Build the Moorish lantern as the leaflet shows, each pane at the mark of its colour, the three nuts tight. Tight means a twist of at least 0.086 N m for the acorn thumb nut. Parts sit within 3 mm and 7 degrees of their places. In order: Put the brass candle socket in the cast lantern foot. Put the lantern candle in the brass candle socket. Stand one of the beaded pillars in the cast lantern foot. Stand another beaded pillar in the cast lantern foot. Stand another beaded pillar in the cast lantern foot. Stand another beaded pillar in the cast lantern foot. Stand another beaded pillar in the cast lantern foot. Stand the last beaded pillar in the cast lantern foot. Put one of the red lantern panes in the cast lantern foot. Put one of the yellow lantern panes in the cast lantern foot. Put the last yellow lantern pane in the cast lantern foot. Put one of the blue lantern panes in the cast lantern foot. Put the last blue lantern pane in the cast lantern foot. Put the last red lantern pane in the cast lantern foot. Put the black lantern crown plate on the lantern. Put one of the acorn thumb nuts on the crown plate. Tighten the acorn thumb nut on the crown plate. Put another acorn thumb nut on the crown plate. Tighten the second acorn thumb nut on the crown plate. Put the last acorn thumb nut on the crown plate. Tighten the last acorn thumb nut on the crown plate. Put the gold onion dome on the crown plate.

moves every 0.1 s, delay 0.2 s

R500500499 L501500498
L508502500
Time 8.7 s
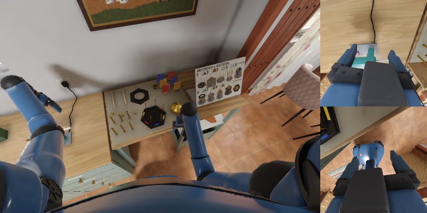C556 R535687332500600500600500507094e553654255 L339662348500600500600500507094e395617290

L519506503
L532510506
L543513509500500500462
R501501498 L549515510
L550516511
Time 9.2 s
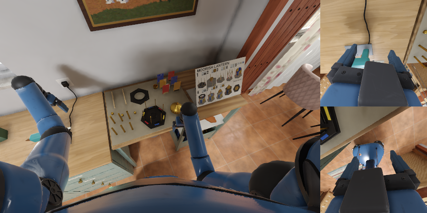C556 R535687332500600500600500507094e553654256 L352666352500600500600500507080e403624289

L549516511
L549515511
L549515511
L549516511
L549516510
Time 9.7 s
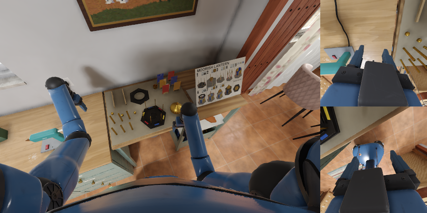C556 R535687332500600500600500507094e553654255 L376673359500600499600500507056e415632289

L549515510
L549515511
L548515511
L542514509
L534511507
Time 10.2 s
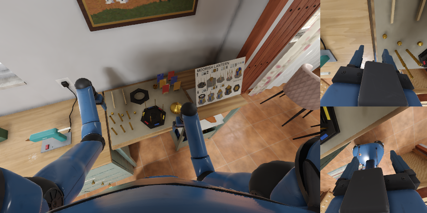C556 R535687332500600500600500507094e553654255 L403682366500600499600500507056e429637288

L521506504
L508502500
hold
hold
hold
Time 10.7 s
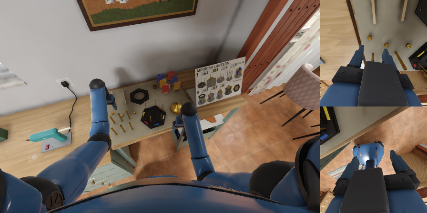C556 R535687332500600500600500507094e553654255 L416686369500600499600500507056e435638289

hold
L500500497
hold
hold
hold
R500497499 L500497498
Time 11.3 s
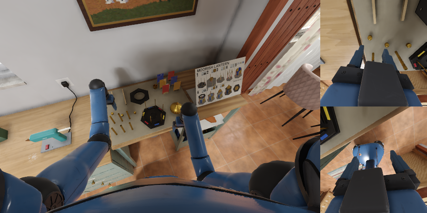C556 R535687332500600500600500507094e553654255 L416686369500600500600500507056e435638289

R500491499e498489511 L500490498e499484510
R500484499e498481510 L501483498e499475510
R500483498e498478510 L501482498e499472510
R500487498e498483510 L500487498e499477510
R500494498e498491510 L500494498e498485510
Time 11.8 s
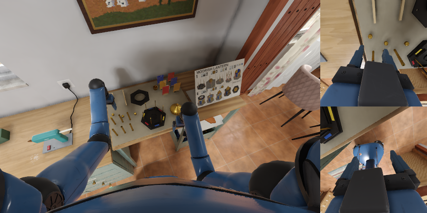C556 R535686332500600500600500507094e553655255 L416685369500600500600500507056e435639288

hold
hold
hold
hold
hold
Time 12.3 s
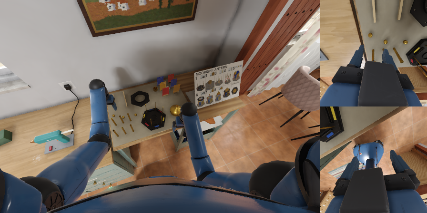C556 R535687332500600500600500507094e553654255 L416686369500600500600500507056e435638288

B502499499
B506498498
B510497497
B513496495
B517495494
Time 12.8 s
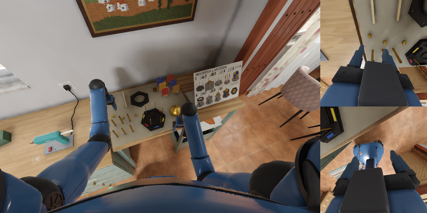C556 R535686333500600500600500507094e553654256 L416686369500600500600500507056e435638289

B521494493
B523493492
B525492491
B528492490
B530492488
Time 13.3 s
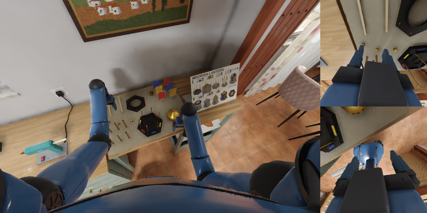C556 R535687333500600500600500507094e553654256 L416686369500600500600500507056e435638289

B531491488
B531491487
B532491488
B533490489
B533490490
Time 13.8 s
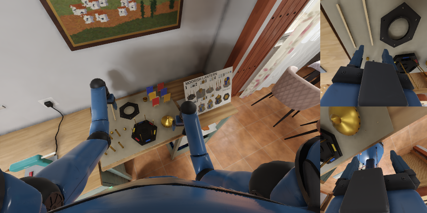C555 R535686338500600500600500507094e551654263 L415685374500600500600500507056e433636296

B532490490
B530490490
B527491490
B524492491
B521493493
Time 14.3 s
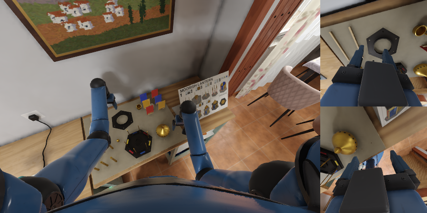C556 R535687337500600500600500507094e551654261 L415686373500600499600500507056e434636294

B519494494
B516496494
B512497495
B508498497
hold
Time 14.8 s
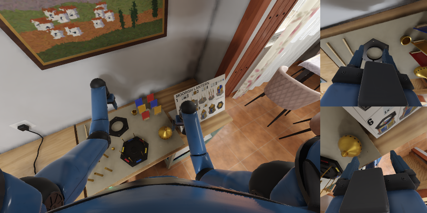C556 R535687337500600500600500507094e552654262 L415686373500600499600500507056e434636295

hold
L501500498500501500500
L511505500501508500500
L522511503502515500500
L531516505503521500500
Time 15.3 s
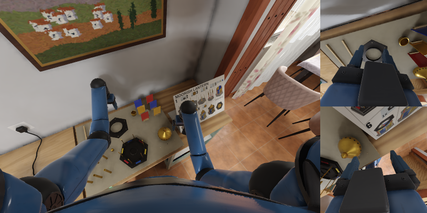C556 R535687337500600500600500507094e552654264 L416686374500600500600500504056e434636297

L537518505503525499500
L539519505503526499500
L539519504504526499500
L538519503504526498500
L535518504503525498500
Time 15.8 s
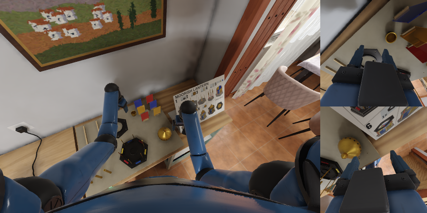C556 R535687337500600500600500507094e552654263 L435696376502600505592500461056e441639294

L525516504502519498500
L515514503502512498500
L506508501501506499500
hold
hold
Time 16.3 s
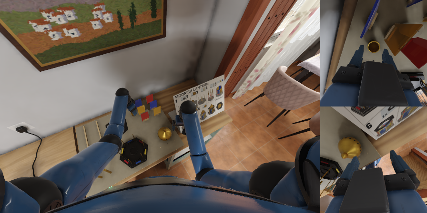C556 R535687337500600500600500507094e552654263 L449705378507599508573500432056e446639294

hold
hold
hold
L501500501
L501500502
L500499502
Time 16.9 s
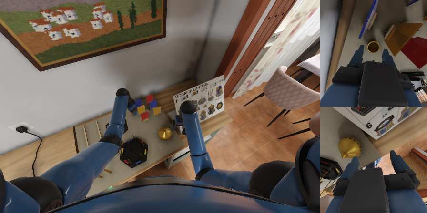C556 R535687337500600500600500507094e552654263 L449705378507599508573500431056e446639294

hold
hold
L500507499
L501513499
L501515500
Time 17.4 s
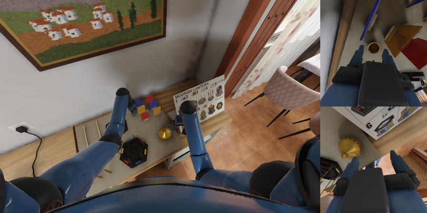C556 R535687337500600500600500507094e552654263 L449705379507599508573500431056e446638295

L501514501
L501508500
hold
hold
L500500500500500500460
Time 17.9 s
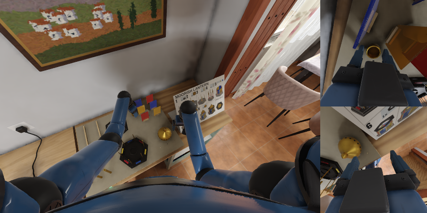C556 R535687337500600500600500507094e552654263 L449712379507599507573500431056e446638296

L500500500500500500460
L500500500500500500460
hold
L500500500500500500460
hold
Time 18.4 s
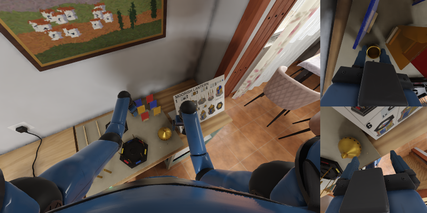C556 R535687337500600500600500507094e552654263 L449712379507599507573500431041e446638296

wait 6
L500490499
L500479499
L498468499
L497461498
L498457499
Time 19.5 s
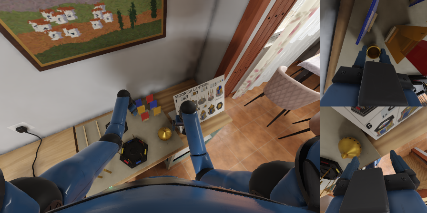C556 R535687337500600500600500507094e552654263 L449708379507599508573500431040e446638295

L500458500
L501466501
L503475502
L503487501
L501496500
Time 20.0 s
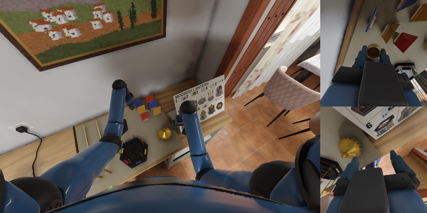C556 R535687337500600500600500507094e552654263 L449686378507599508573500431040e446639295

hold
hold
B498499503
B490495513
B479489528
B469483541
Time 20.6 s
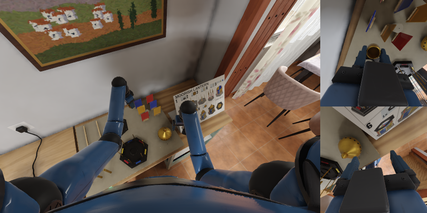C556 R535687337500600500600500507094e552654263 L449683378507599507573500431040e447638295

B461479552
B454475560
B451473564
B452473564
B454474562
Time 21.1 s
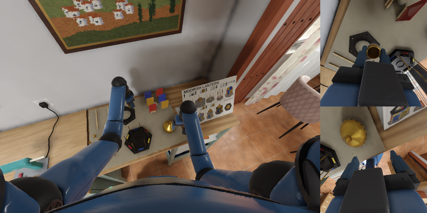C556 R535687337500600500600500507094e552654263 L449683378507599507573500431040e447638295

B459477556
B466481546
B475487534
B485493520
hold
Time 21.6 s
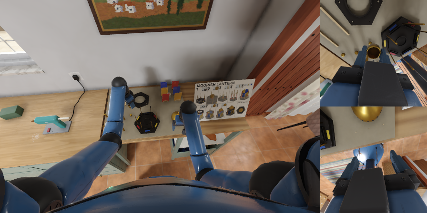C555 R535687338500600500600500507094e552654264 L449683379507599508573500431040e446638296

hold
hold
hold
hold
hold
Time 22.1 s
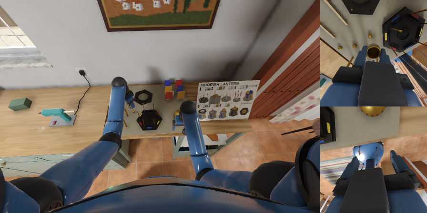C556 R535687337500600500600500507094e552654262 L449684378507599507573500431040e447638294

R512497502503503500500 L513499497
R524497509507505500500 L526502496
R535497515510508500500 L536505492
R543496517511510500500 L542507485
R539495514510508499500 L544509478
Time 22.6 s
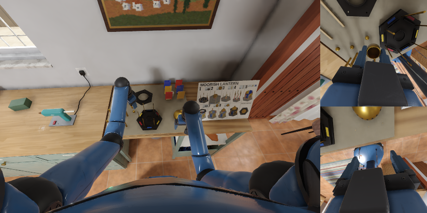C555 R540686340500600505600500503094e553654263 L455684378507599508573500431040e449639295

R529495509508506499500 L542512475
R515497504505504499500 L534513480
R504499501 L524514489500501500500
L513520495
L504524499
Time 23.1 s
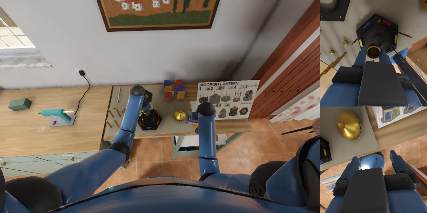C556 R557684346502598521599500489094e555654259 L478690367507599508573500431040e457644286

R500500501 L501527501
L500525500
L500515499
hold
hold
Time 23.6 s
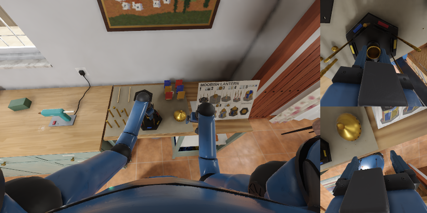C556 R557684346502598521599500489094e555654258 L481703366507600507572500431040e458644284

hold
hold
hold
hold
R499499500
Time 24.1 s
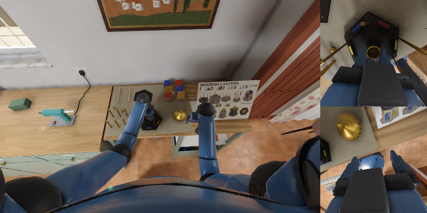C556 R557684346502598521599500489094e555654258 L481704366507599507572500431040e458644284

hold
R500500500 L499499500
hold
hold
L500501500
L500503500
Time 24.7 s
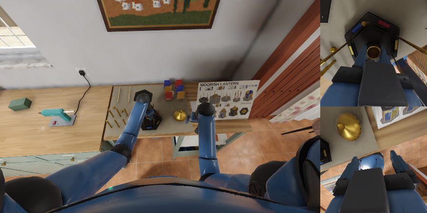C556 R557684346502598521599500489094e555654259 L480704367507599507572500431040e457644284

L500504500
L500504500
L500504500
L500505500
L500504500
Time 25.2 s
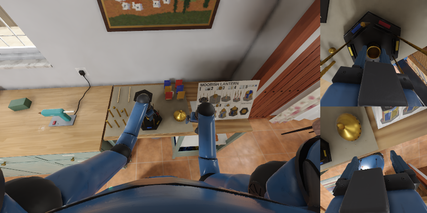C556 R557684346502598521599500489094e555654259 L480706367507599507572500431040e457644285

L500499500
hold
hold
L500500500
hold
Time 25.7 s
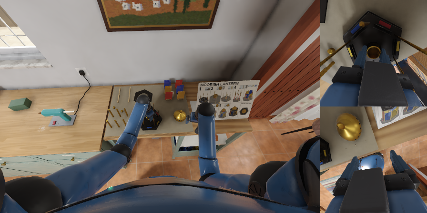C556 R557684346502598521599500489094e555654259 L480707367507599507572500431040e457644285

hold
L500499500500500500512
L499500500
hold
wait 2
L500493500
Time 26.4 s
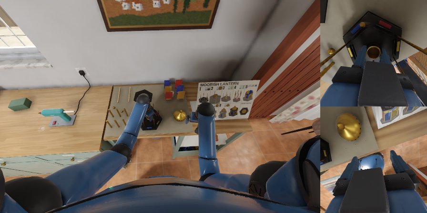C556 R557684346502598521599500489094e555654259 L480707367507599507572500431048e457644285

L500482500
L500473499
L500469499
L500473499501499499500
L499480498502497498500
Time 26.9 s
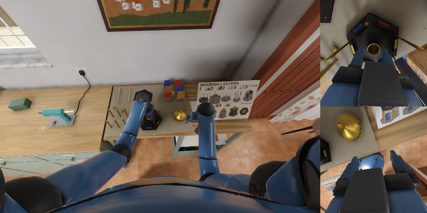C556 R557684346502598521599500489094e555654259 L480700367507599508572500431052e457644284

L495487490504494496500
L489492480507490493500
L483494471511487491500
L479493466514484490500
L476492466515482490500
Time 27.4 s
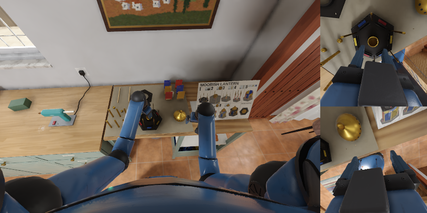C556 R557684346502598521599500489094e555654258 L478690362512598515578500438052e454648276

L472492469516482491500
L468492475516482493500
L464491482517482494500
L465492488516484496500
L470494491513487497500
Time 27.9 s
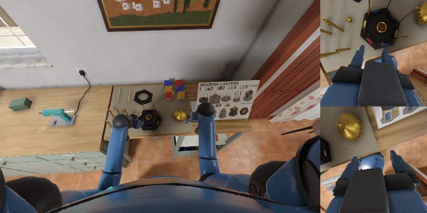C556 R557684346502598521599500489094e555654259 L462685345517585551595500469052e447654235

L480496494508491498500
L491498498504496500500
hold
hold
hold
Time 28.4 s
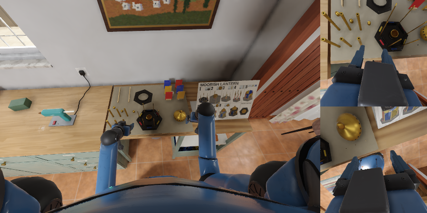C556 R557684346502598521599500489094e555654259 L450682341510574566599500486052e448653224

hold
L500500499
L501500499
L501500499
hold
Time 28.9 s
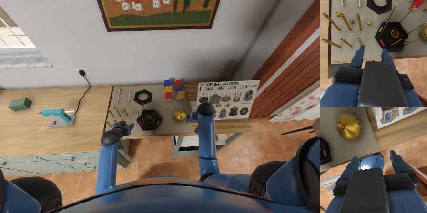C556 R557684346502598521599500489094e555654259 L451683341510574567599500486052e448653223

hold
hold
B501498505
B505494519
B510488536
B514483550
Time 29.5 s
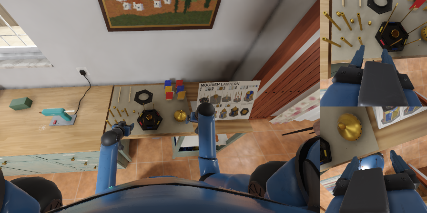C555 R557684346502598521599500489094e555654259 L451682341510574567599500486052e449652224

B516481559
B517481561
B516482556
B512485546
B508491531
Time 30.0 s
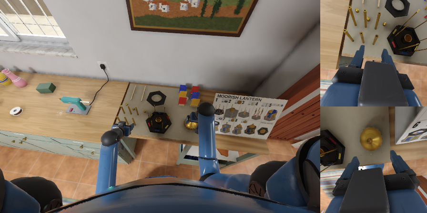C556 R556684346502598521599500489094e554654256 L450683341509574567599500486052e446652223

B503496514
hold
hold
hold
hold
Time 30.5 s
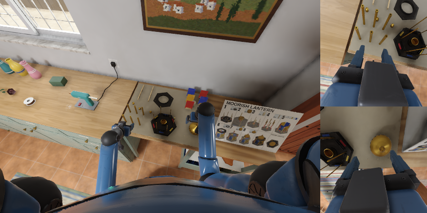C556 R557684346502598521599500489094e555654259 L451683341510574567599500486052e448652223

hold
hold
hold
hold
R502499511500501500500
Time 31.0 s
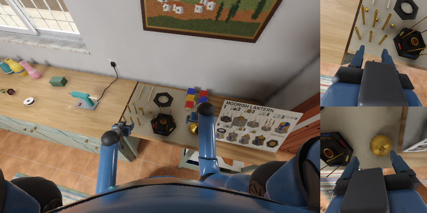C556 R557684346502598521599500489094e555654258 L451683341510574567599500486052e448652223

R505500526
R508501539499502500500
R510501548499503500460
R510500552499503500460
R510499552500503500460
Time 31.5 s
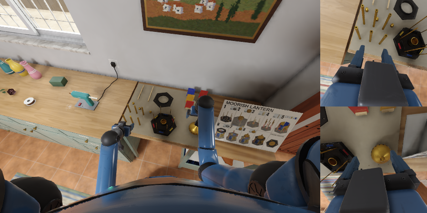C556 R559684359503598520599500487094e555653269 L451683341510574567599500486052e448652223

R510499551500503501466
R510500549500503501500
R509502546500503500500
R508505541500503500500
R506511529500502500500
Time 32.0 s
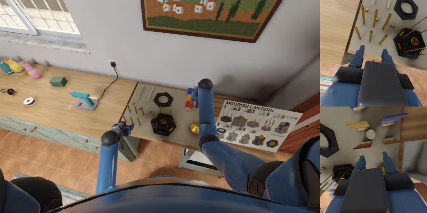C556 R565685390503598518598501480052e558640301 L451683341510574567599500486052e448652223

R503518516
R501523508500501499500
R501523504
R500515501
R500505500
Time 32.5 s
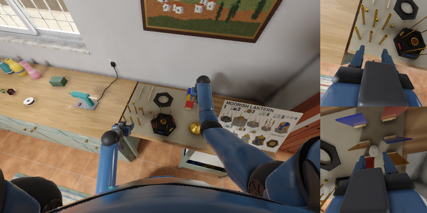C556 R567694399504599516598500478052e559633309 L451683341510574567599500486052e448652223

hold
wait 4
R500500499
hold
hold
hold
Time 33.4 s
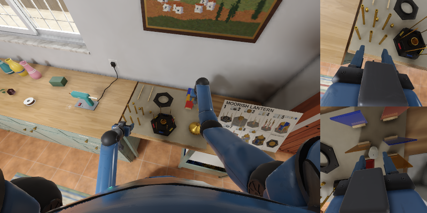C556 R567697399504598517598500478052e559633310 L451683341510574567599500486052e448652223

R500510501
R500520502500500501500
R500523504
R501522504
R501513502
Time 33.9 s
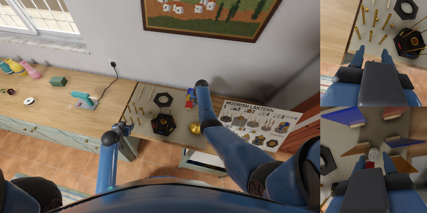C556 R567702400503599517598501478052e559631311 L451683341510574567599500486052e448652223

hold
R500499500
R500499500500500500460
R500499500500500500460
R500500500500500500460
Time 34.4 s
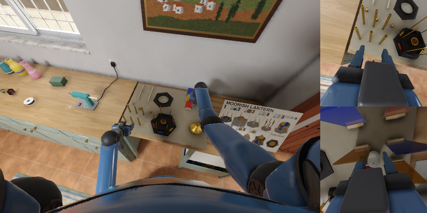C556 R567707401503599517598501478052e560629314 L451683341510574567599500486052e448652223

hold
R500500500500500500464
R500499500
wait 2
R499490500
R497480500
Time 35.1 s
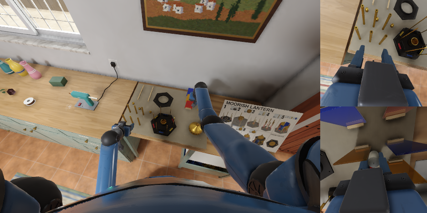C556 R567707401503599517598501478031e560629314 L451683341510574567599500486052e448652223

R489475502
R479474504500499500500
R467472507501498500500
R459472506501498500500
R455473502501497500500
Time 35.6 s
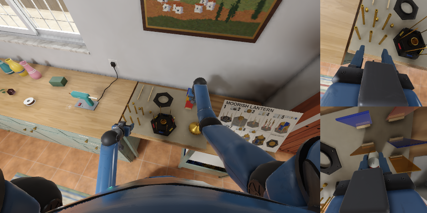C556 R562697402503598517598501479031e557630312 L451683341510574567599500486052e448652223

R455475496501497501500
R456479486501497501500
R457483478500496501500
R459487472500496500500
R461488468500497500500
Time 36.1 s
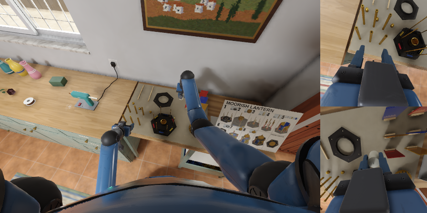C556 R538683400502598520599502484031e547632309 L451683341510574567599500486052e448652223

R463491464499497501500
R466495461499497501500
R470500458499496500500
R474505457499496500500
R480514457498496500500
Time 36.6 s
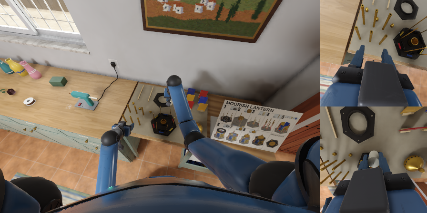C556 R517677382500598520599502490031e540641297 L451683341510574567599500486052e448652223

R486522459498496499500
R492525470499497499500
R496525483499497499500
R499526492
R500524498
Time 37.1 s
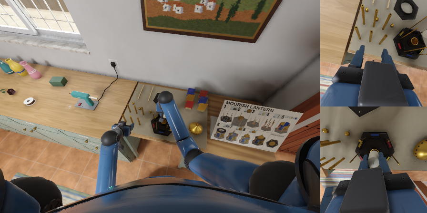C556 R507687360500598518600501498031e541649279 L451683341510574567599500486052e448652223

R500515500
hold
hold
hold
R501500499
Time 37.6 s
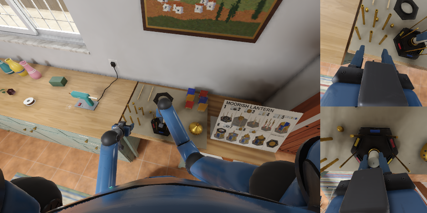C556 R507695358500599517600500499031e542650277 L451683341510574567599500486052e448652223

R501502499
R500504499
R500505500
R500505500
R500504500
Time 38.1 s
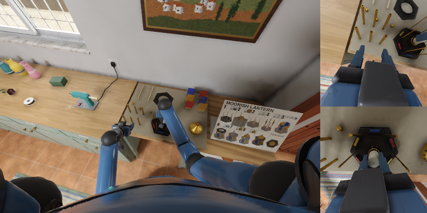C556 R507696358500599517600500499031e542650277 L451683341510574567599500486052e448652223

R500504499
R500504499
R500505500
R500505500
R500504500
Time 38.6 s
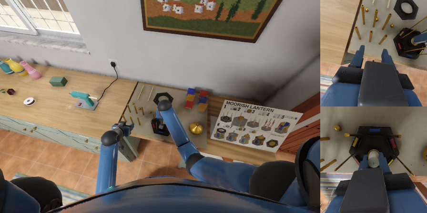C556 R507699358500599517600500499031e542650277 L451683341510574567599500486052e448652223

R500504500
R500503500
hold
hold
R500500499500500500513
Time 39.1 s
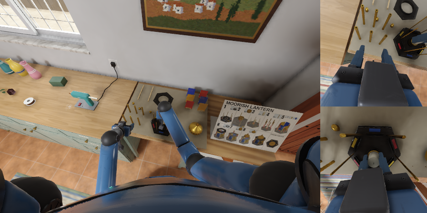C556 R507701358500599517600500499031e542650276 L451683341510574567599500486052e448652223

hold
hold
hold
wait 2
R501498500 L501500501
R501488500 L505500510497501500500
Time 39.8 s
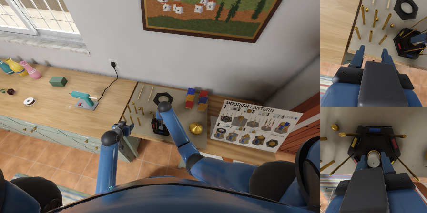C556 R507702358500599517600500499044e542650276 L451683341510574567599500486052e448652223

R500478500 L511500520494501501476
R500475501 L516501531491502502500
R502477503 L520502539489503502500
R511479507 L521504543488503502500
R521480511 L521506543488502502500
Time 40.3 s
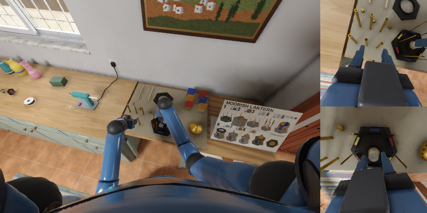C556 R507692358500598517600500499044e542650277 L456683352510581559599500483052e447654236

R533479511500501500500 L520508541488502502500
R542477511 L518510538489503502500
R547480511501501500500 L513510529491502502500
R549484512501502500500 L508510518494501502500
R550488514 L504514511
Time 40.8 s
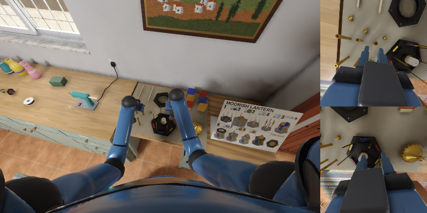C556 R523680364500598518600501498044e545649281 L466688374509592539598500479028e451650271

R550490516501503499500 L502516507
R549492516501503499500 L500511504
R549492517501503499500
R549492518501503499500
R548493517501503500500
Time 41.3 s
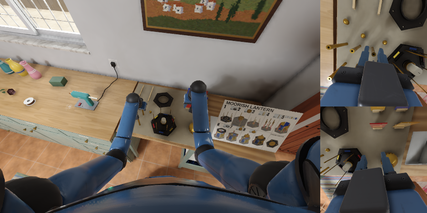C556 R551675373501598519600501493044e553647286 L468694379508593535598500478028e453647280

R540494514501502500500
R529495510
R515496505501501499500
R504498501
hold
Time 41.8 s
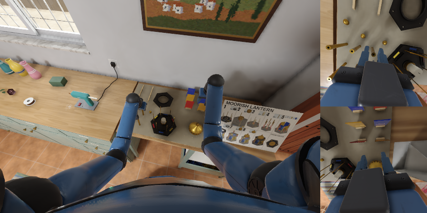C556 R572672381501598520599501490044e561643294 L468694379508593535598500478028e452647279

hold
L501500500500501500472
L501500500
hold
R500500500
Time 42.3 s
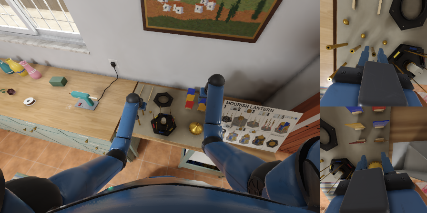C556 R573671381502598521599500489044e561643295 L468695379508593535597500477028e453647280

hold
hold
L500497499
L500488499
L500479500
L503478499
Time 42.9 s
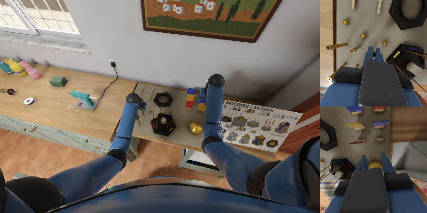C556 R573672381502598521599500489044e561643294 L468694379508593535597500477011e452647279

L507481497499501500500
L519481494499503500500
L532479491499504500500
L540478488499505500500
L544476487499505500500
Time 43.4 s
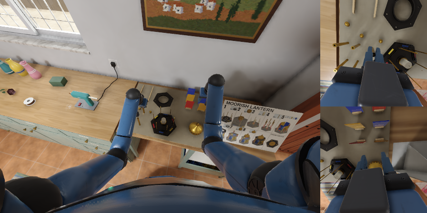C556 R573671381502598521599500489044e561643295 L473683378509593534597500475011e454646281

L545475488499505499500
L546475489499505499500
L546476492500505500500
L546476496500505500500
L544477500501505499500
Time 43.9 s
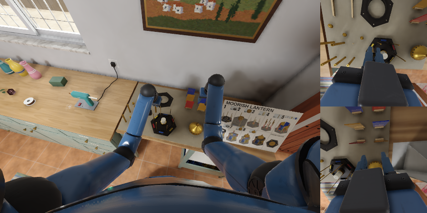C556 R573671381502598521599500489044e561643295 L496670372512594532594499467011e463644283

L539481503501505499500
L528489503501504500500
L516497502
L506500500
L501500500
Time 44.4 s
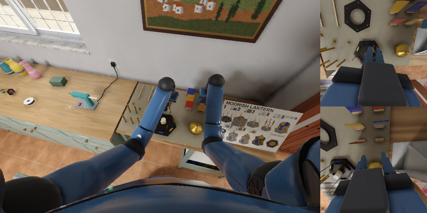C556 R572672381502598521599500489044e561643294 L518660372515594532591500458011e473638289

hold
hold
hold
L500501499
L500503499501501500500
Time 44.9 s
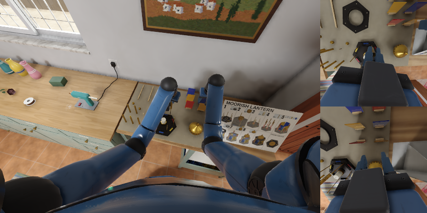C556 R573671381502598521599500489044e561643295 L520660372515593532591500458011e474637289

L500505500
L499505500
L499505499
L500504499
hold
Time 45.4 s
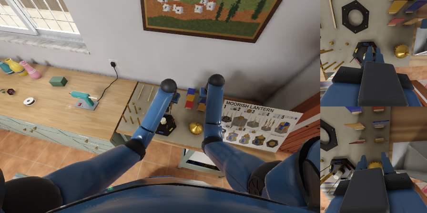C556 R573671381502598521599500489044e561643295 L520663372515593533590500457011e474638289

hold
L500500500
hold
L500501500
L500510499
L500521499
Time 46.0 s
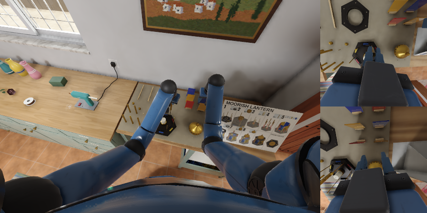C556 R573672381502598521599500489044e561643294 L520664372515593533590500457011e473638288

L500531500
L500536500
L499537499
L499534499
L500526500
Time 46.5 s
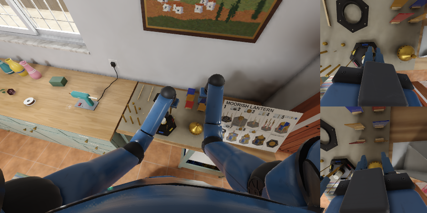C556 R573671381502598521599500489044e561643295 L520677372515593533590500457011e472640285

L500517500500500499517
L500508499
hold
hold
hold
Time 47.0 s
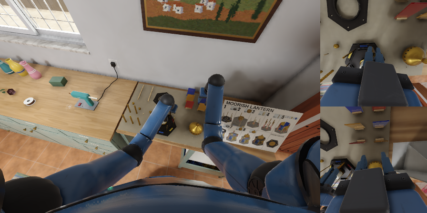C556 R573672381502598521599500489044e561643294 L520689372516593533590500457011e471642283

hold
L500498500
L499490498
L497481496
L492479494
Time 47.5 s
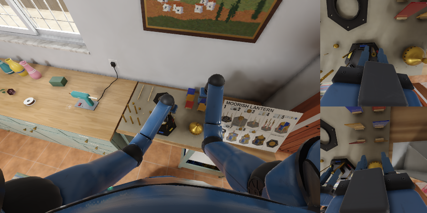C556 R573672381502598521599500489044e561643294 L520689372516593533590500457028e470642283

L485481492
L472484490
L460487488
L453492487
L451497487
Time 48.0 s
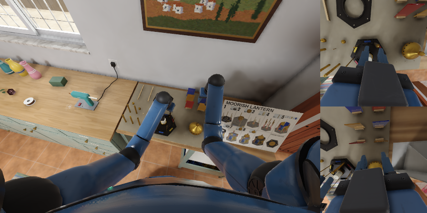C556 R572672381502598521599500489044e561643295 L512679368516593533590500457028e467644280

L451502488
L451506488
L452510487
L453512488499499501500
L455516489
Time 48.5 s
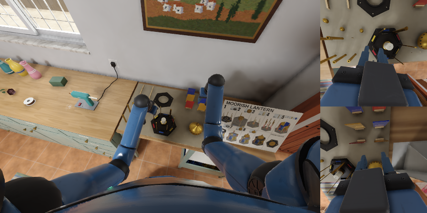C556 R573671381502598521599500489044e561643295 L486678361516593533590499457028e455650269

L461519490
L473520494
L485519499
L495519503
L501518505
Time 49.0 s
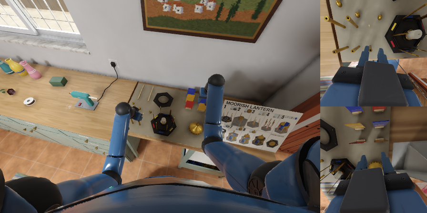C556 R573671381502598521599500489044e561643295 L464687355516593532591499458028e449653259

L503511504
hold
hold
hold
L500499499500500500472
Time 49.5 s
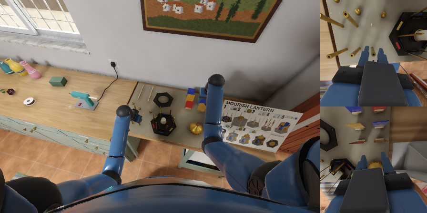C556 R573672381502598521599500489044e561643294 L463695357515593532591500458028e448653259

hold
L500500500
hold
hold
hold
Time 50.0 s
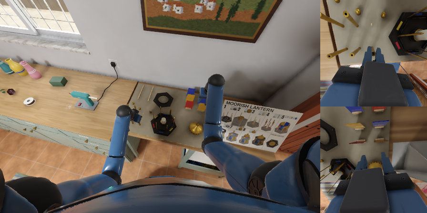C556 R573671381502598521599500489044e561643295 L463695357515593532591500458011e449653259

L500494500
L500482500
L502476501
L505478502
L514478507
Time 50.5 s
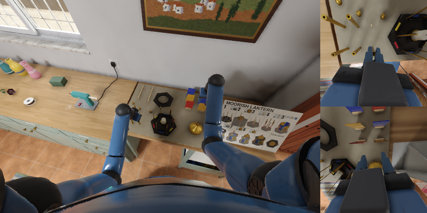C556 R573671381502598521599500489044e561643294 L463690357515593532591500458011e449653260

L527475513
L536471517
L540470519
L541470519
L541470519
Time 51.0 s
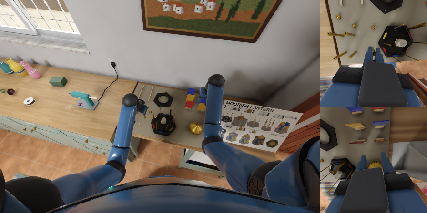C556 R573671381502598521599500489044e561643295 L476676363515593532591500458011e452651269

L541472519
L538473518
L530480514
L520491508
L510498504
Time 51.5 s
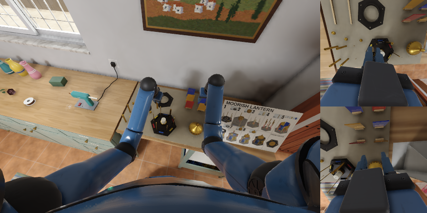C556 R573671381502598521599500489044e561643294 L498661374515594532591500458011e463642286

L503500501
hold
hold
L500499500
L500500500
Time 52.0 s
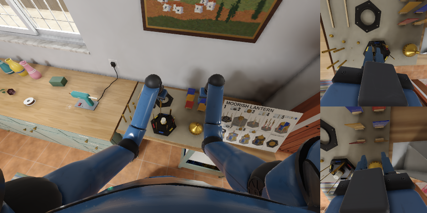C556 R573671381502598521599500489044e561643295 L502660375515593532591500458011e466639290

L500503500
L499505500
L499504500
L500504500
L500505499
L500505499
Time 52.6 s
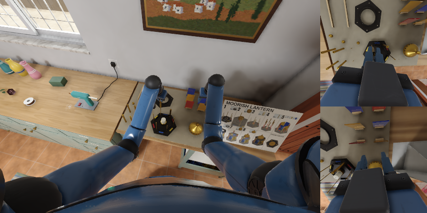C556 R573672381502598521599500489044e561643294 L502661376515593532591500458011e466640289

L500505500
L500503500
hold
hold
L500510499
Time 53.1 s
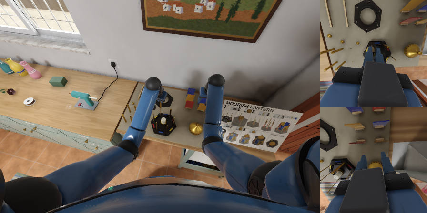C556 R573672381502598521599500489044e561643294 L502664376515593532591500458011e466640288

L500522500
L500531500
L500537500
L500538499
L500533499
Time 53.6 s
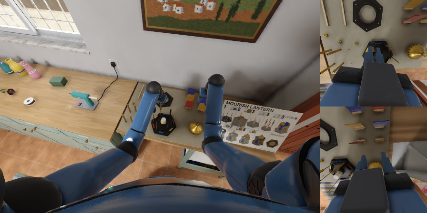C556 R573671381502598521599500489044e561643295 L502673376515594532591500458011e465642286

L500525500
L500517500500500500517
L500507500
L500501500
hold
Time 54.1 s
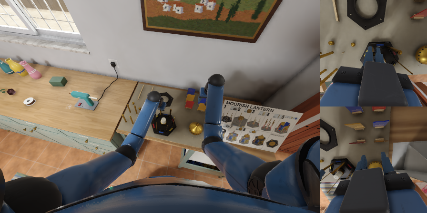C556 R573671381502598521599500489044e561643295 L502689376515594532591500458011e464644283

hold
hold
L499498499
L499489497
L497479496
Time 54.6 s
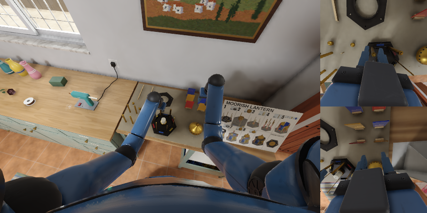C556 R573672381502598521599500489044e561643294 L502690376515593532591500458028e463644283

L492476494
L485479494
L475486497
L466493500
L458500504
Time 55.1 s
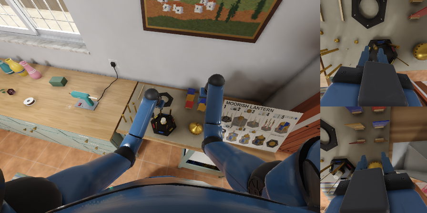C556 R573672381502598521599500489044e561643295 L498680373515593532591500458028e462645282

L451505507
L449509508
L450510508
L452513508
L456515509
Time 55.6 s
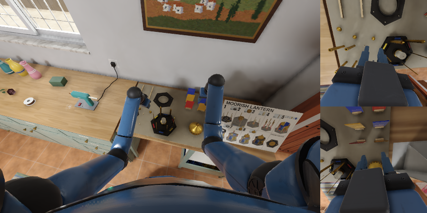C556 R573671381502598521599500489044e561643295 L474681376516593532591499458028e453646280

L469516508
L482517507
L494519507
L501519506
L502512503
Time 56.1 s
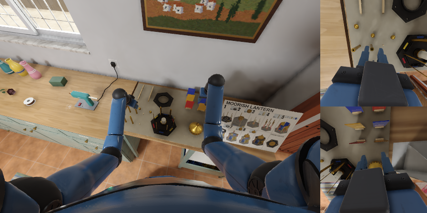C556 R573671381502598521599500489044e561643295 L455689380516593532591499458028e447646282

L501503501501500500500
hold
hold
L500500499500500500472
hold
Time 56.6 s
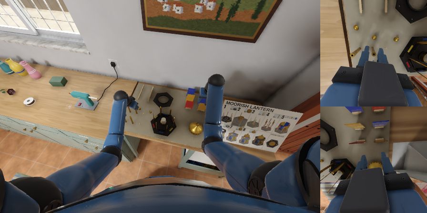C556 R573672381502598521599500489044e561643294 L455694382516593533591500458028e447645283

hold
hold
hold
hold
L500498500
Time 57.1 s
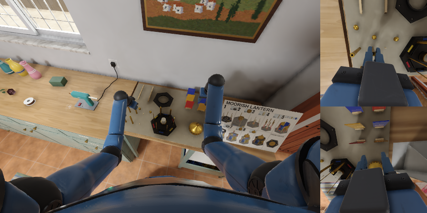C556 R573672381502598521599500489044e561643294 L455695382516593533591500458011e447646283

L500489500
L501479500
L503478499
L507482498500501500500
L518485493500503500500
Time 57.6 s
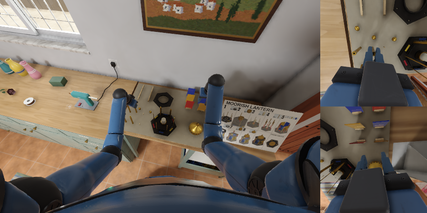C556 R573672381502598521599500489044e561643294 L455689382515593533591500458011e447645283

L529485488500503500500
L539484485500503500500
L544482483500504500500
L545481482500504500500
L545481482500504500500
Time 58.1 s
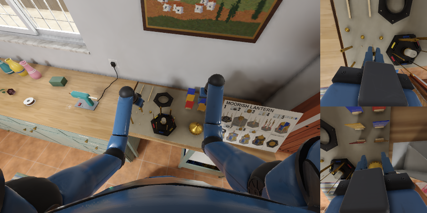C556 R573671381502598521599500489044e561643294 L470680376517593532588500453011e451646281

L545482482500504500500
L545482482500504499500
L545482481499504499500
L545482481499504500500
L545481481500504500500
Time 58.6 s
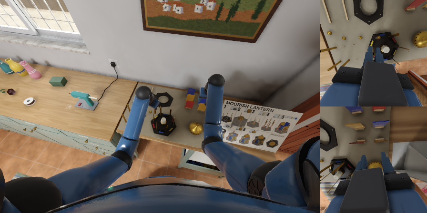C556 R573671381502598521599500489044e561643294 L495670366519593531585500447011e459647279

L545482481500504499500
L542483482500503500500
L537484485500503500500
L526492489
L515499494500502499500
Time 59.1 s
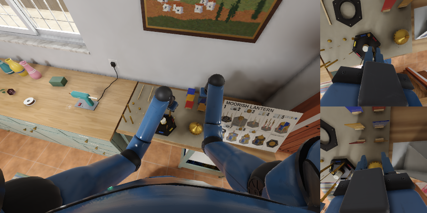C556 R573671381502598521599500489044e561643295 L519660356521593529581501442011e469644279

L506501497
hold
hold
hold
L500500500
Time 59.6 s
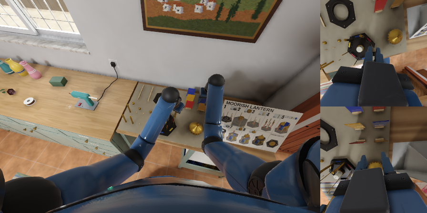C556 R573671381502598521599500489044e561643294 L525659354522593529580500440011e473643279

L500502500
L499504499
L499505499
L499505500
L500505500
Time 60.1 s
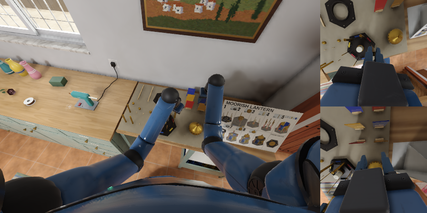C556 R573672381502598521599500489044e561643294 L525661354522593529580500440011e472644279

L500504500
L500504500
L500504499
L500503499
hold
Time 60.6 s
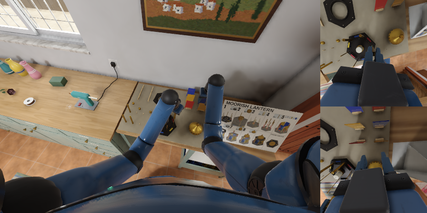C556 R573672381502598521599500489044e561643294 L525664354522593529580500440011e471644278

hold
hold
L500510500
L500522500
L500531499
L500536500500500500500
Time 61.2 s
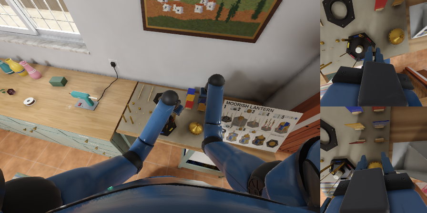C556 R573671381502598521599500489044e561643295 L525666354522593529580500440011e471645277

L499537499
L499533500
L500525500
L500516499500500500517
L500508499
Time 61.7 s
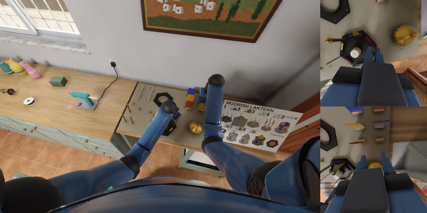C556 R573671381502598521599500489044e561643294 L525686354522593528580500440011e468647273

hold
hold
hold
hold
L500497500
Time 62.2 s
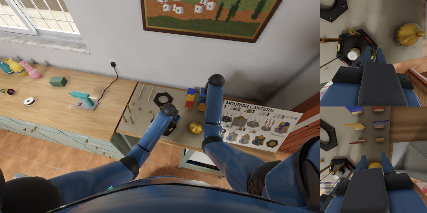C556 R573671381502598521599500489044e561643295 L525690354522593529580500440026e467647272

L499488499
L496479497
L490477495500498499500
L482480494501497499500
L470486497501497499500
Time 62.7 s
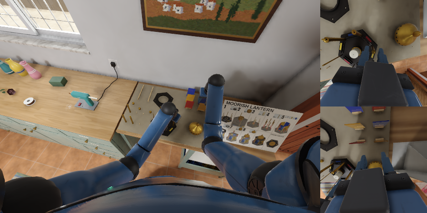C556 R573672381502598521599500489044e561643294 L524685353522593529580500440028e467648272

L458491500501497499500
L451497503501496499500
L448501506501496500500
L447504506501496500500
L447505505501497500500
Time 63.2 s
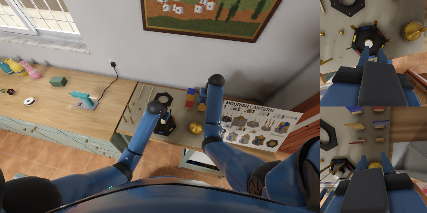C556 R573671381502598521599500489044e561643295 L506678353522592532583499445028e459651267

L447506503501497500500
L448506502502496500500
L447506503502496500500
L447507503501496500500
L450510504501496500500
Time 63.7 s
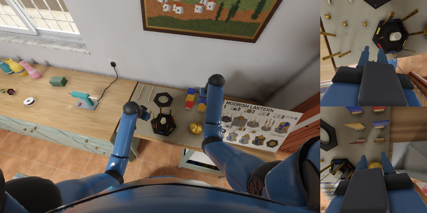C556 R573672381502598521599500489044e561643294 L476681355521591535587499450028e450653259

L454514505501496500500
L468516506501497500500
L482518507501497500500
L495519508
L502518508
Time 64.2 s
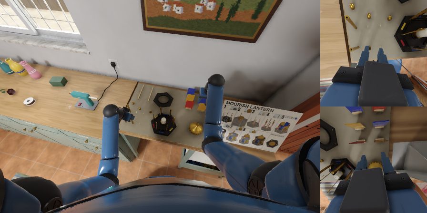C556 R573671381502598521599500489044e561643295 L451687357519590538590499456028e446654257

L503511505
hold
hold
hold
L500500499501500500472
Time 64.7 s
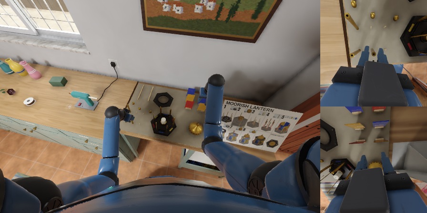C556 R573672381502598521599500489044e561643294 L450694360519590539591500458028e446653258

hold
L500500500500500500500
hold
hold
hold
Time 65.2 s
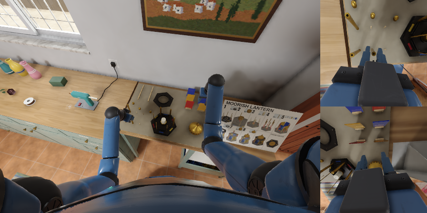C556 R573671381502598521599500489044e561643295 L450694360519590540591500458015e446653258

L500498500
L500488500
L500478500
L503477499
L509478500
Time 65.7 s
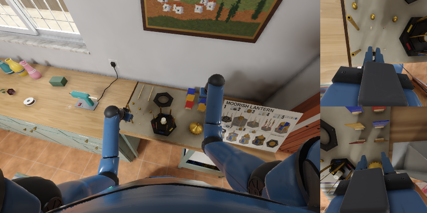C556 R573671381502598521599500489044e561643294 L450691360519590540591500458011e446653258

L521476501
L532473502
L539472502
L543471502
L544470503
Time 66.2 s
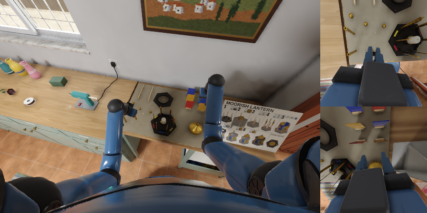C556 R573671381502598521599500489044e561643295 L461678361518590540591500458011e448653262

L543471502
L541474502
L536477502
L526486501
L515496500
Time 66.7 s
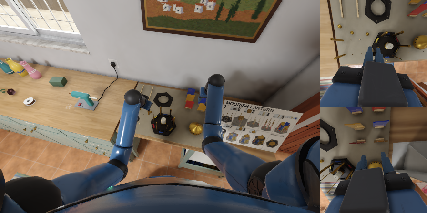C556 R573671381502598521599500489044e561643294 L484662362518590540591500458011e454650271

L506501500
hold
hold
hold
hold
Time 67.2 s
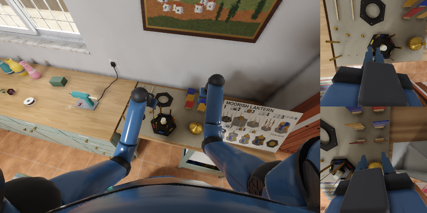C556 R573671381502598521599500489044e561643295 L490660363519590540591500458011e458649274

L500502500
L500504500
L500504499
L499504499
L499505500
L500505500
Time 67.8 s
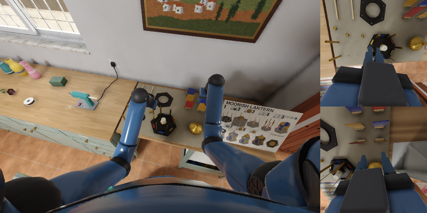C556 R573672381502598521599500489044e561643294 L490662363518590540591500458011e457649273

hold
hold
hold
L500510499
L500522499
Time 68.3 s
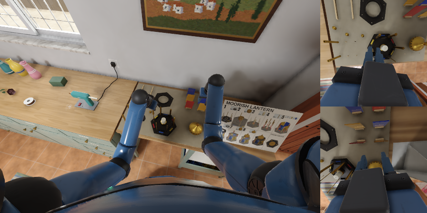C556 R573672381502598521599500489044e561643294 L490664363519590540591500458011e457649272

L500531500
L500537500
L499538500
L499534499
L500525499
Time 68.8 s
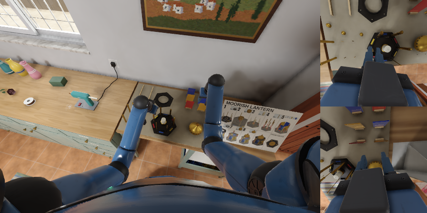C556 R573671381502598521599500489044e561643295 L490677363518590540591500458011e456651268

L500517499500500500517
L500508499
hold
hold
L500500500
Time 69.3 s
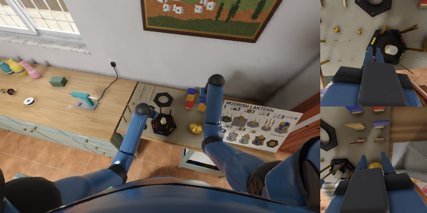C556 R573671381502598521599500489044e561643294 L490689363519590540591500458011e454652265

hold
L500498500
L499488498
L496479496
L490477497
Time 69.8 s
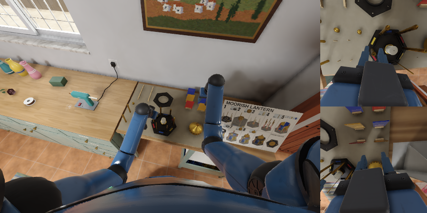C556 R573671381502598521599500489044e561643295 L490689363519590540591500458028e454652265

L483480500
L473487507
L462494513
L455501518
L452506522
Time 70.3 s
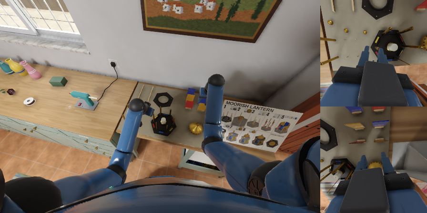C556 R573671381502598521599500489044e561643295 L482679363519590540591500458028e453652266

L451508523
L451509522
L453511523
L457514522
L468516518
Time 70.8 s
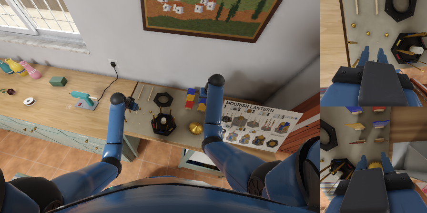C556 R573671381502598521599500489044e561643294 L456682374519590539591499457028e447649273

L481517515
L493518512
L501518509
L503511505
L502503501
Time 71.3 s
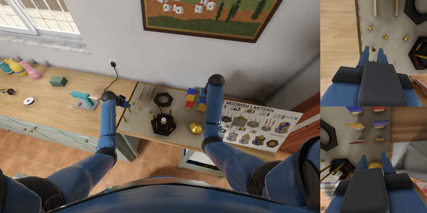C556 R573671381502598521599500489044e561643294 L441691384519590539591499458028e442646282

hold
hold
L500500500500500500472
hold
hold
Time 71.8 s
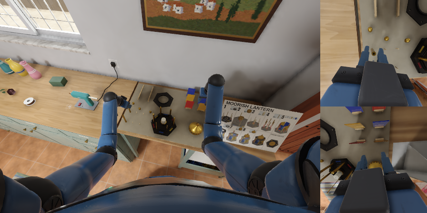C556 R573671381502598521599500489044e561643295 L442694385519590540591500458028e442645283

hold
hold
hold
L500498499
L500488499
L501479499
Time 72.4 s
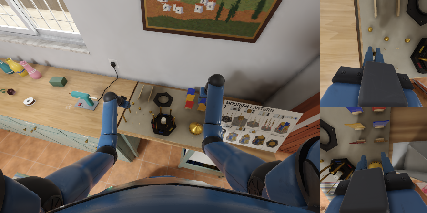C556 R573671381502598521599500489044e561643294 L442694385519590539591500458011e442645283

L503478498
L508483495500501500500
L520486487500502500500
L532486479500503500500
L540484474500504500500
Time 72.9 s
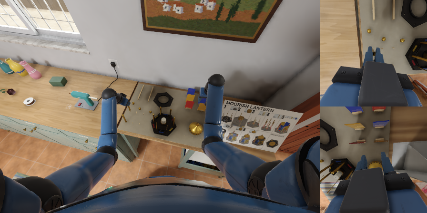C556 R573672381502598521599500489044e561643294 L443686384519590540590500457011e442646282

L544483471500504500500
L544483471500504500500
L544483471500504499500
L545482471499504499500
L545482472499504500500
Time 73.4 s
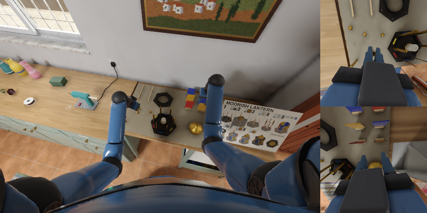C556 R573671381502598521599500489044e561643295 L464677370520590539587501452011e449650272

L545483472500504500500
L546483472500504499500
L546483473500504499500
L545483473500504500500
L543484474499503500500
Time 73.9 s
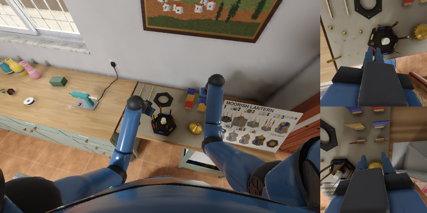C556 R573672381502598521599500489044e561643294 L490667355524590537584501445011e454652265

L539485477499503499500
L528491483500503499500
L516498490
L507501495
hold
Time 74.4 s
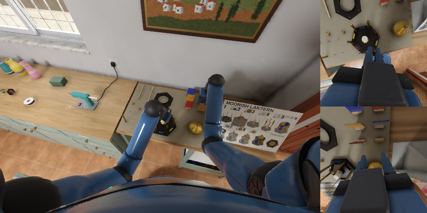C556 R572672381502598521599500489044e561643295 L512660342526590536580500440011e461651264

hold
hold
L500500500
L500502500
L500504500
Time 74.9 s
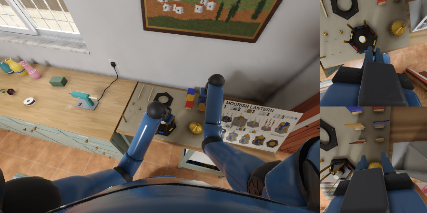C556 R573671381502598521599500489044e561643294 L513660341526590535580500440011e461651264

L500504500
L500504500
L500505500
L500505500
hold
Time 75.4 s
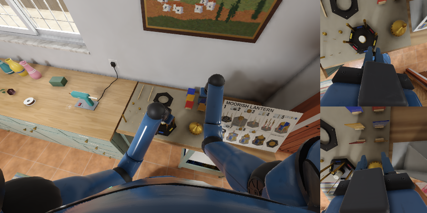C556 R573671381502598521599500489044e561643295 L513662341526590535580500440011e461651263

hold
hold
L499510499
L499522499
L500532499
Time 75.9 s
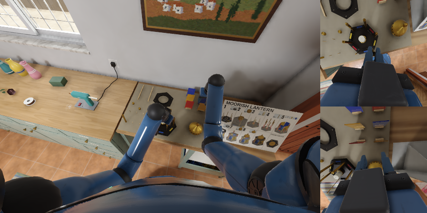C556 R573672381502598521599500489044e561643295 L513664341526590535580500440011e460652263

L500537500
L500537500
L500534499
L500526499
L500517499500500500517
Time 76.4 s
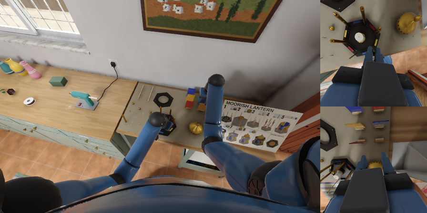C556 R573671381502598521599500489044e561643295 L513683341526590535580500440011e456653257

L500508499
hold
hold
hold
hold
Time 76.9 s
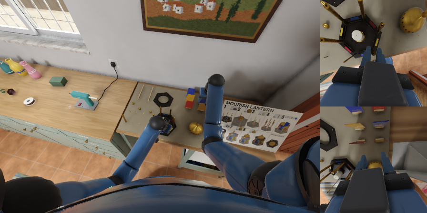C556 R573672381502598521599500489044e561643294 L513690341526590535580500440026e455654255

L499498500
L498489499
L496480497
L488478495501499500500
L477480495501498500500
L464484499501497499500
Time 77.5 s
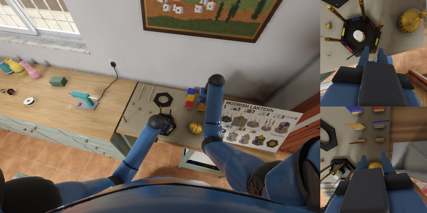C556 R573672381502598521599500489044e561643294 L511684340526590536580500440028e454654254

L454488503501496499500
L449495509501496499500
L448501513501496500500
L447505515501496500500
L448506516501496500500
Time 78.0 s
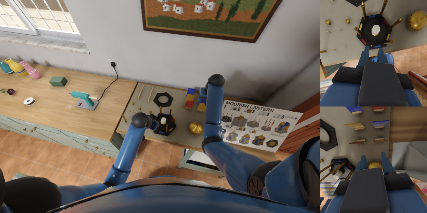C556 R573671381502598521599500489044e561643295 L492677341526589539584500445028e450654249

L448507517502496500500
L448508517502496500500
L448508517501496500500
L448509518501496500500
L450511518502496500500
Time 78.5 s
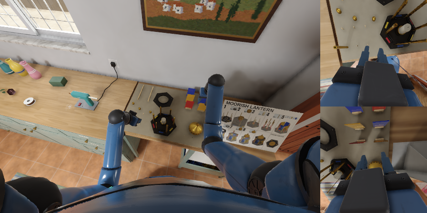C556 R573671381502598521599500489044e561643295 L462681349524587543587500451028e447655248

L455513518502496500500
L468515516501497500500
L482516514501498500500
L494518512
L502518511500499500500
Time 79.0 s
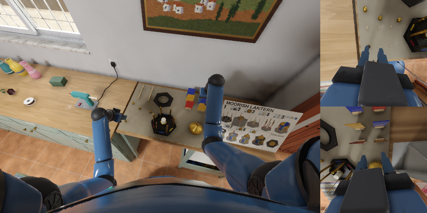C556 R573671381502598521599500489044e561643294 L438687359522586546590500457028e444654256

L504511506
L501503502
hold
hold
L500499499500500500472
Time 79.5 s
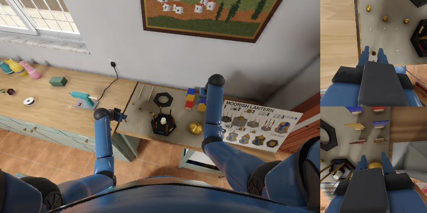C556 R573672381502598521599500489044e561643294 L437694363522586546591500458028e443653259

hold
L500500500
hold
hold
hold
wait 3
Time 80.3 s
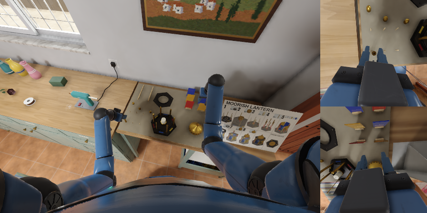C556 R573671381502598521599500489044e561643295 L437694363522586546591500458018e443653259

hold
L500498500
L500489500
L501480500
L503479499
L506482498
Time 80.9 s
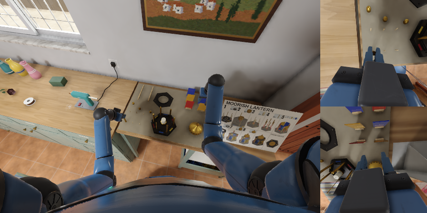C556 R573671381502598521599500489044e561643294 L437693363522586547591500458011e443653259

L517483494
L529483490
L538481488
L543479487
L545478486
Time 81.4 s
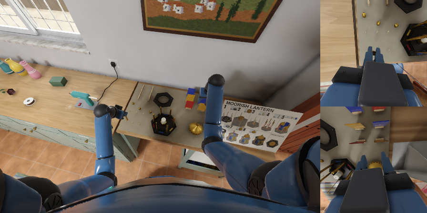C556 R573672381502598521599500489044e561643294 L444682361522586547591500458011e445653258

L544478486
L544479486
L544479486
L545479486
L544479486
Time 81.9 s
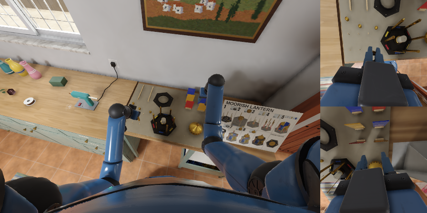C556 R573671381502598521599500489044e561643295 L468670354521586547591500458011e448654254

L541480487
L536483489
L526491492
L515498495
hold
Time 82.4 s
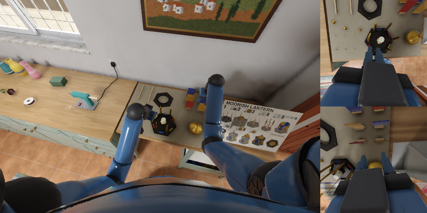C556 R573672381502598521599500489044e561643295 L493659346521586547591500458011e454653258

L501500500
hold
hold
L500500500
L500502500
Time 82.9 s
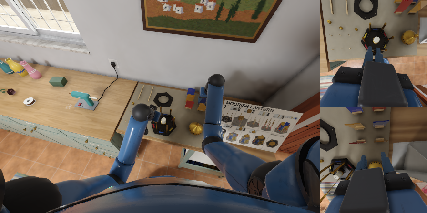C556 R573671381502598521599500489044e561643295 L495659346522586546591500458011e455653258

L499504499
L499505499
L500505500
L500505500
L500505499
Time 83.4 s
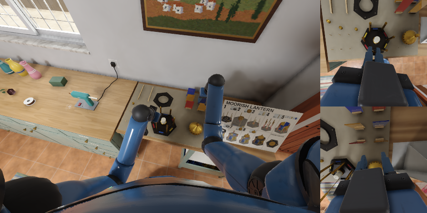C556 R573671381502598521599500489044e561643295 L495661346522586547591500458011e454653257

L500505499
L500504500
L500502500
hold
hold
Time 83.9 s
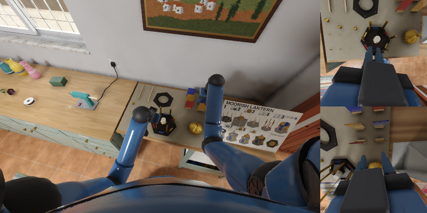C556 R573671381502598521599500489044e561643295 L495664346522586546591500458011e453654256

L500510500
L500522500
L500531499
L500536499
L500537500
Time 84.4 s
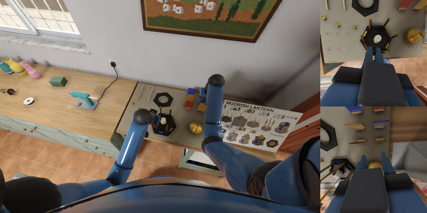C556 R573672381502598521599500489044e561643294 L495671346522586546591500458011e452654253

L499534500
L499525499
L500517499501500500517
L500508500
L500502500
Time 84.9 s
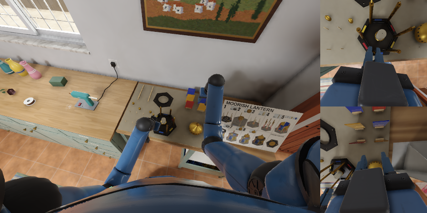C556 R573671381502598521599500489044e561643295 L495688345522586547591500458011e449655247

hold
hold
hold
L500498499
L499491497
L497484495
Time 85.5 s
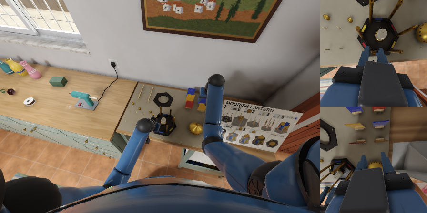C556 R573672381502598521599500489044e561643295 L495690346522585547591500458028e449655247

L494484491500499500500
L490489488500498499503
L482494488501498499500
L472496490503497499500
L461498495504495499500
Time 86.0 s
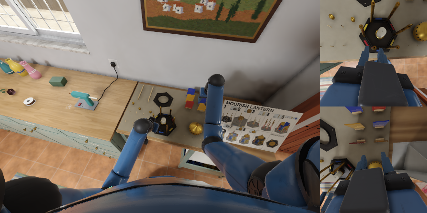C556 R573672381502598521599500489044e561643294 L492683342521585548591500459028e448655244

L452500499504493498500
L448500501504492498500
L448500502505492499500
L448500502505493500500
L447500501505493500500
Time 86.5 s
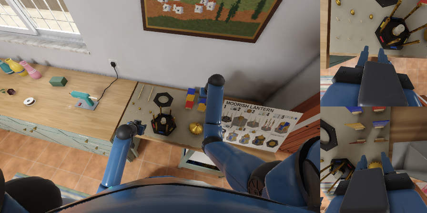C556 R573671381502598521599500489044e561643295 L470682339519581555595499469031e445654231

L447500501504492500500
L449500501504492500500
L458500501504494500500
L469501501503496500500
L483500501
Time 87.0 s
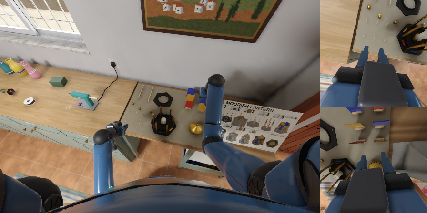C556 R573671381502598521599500489044e561643295 L439682339511576565599500483031e452653225

hold
L500500500500499500500
hold
hold
hold
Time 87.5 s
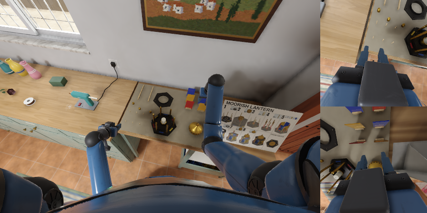C556 R573671381502598521599500489044e561643294 L433682340510574566599500486031e453653226

B504502500
B511506500
B518511499
B523515499
B528517499
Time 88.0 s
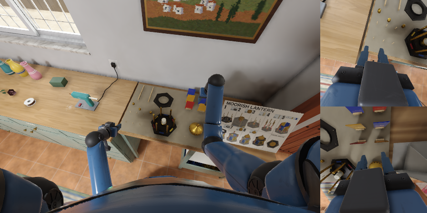C555 R572671381502598521599501489044e560643296 L433682340509574567599500486031e452653228

B532519499
B533519498
B531519498
B528517499
B524514499
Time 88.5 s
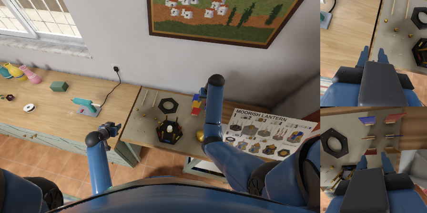C556 R573672381502598521599500489044e562643294 L433683339510574566599500486031e454653226

B519511499
B512508500
hold
hold
hold
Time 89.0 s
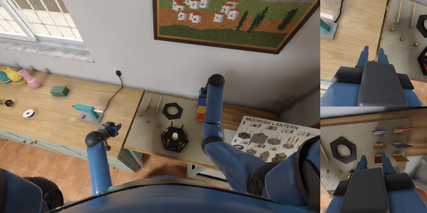C556 R573672380502598521599500489044e562643294 L433683339510574566599500486031e454653225

hold
hold
hold
hold
hold
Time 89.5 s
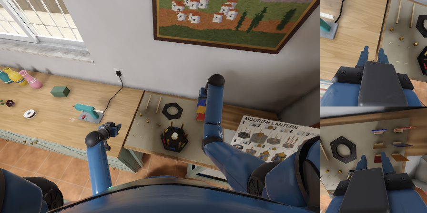C555 R572671381502598521599500489044e561643295 L433682340509574566599500486031e453653227

hold
hold
R501502497500492500500
R502506495501484500500
R502508493501479500500
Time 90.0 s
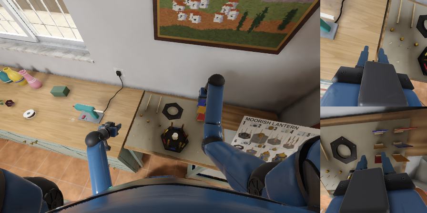C556 R573671381502598521599500489044e561643295 L433683340510574566599500486031e453653226

R502509492501476500476
R503509491501474500500
R503510490501474500500
R503509490501474501500
R503509490500474501500
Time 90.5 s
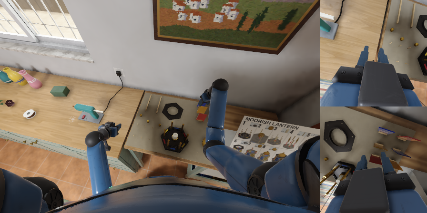C556 R574676377493597521595500530044e563645290 L433683340510574566599500486031e453653226

R503510490500475500500
R503511490501475500500
R503510489501474501500
R503510489501474501500
R503510489500474500500
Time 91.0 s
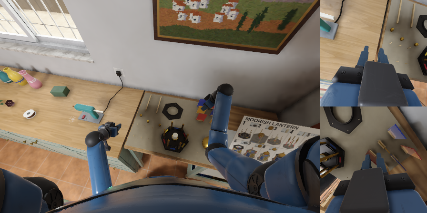C556 R576682371483597517570500571020e565646287 L433683340510574566599500486031e453653226

R503509490500475500500
R502509493500479501500
R499511496500483501500
R496516499500490500500
R495520500
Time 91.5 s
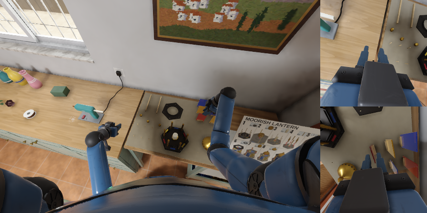C556 R577687366475597507530500595020e567646287 L433683340510574566599500486031e453653226

R497513500
R499504500
hold
hold
R500499500500500500480
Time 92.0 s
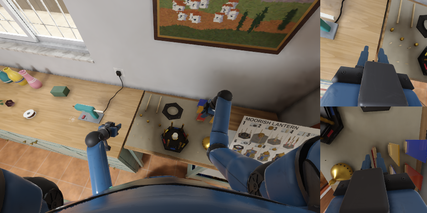C556 R576694366475597505521500598020e567646287 L433683340510574566599500486031e453653226

hold
hold
hold
hold
hold
R500498500
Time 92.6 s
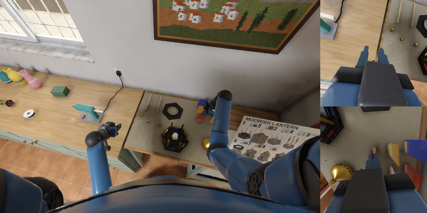C556 R576694366475597505521500598002e566646287 L433683340510574566599500486031e453653226

R500492500500501500500
R499486499500503500500
R493484493500510500500
R486485486500517500500
R479487480500522500500
R473489475500524501500
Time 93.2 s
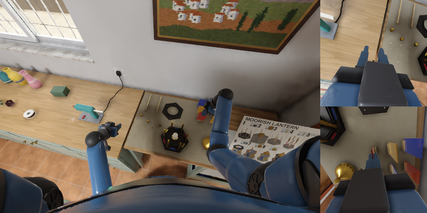C556 R574689365475597507529500596002e566647285 L433683339509574566599500486031e453653226

R471493472500525501500
R471496472500525501500
R471498472500525501500
R472499472500525500500
R472499472500525500500
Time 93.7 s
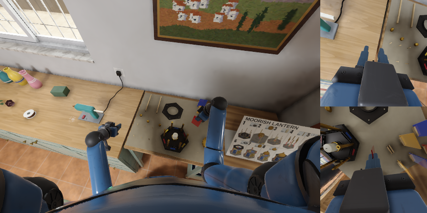C556 R561684351481597518568500573002e558653266 L433683340509574566599500486031e453653226

R473499473500525500500
R477502480500520501500
R482505488500514501500
R490504494499507500500
hold
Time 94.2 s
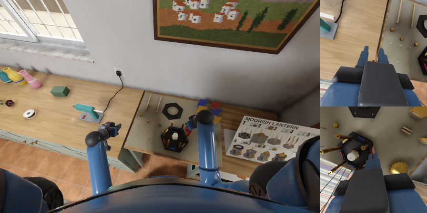C556 R546684337491596525593499536002e555655248 L433683340509574566599500486031e453653226

hold
hold
hold
R498500499
R495501499
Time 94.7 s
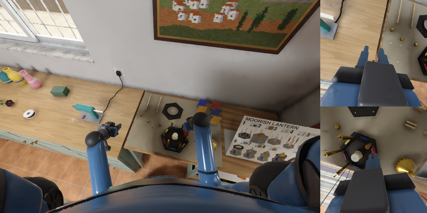C556 R543685335493597525595500530002e555655246 L433683340509574566599500486031e453653226

R495501499
R495502499
R496503499
R498504499
R499505499
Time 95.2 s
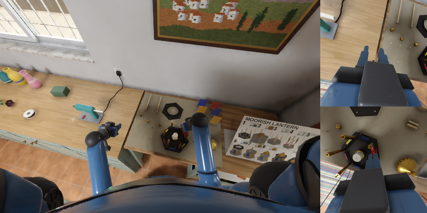C556 R541686335493597525595500530002e556655245 L433683340510574566599500486031e453653226

R499505499
R500505500
R500505500
hold
R500500500
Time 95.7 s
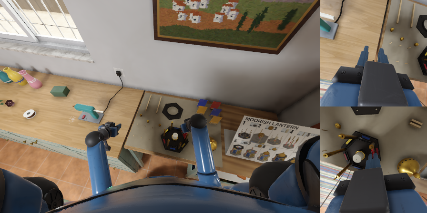C556 R540688335493597525595500530002e556654244 L433683340510574566599500486031e453653226

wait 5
R500500500500500500510
R500500500500500500506
hold
hold
hold
hold
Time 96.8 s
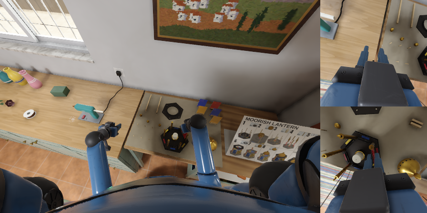C556 R540689335493597525595500530012e556654244 L433683340510574566599500486031e453653226

hold
R500499500
R500497500
R500495500
R500494500
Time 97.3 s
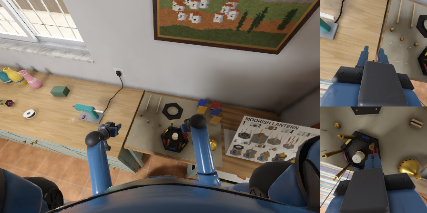C556 R540689335493597525595500530006e556654244 L433683340510574566599500486031e453653226

R500493500
R500493500
R500493500
R500493500
R500493500
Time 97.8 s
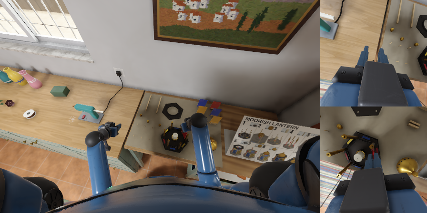C556 R540685335493597525595500530006e556655245 L433683340510574566599500486031e453653226

R500494500
R503493503500498500500
R507493508501494501514
R516495518501488501500
R525499529502482501500
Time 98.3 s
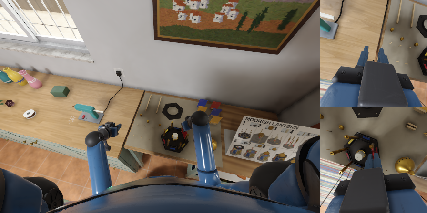C556 R541682336492596525595500533006e555655247 L433683340510574566599500486031e453653226

R532502537502478501500
R535503539502476501500
R535502540502475501500
R535502540502475501500
R535502539502476501500
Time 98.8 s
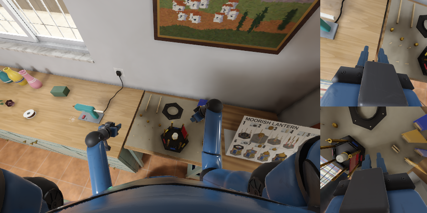C556 R557682354480595522575501566020e557654264 L433683340510574566599500486031e453653226

R535503538502476502500
R534504537502476502500
R532507535502477501500
R523510526501482501500
R512512515501488501500
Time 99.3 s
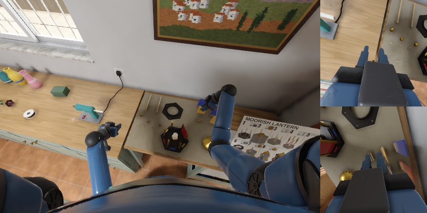C556 R576684375467594513537500593020e568644291 L433683340510574566599500486031e453653226

R501515507501494500500
R494519503500498499500
R493516501
hold
R500502500
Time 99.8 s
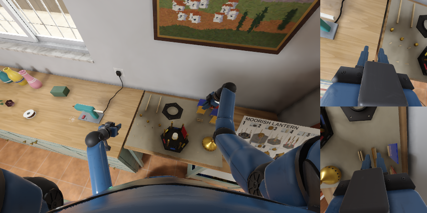C556 R579693382464593507522501598020e573636302 L433683340509574566599500486031e453653226

hold
hold
hold
R499499500500500500480
hold
hold
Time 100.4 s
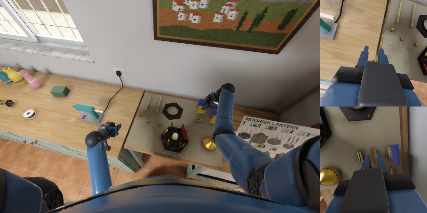C556 R579694382465593508522500598020e573636302 L433683340509574566599500486031e453653226

hold
hold
hold
R501498499
R500491500500501500500
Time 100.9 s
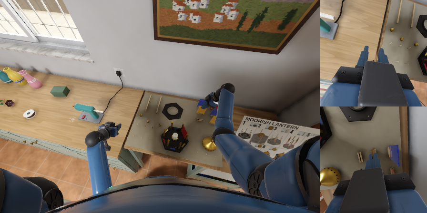C556 R579693382465593508522500598002e573636302 L433683340510574566599500486031e453653226

R498485500500505500500
R490484497500513500500
R479485494500522501500
R466486489500528501500
R457488485500531500500
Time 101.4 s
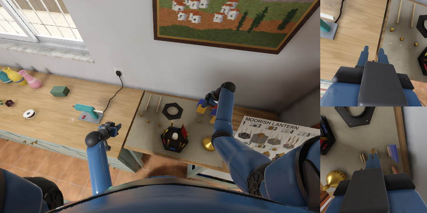C556 R576688381467593513536500593002e571639299 L433683339509574566599500486031e453653226

R453492484500533500500
R452496485500534501500
R453499483500535501500
R455500482500535501500
R455500481500534501500
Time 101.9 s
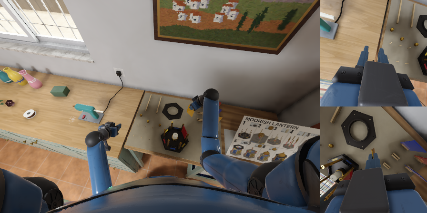C556 R552683373480593530583500555002e559649281 L433683340509574566599500486031e453653226

R455500481500533501500
R454500482500533501500
R455500481500533501500
R458500475500534500500
R463500469499534500500
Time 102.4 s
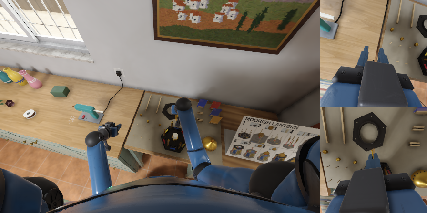C556 R524683361504593537599500488002e548653268 L433683340509574566599500486031e453653226

R473500465499533501500
R484501465499530501500
R496503474499522500500
R503504485499513500500
R503503493499506500500
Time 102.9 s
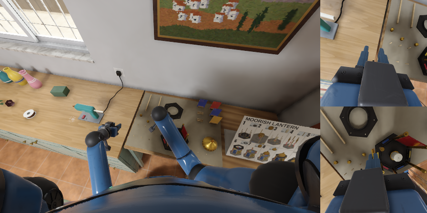C556 R512683345522593529579500439002e544653266 L433683340510574566599500486031e453653226

hold
hold
hold
R501500500
R503500498
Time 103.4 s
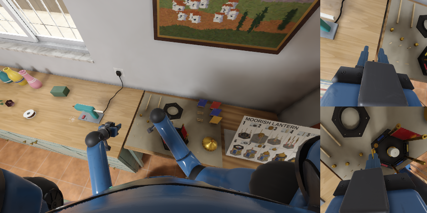C556 R513684342525593526574499432002e544653265 L433683340509574566599500486031e453653226

R504501497
R504502496
R503502496
R502503497
R502504499
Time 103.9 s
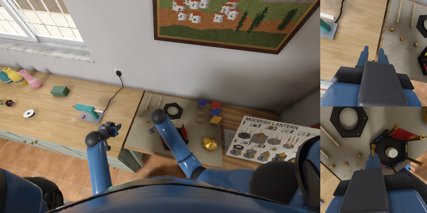C556 R514685341525593526574500433002e545653264 L433683340510574566599500486031e453653226

R501505499
R500505499
R500505500
R500504500
R500502500
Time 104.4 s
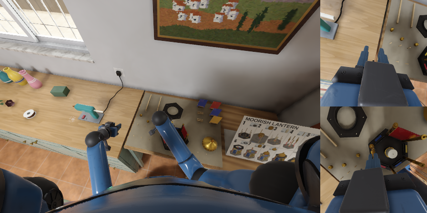C556 R515688341525593526574500433002e546653263 L433683340510574566599500486031e453653226

hold
hold
R500501500500500500510
R500501500500500500506
hold
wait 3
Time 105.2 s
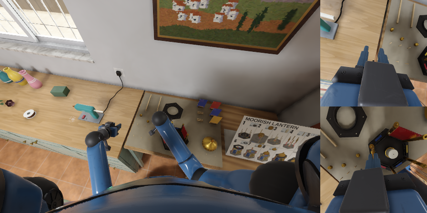C556 R515689341525593526574499433006e546653263 L433683340510574566599500486031e453653226

hold
R500498499
R500496499
R500494500
R500493501
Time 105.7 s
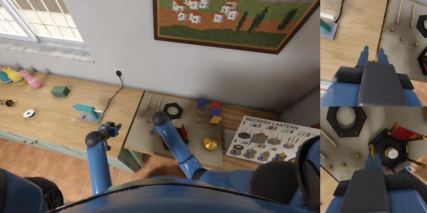C556 R515688341525593526574500433006e546653262 L433683340510574566599500486031e453653226

R500493500
R500493500
R500493500
R500493500
R500493500
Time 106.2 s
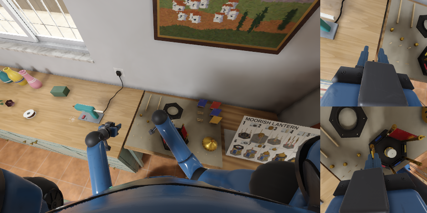C556 R515685341525593526574500433006e546653263 L433683340510574566599500486031e453653226

R502493500500501500500
R507491501501503501500
R516490502502506501500
R530490505503509500500
R543490508503513500514
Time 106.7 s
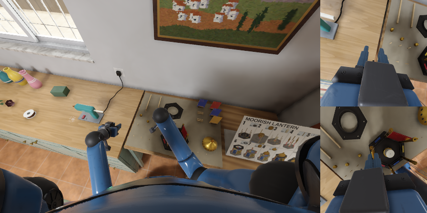C556 R517680341525593527572501430006e545653264 L433683340510574566599500486031e453653226

R549493510502516500500
R551498513501517500500
R551503516500517500500
R550506517499518499500
R550507516499518499500
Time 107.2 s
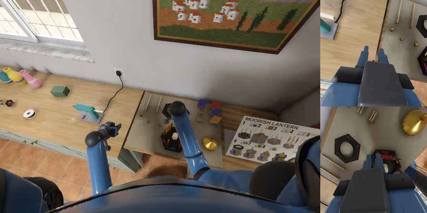C556 R542677347531593522550504414020e549653264 L433683340510574566599500486031e453653226

R551506514499517500500
R551506512499517500500
R551506512499518500500
R551506512499519500500
R551507511499520500500
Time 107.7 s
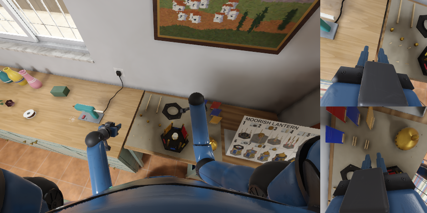C556 R570681355536593508519502402020e553652273 L433683340510574566599500486031e453653226

R549508510499519500500
R545509509500517500500
R533511505500513500500
R521513501500509500500
R513518499
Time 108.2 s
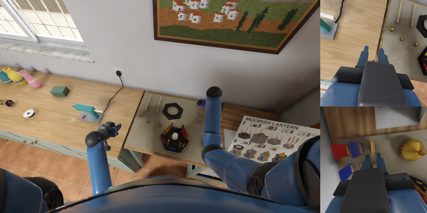C556 R596686360535593494484500401020e561647285 L433683340510574566599500486031e453653226

R508519499
R503512499
hold
R500500500
hold
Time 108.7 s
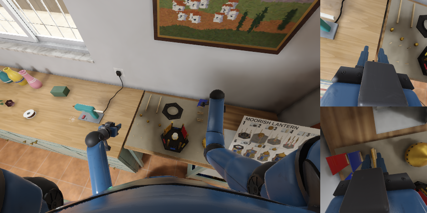C556 R601693360535593492479500402020e563646287 L433683340510574566599500486031e453653226

R500500500500500500480
hold
hold
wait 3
R500498500
R500491499
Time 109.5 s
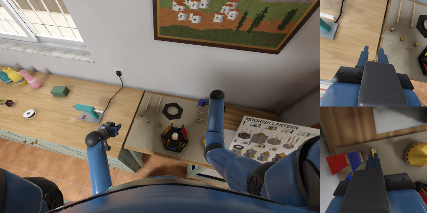C556 R601694360535593492479500402002e563647287 L433683340510574566599500486031e453653226

R498484498500498500500
R491483493500494500500
R481486485499490500500
R471488477500485500500
R463490471500482500500
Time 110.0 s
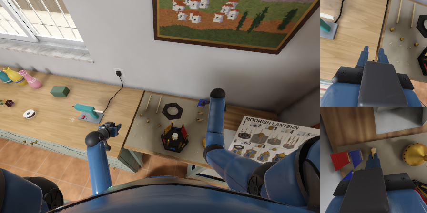C556 R599688359535593494483500401002e562647285 L433683339509574566599500486031e453653226

R460493469500480500500
R459497468499480500500
R459499468499480500500
R459499469500480500500
R459499468500480500500
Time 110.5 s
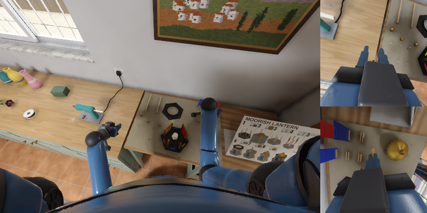C556 R580683344536593506517500401002e556654264 L433683340510574566599500486031e453653226

R459499468499479500500
R458500468499479501500
R458500470500480501500
R459501474500481501500
R463503480499484501500
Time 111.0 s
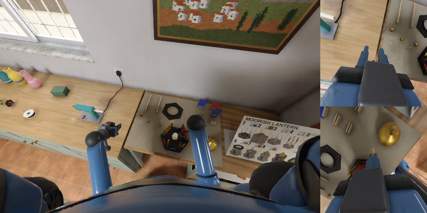C556 R557683326531593519554500416002e557654241 L433683340509574566599500486031e453653226

R473505491499489501500
R483505500500494501500
R491503502500497500500
hold
hold
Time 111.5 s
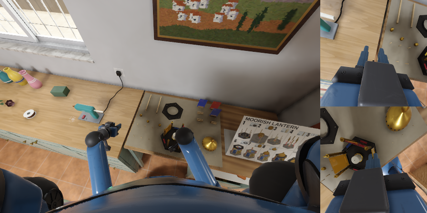C556 R541684318524593526573500432002e563653235 L433683340509574566599500486031e453653226

hold
R499500501
R497501503500500501500
R496501504
R496501504
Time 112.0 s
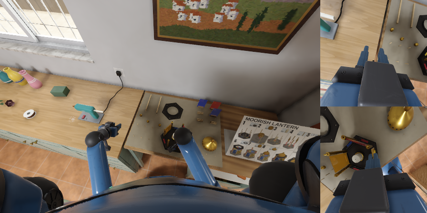C556 R540684318524593526574500432002e563653236 L433683340509574566599500486031e453653226

R497502502
R498504501
R499505501
R500505501
R500505500
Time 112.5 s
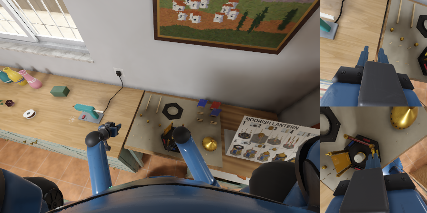C556 R538686319524593526574500432002e562653237 L433683340510574566599500486031e453653226

R500505500
R500503500
hold
hold
R500500500500500500510
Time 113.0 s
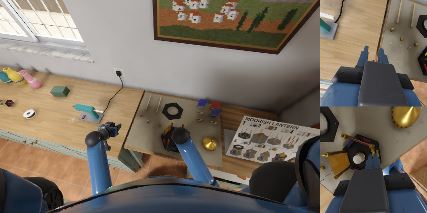C556 R538689320524593526574500433002e563653237 L433683340509574566599500486031e453653226

R500500500500500500506
hold
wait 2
R500498500
R500496500
R500495500
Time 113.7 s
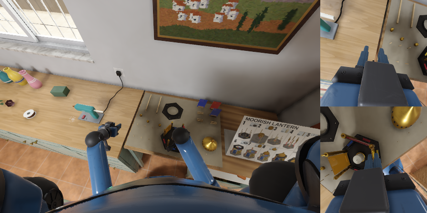C556 R538689320524593526574500433006e563653237 L433683340510574566599500486031e453653226

R500494499
R500493500
R500493500
R500493500
R500493500
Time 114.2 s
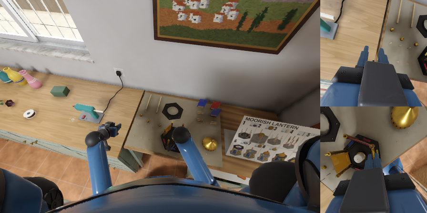C556 R538686319524593526574500433006e562653237 L433683340510574566599500486031e453653226

R500493500
R501492501500499500500
R503489505500494500500
R506487511500488500500
R513486524499480500500
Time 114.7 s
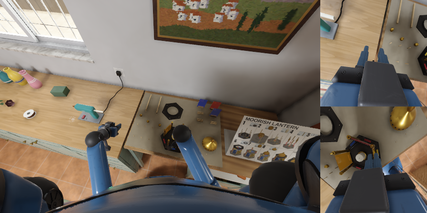C556 R538682320523593527574500433006e562654239 L433683340510574566599500486031e453653226

R520487536498474501514
R524493542498470501500
R526499544499468500500
R526504544499467500500
R526507544499467500500
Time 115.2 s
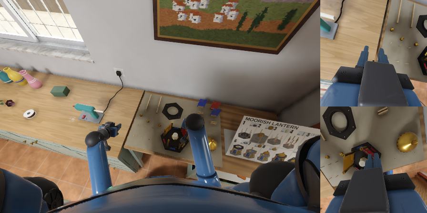C556 R546676335510594531595500468006e556655246 L433683340510574566599500486031e453653226

R526507544499468499500
R525507543499468499500
R525506543499467499500
R526506543499467499500
R526506543499468499500
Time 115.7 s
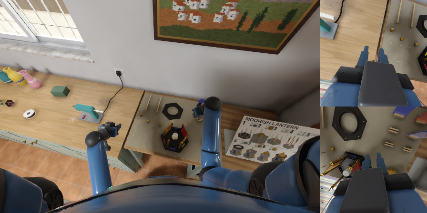C556 R560679359491595529596500529020e557653268 L433683340510574566599500486031e453653226

R526506542499468499500
R526506541499468499500
R525507540499470498500
R523507535500474498500
R520507530500477499500
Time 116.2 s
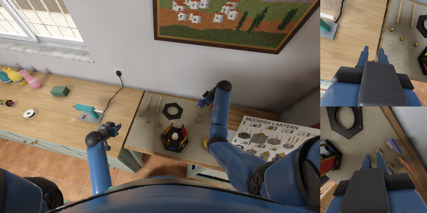C556 R575682382477596517561501580020e568641297 L433683340510574566599500486031e453653226

R513509522500481499500
R506511513500486499500
R499516506500492499500
R495520502
R495517500
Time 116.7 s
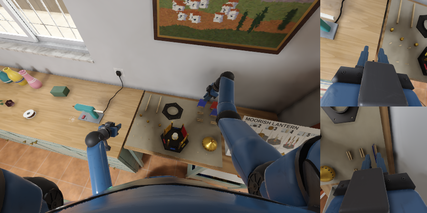C556 R584688397474596506524501597020e576621317 L433683340509574566599500486031e453653226

R498508500
hold
hold
R500500500500500500480
hold
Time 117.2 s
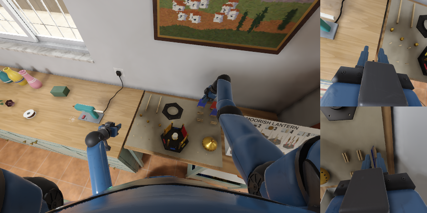C556 R583694398474597505522500598020e576618320 L433683340510574566599500486031e453653226

hold
hold
hold
hold
hold
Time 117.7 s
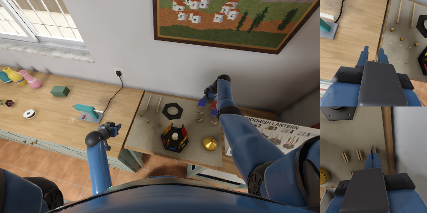C556 R583694398474597505522500598003e576618320 L433683340510574566599500486031e453653226

R499494500
R499487499
R493483494
R484484486
R473487477
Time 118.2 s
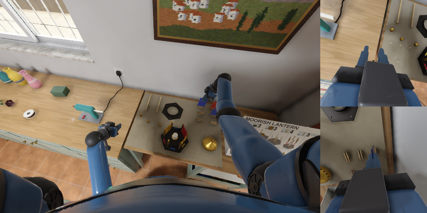C556 R581689397475597506522500598002e574622317 L433683340509574566599500486031e453653226

R464489468
R459492463
R457495463
R457497463
R457498463
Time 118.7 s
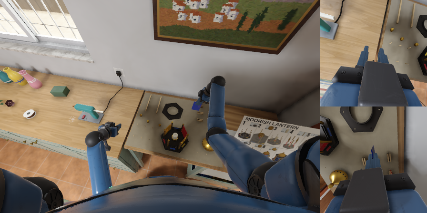C556 R565684382475597506522500598002e566637303 L433683340509574566599500486031e453653226

R457499462
R457499462
R458500463
R460500463
R468502467
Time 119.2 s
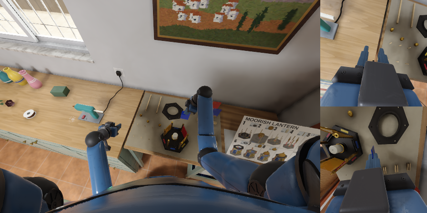C556 R542683361475597506522500598002e556649283 L433683340509574566599500486031e453653226

R479505474
R489505483
hold
R500500499500500500500
R500500501
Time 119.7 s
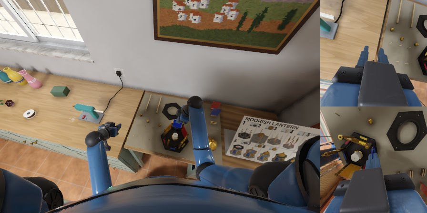C556 R529685348474597506522500598002e553653269 L433683340510574566599500486031e453653226

hold
R500500498
R500500496
R500501495
R499502494
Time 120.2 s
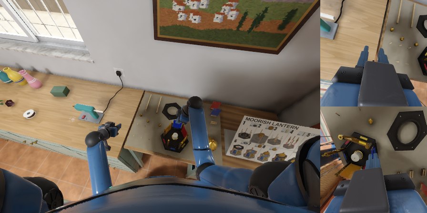C556 R529685347475597506522500598002e553653268 L433683340510574566599500486031e453653226

R499503495
R499503497
R499504499
R500505499
R500505499
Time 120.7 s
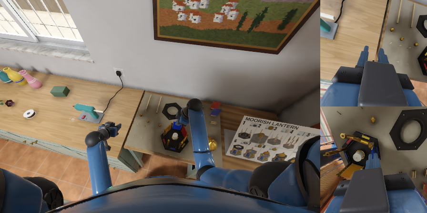C556 R529687345475597506522500598002e553653266 L433683340510574566599500486031e453653226

R500505500
R500504500
hold
hold
R500500500500499500510
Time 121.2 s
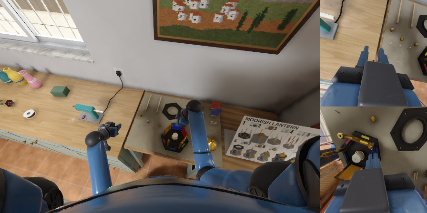C556 R529689345475597506522500598002e553653265 L433683340509574566599500486031e453653226

R500500500500499500506
hold
hold
hold
R500498500
R500496500
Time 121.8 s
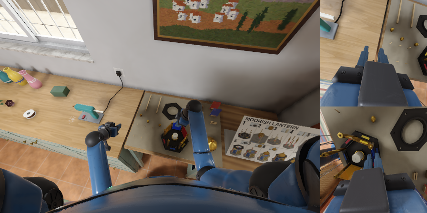C556 R529689345474597505521500598006e553653265 L433683340510574566599500486031e453653226

R500494500
R500494500
R500493500
R500493500
R500493500
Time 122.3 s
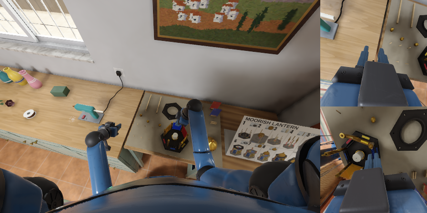C556 R529687345474597505521500598006e553653266 L433683340510574566599500486031e453653226

R500493500
R500493500
R501493501
R505493505501501500500
R512493510502501499500
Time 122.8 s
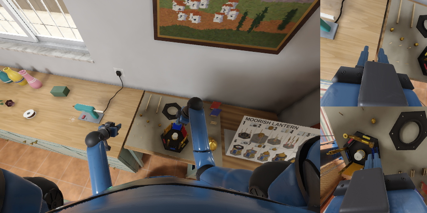C556 R529683345474597505521500598006e553653267 L433683340510574566599500486031e453653226

R524495518503500499500
R535499523502500500514
R544501522
R548502520501500500500
R549503518
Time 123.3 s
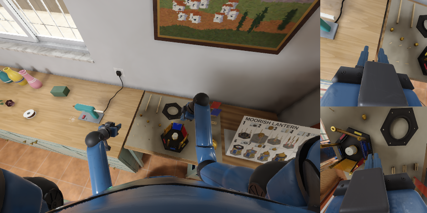C556 R539681352475596509522497598006e555652272 L433683340510574566599500486031e453653226

R549504516
R549503516
R549503517
R550503518
R550503518
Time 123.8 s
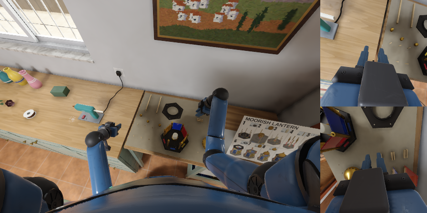C556 R566682363474596509522496598020e563648283 L433683340510574566599500486031e453653226

R549502518
R548503517499500499500
R545505514498500499500
R537507511498500500500
R523510507498500500500
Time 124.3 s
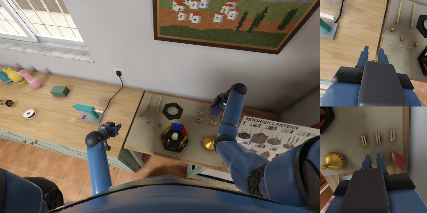C556 R593684373474596508522497598020e575640296 L433683340510574566599500486031e453653226

R510512503
R500517501
R496518501
R496512500
hold
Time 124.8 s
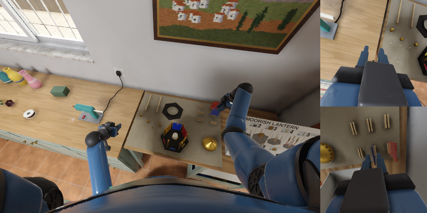C556 R604691376474596506521500598020e582633302 L433683340509574566599500486031e453653226

hold
R500499500500500500480
hold
hold
hold
hold
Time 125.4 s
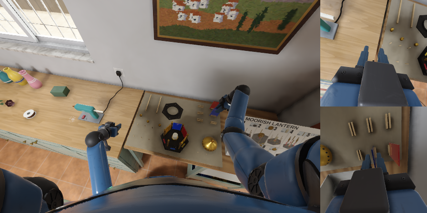C556 R603694376474597506521500598020e582634302 L433683340509574566599500486031e453653226

R500500500
hold
R500495500
R500488500
R494484497500500499500
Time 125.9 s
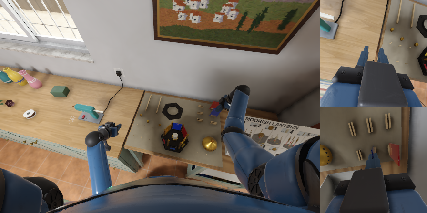C556 R603694376474597506521500598002e582634302 L433683340510574566599500486031e453653226

R485485492501499499500
R475487484502499498500
R465489476502499498500
R460492470502499498500
R460495466503499498500
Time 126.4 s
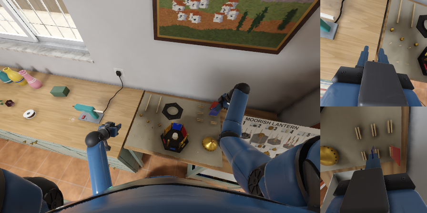C556 R597687373477597507521498598002e577639296 L433683340509574566599500486031e453653226

R462498464503499499500
R465500462502500500500
R467500460502500500500
R469499458502500499500
R470499456
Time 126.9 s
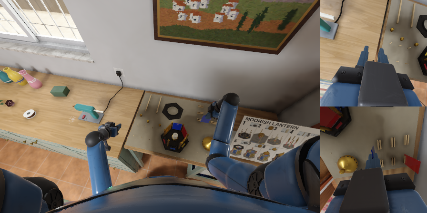C556 R577684354480597512520492598002e563651275 L433683340509574566599500486031e453653226

R470499456
R470499456
R470499456
R469499457498500501500
R468498458496500502500
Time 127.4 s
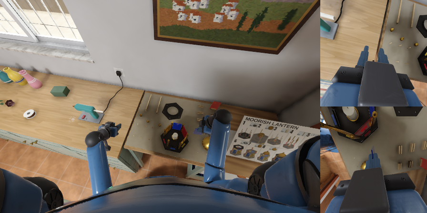C556 R560684330482597515520489597002e555655249 L433683340510574566599500486031e453653226

R465498461495500503500
R462499466495500503500
R460500477495500503500
R459501489496500503500
R461502501497501503500
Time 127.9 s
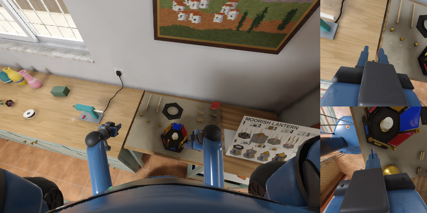C556 R542683308479597509520496598002e555652227 L433683340509574566599500486031e453653226

R464503512499501503500
R474504517
R486505517
R495504513
hold
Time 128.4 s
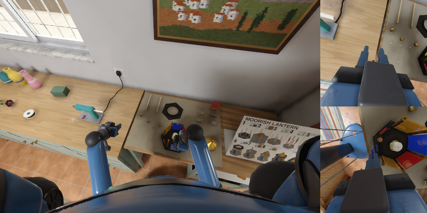C556 R523684308476597505521500598002e560653234 L433683340509574566599500486031e453653226

hold
hold
hold
R500500501500500501500
R500501503501501501500
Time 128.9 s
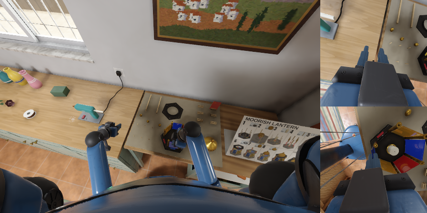C556 R521685312475597505521500598002e559654237 L433683340509574566599500486031e453653226

R501501504
R502501504
R502502505
R501503504
R500504502
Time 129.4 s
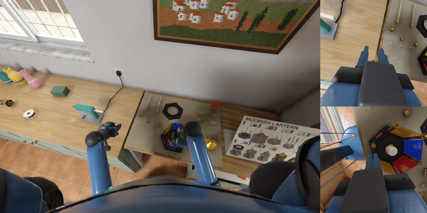C556 R522685313474596506522500598002e559654237 L433683340510574566599500486031e453653226

R500505500
R500505499
R500505500
R500505500
hold
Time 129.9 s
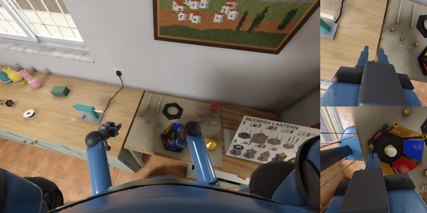C556 R522688314474596506522500598002e559654237 L433683340510574566599500486031e453653226

R500500500
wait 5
R500500500500500500510
R500500500500500501506
hold
hold
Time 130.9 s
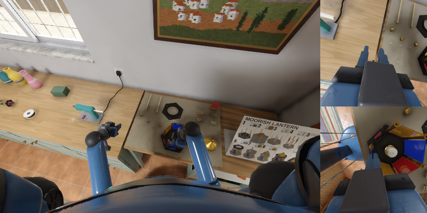C556 R522689314474596506522500598002e559654237 L433683340510574566599500486031e453653226

hold
hold
hold
R500498500
R500497500
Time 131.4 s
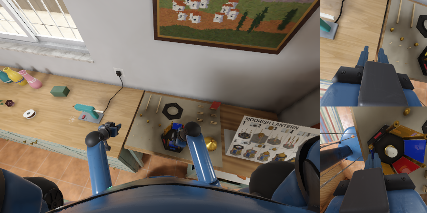C556 R522689314474596506522500598006e559654237 L433683340510574566599500486031e453653226

R500495500
R500494500
R500493500
R500493500
R500493500
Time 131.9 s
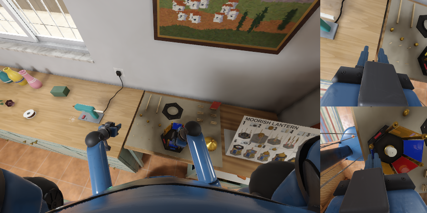C556 R522687314474596506522500598006e559654237 L433683340510574566599500486031e453653226

R500493500
R500493500
R500493500
R502493503500506500500
R506493507500514500500
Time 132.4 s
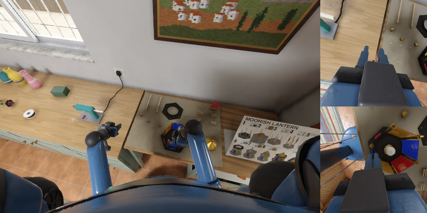C556 R522683314474596506522500597006e558654238 L433683340510574566599500486031e453653226

R517493517500523500500
R528494529500532500500
R536496536499537500500
R540497540500539499514
R542499541500540499500
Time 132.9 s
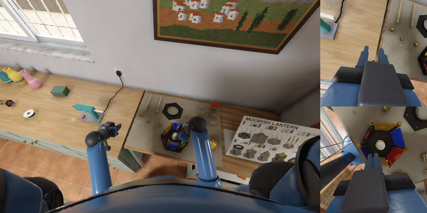C556 R531679324478596516559500580006e556654244 L433683340510574566599500486031e453653226

R543500540500541499500
R543500539500542499500
R543501539500544499500
R543503539500544499500
R543504539500544499500
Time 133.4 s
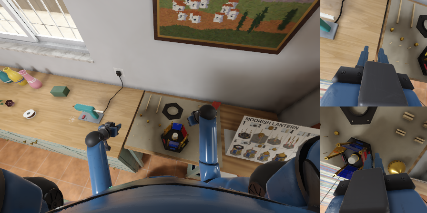C556 R554679346496597526599500515020e555654260 L433683340510574566599500486031e453653226

R543504538500544499500
R543504537500544499500
R542504537501544500500
R542503536501543500500
R541503536500541499500
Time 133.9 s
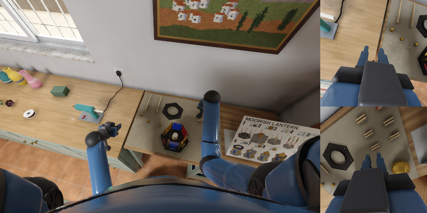C556 R578681367516597519577500436020e559649283 L433683340510574566599500486031e453653226

R540503536500539499500
R536504533501536500500
R531506528501532500500
R527507523500528499500
R519510515500525499500
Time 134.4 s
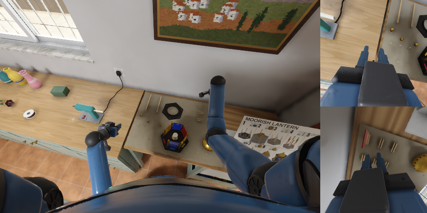C556 R597684385525597505519500402020e566636304 L433683340510574566599500486031e453653226

R513514508501520500500
R509520502501511500500
R506520499
R502512499
hold
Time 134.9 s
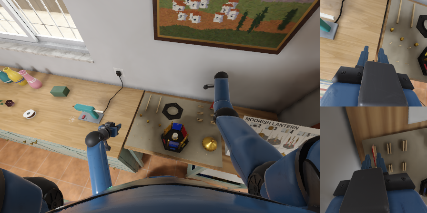C556 R607691392525597494478500402020e573620319 L433683340510574566599500486031e453653226

hold
R500500500500499500480
hold
hold
hold
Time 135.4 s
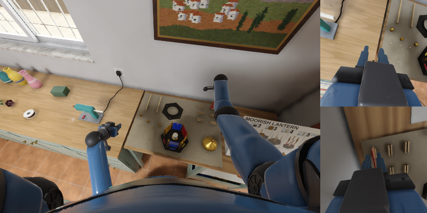C556 R608694392525597495479500402020e573619320 L433683340510574566599500486031e453653226

hold
hold
hold
R499494499
R498486499500499500500
R491482497500494500500
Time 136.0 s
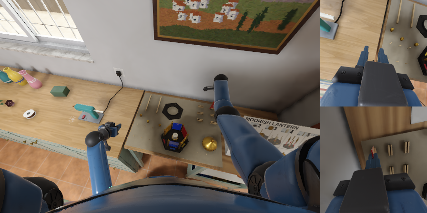C556 R608694392525597495479500402002e573619320 L433683340510574566599500486031e453653226

R481484493499489500500
R468486489500484500500
R456487485500479500500
R449490481500477500500
R448492480500477500500
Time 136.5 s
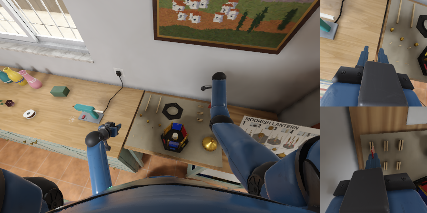C556 R600686389526597499495501400002e568630312 L433683340509574566599500486031e453653226

R448495480500477500500
R448498481500477500500
R447499481500476500500
R447500481500476500500
R446500481500477500500
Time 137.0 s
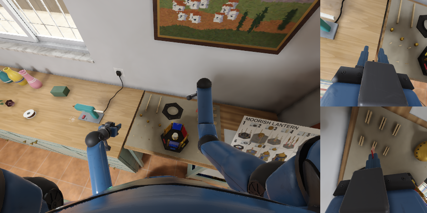C556 R572682379524596511538501407002e556643294 L433683340509574566599500486031e453653226

R446499481500477501500
R447498481500477501500
R447498480500477501500
R448498478500477501500
R449497476500477501500
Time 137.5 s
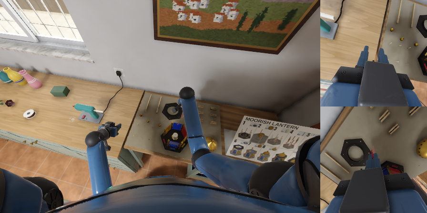C556 R543681368517596521574502433002e549649281 L433683340509574566599500486031e453653226

R450497473500477501500
R452498470500477500500
R456498466500476500500
R461499462499475500500
R471501459499477500500
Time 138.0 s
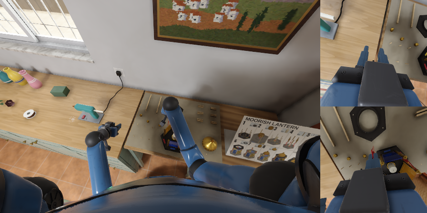C556 R515680354506596527596502471002e545652271 L433683340509574566599500486031e453653226

R483504458499479500500
R497506460499480499500
R509508464499482499500
R515510475499486499500
R516509489500490499500
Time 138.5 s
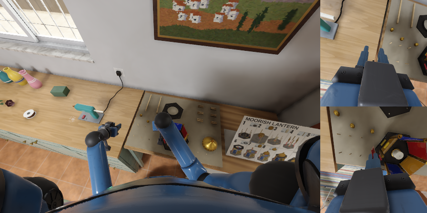C556 R502681331496596526599501514002e550654257 L433683340510574566599500486031e453653226

R511506497500494500500
hold
hold
hold
hold
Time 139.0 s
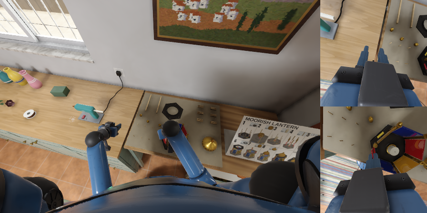C556 R508685324492597525595500531002e556655248 L433683340509574566599500486031e453653226

R502500500
R504500501500501500500
R505501502
R505502502
R504503501
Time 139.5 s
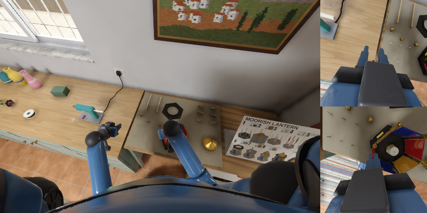C556 R509685325492597525595500530002e556655248 L433683340510574566599500486031e453653226

R503503500
R502504500
R500505500
R500505500
R500505500
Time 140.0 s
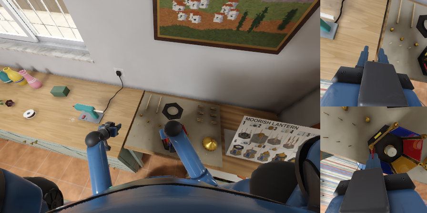C556 R511687325492597525596500530002e557655247 L433683340510574566599500486031e453653226

hold
R500501500
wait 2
R500500499500500500510
R500500499500500500506
R500500500
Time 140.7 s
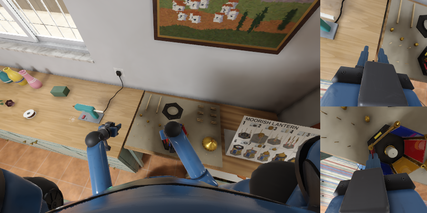C556 R511689326492597525596500530002e557655247 L433683340510574566599500486031e453653226

hold
hold
hold
hold
R500498500
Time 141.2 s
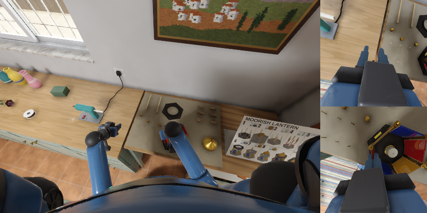C556 R511689325492597525596500530006e557655246 L433683340510574566599500486031e453653226

R500496500
R500494500
R500494500
R500493500
R500493500
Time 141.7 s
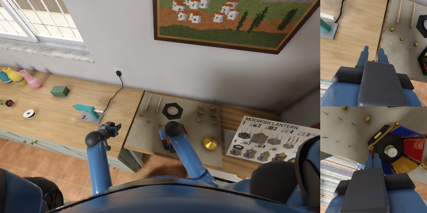C556 R511688325492597525596500530006e557655247 L433683340510574566599500486031e453653226

R500493500
R500493500
R500493500
R501493501
R503491506500502499500
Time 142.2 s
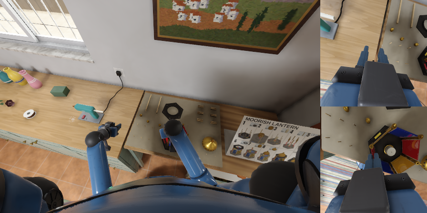C556 R511684325492597525596500530006e557655248 L433683340510574566599500486031e453653226

R506491513500505499540
R512491525500508500540
R516493536500511500540
R518497542499513499540
R518503545499514499529
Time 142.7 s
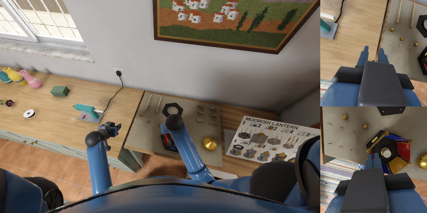C556 R514679332494597525597500523008e553655253 L433683340510574566599500486031e453653226

R518511544500514500500
R519517541500513500500
R520522538500513500500
R520525537500513500500
R521527535500513500500
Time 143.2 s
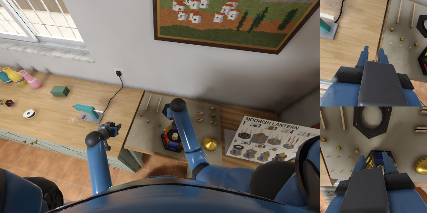C556 R524683355501597524600499497052e548652270 L433683340510574566599500486031e453653226

R522528533500513500500
R522529531500512500500
R519528528500511501500
R513524519500509501500
R506518510500506500500
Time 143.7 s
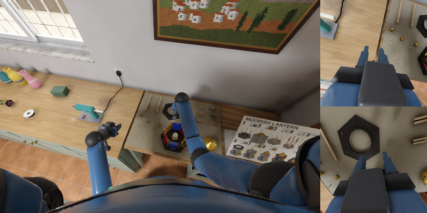C556 R536698375507597522596499473052e548648284 L433683340509574566599500486031e453653226

R502510503
hold
R499500499501500500500
hold
R500502501
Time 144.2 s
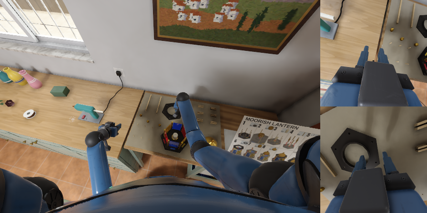C556 R539706380508598520593500464052e548645290 L433683340509574566599500486031e453653226

R501507502
R501513503
R501515503
R501512503
R500506501
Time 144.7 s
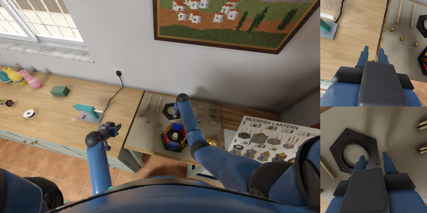C556 R539711381508597521593500464052e548645291 L433683340509574566599500486031e453653226

hold
hold
R500500500500500500460
R500500500500500500460
R500499500500500500460
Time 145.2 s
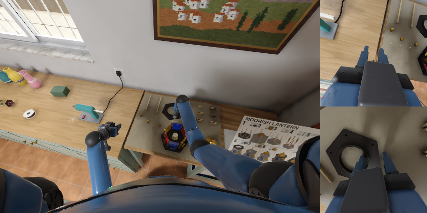C556 R540713382508597521593500464052e548644292 L433683340510574566599500486031e453653226

hold
R500500500500500500460
R501500500500500500490
R500500500500500500490
R500500500500500500490
hold
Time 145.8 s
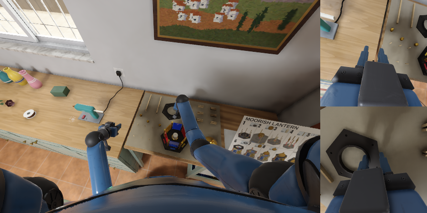C556 R540713382508597521593500464034e548644292 L433683340510574566599500486031e453653226

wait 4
R500488499500499501500
R501474498500497501500
R502461494500493502500
R504453487500489502500
R506452482500487502500
R507454479500487503500
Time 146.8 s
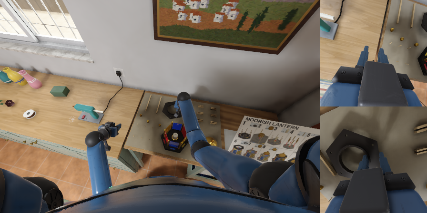C556 R540704380506598520595500470034e549646289 L433683339510574566599500486031e453653226

R506458476500487503500
R505462472499487502500
R502472465499487500500
R497481459500487500500
R494489454501487499500
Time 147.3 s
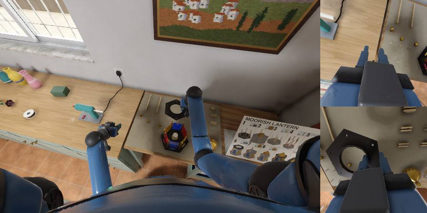C556 R543680368497598520600504495034e552649281 L433683340510574566599500486031e453653226

R493495451502487499500
R493498452502487499500
R494499456501487499500
R495503468501490499500
R497505481500494500500
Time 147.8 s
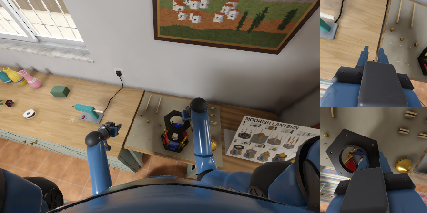C556 R541675344495598521598501520034e554654260 L433683340510574566599500486031e453653226

R498503492
R499500498500499501500
hold
hold
R499499499
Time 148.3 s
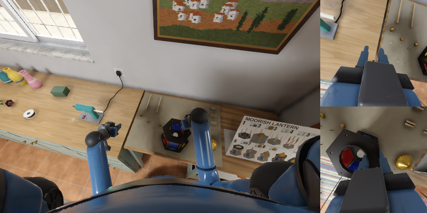C556 R540677334494597522595499530034e555655250 L433683340509574566599500486031e453653226

R499501499500500502500
R499503499499500502500
R500503499
R500503499
R500504499
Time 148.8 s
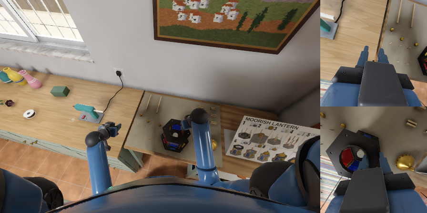C556 R540679334493598521595500530034e555655250 L433683340509574566599500486031e453653226

R500504500
R500504499
R500503499
R499503500
R499503500
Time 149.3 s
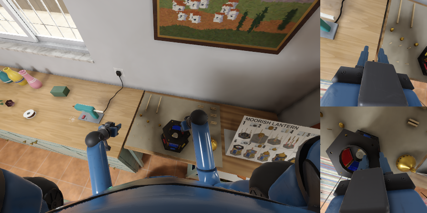C556 R540682334493598521595500530034e555655248 L433683340510574566599500486031e453653226

R500502499
hold
hold
R500499500
hold
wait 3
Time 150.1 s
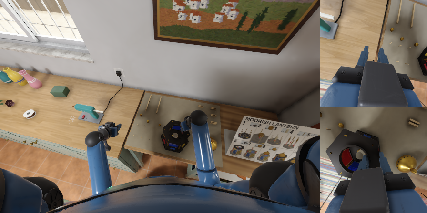C556 R540682334493597521595500530034e555655248 L433683340510574566599500486031e453653226

hold
hold
hold
R500500500500500500512
hold
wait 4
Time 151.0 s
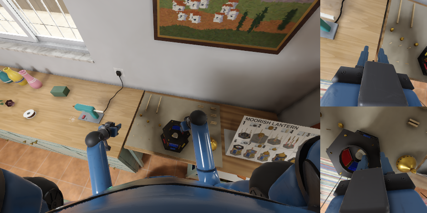C556 R540683334493597521595500530046e555655248 L433683340510574566599500486031e453653226

R500498499
R500491499
R498486500
R494487506500501501500
R488491513499503501488
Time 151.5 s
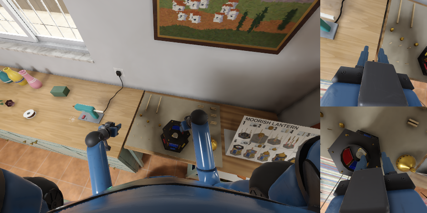C556 R540680334493597521595500530046e555655249 L433683340510574566599500486031e453653226

R478494523498505501500
R470497531497506501500
R466501535496506501500
R465507535496506500500
R467515530496507499500
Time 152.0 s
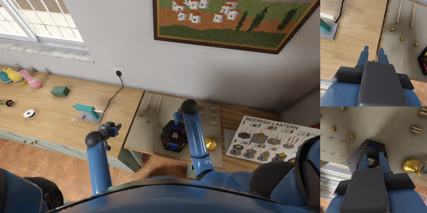C556 R528677345493598518597503522034e552654262 L433683340509574566599500486031e453653226

R469523522496507499500
R469530512495507499500
R470535503494507499500
R470539497494507499500
R473539494495506499500
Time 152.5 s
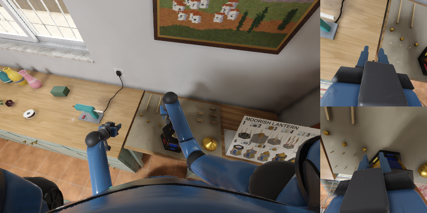C556 R510689357497600509600502509034e543649280 L433683340509574566599500486031e453653226

R482533494496505500500
R491525496497504500500
R497514498
hold
hold
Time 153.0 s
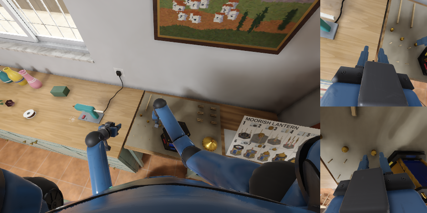C556 R500706355500600500600500499034e538646284 L433683340510574566599500486031e453653226

hold
R500506500
R500512500
R501514500
R500513500
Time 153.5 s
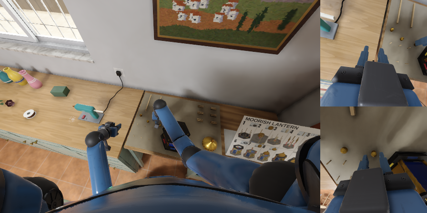C556 R500708355500600500600500499034e537646284 L433683340510574566599500486031e453653226

R500508500
hold
hold
R500499500500500500466
hold
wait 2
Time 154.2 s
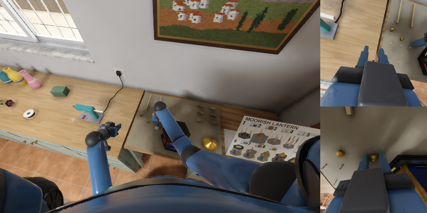C556 R500713355500600500600500499034e537646284 L433683340510574566599500486031e453653226

hold
hold
hold
hold
R500489500500499500500
R499477500501499500500
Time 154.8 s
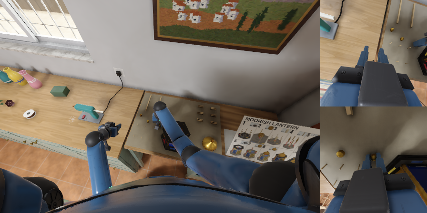C556 R500713355500600500600500499018e537646284 L433683340510574566599500486031e453653226

R497466501504499500500
R494458502506498500500
R492453502507497500500
R490453502507497500500
R489454503507498500500
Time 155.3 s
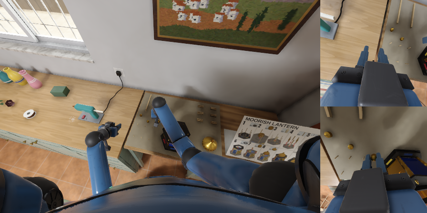C556 R498696356499600508600501502018e537647282 L433683340510574566599500486031e453653226

R490455504507498500500
R492463503505498500500
R494473502504498500500
R497486501
R499496500
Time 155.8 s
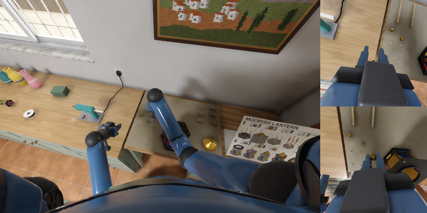C556 R493673357498598520600501506018e534646283 L433683340510574566599500486031e453653226

hold
hold
B499501497
B496505489
B491511477
B487518465
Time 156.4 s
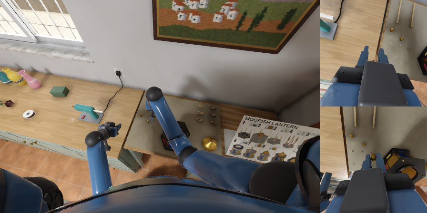C556 R493671357498598521600501507018e533645284 L433683339509574566599500486031e453653226

B483523455
B480528446
B478531438
B476534431
B474536427
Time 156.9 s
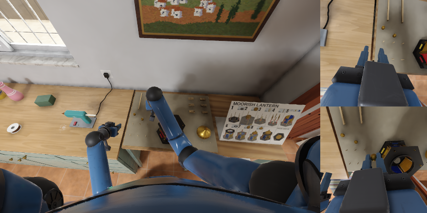C556 R493671358498598521600501507018e533646286 L433683340509574566599500486031e454653227

B474538424
B474538424
B475537427
B476535431
B478533435
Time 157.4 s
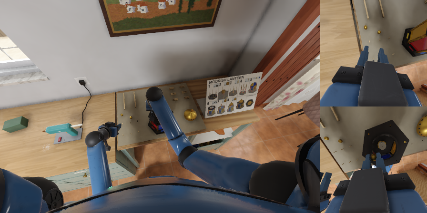C556 R493671358498598521600501507018e533646287 L433683340509574566599500486031e455653227

B480529443
B483523454
B486517465
B490511476
B495505488
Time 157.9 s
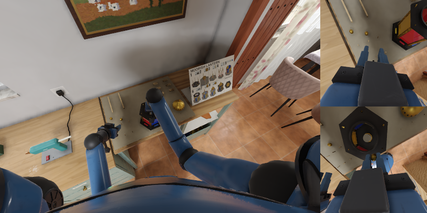C556 R493671352498598520600501507018e535646278 L434683335510574566599500486031e456652218

hold
hold
hold
hold
hold
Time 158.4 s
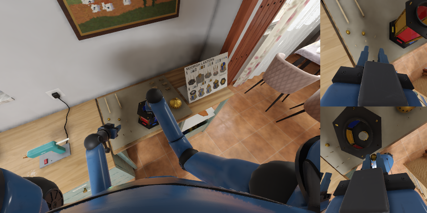C556 R493671352498598520600501507018e534646275 L434683334509575566599500486031e455652216

hold
hold
hold
hold
R501501499500499500500
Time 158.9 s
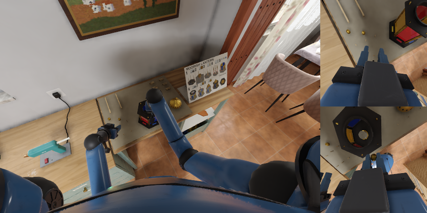C556 R493670353498598521600501507018e535647277 L434682335510574566599500486031e455652219

R499500497500492500500
R497501497499483500500 L500499497
R496502498499473499500
R495503500499465499500
R493504500499460498500
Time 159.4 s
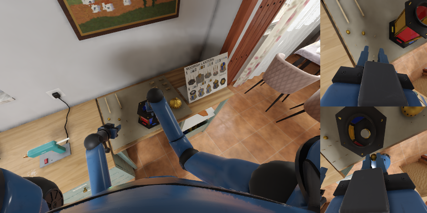C556 R492671353494598518595500532018e535646277 L434682335509574566599500486031e455652219

R493504500499459497500
R494504500500459497500
R495503500501458497500
R496502499502458497500
R497502499502458497500
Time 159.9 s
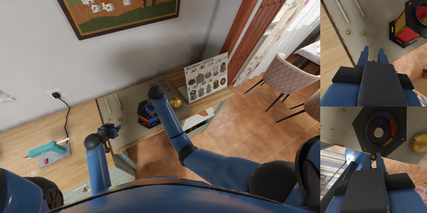C556 R489673353488599510552498585018e534645279 L434682335509574566599500486031e455652218

R498503499503458496500
R499502499504458496500
R499501498505458497500
R498501498505458497500
R498501498504458497500 L500501498
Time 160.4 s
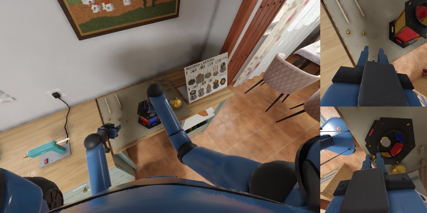C556 R487674353488599506474491596018e533644282 L434682335509574566599500486031e455652218

R497501498504458497500
R495502498503458496500
R493502498503458496500
R491503496502458496500
R490504495502459495500
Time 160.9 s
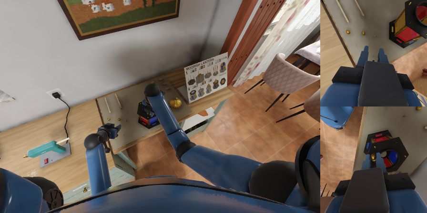C556 R485675353491599504412490547018e531643283 L434682335509574566599500486031e455652218

R492504495501460495500
R495504495500463495500
R498505497499472496500
R500505498499482497500
R500503498500491499500
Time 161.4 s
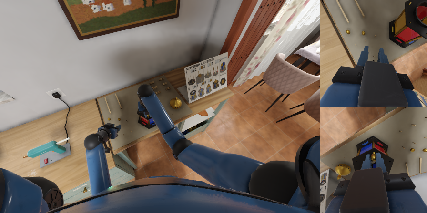C556 R481677352498600501403498475018e527641285 L434682335509574566599500486031e455652218

hold
hold
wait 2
R501501498
R501501497
R500501497
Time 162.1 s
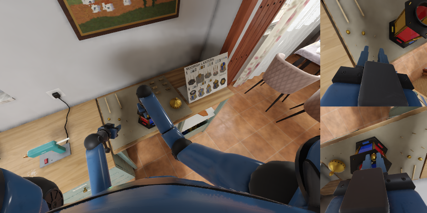C556 R481678352500600500407500464018e526640285 L434682335509574566599500486031e455652218

hold
hold
hold
R500501498
R500503498
R500504498
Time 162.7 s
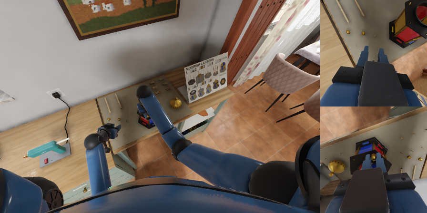C556 R481678351500600500407500464018e527640285 L434682335509574566599500486031e455652218

R500504498
R500504498
R500504498
hold
hold
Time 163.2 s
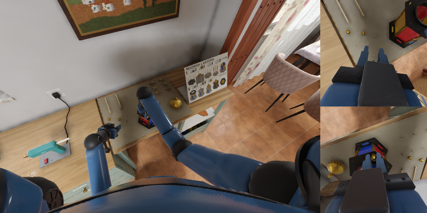C556 R481680351500600500407500464018e527641284 L434682335509574566599500486031e455652218

R500501499500523499500
R500501498500546499500
R500501498500553500500
R500501498500554500500
R500501498500554500500
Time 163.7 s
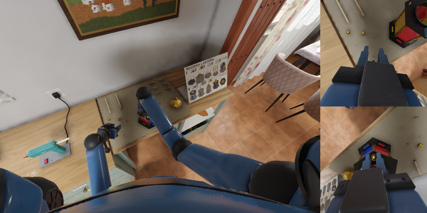C556 R481680351500600500400500507018e527641285 L434682335509574566599500486031e455652218

R500501498500554500500
R500501498500554500500
R500501498500554500500
R500501498500554500500
R500501498500554500500
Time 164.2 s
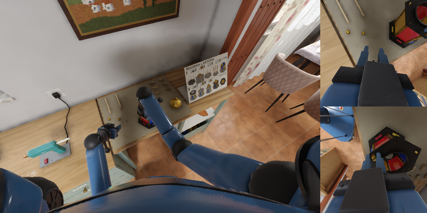C556 R481680351500600500455500589018e527641284 L434682335509574566599500486031e455652218

R500501498500554500500
R500501498500554500500
R500501498500554500500
R500501498500555500500
R500501498500554500500
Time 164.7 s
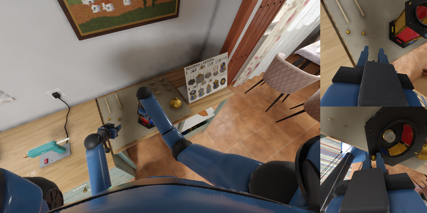C556 R481680351500600500554500584018e527641284 L434682335509574566599500486031e455652218

R500501498500554500500
R500501498500554500500
R500501498500554500500
R500501498500554500500
R500501498500554500500
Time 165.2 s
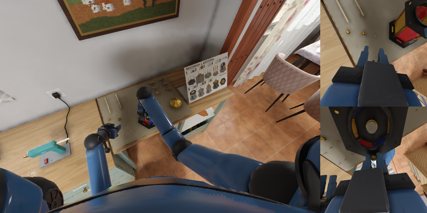C556 R481681351500600500600500496018e527641284 L434682335509574566599500486031e455652218

R500501498500554500500
R500501498500554500500
R500501498500554500500
R500501498500554500500
R500501498500554500500
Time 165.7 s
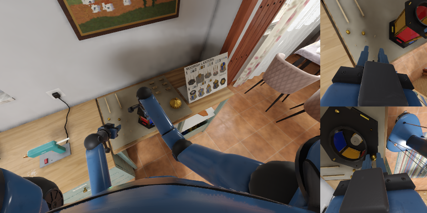C556 R481681351500600500547500412018e527641284 L434682335509574566599500486031e455652218

R500501498500554500500
R500501498500554500500
R500501498500551500510
R500501498500531500507
R500501499500506500500
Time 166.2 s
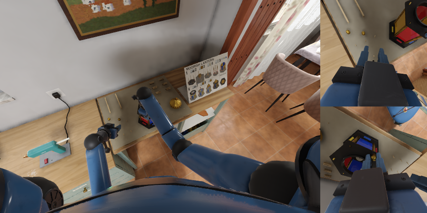C556 R481681351500600500449500414018e527641284 L434682335509574566599500486031e455652218

R500500498500477500500
R500499498500455500500
R500499499500447500500
R500498500500446500500
R500499499500446500500
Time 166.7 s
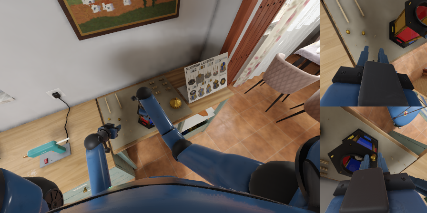C556 R481680351500600500474500403025e527641284 L434682335509574566599500486031e455652218

R500500498500446500500
R501500498500446500500
R501500498500445500500
R500501498500445500500
R500501499500446500500
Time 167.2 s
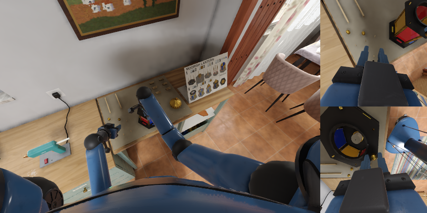C556 R481680351500600500570500429025e527641284 L434682335509574566599500486031e455652218

R500500499500446500500
R500500498500446500500
R500500498500446500500
R500500498500446500500
R500500498500446500500
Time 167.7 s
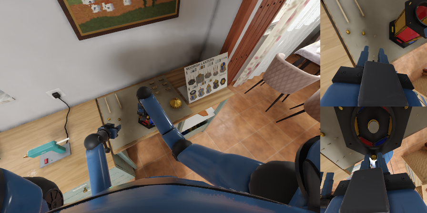C556 R481680351500600500597500525025e527641284 L434682335509574566599500486031e455652218

R501500498500446500500
R501500499500446500500
R500501499500446500500
R500501498500445500500
R500500498500445500500
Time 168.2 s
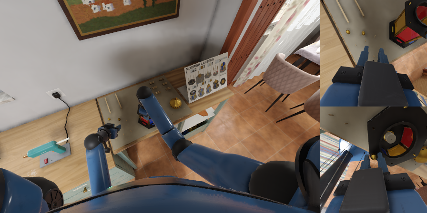C556 R481680351500600500528501596025e527641285 L434682335509574566599500486031e455652218

R500500498500446500500
R500500498500446500500
R501500498500446500500
R501500499501446500500
R500501499501446500500
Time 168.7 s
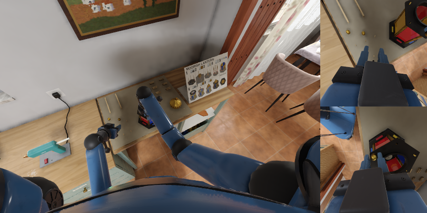C556 R481680351500600499431501573025e527640285 L434682335509574566599500486031e455652218

R500501498500446500500
R500501498500445500500
R501501499500449500475
R501501499500470500500
R500500499500491500500
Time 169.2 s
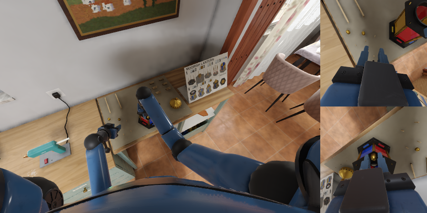C556 R481680351501600500402501478025e527640284 L434682335509574566599500486031e455652218

R500500498
hold
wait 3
R500500498500523500500
R500500498501546501500
R500500498501553500500
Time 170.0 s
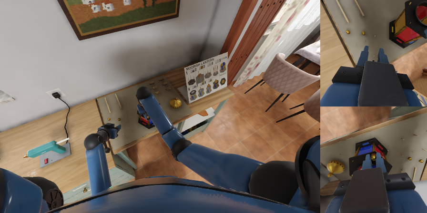C556 R481680351501600500407501462018e527640284 L434682335509574566599500486031e455652218

R500500498500554500500
R500500498500554500500
R500500498500554500500
R500500498500554500500
R500500498500555500500
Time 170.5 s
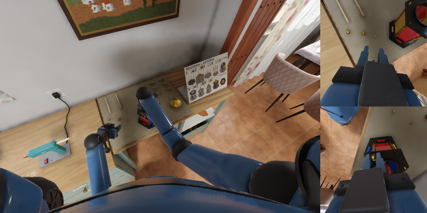C556 R481680351500600500416500555018e527641284 L434682335509574566599500486031e455652218

R500500498500554500500
R500500498500554500500
R500500498500554500500
R500500498500554500500
R500500498500555500500
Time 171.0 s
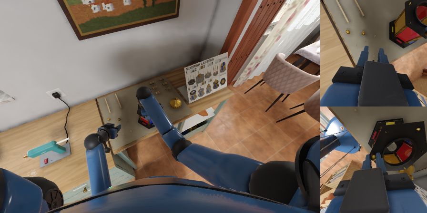C556 R481680351500600500505500600018e527640284 L434682335509574566599500486031e455652218

R500500498500555500500
R500500498500554500500
R500500498500554500500
R500500498500554500500
R500500498500554500500
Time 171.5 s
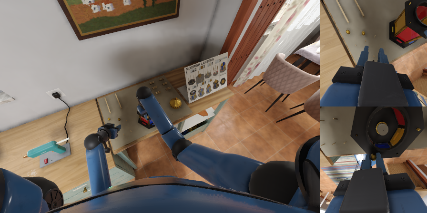C556 R481680351500600500589500546018e527640284 L434682335509574566599500486031e455652218

R500500498500554500500
R500500498500554500500
R500500498500554500500
R500500498500554500500
R500500498500555500500
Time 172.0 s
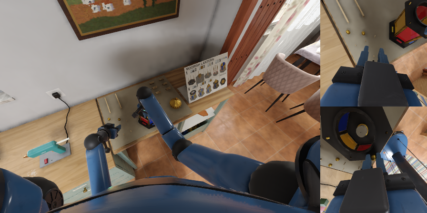C556 R481680351500600500585500448018e527641284 L434682335509574566599500486031e455652218

R500500498500555500500
R500500498500554500500
R500500498500554500500
R500500498500554500500
R500500498500550500510
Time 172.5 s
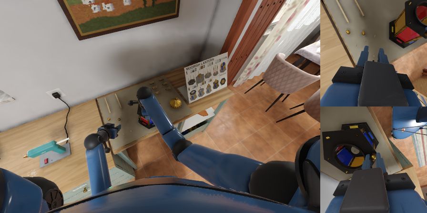C556 R481680351499600500498500400018e527641284 L434682335509574566599500486031e455652218

R500500498500531500507
R500500498500506500500
R500500498500478500500
R500499498500456500500
R500499499500447500500
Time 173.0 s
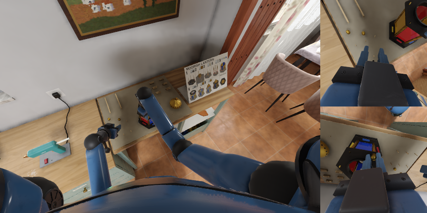C556 R481680351500600500436500423023e527641284 L434682335509574566599500486031e455652218

R500499499500446500500
R501500498500446500500
R501500498500446500500
R501500498500446500500
R500500499500445500500
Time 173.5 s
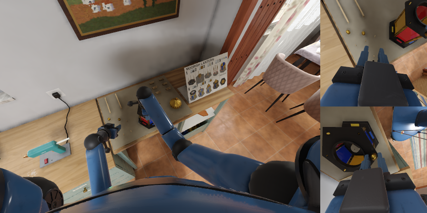C556 R481680351500600500526500403025e527641284 L434682335509574566599500486031e455652218

R500500499500445500500
R500500498500446500500
R500501498500446500500
R500501498500446500500
R501500498500446500500
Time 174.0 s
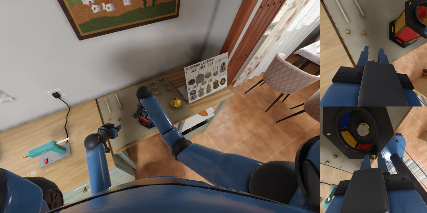C556 R481680351500600500596500473025e527640285 L434682335509574566599500486031e455652218

R501500498500446500500
R500500499500446500500
R500500499500446500500
R500500498500445500500
R500501498500445500500
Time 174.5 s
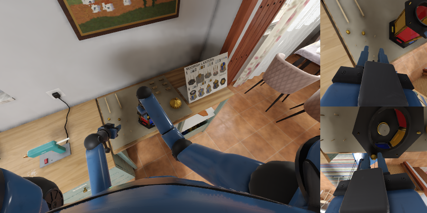C556 R481680351500600499572500569025e527640285 L434682335509574566599500486031e455652218

R500501498500446500500
R501500499501446500500
R501500499500446500500
R500500498500446500500
R500500498500446500500
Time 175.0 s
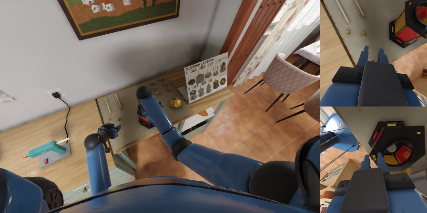C556 R481680351500600500476500597025e527640285 L434682335509574566599500486031e455652218

R500501498500446500500
R500501499500446500500
R500501499500446501500
R501501498500446501500
R501501498500449500475
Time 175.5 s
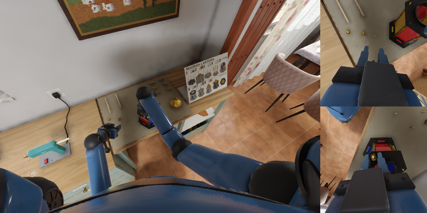C556 R481680351501600500404501529025e527640285 L434682335509574566599500486031e455652218

R500501498500469500500
hold
hold
hold
hold
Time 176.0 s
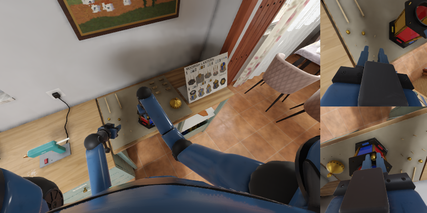C556 R481680351500600500408500462018e527641284 L434682335509574566599500486031e455652218

hold
R500500499501523500500
R500500499501546500500
R500500499500553500500
R500500498500554500500
R500500498500555500500
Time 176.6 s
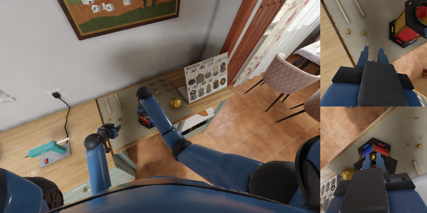C556 R481680351500600500400500506018e527641284 L434682335509574566599500486031e455652218

R500500498500554500500
R501500498500554500500
R501500498500554500500
R501500498500554500500
R500500498500554500500
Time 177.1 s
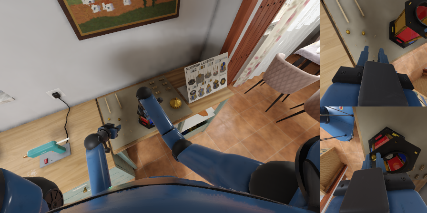C556 R481680351500600500454500589018e527641284 L434682335510574566599500486031e455652218

R500500498500555500500
R500500498500555500500
R500500498500554500500
R500500498500554500500
R500500498500554500500
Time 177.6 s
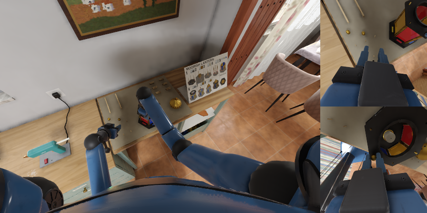C556 R481680351500600500554500584018e527641284 L434682335509574566599500486031e455652218

R500500498500554500500
R500500498500555500500
R500500498500554500500
R500500498500554500500
R500500498500554500500
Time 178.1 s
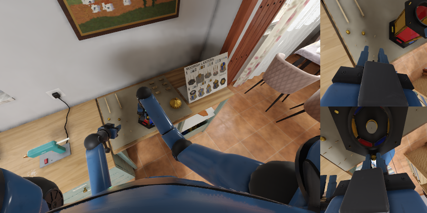C556 R481680351500600500600500496018e527641284 L434682335509574566599500486031e455652218

R500500498500554500500
R500500498500554500500
R500500498500554500500
R500500498500555500500
R500500498500555500500
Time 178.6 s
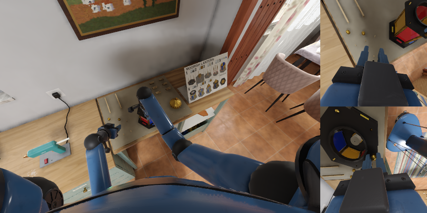C556 R481681351500600500548500412018e527641284 L434682335509574566599500486031e455652218

R500500498500554500500
R500500498500554500500
R500500498500550500510
R500500498500531500507
R500500498500506500500
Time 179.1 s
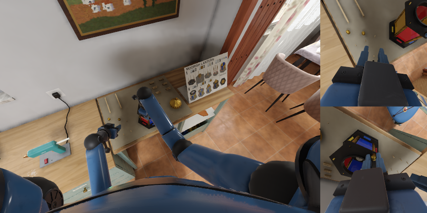C556 R481681351500600500449500414018e527641284 L434682335509574566599500486031e455652218

R500499499500478500500
R500499499500456500500
R500499498500447500500
R500499498500446500500
R500500498500446500500
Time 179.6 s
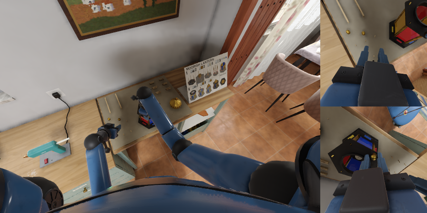C556 R481680351500600500474500403025e527641284 L434682335509574566599500486031e455652218

R501500498500445500500
R501500498500445500500
R500500499500446500500
R500501499500446500500
R500500498500446500500
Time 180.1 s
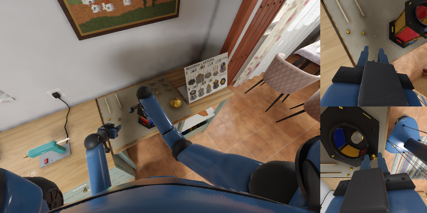C556 R481680351500600500570500429025e527641284 L434682335509574566599500486031e455652218

R501500498500446500500
R500500498500446500500
R500501498500446500500
R500500498500445500500
R501500499500445500500
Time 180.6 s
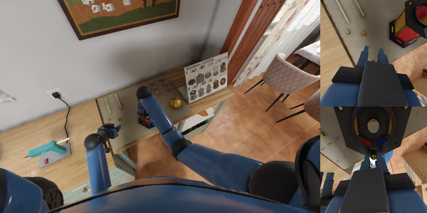C556 R481680351500600500597500524025e527640285 L434682335509574566599500486031e455652218

R501500499500446500500
R500501498500446500500
R500501498500446500500
R500500498500446500500
R500500499500446500500
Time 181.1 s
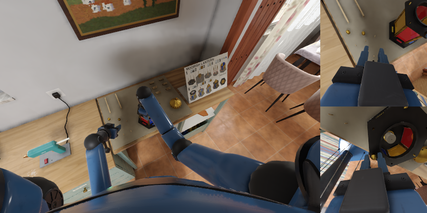C556 R481680351500600499528500596025e527640285 L434682335509574566599500486031e455652218

R500500499500445500500
R501500498500446500500
R501500498500446500500
R500501498500445500500
R500501499500446501500
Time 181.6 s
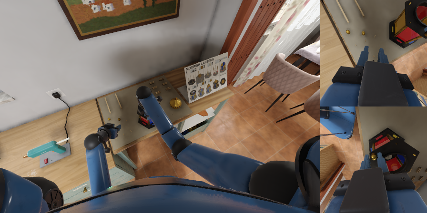C556 R481680351501600500432501573025e526640285 L434682335509574566599500486031e455652218

R500501499500446501500
R501501498501446500500
R500501498501450500475
R500501498500469500500
hold
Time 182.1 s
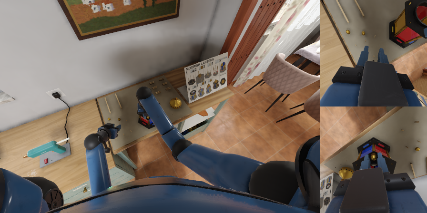C556 R481680351500600500402500479025e527641284 L434682335509574566599500486031e455652218

hold
hold
R500500499
hold
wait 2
R500500499500523500500
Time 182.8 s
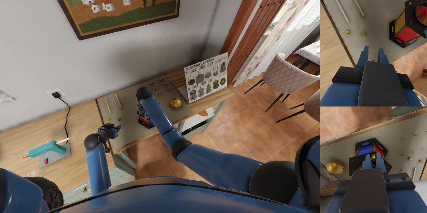C556 R481680351500600500408500462018e527641284 L434682335509574566599500486031e455652218

R500500499500546500500
R500500499501554500500
R500500499501554500500
R500500499500554500500
R500500499500554500500
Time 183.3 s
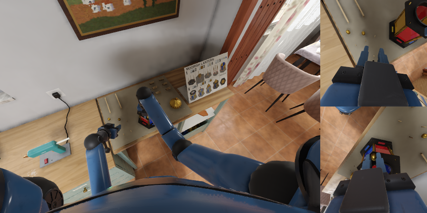C556 R481680351500600500404500526018e527641284 L434682335509574566599500486031e455652218

R500500499501554500500
R500500499501554500500
R501500499500555500500
R501500499500555500500
R501500498500554500500
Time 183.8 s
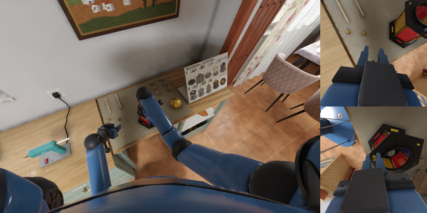C556 R481680351500600500474500596018e527641284 L434682335509574566599500486031e455652218

R501500498500554500500
R501500498500554500500
R500500498500554500500
R500500498500554500500
R500500498500554500500
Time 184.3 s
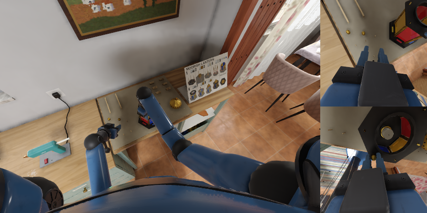C556 R481680351500600500570500572018e527641284 L434682335510574566599500486031e455652218

R500500498500554500500
R500500498500555500500
R500500498500555500500
R500500498500554500500
R500500498500554500500
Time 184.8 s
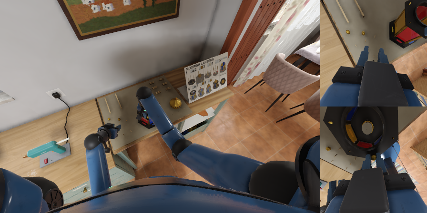C556 R481681351500600500597500475018e527641284 L434682335509574566599500486031e455652218

R500500498500554500500
R500500498500554500500
R500500498500554500500
R500500498500554500500
R500500498500554500500
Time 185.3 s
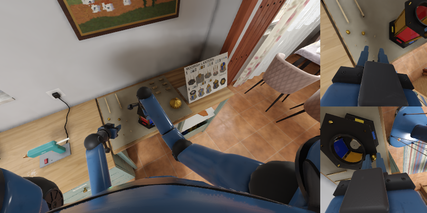C556 R481681351500600500528500404018e527641284 L434682335509574566599500486031e455652218

R500500498500555500500
R500500499500551500510
R500500499500531500507
R500500499500506500500
R500500499500478500500
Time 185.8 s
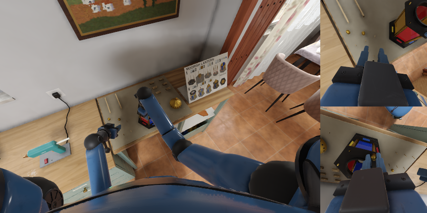C556 R481681351500600500437500422018e527641284 L434682335509574566599500486031e455652218

R500499499500456500500
R500499498500447500500
R500499498500446500500
R500499498500446500500
R500500498500447500500
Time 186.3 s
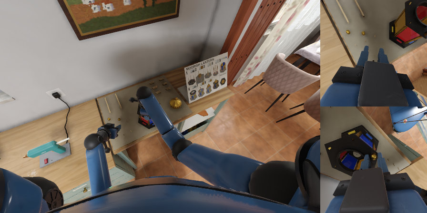C556 R481680351500600500494500400025e527640284 L434682335509574566599500486031e455652218

R500500498500446500500
R501501498500446500500
R501500498500446500500
R500500498500447500500
R500500499500447500500
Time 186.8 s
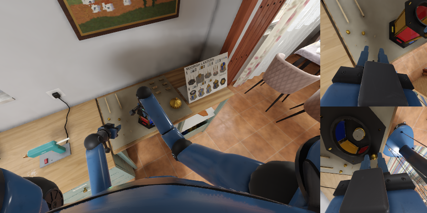C556 R481680351500600500583500444025e527640285 L434682335509574566599500486031e455652218

R500501499500446500500
R501500498500446500500
R501500498500446500500
R500501499500446500500
R500502499500446500500
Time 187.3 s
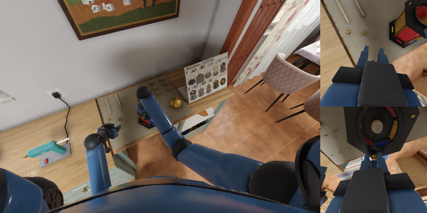C556 R481680351500600500591500542025e527640285 L434682335509574566599500486031e455652218

R500502498500446500500
R500502498500451500475
R500501498500470500500
R501500498500494500500
R501500498500522500500
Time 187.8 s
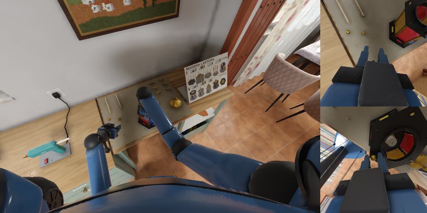C556 R481681351500600500519500598025e527640285 L434682335509574566599500486031e455652218

R501500498500544500500
R500500498500553499500
R500500498500554499500
R500500498501554500500
R500500498501554500500
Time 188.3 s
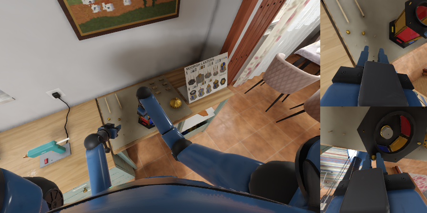C556 R481681351501600499572500569018e527640285 L434682335509574566599500486031e455652218

R500500498500554500500
R500500498500554500500
R500500498500554500500
R500500498500555500500
R500500499500555500500
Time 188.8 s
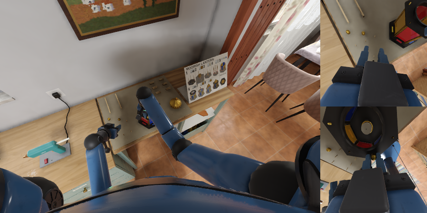C556 R481681351500600500596500473018e527640285 L434682335509574566599500486031e455652218

R500500499501554500500
R500500499501555500500
R500500499500551500500
R500500499500532500500
hold
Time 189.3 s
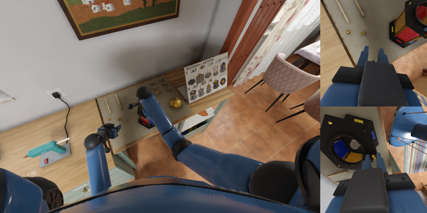C556 R481681351500600500527500404019e527641285 L434682335509574566599500486031e455652218

hold
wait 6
R500500499501500500510
R500500499501500500508
hold
R500500498500500500500
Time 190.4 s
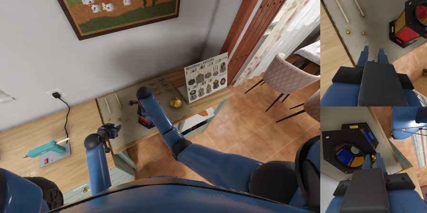C556 R481681351500600500509500400019e527641285 L434682335509574566599500486031e455652218

R500497498 L496503502498498500500
R501491498500498501500 L489509509493494501500
R505488501502494502500 L481515517488490501500
R512492505503490502500 L474519524483486501500
R522497511503485501500 L471522527480483500503
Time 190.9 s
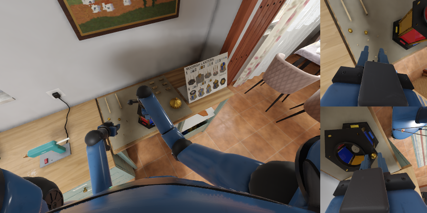C556 R481678351499600501511501401025e527640285 L430685338505579561600500492031e453653222

R535501516504481500500 L471522529480483499500
R544504518504479498505 L472521528480483498500
R548505517503477496500 L473520526481483496500
R548505516502476495500 L474518525482483495500
R546506513502477494500 L476517523483485495500
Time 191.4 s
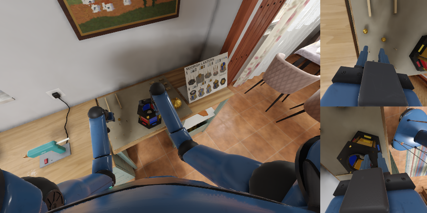C556 R498677359498600506543507410025e534643284 L415697353494596528597500524034e443653254

R545506513502478494500 L481515518486487495500
R547507514502477494500 L488513510491491496500
R549508513502476495500 L495510503495495497500
R550508513503475496500 L499505499498498499500
R550506513504475496500
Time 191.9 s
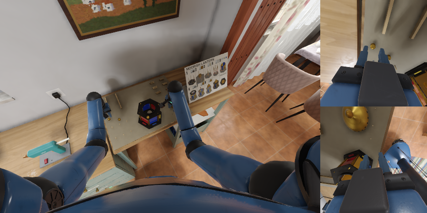C556 R527681369504599511581503442030e545645285 L404706364500600500589500546034e431640285

R549505514504475496500
R545505514504476497500 L500500498500500500500
R536504512503480498500
R525503508502485499500
R512501503
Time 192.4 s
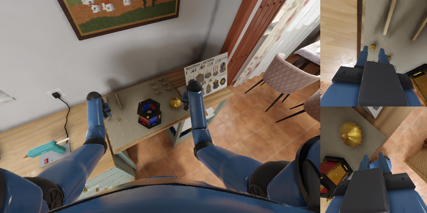C556 R550684377503598519598501480030e552645285 L404706364500600500588500547034e431639286

R503499499501498499500
R500499498
hold
hold
hold
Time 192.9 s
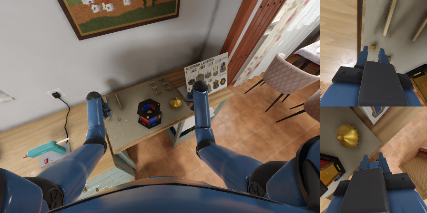C556 R555684379502598520599500490030e555645286 L404706364500600500588500547034e431639286

L501500498
hold
hold
L500506496
L501512495
L501514496
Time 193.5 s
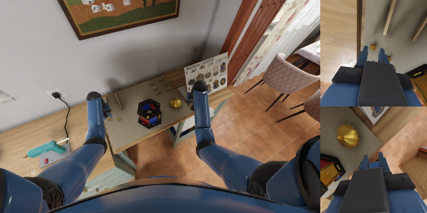C556 R555684379502598520599500490030e555645286 L404707364500600500588500547034e431639285

L500513497
L500507498501499500500
hold
hold
L500500497500500500466
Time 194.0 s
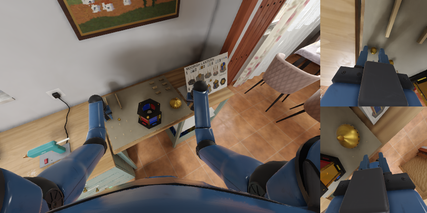C556 R555684379502598520599500490030e555645285 L404713363500600500588500547034e431639285

hold
hold
hold
L501499498
hold
hold
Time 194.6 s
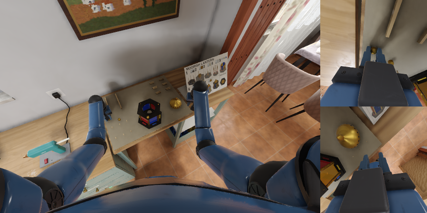C556 R555684379502598520599500490030e555645286 L404713363500600500588500547018e431639285

hold
L500492498500499500500
L502484499500497500500
L512482500500491500500
L523482502500483500500
L535480504500477500500
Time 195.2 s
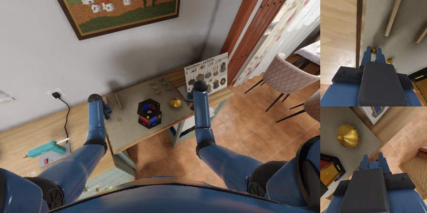C556 R555684379502598520599500490030e555645286 L404709363500600500587500549018e431640285

L544476506501473499500
L548475506501471499500
L547475506500470499500
L546473506500470499500
L545472506500470500500
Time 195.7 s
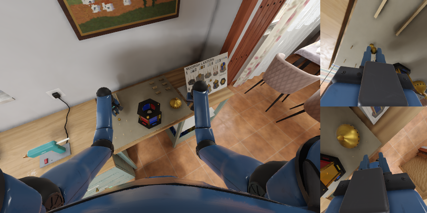C556 R555684379502598520599500490030e555645286 L424697367500600501557499582018e439642284

L545472506500470500500
L546472507501470500500
L546474507501471500500
L547476506500471499500
L549481505500470499500
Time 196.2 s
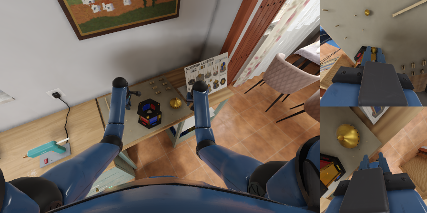C556 R555684379502598520599500490030e555645286 L452680372498600502498498600018e451638290

L551487505500469500500
L553495504499469499500
L553501503500470499500
L550506502500472499500
L545508501500475499500
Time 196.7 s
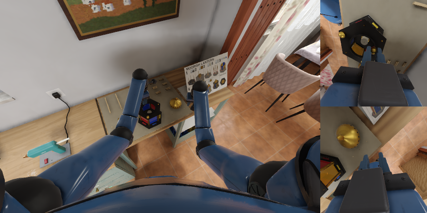C556 R555684379502598520599500490030e555645286 L477673376498600500448499586018e461632296

L531509500501482499500
L517509499501488499500
L506506498
hold
hold
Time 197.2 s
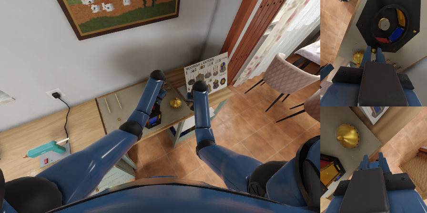C556 R555684379502598520599500490030e555645286 L497678377499600500419500558018e470627299

L500500498500499500500
hold
hold
hold
L499501498
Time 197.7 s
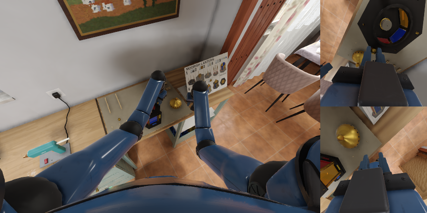C556 R555684379502598520599500490030e555645286 L498678377500600500418500557018e471627299

L499503499
L499504499
L499504498
L500504497
L500504497
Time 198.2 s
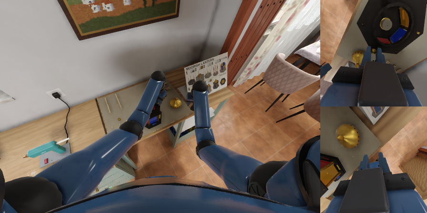C556 R555684379502598520599500490030e555645286 L498679378500600499418500557018e471626300

L500502498
hold
hold
L500500498501523500500
L500500498501547500500
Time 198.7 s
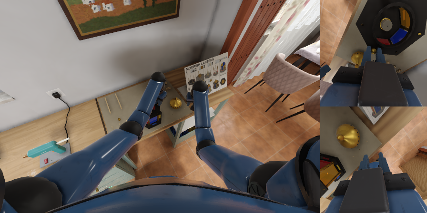C556 R555684379502598520599500490030e555645286 L498681378500600499418500557018e471627299

L500500498500554500500
L500500498500554500500
L500500499500554500500
L500500499500554500500
L500500499501554499500
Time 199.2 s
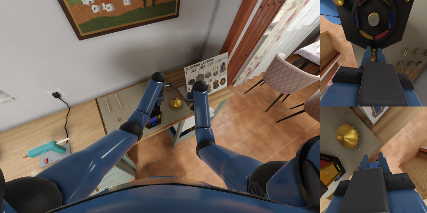C556 R555684379502598520599500490030e555645286 L498681378500600500480500598018e471627299

L500500499500554499500
L500500499500554500500
L500500500501554500500
L500500500501554500500
L501500500501554500500
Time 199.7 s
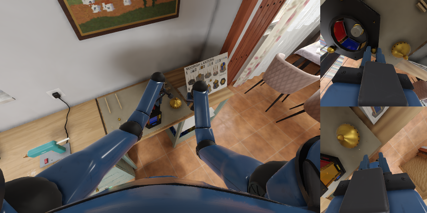C556 R555684379502598520599500490030e555645286 L498681377500600499574500568018e471627299

L501500500501554500500
L501500500500554499500
L501500500500555499500
L501500500501555500500
L501500500501554500500
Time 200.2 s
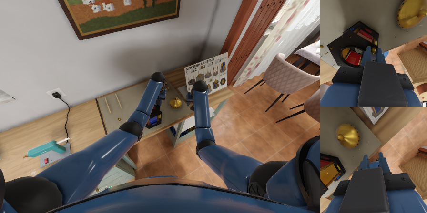C556 R555684379502598520599500490030e555645286 L498681377500600499596500471018e471627300

L502500499501554499500
L502500499501554499500
L502500499500554500500
L502500499500554500500
L502500499501555499500
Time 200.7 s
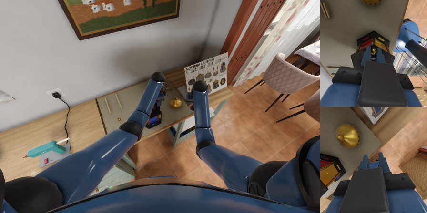C556 R555684379502598520599500490030e555645286 L498681377500600499524499403018e471627299

L502500499501555499500
L501500499500554499500
L501500499500554500500
L501500499501554500500
L502500499501554499500
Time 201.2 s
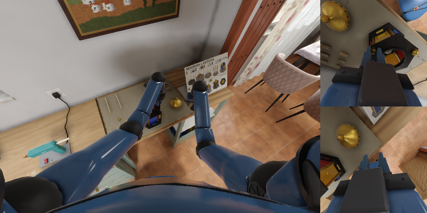C556 R555684379502598520599500490030e555645286 L498681378500600499428499430017e471627300

L501500498500550499510
L501500498500531499507
L501500498500506500500
L501499498501478500500
L499498497501456500500
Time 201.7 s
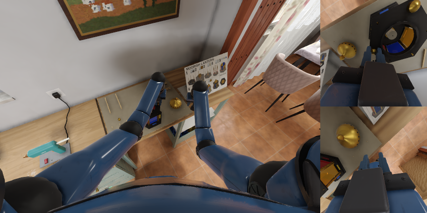C556 R555684379502598520599500490030e555645286 L498681378500600499401500512025e471627299

L498498496500447499500
L498498496500446499500
L499499497500446500500
L500500498500445500500
L500500498500446500500
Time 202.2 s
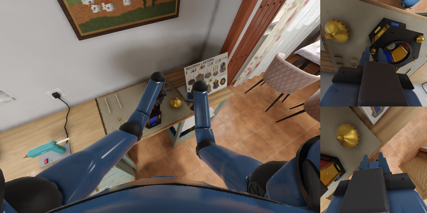C556 R555684379502598520599500490030e555645286 L498680377500600500420500441024e470627299

L500500497500446500500
L500500497500446500500
L500500498500446500500
L499500498500446500500
L499499498500446500500
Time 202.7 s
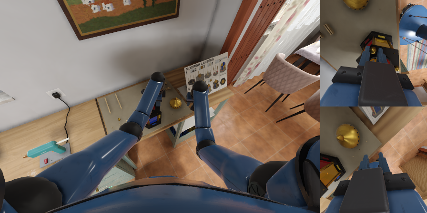C556 R555684379502598520599500490030e555645286 L498680377500600500511500401024e470627298

L500500498500445500500
L500500498500445500500
L500500497500446500500
L500499497500446499500
L500500497500446499500
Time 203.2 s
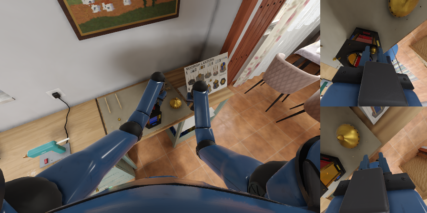C556 R555684379502598520599500490030e555645286 L498680377500600500591500459024e470627299

L499500498500446500500
L499500498500446500500
L500500498500446500500
L500500498500446500500
L500500498500446500500
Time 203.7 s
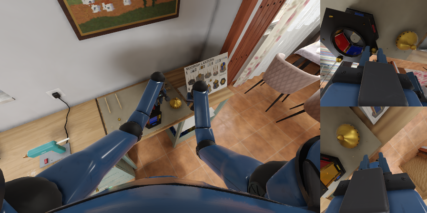C556 R555684379502598520599500490030e555645286 L498680377500600500582500558024e470627299

L500500497500446500500
L499500497500446500500
L499500498500446500500
L500500498500445500500
L500500498501445500500
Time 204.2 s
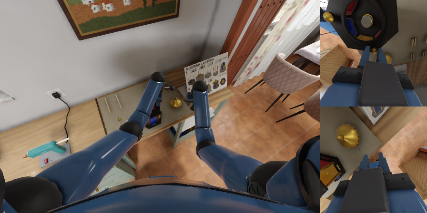C556 R555684379502598520599500490030e555645286 L498680377500600500492500600024e470627299

L500500498501450500475
L500501497500470500500
hold
hold
L500500497
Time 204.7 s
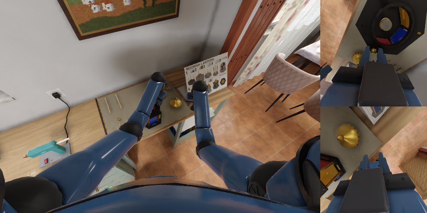C556 R555684379502598520599500490030e555645286 L498680377500600500417500556018e470627299

hold
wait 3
L500500497500523500500
L500500497500546500500
L500500497500553500500
L500500497500554500500
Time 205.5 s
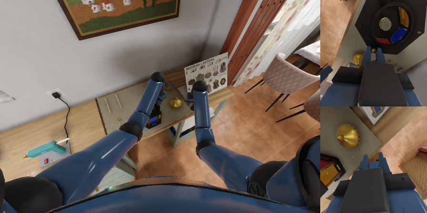C556 R555684379502598520599500490030e555645285 L498680377500600500426500567018e470627299

L500500497500554500500
L500500497500554500500
L500500497500554500500
L500500497500555500500
L500500497500555500500
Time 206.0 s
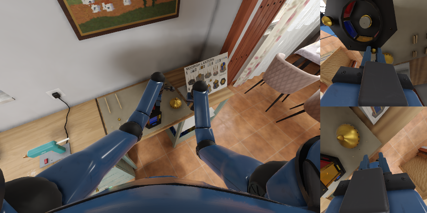C556 R555684379502598520599500490030e555645285 L498680377500600500519500598018e470627299

L500500497500554500500
L500500497500554500500
L500500497500554500500
L500500497500554500500
L500500497500554500500
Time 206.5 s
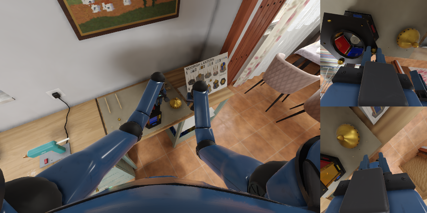C556 R555684379502598520599500490030e555645285 L498680377500600500595500533018e470627299

L500500497500554500500
L500500497500555500500
L500500497500555500500
L500500497500554500500
L500500497500554500500
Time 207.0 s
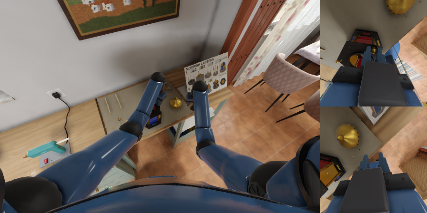C556 R555684379502598520599500490030e555645285 L498680377500600500576500435018e470627299

L500500497500554500500
L500500497500554500500
L500500497500555500500
L500500497500555500500
L500500497500554500500
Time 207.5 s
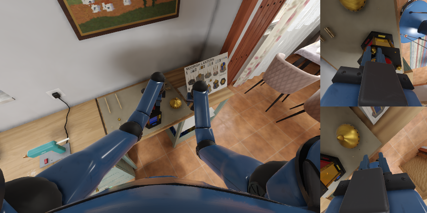C556 R555684379502598520599500490030e555645285 L498680377500600500483500401018e470627299

L500500497500554500500
L500500497500554500500
L500500497500554500500
L500500497500551500510
L500500497500531500507
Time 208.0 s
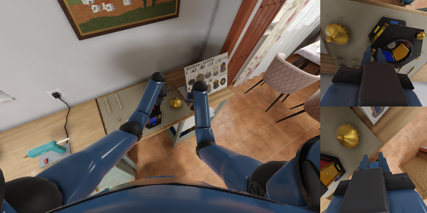C556 R555684379502598520599500490030e555645285 L498680377500600500406500465018e470627299

L500500497500506500500
L500499497500478500500
L500499497500456500500
L500498498500447500500
L499498498500445500500
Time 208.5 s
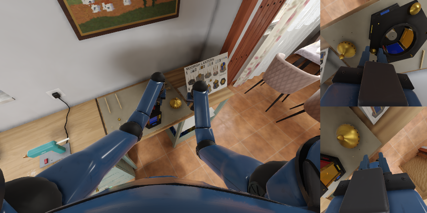C556 R555684379502598520599500490030e555645286 L498680377500600500400500497025e470627299

L499499498500445500500
L500500498500446500500
L500500498500446500500
L500500498500446500500
L500500498500446500500
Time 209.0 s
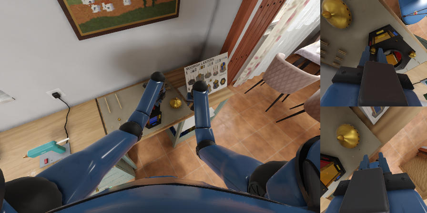C556 R555684379502598520599500490030e555645286 L498680377500600500451500413025e470627299

L499500498500446500500
L499499497500446500500
L500500497500445500500
L500500498500446500500
L500500498500446500500
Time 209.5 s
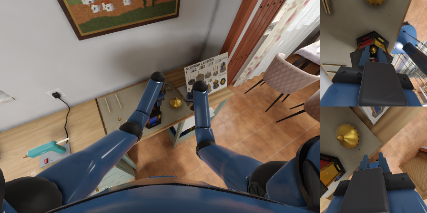C556 R555684379502598520599500490030e555645286 L497680377500600500550500413025e470627299

L500500498500446500500
L500500497500446500500
L499500498500446500500
L499500498500446500500
L500499498500446500500
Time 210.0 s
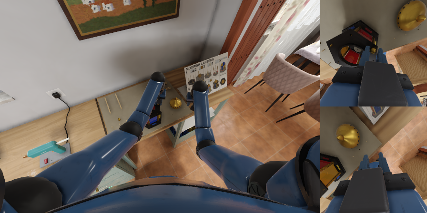C556 R555684379502598520599500490030e555645286 L498680377500600500600500499025e470627299

L500499497500446500500
L500500497500446500500
L500500498500445500500
L500500498500445500500
L499500498501446500500
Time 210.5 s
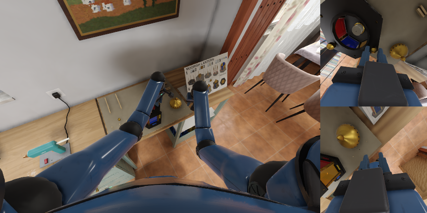C556 R555684379502598520599500490030e555645286 L498680377500600500551500586025e470627299

L499500498501446500500
L500501497500446500500
L500501497500446500500
L500501498500450500475
L499500498500470500500
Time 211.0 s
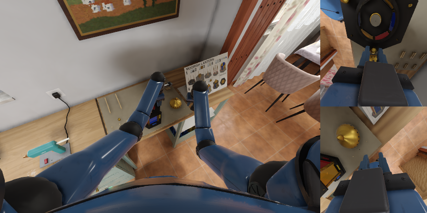C556 R555684379502598520599500490030e555645286 L498680377500600500452500588025e470627299

L499500498500490500500
hold
hold
hold
hold
hold
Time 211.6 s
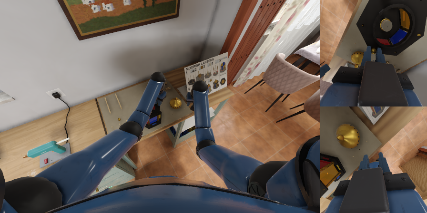C556 R555684379502598520599500490030e555645286 L498680377500600500417500556017e470627299

hold
L500500497
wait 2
L500500496501523500500
L500500496501547500500
L500500497500554500500
L500500496499554500500
L500500496499555500500
L500500496500555500500
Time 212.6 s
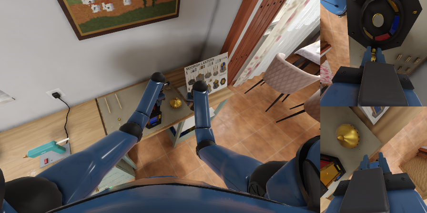C556 R555684379502598520599500490030e555645285 L498680377500600501458499591017e470628298

L500500496500554500500
L500500496499554500500
L500500496499555500500
L500500496500555500500
R500500498 L500500496500554500500
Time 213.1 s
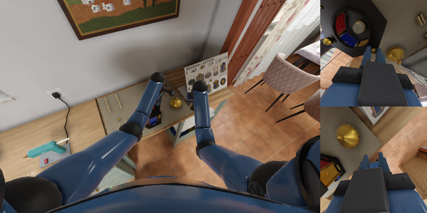C556 R555684379502598520599500490030e555645285 L498680377500600500566500576017e470627298

L500500496500554500500
L500500496500555500500
L500500496500555501500
L500500496500554501500
L500500496499554501500
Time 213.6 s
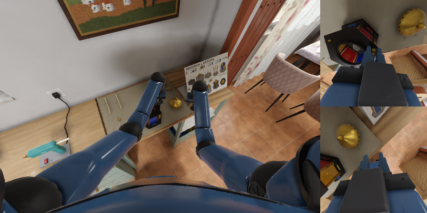C556 R555684379502598520599500490030e555645285 L498680377501600500600499492017e470628298

L500500496499555501500
L500500496500555500500
L500500496500554500500
L500500496500554500500
L500500496500554500500
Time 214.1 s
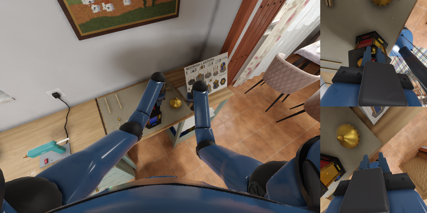C556 R555684379502598520599500490030e555645285 L498680377500600500543500410017e470627298

L500500496500554500500
L500500496500555500500
L500500496500555500500
L500500496500554500500
L500500497500554500500
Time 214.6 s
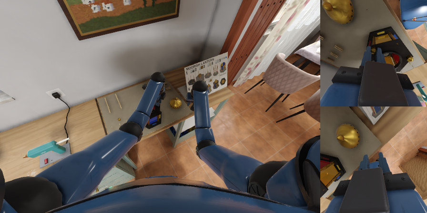C556 R555684379502598520599500490030e555645285 L498680377500600500444500417017e470627298

L500500497500555500500
L500500497500551500510
L500500497500530500508
L500500496500506500500
L500499496500478500500
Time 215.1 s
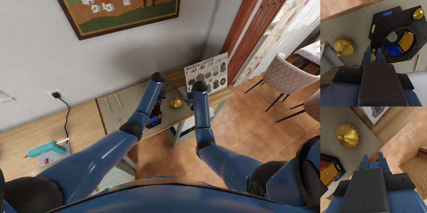C556 R555684379502598520599500490030e555645285 L498681377500600500400500504017e470627298

L500498498500456500500
L499498498500447500500
L499499498500446500500
L499500498500446500500
L500499498500446500500
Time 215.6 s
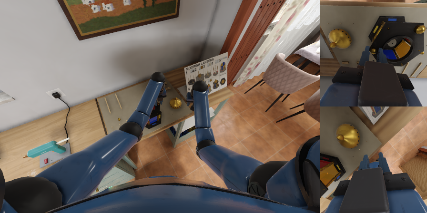C556 R555684379502598520599500490030e555645286 L497680377500600500414500449025e470628298

L500499498500446500500
L500500498500446500500
L499500497500445500500
L499500497500445500500
L500500498500446500500
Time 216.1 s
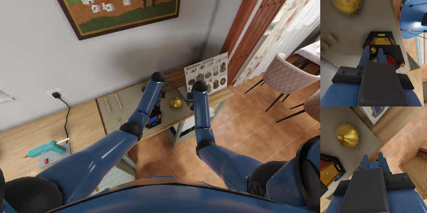C556 R555684379502598520599500490030e555645286 L498680377500600500490500401025e470627299

L500500498500446500500
L500500498500446500500
L500500497500446500500
L500499497500446500500
L500500497500446500500
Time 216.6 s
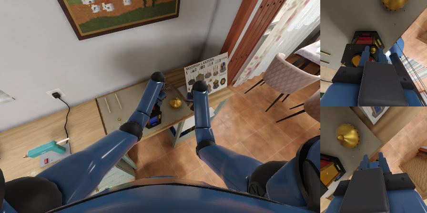C556 R555684379502598520599500490030e555645286 L498680377500600500581500441025e470627299

L499500498500446500500
L499500498500446500500
L500500498500445500500
L500500498500446500500
L500500498501446500500
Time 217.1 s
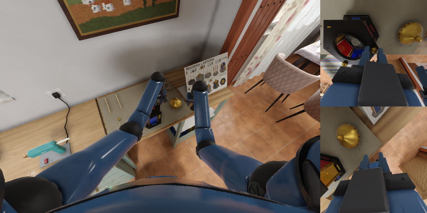C556 R555684379502598520599500490030e555645286 L497680377500600499592500539025e470627299

L500500498501446500500
L500500497500446500500
L499499497500446499500
L499500498500445500500
L500501498500445500500
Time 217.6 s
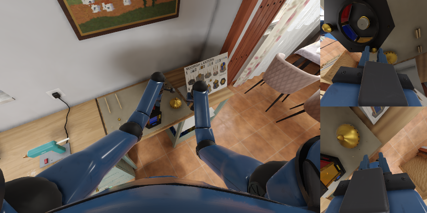C556 R555684379502598520599500490030e555645286 L498680377500600500513500599025e470627299

L500501498500446500500
L500501497500450500475
L500500498501470500500
hold
L499500498500499500500
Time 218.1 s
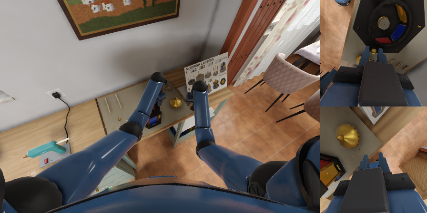C556 R555684379502598520599500490030e555645286 L498680377500600500422500563025e470627298

hold
L500500497
hold
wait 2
L500500497500523500500
L500500497500546500500
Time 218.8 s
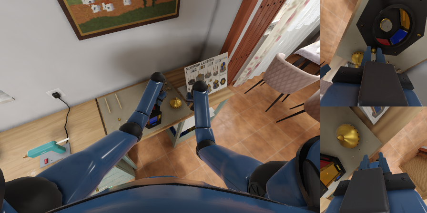C556 R555684379502598520599500490030e555645285 L497680377500600500417500556018e470628298

L500500497500554500500
L500500497500554500500
L500500497500554500500
L500500497500554500500
L500500496500555500500
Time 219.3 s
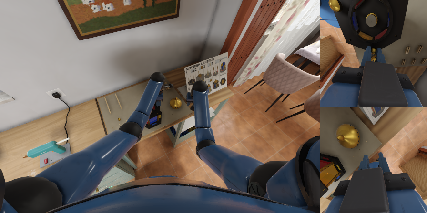C556 R555684379502598520599500490030e555645285 L497680377500600500489500599018e470628298

L501500496500555500500
L501500496500554500500
L500500496500554500500
L500500496500554500500
L500500496500554500500
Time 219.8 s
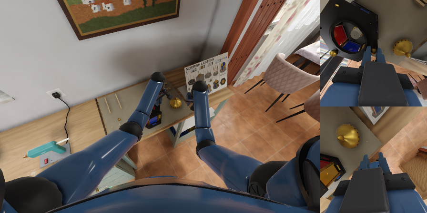C556 R555684379502598520599500490030e555645285 L498680377500600500580500560018e470627298

L500500496500554500500
L500500496500555500500
L500500496500555500500
L500500496500554500500
L499500496500554500500
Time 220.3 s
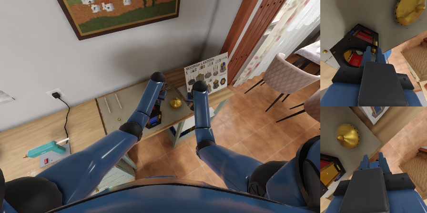C556 R555684379502598520599500490030e555645285 L498680377500600500592500461018e470627298

L499500496500554500500
L499500496500554501500
L499500496500555501500
L499500496500555500500
L499500496500554500500
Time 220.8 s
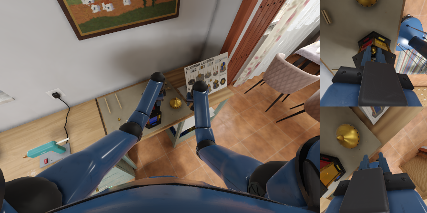C556 R555684379502598520599500490030e555645285 L498680377500600500514500401018e470627298

L499500496500554501500
L499500497500554501500
L499500497500554500500
L499500497500554500500
L499500497500554500500
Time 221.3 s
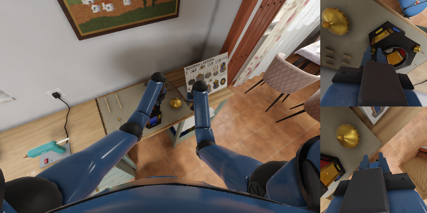C556 R555684379502598520599500490030e555645286 L498681377500600500415500447018e470627299

L499500497500550500510
L500500497500531500507
L500500497500506500500
L500499498500478500500
L500498498500457500500
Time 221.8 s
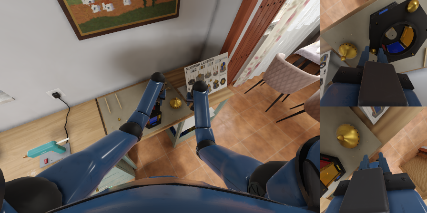C556 R555684379502598520599500490030e555645285 L498681377500600500401500512027e470628298

L500498498500448500500
L500499498500446500500
L499499498500446500500
L499499498500446500500
L500500498500446500500
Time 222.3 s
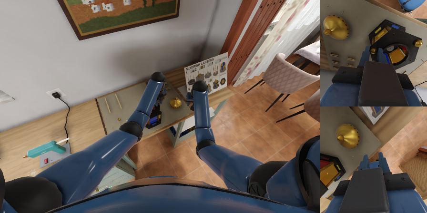C556 R555684379502598520599500490030e555645286 L498680377500600500426500433025e470627299

L500500498500446500500
L500500497500447500500
L500500497500447500500
L500500498500446500500
L499500498500446500500
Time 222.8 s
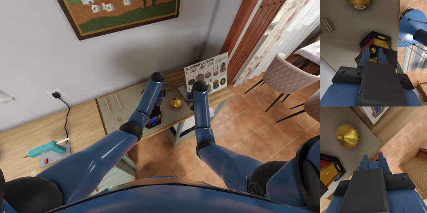C556 R555684379502598520599500490030e555645286 L498680377500600500519500402025e470627299

L499500498500446500500
L500500497500446500500
L500500497500446500500
L500501498500447500500
L500501498500447500500
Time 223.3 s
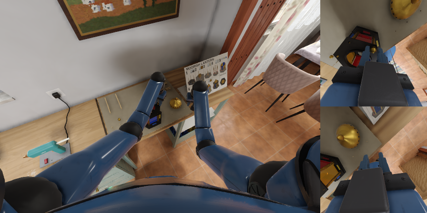C556 R555684379502598520599500490030e555645286 L498680377500600500594500466025e470627299

L499501498500450500475
L499501498500470500500
L500500498500494500500
L500499498500522500500
L500499497500544499500
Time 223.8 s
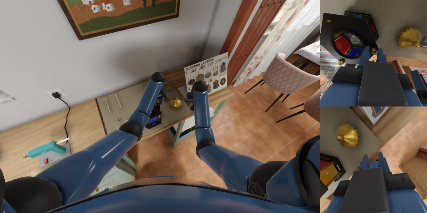C556 R555684379502598520599500490030e555645286 L498681377500600500591500541019e470627299

L500499497500553499500
L500499497501554500500
L500499497501554500500
L500499497500554500500
L500499497500554500500
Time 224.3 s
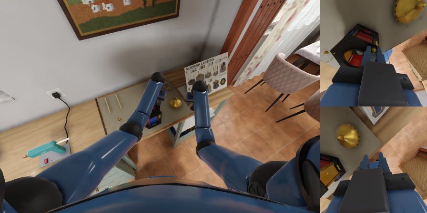C556 R555684379502598520599500490030e555645285 L498681377500600500591500458017e470627298

L500499497500555500500
L500499497500555500500
L501499497500554500500
L501499497500554500500
L501499497500555500500
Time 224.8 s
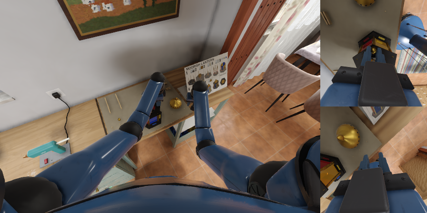C556 R555684379502598520599500490030e555645285 L497681377500600500511500401017e470627298

L500499497500555500500
L499500497501551500500
L499500498501532500500
hold
hold
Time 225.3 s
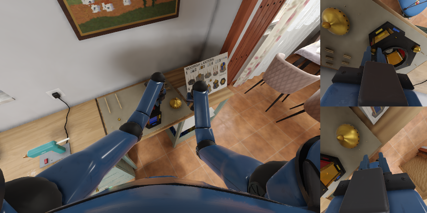C556 R555684379502598520599500490030e555645286 L498681377500600500425500434018e470627299

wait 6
L499500497500501500510
L499500497500501500508
L499500497500500500500
hold
hold
L500499498
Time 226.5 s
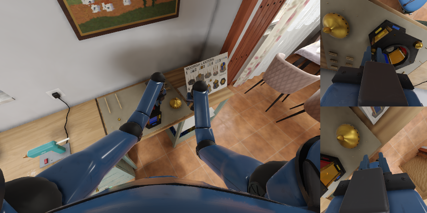C556 R555684379502598520599500490030e555645285 L497681377500600500422500438023e470628298

L500496498500499500500
L500489498500496500500
L494486498500490500500
L484487497500480500500
L471491494500470500500
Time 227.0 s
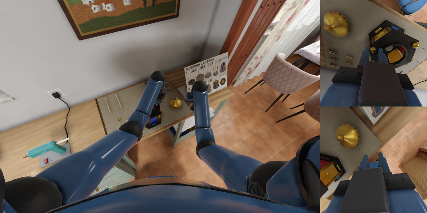C556 R555684379502598520599500490030e555645285 L497677377500600500425500434025e470627299

L457494493500463500500
L449499492500459500509
L447504491500457500500
L449508491499456500500
L452511491499456500500
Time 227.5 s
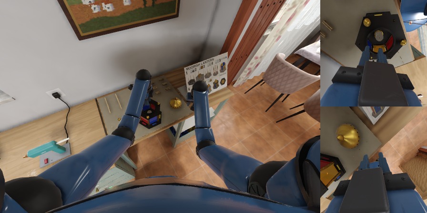C556 R555684379502598520599500490030e555645286 L477674374500600500480500402025e462633295

L455515490499456500500
L457518490500456501500
L458523491500456501500
L460528490500456500500
L461532489500456500500
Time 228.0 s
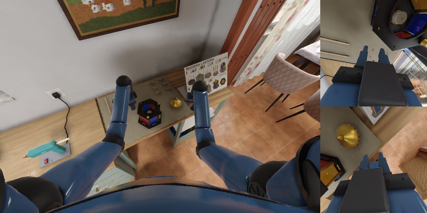C556 R555684379502598520599500490030e555645286 L451682370500600499561499421034e450639289

L461534488500456501500
L462532489501456501500
L466529489501458501500
L473523491500464500500
L485517494500474500500
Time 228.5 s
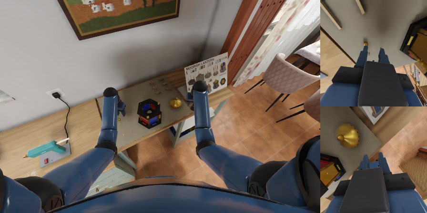C556 R555684379502598520599500490030e555645286 L429700364500600500600500493034e442643282

L495510497500484501500
L499504497
L500501498501499500500
hold
L501499498500500500500
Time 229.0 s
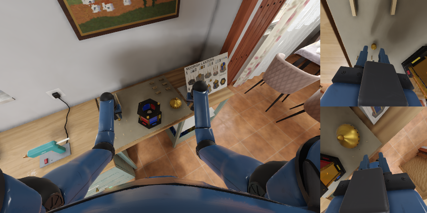C556 R555684379502598520599500490030e555645285 L423706363500600500596500528034e439643281

hold
L500500499
hold
hold
L500506498
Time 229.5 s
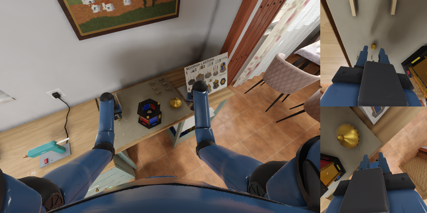C556 R555684379502598520599500490030e555645286 L423706363500600500596500528034e439643281

L500512498
L500514498
L501513498
L501508498
hold
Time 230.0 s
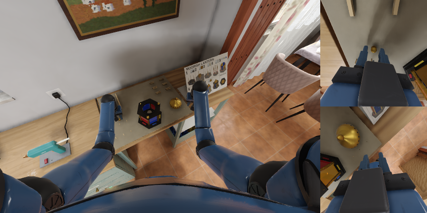C556 R555684379502598520599500490030e555645286 L423711363500600500596500528034e439643281

hold
L500500498500500500466
hold
hold
hold
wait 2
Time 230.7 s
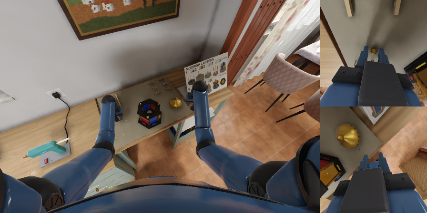C556 R555684379502598520599500490030e555645286 L423713363500600500596500528025e439643282

hold
hold
L500492498500498500500
L501485498500494500500
L506484500501484500500
L512485503500472500500
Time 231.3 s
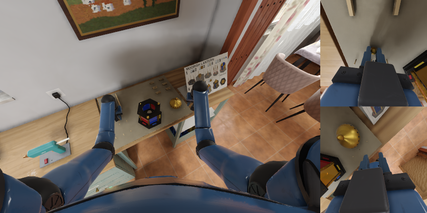C556 R555684379502598520599500490030e555645285 L423710363500600500595500530018e439643281

L519482506500463500500
L526478509500458500500
L530476509500455500500
L530475510500454500500
L530475510500455500500
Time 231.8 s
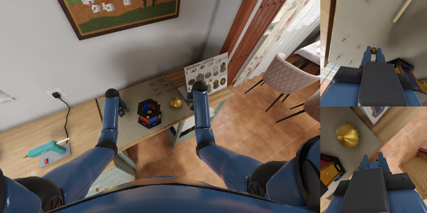C556 R555684379502598520599500490030e555645286 L433700367500600500559500581018e442642283

L531475509500455500500
L530475509501455500500
L528475509501455500500
L529476508500454499500
L530478507500454499500
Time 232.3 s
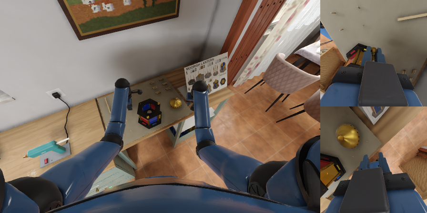C556 R555684379502598520599500490030e555645286 L450686373499600500477500597018e448638289

L530483507500456500500
L528489506500460500500
L519497503500469499500
L508502500501480499500
L502503499501490500500
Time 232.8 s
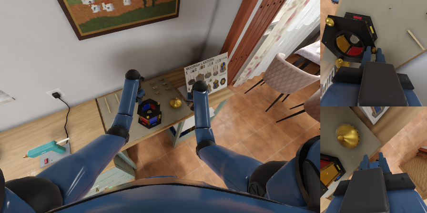C556 R555684379502598520599500490030e555645286 L465677378500600499414500550018e455633296

L500501498
hold
hold
hold
L500502498
L499504499
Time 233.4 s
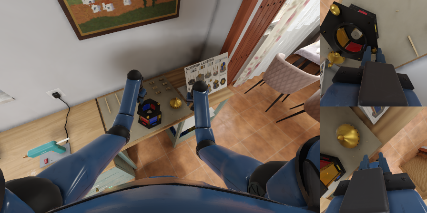C556 R555684379502598520599500490030e555645286 L467678378500600500408500538018e456633297

L499504499
L500504498
L500505498
L500505498
hold
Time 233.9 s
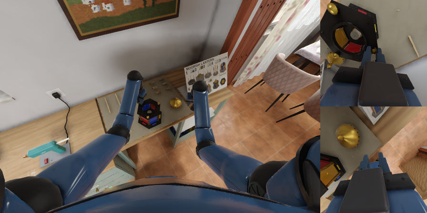C556 R555684379502598520599500490030e555645286 L466679378500600500408500539018e456633297

hold
L500501498500523500500
L500501498500546500500
L500501498500553500500
L500501498500554500500
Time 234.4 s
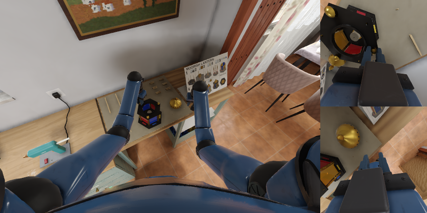C556 R555684379502598520599500490030e555645286 L466681378500600500414500551018e456633297

L500501498500554500500
L500501498500554500500
L500501498500554500500
L500501498500554500500
L500501498500554500500
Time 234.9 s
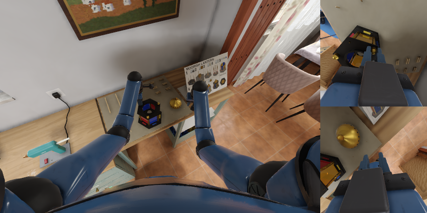C556 R555684379502598520599500490030e555645286 L466681378500600500510500600018e456633297

L500501498500554500500
L500501498500554500500
L500501498500554500500
L500501498500554500500
L500501498500555500500
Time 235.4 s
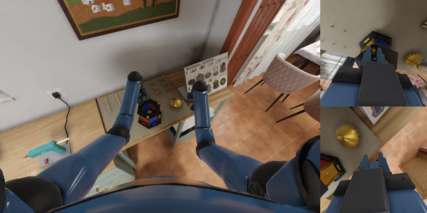C556 R555684379502598520599500490030e555645286 L466681378500600500586500552018e456633296

L500501498500554500500
L500501498500554500500
L500501498500554500500
L500501498500554500500
L500501498500554500500
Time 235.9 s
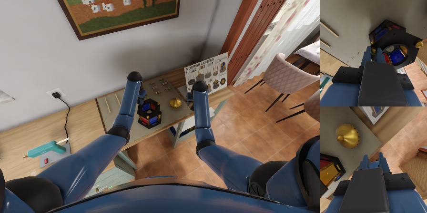C556 R555684379502598520599500490030e555645286 L466681378500600500583500443018e456633296

L500501498500554500500
L500501498500554500500
L500501498500554500500
L500501498500554500500
L500501498500554500500
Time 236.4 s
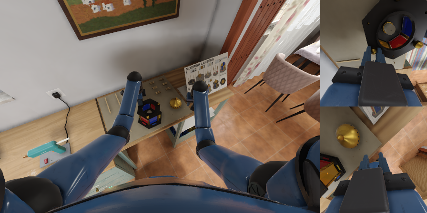C556 R555684379502598520599500490030e555645286 L466681378500600500504500400018e456633296

L500501498500554500500
L500501498500554500500
L500501498500554500500
L500501498500550500510
L500501498500531500507
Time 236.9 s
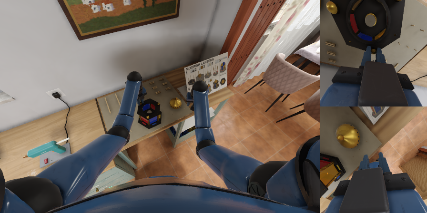C556 R555684379502598520599500490030e555645286 L466681378500600500416500445018e456633296

L500501498500506500500
L500500498500478500500
L501499499500456500500
L500498499500447500500
L500498499500445500500
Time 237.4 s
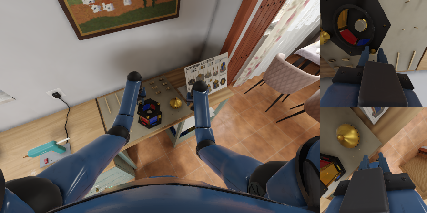C556 R555684379502598520599500490030e555645286 L466681378500600500403500476027e456633297

L500499498500445500500
L500499498500446500500
L500500497500446500500
L500500498500446500500
L500500498500446500500
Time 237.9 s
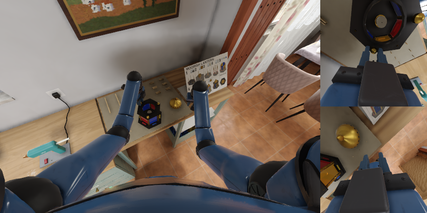C556 R555684379502598520599500490030e555645286 L466680378500600500481500402025e456633296

L500500498500446500500
L500500498499445500500
L500500498500445500500
L500500498500446500500
L500500498500446500500
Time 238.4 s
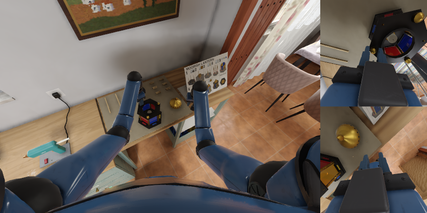C556 R555684379502598520599500490030e555645286 L466680378500600500568500426025e456633296

L500500498500446500500
L500500498500446500500
L500500498500446500500
L500500498500446500500
L500500498500446500500
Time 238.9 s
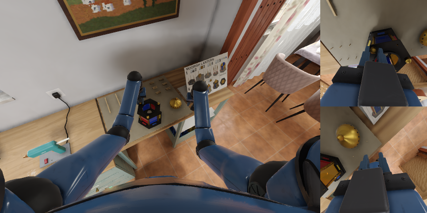C556 R555684379502598520599500490030e555645286 L466680378500600500598500521025e456633296

L500500498501446500500
L500500498501446500500
L500500498500446500500
L500500498500446500500
L500500498500445500500
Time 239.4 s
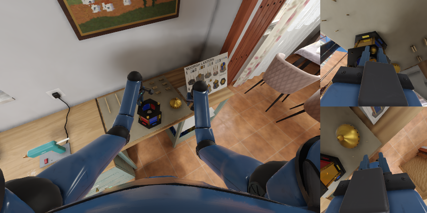C556 R555684379502598520599500490030e555645286 L466680378500600500532500595025e456633296

L500500498500446500500
L500500498501446500500
L500501498501446500500
L500501498500450500475
L500500498500469500500
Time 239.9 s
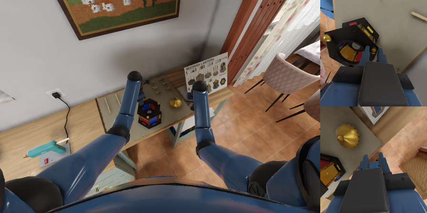C556 R555684379502598520599500490030e555645285 L466680378500600500434500575025e456633296

hold
hold
hold
hold
hold
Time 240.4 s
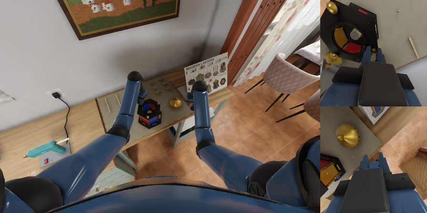C556 R555684379502598520599500490030e555645286 L466680378500600500407500536018e456633296

hold
L500500498500523500500
L500500498500546500500
L500500498500553500500
L500500498500554500500
L500500498500555500500
L500500498500554500500
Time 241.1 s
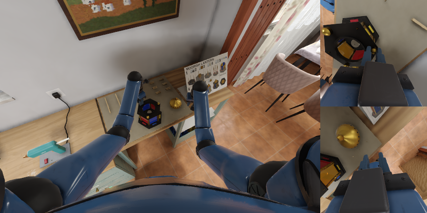C556 R555684379502598520599500490030e555645286 L466680378500600500440500580018e456633296

L500500498500554500500
L500500498500554500500
L499500498500554500500
L499500498500555500500
L500500498500554500500
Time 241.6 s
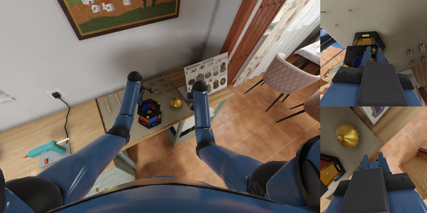C556 R555684379502598520599500490030e555645286 L466680378500600500538500592018e456633296

L500500498500554500500
L500500498500554500500
L500500498500554500500
L500500498500554500500
L500500498500555500500
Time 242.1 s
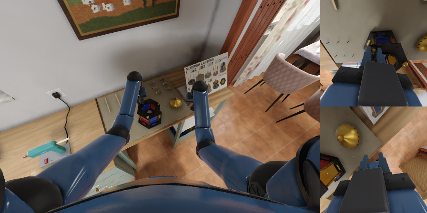C556 R555684379502598520599500490030e555645286 L466680378500600500599500514018e456633296

L500500498500555500500
L500500498500554500500
L500500498500554500500
L500500498500554500500
L500500498500554500500
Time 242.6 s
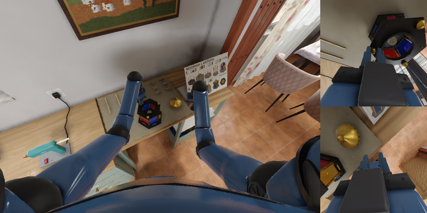C556 R555684379502598520599500490030e555645286 L466680378500600500562500422018e456633296

L500500498500554500500
L500500498500555500500
L500500498500555500500
L500500498500554500500
L500500498500554500500
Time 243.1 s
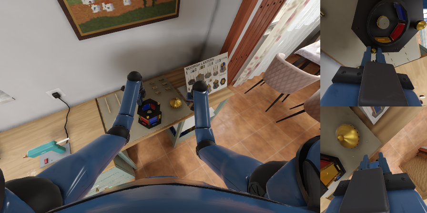C556 R555684379502598520599500490030e555645286 L466680378500600500464500407018e456633296

L500500498500554500500
L500500498500550500510
L500500498500531500507
L500500498500506500500
L500500498501478500500
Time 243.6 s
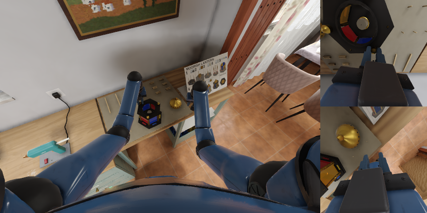C556 R555684379502598520599500490030e555645286 L466681378500600500402500481018e456633296

L500499498501456500500
L500499498500447500500
L500499498500446500500
L500500498500446500500
L500500498500446500500
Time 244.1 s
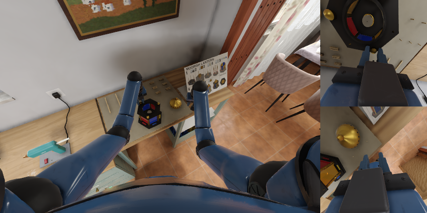C556 R555684379502598520599500490030e555645286 L466680378500600500421500439025e456633296

L500500498500446500500
L500500498500445500500
L500500498500445500500
L500499498500446500500
L500500498500446500500
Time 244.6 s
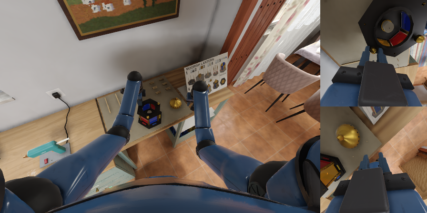C556 R555684379502598520599500490030e555645286 L466680378500600500523500403025e456633297

L500500498501446500500
L500500498501446500500
L500500497500446500500
L500500497500446500500
L500500498500446500500
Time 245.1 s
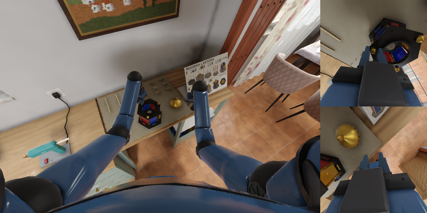C556 R555684379502598520599500490030e555645286 L466680378500600500592500460025e456633296

L500500498500446499500
L499500498500446499500
L499500498500446500500
L500500498500445500500
L501500498500446500500
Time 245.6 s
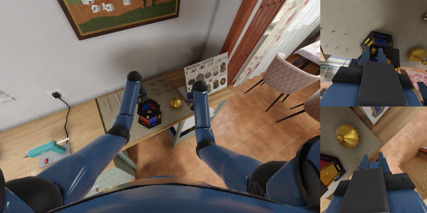C556 R555684379502598520599500490030e555645286 L466680378500600500581500559025e456633296

L500500498500446500500
L500500498500446500500
L500500498500446500500
L500500498500446500500
L500500498501446500500
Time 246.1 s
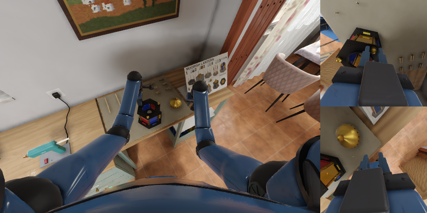C556 R555684379502598520599500490030e555645286 L466680378500600500490500600025e456633296

L500501498501446500500
L500501498500450500475
L500501498500469500500
L500500498500490500500
hold
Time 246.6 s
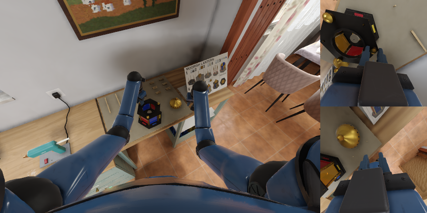C556 R555684379502598520599500490030e555645286 L466680378500600500410500544025e456633296

hold
hold
hold
L500500498500523500500
L500500498500546500500
L500500498500554500500
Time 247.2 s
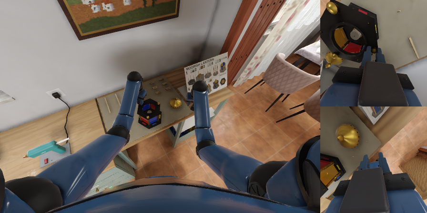C556 R555684379502598520599500490030e555645286 L466680378500600500409500541017e456633296

L500500498500554500500
L500500498500554500500
L500500498500554500500
L500500498500554500500
L500500498500555500500
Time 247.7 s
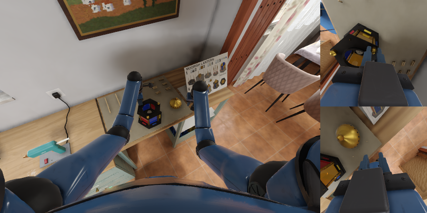C556 R555684379502598520599500490030e555645286 L466681378500600500487500599017e456633296

L500500498500555500500
L500500498500554500500
L500500498500554500500
L500500498500554500500
L500500498500554500500
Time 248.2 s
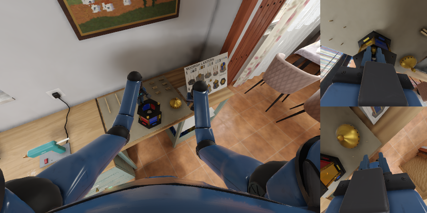C556 R555684379502598520599500490030e555645286 L466681378500600500579500561017e456633296

L500500498500554500500
L500500498500555500500
L500500498500555500500
L500500498500554500500
L500500498500554499500
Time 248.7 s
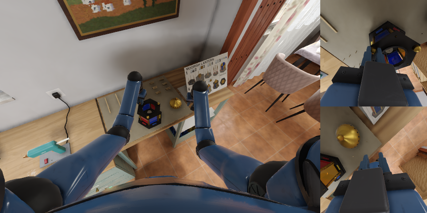C556 R555684379502598520599500490030e555645286 L466681378500600500593500463017e456633296

L500500498500554500500
L500500498500554500500
L500500498500554500500
L499500498500555500500
L499500498500555500500
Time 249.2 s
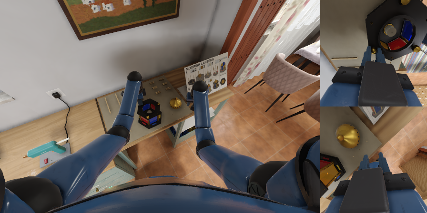C556 R555684379502598520599500490030e555645286 L466681378500600500505500400017e456633296

L500500498500554500500
L500500498500554500500
L500500498500554500500
L500500498500554500500
L500500498500551500510
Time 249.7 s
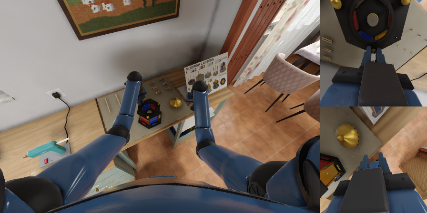C556 R555684379502598520599500490030e555645286 L466681378500600500422500437017e456633296

L500500498500531500508
L500500498500506500500
L500500498500478500500
L500499498500456500500
L499498498500447500500
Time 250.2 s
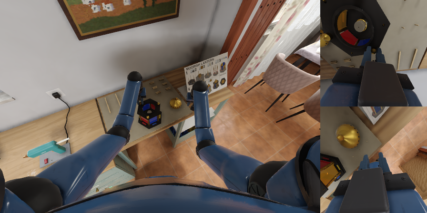C556 R555684379502598520599500490030e555645286 L466681378500600500401500483021e456633296

L499498498500445500500
L500499498500446500500
L500500498500446500500
L500500498500446500500
L500500498500446500500
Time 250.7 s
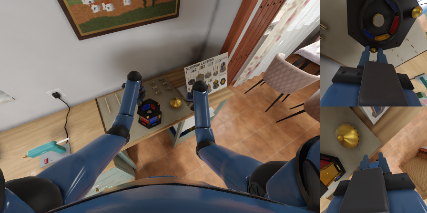C556 R555684379502598520599500490030e555645286 L466680378500600500461500408025e456633296

L500500498500446500500
L500501498500446500500
L500500498500445500500
L500500498500445500500
L500500498500446500500
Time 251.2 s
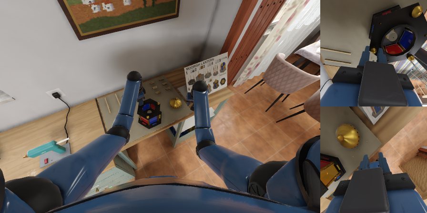C556 R555684379502598520599500490030e555645286 L466680378500600500560500420025e456633296

L500500498500446500500
L500500498500446500500
L500500498500446500500
L500500498500446500500
L500500498500446500500
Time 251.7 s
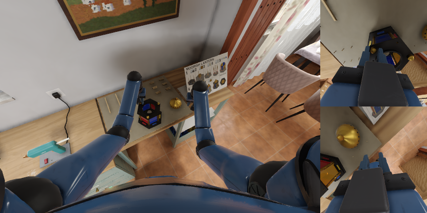C556 R555684379502598520599500490030e555645286 L466680378500600500599500511025e456633296

L500500498500446500500
L500500498500446500500
L500500498500446500500
L500500498500446500500
L500500498501446500500
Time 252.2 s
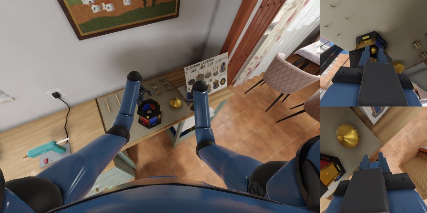C556 R555684379502598520599500490030e555645286 L466680378500600500541500591025e456633297

L500500498501445500500
L500500497500445500500
L500501498500446500500
L500501498500446500500
L500501498500450500475
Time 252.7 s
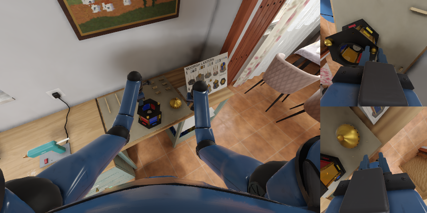C556 R555684379502598520599500490030e555645286 L466680378500600500442500581025e456633296

L500501498500470500500
L500500498
L500499498501499500500
hold
L500500498500500500500
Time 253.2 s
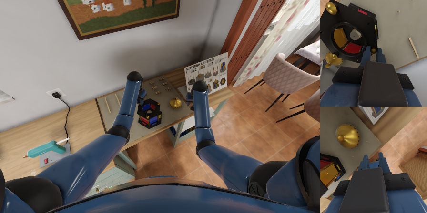C556 R555684379502598520599500490030e555645286 L466681378500600500407500537018e456633296

hold
hold
hold
L500500498500523500500
L500500498500546500500
L500500498500554500500
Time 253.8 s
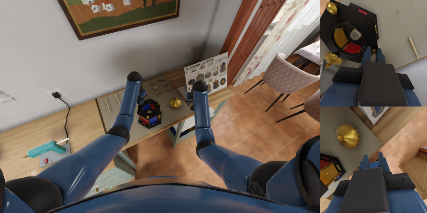C556 R555684379502598520599500490030e555645286 L466681378500600500407500537018e456633296

L500500498500554500500
L500500498500554500500
L500500498500554500500
L500500498500554500500
L500500498500554500500
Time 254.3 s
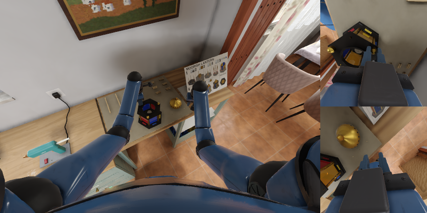C556 R555684379502598520599500490030e555645286 L466681378500600500487500599018e456633296

L500500498500555500500
L500500498500555500500
L500500498500554500500
L500500498500554500500
L500500498500554500500
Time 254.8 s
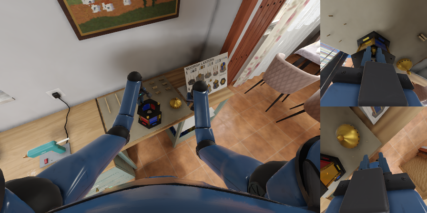C556 R555684379502598520599500490030e555645286 L466681378500600500573500569018e456633296

L500500498500554500500
L500500498500554500500
L500500498500554500500
L500500498500554500500
L499500498500554500500
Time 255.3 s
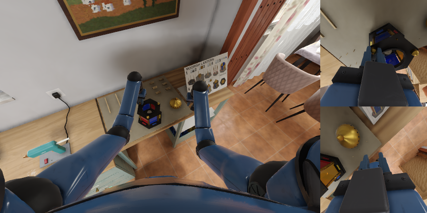C556 R555684379502598520599500490030e555645286 L466681378500600500596500473018e456633296

L499500498500555500500
L499500498500555500500
L499500498500554500500
L499500498500554500500
L499500498500554500500
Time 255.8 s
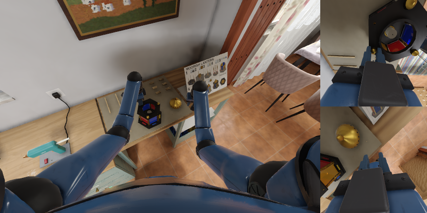C556 R555684379502598520599500490030e555645286 L466681378500600500525500403018e456633296

L499500498500554500500
L499500498500554500500
L499500498501554500500
L499500498501554500500
L499500498500551500510
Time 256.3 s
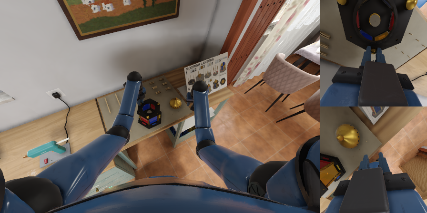C556 R555684379502598520599500490030e555645286 L466681378500600499429500429018e456633296

L499500498500531500507
L499499498501506500500
L499499498501478500500
L501498498500456500500
L502498498500447500500
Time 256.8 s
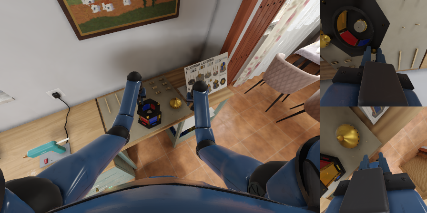C556 R555684379502598520599500490030e555645286 L466681378500600500401500488023e455633296

L501499498500446500500
L500499498500446500500
L500500498500446500500
L500500498500446500500
L500500498500446500500
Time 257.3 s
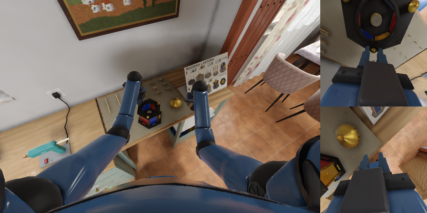C556 R555684379502598520599500490030e555645286 L466680378500600500451500413025e456633296

L500500498500446500500
L500500498500447500500
L500500498500447500500
L500500498500446500500
L500500498500446500500
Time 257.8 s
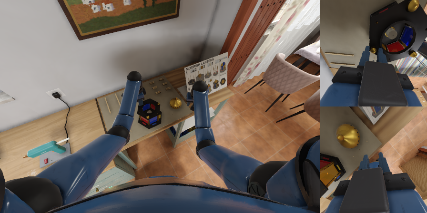C556 R555684379502598520599500490030e555645286 L466680378500600500550500413025e456633296

L500500498500446500500
L500500498500447500500
L500501498500447500500
L500501498500446500500
L500501498501450500475
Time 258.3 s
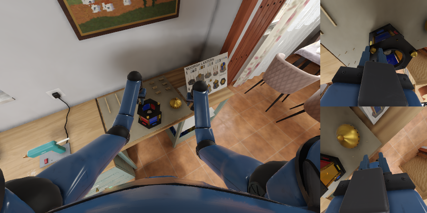C556 R555684379502598520599500490030e555645286 L466680378500600500600500498025e456633297

L500501498501470500500
L500500498500494500500
L500500498500522500500
L500500498500544500500
L500500498500553500500
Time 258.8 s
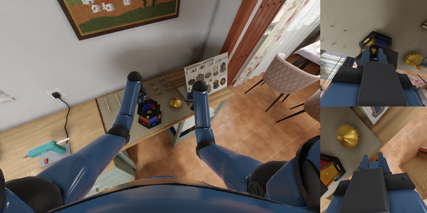C556 R555684379502598520599500490030e555645286 L466681378500600500580500559025e456633296

L500500498500554500500
L500500498500554500500
L500500498500554500500
L499500498500554500500
L499500498500554500500
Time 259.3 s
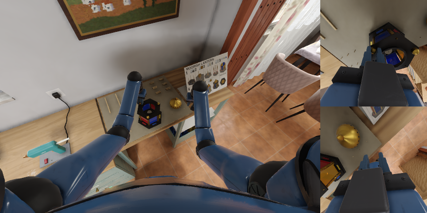C556 R555684379502598520599500490030e555645286 L466681378500600500595500470017e456633296

L499500498500554500500
L499500498500555500500
L499500498500555500500
L500500498500555500500
L500500498500555500500
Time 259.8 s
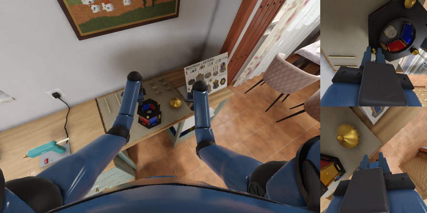C556 R555684379502598520599500490030e555645286 L466681378500600500523500403017e456633296

L500500498500551500500
L500500498501532500500
hold
L500500498500502500500
hold
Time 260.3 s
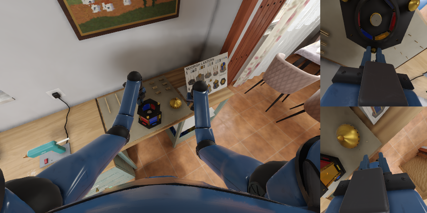C556 R555684379502598520599500490030e555645285 L466681378500600500439500421018e456633296

hold
hold
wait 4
L500500497500522500500
L500500497500545500500
L500500497500553500500
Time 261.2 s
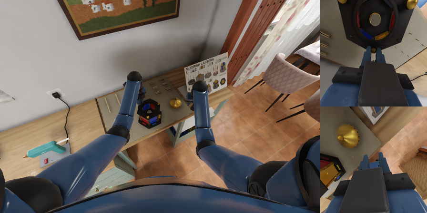C556 R555684379502598520599500490030e555645286 L466681378500600500438500422017e456633296

L500500498500549500500
L500500498500530500500
L500500498501511500500
hold
hold
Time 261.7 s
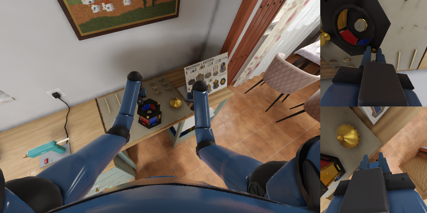C556 R555684379502598520599500490030e555645286 L466681378500600500401500489018e456633297

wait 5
L499500498500500500510
L499500498500500500508
hold
hold
R499500499 L500499498
R491501505502496500500 L500493498500497500500
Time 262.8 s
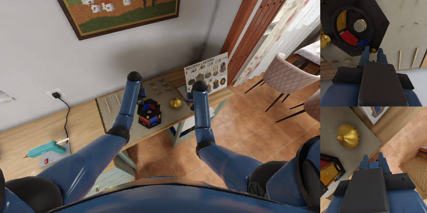C556 R555684379502598520599500490030e555645286 L466681378500600500400500491026e456633296

R482502513503491500514 L499486498499492500500
R472503521505487500500 L493485496498479499500
R463503527507483500500 L486488496498467499500
R462504528507482501500 L478494495498460499500
R466505525506484501500 L472499493498457498505
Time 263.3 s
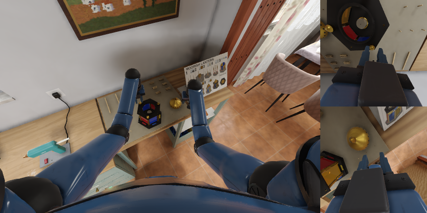C556 R545685386498597526600500505043e552644289 L464675378501600499405500468025e455632297

R477507517504488501500 L471504492498456498500
R488508509503493501500 L472507492498455498500
R496506502502497501500 L473508493498455497500
R500502499 L473508493499456497500
L473507493499456497500
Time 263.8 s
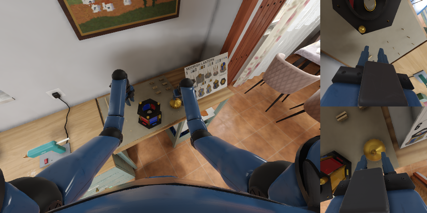C556 R533689397491594532596500527044e549639295 L449676375507600498460501408030e448634295

L472507494500456497500
L471507494501456497500
L471506494501456497500
L470506494502455497500
L469506494503455497500
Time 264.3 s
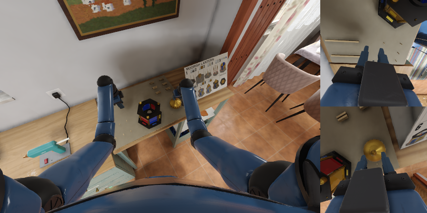C556 R532689397490594532596501528044e549639295 L434680372512599506543500410030e440638289

L469507494503457498500
L469506494502459498500
L474505495502466499500
L481504496502476500500
L490503497501487500500
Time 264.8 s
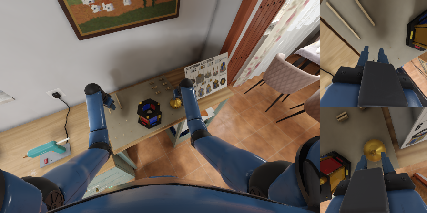C556 R532689397490594532596501527044e549639295 L417683370506598518595500469030e435643281

hold
hold
hold
hold
R499508501
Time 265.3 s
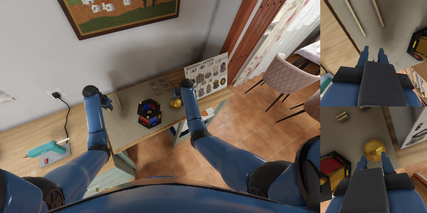C556 R532689397490594532596501527044e549639295 L413684369503598520599500486030e435644279

R498516505 L500500498
R498519505
R498517504
R499510501
hold
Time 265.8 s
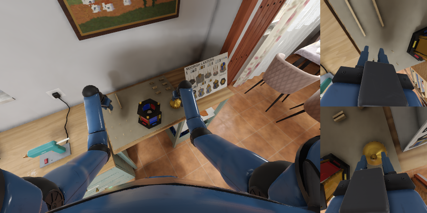C556 R532696400490594532596501527044e548638297 L413684369503598520599500485030e435644279

hold
R500499498501499500460
R500500498501499500460
R500500498500500500460
R500500498500501500463
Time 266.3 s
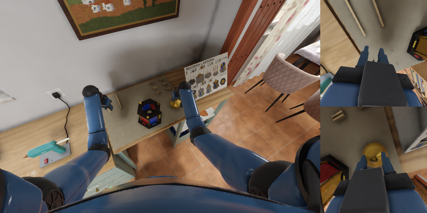C556 R531697400490594533596500528044e548637298 L413684369503598520599500485030e435644279

hold
hold
hold
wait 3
R500487498500499500500
R497473497
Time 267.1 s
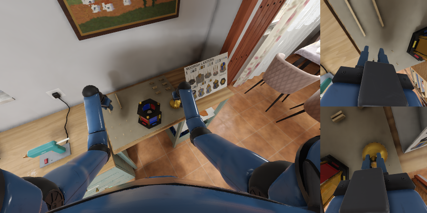C556 R531697400490594533596500528019e548637298 L413684369503598520599500485030e435644279

R490461494500498500500
R481455488500497500500
R475452485501496500500
R471454483501496500500
R469456482500497500500
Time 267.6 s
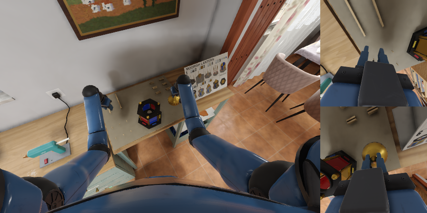C556 R525680397489594532595500531019e546638297 L413684369503598520599500485030e435644279

R466459481500497500500
R461466478500496500500
R457474474500495500500
R455485471500495500500
R453495469500495500500
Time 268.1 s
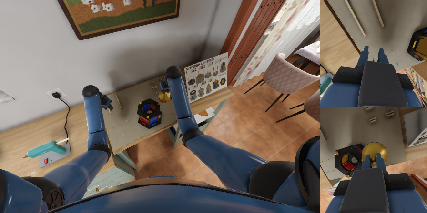C556 R507659386487594532593500538019e539637296 L413684369503598520599500485030e435644279

R454504470500495500500
R460509473500496500500
R473513480500497501500
R485513488500497501500
R494507494
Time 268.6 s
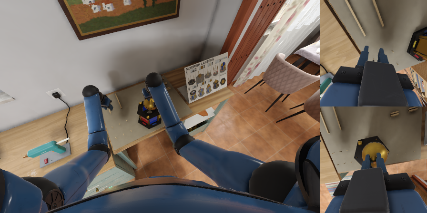C556 R484659372485594530589500546019e530639289 L413684369503598520599500485030e435644279

hold
hold
hold
R500500498
R501502498
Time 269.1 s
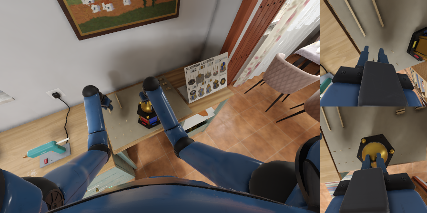C556 R481662370483594530588500547019e529640287 L413684369503598520599500485030e435644279

R501503498
R501504498
R501504498
R501504499
R500504499
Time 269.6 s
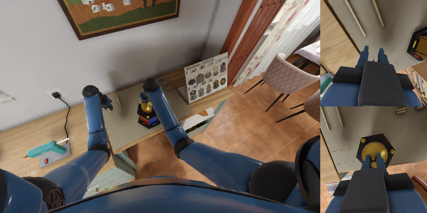C556 R481663370484594530588500547019e529640286 L413684369503598520599500485030e435644279

R500504498
R500504498
R500502498
hold
hold
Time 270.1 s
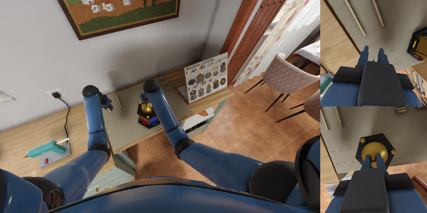C556 R481665370483594530588500547019e530641286 L413684369503598520599500485030e435644279

R500502498500500500521
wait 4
R500500499
hold
hold
R501494497
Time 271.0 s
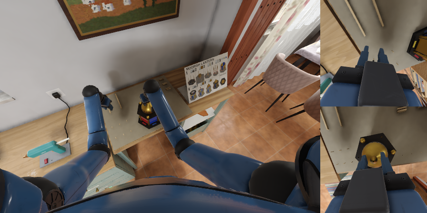C556 R481666370483594530588501547040e530641286 L413684369503598520599500485030e435644279

R502482495
R504477495
R506481496
R516489497500500500520
R531495499
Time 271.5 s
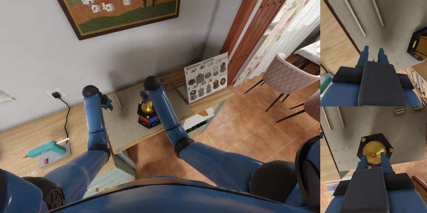C556 R482658369483594530588501547040e529640287 L413684369503598520599500485030e435644279

R543501501
R551505503
R554508504
R554508505
R548508504500500499500
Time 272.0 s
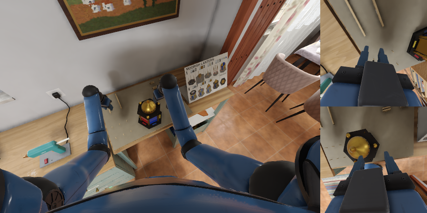C556 R503657370483594530588501547060e537643286 L413684369503598520599500485030e435644279

R538507503
R524504502
R510502500
R502501498
hold
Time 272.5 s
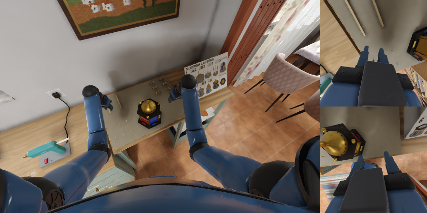C556 R523661373483594530588500547060e547645284 L413684369503598520599500485030e435644279

hold
hold
hold
hold
hold
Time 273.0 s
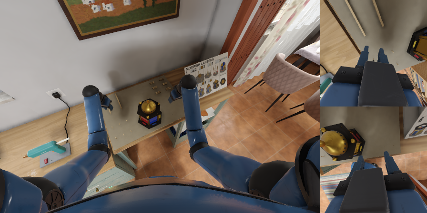C556 R524661373484594530588500547060e547646284 L413684369503598520599500485030e435644279

hold
hold
hold
hold
hold
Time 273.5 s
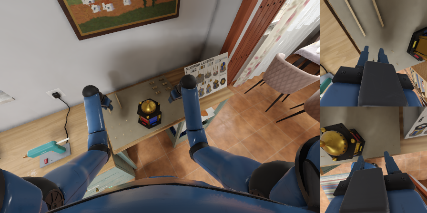C556 R524661373484594530588500547060e547646284 L413684369503598520599500485030e435644279

done
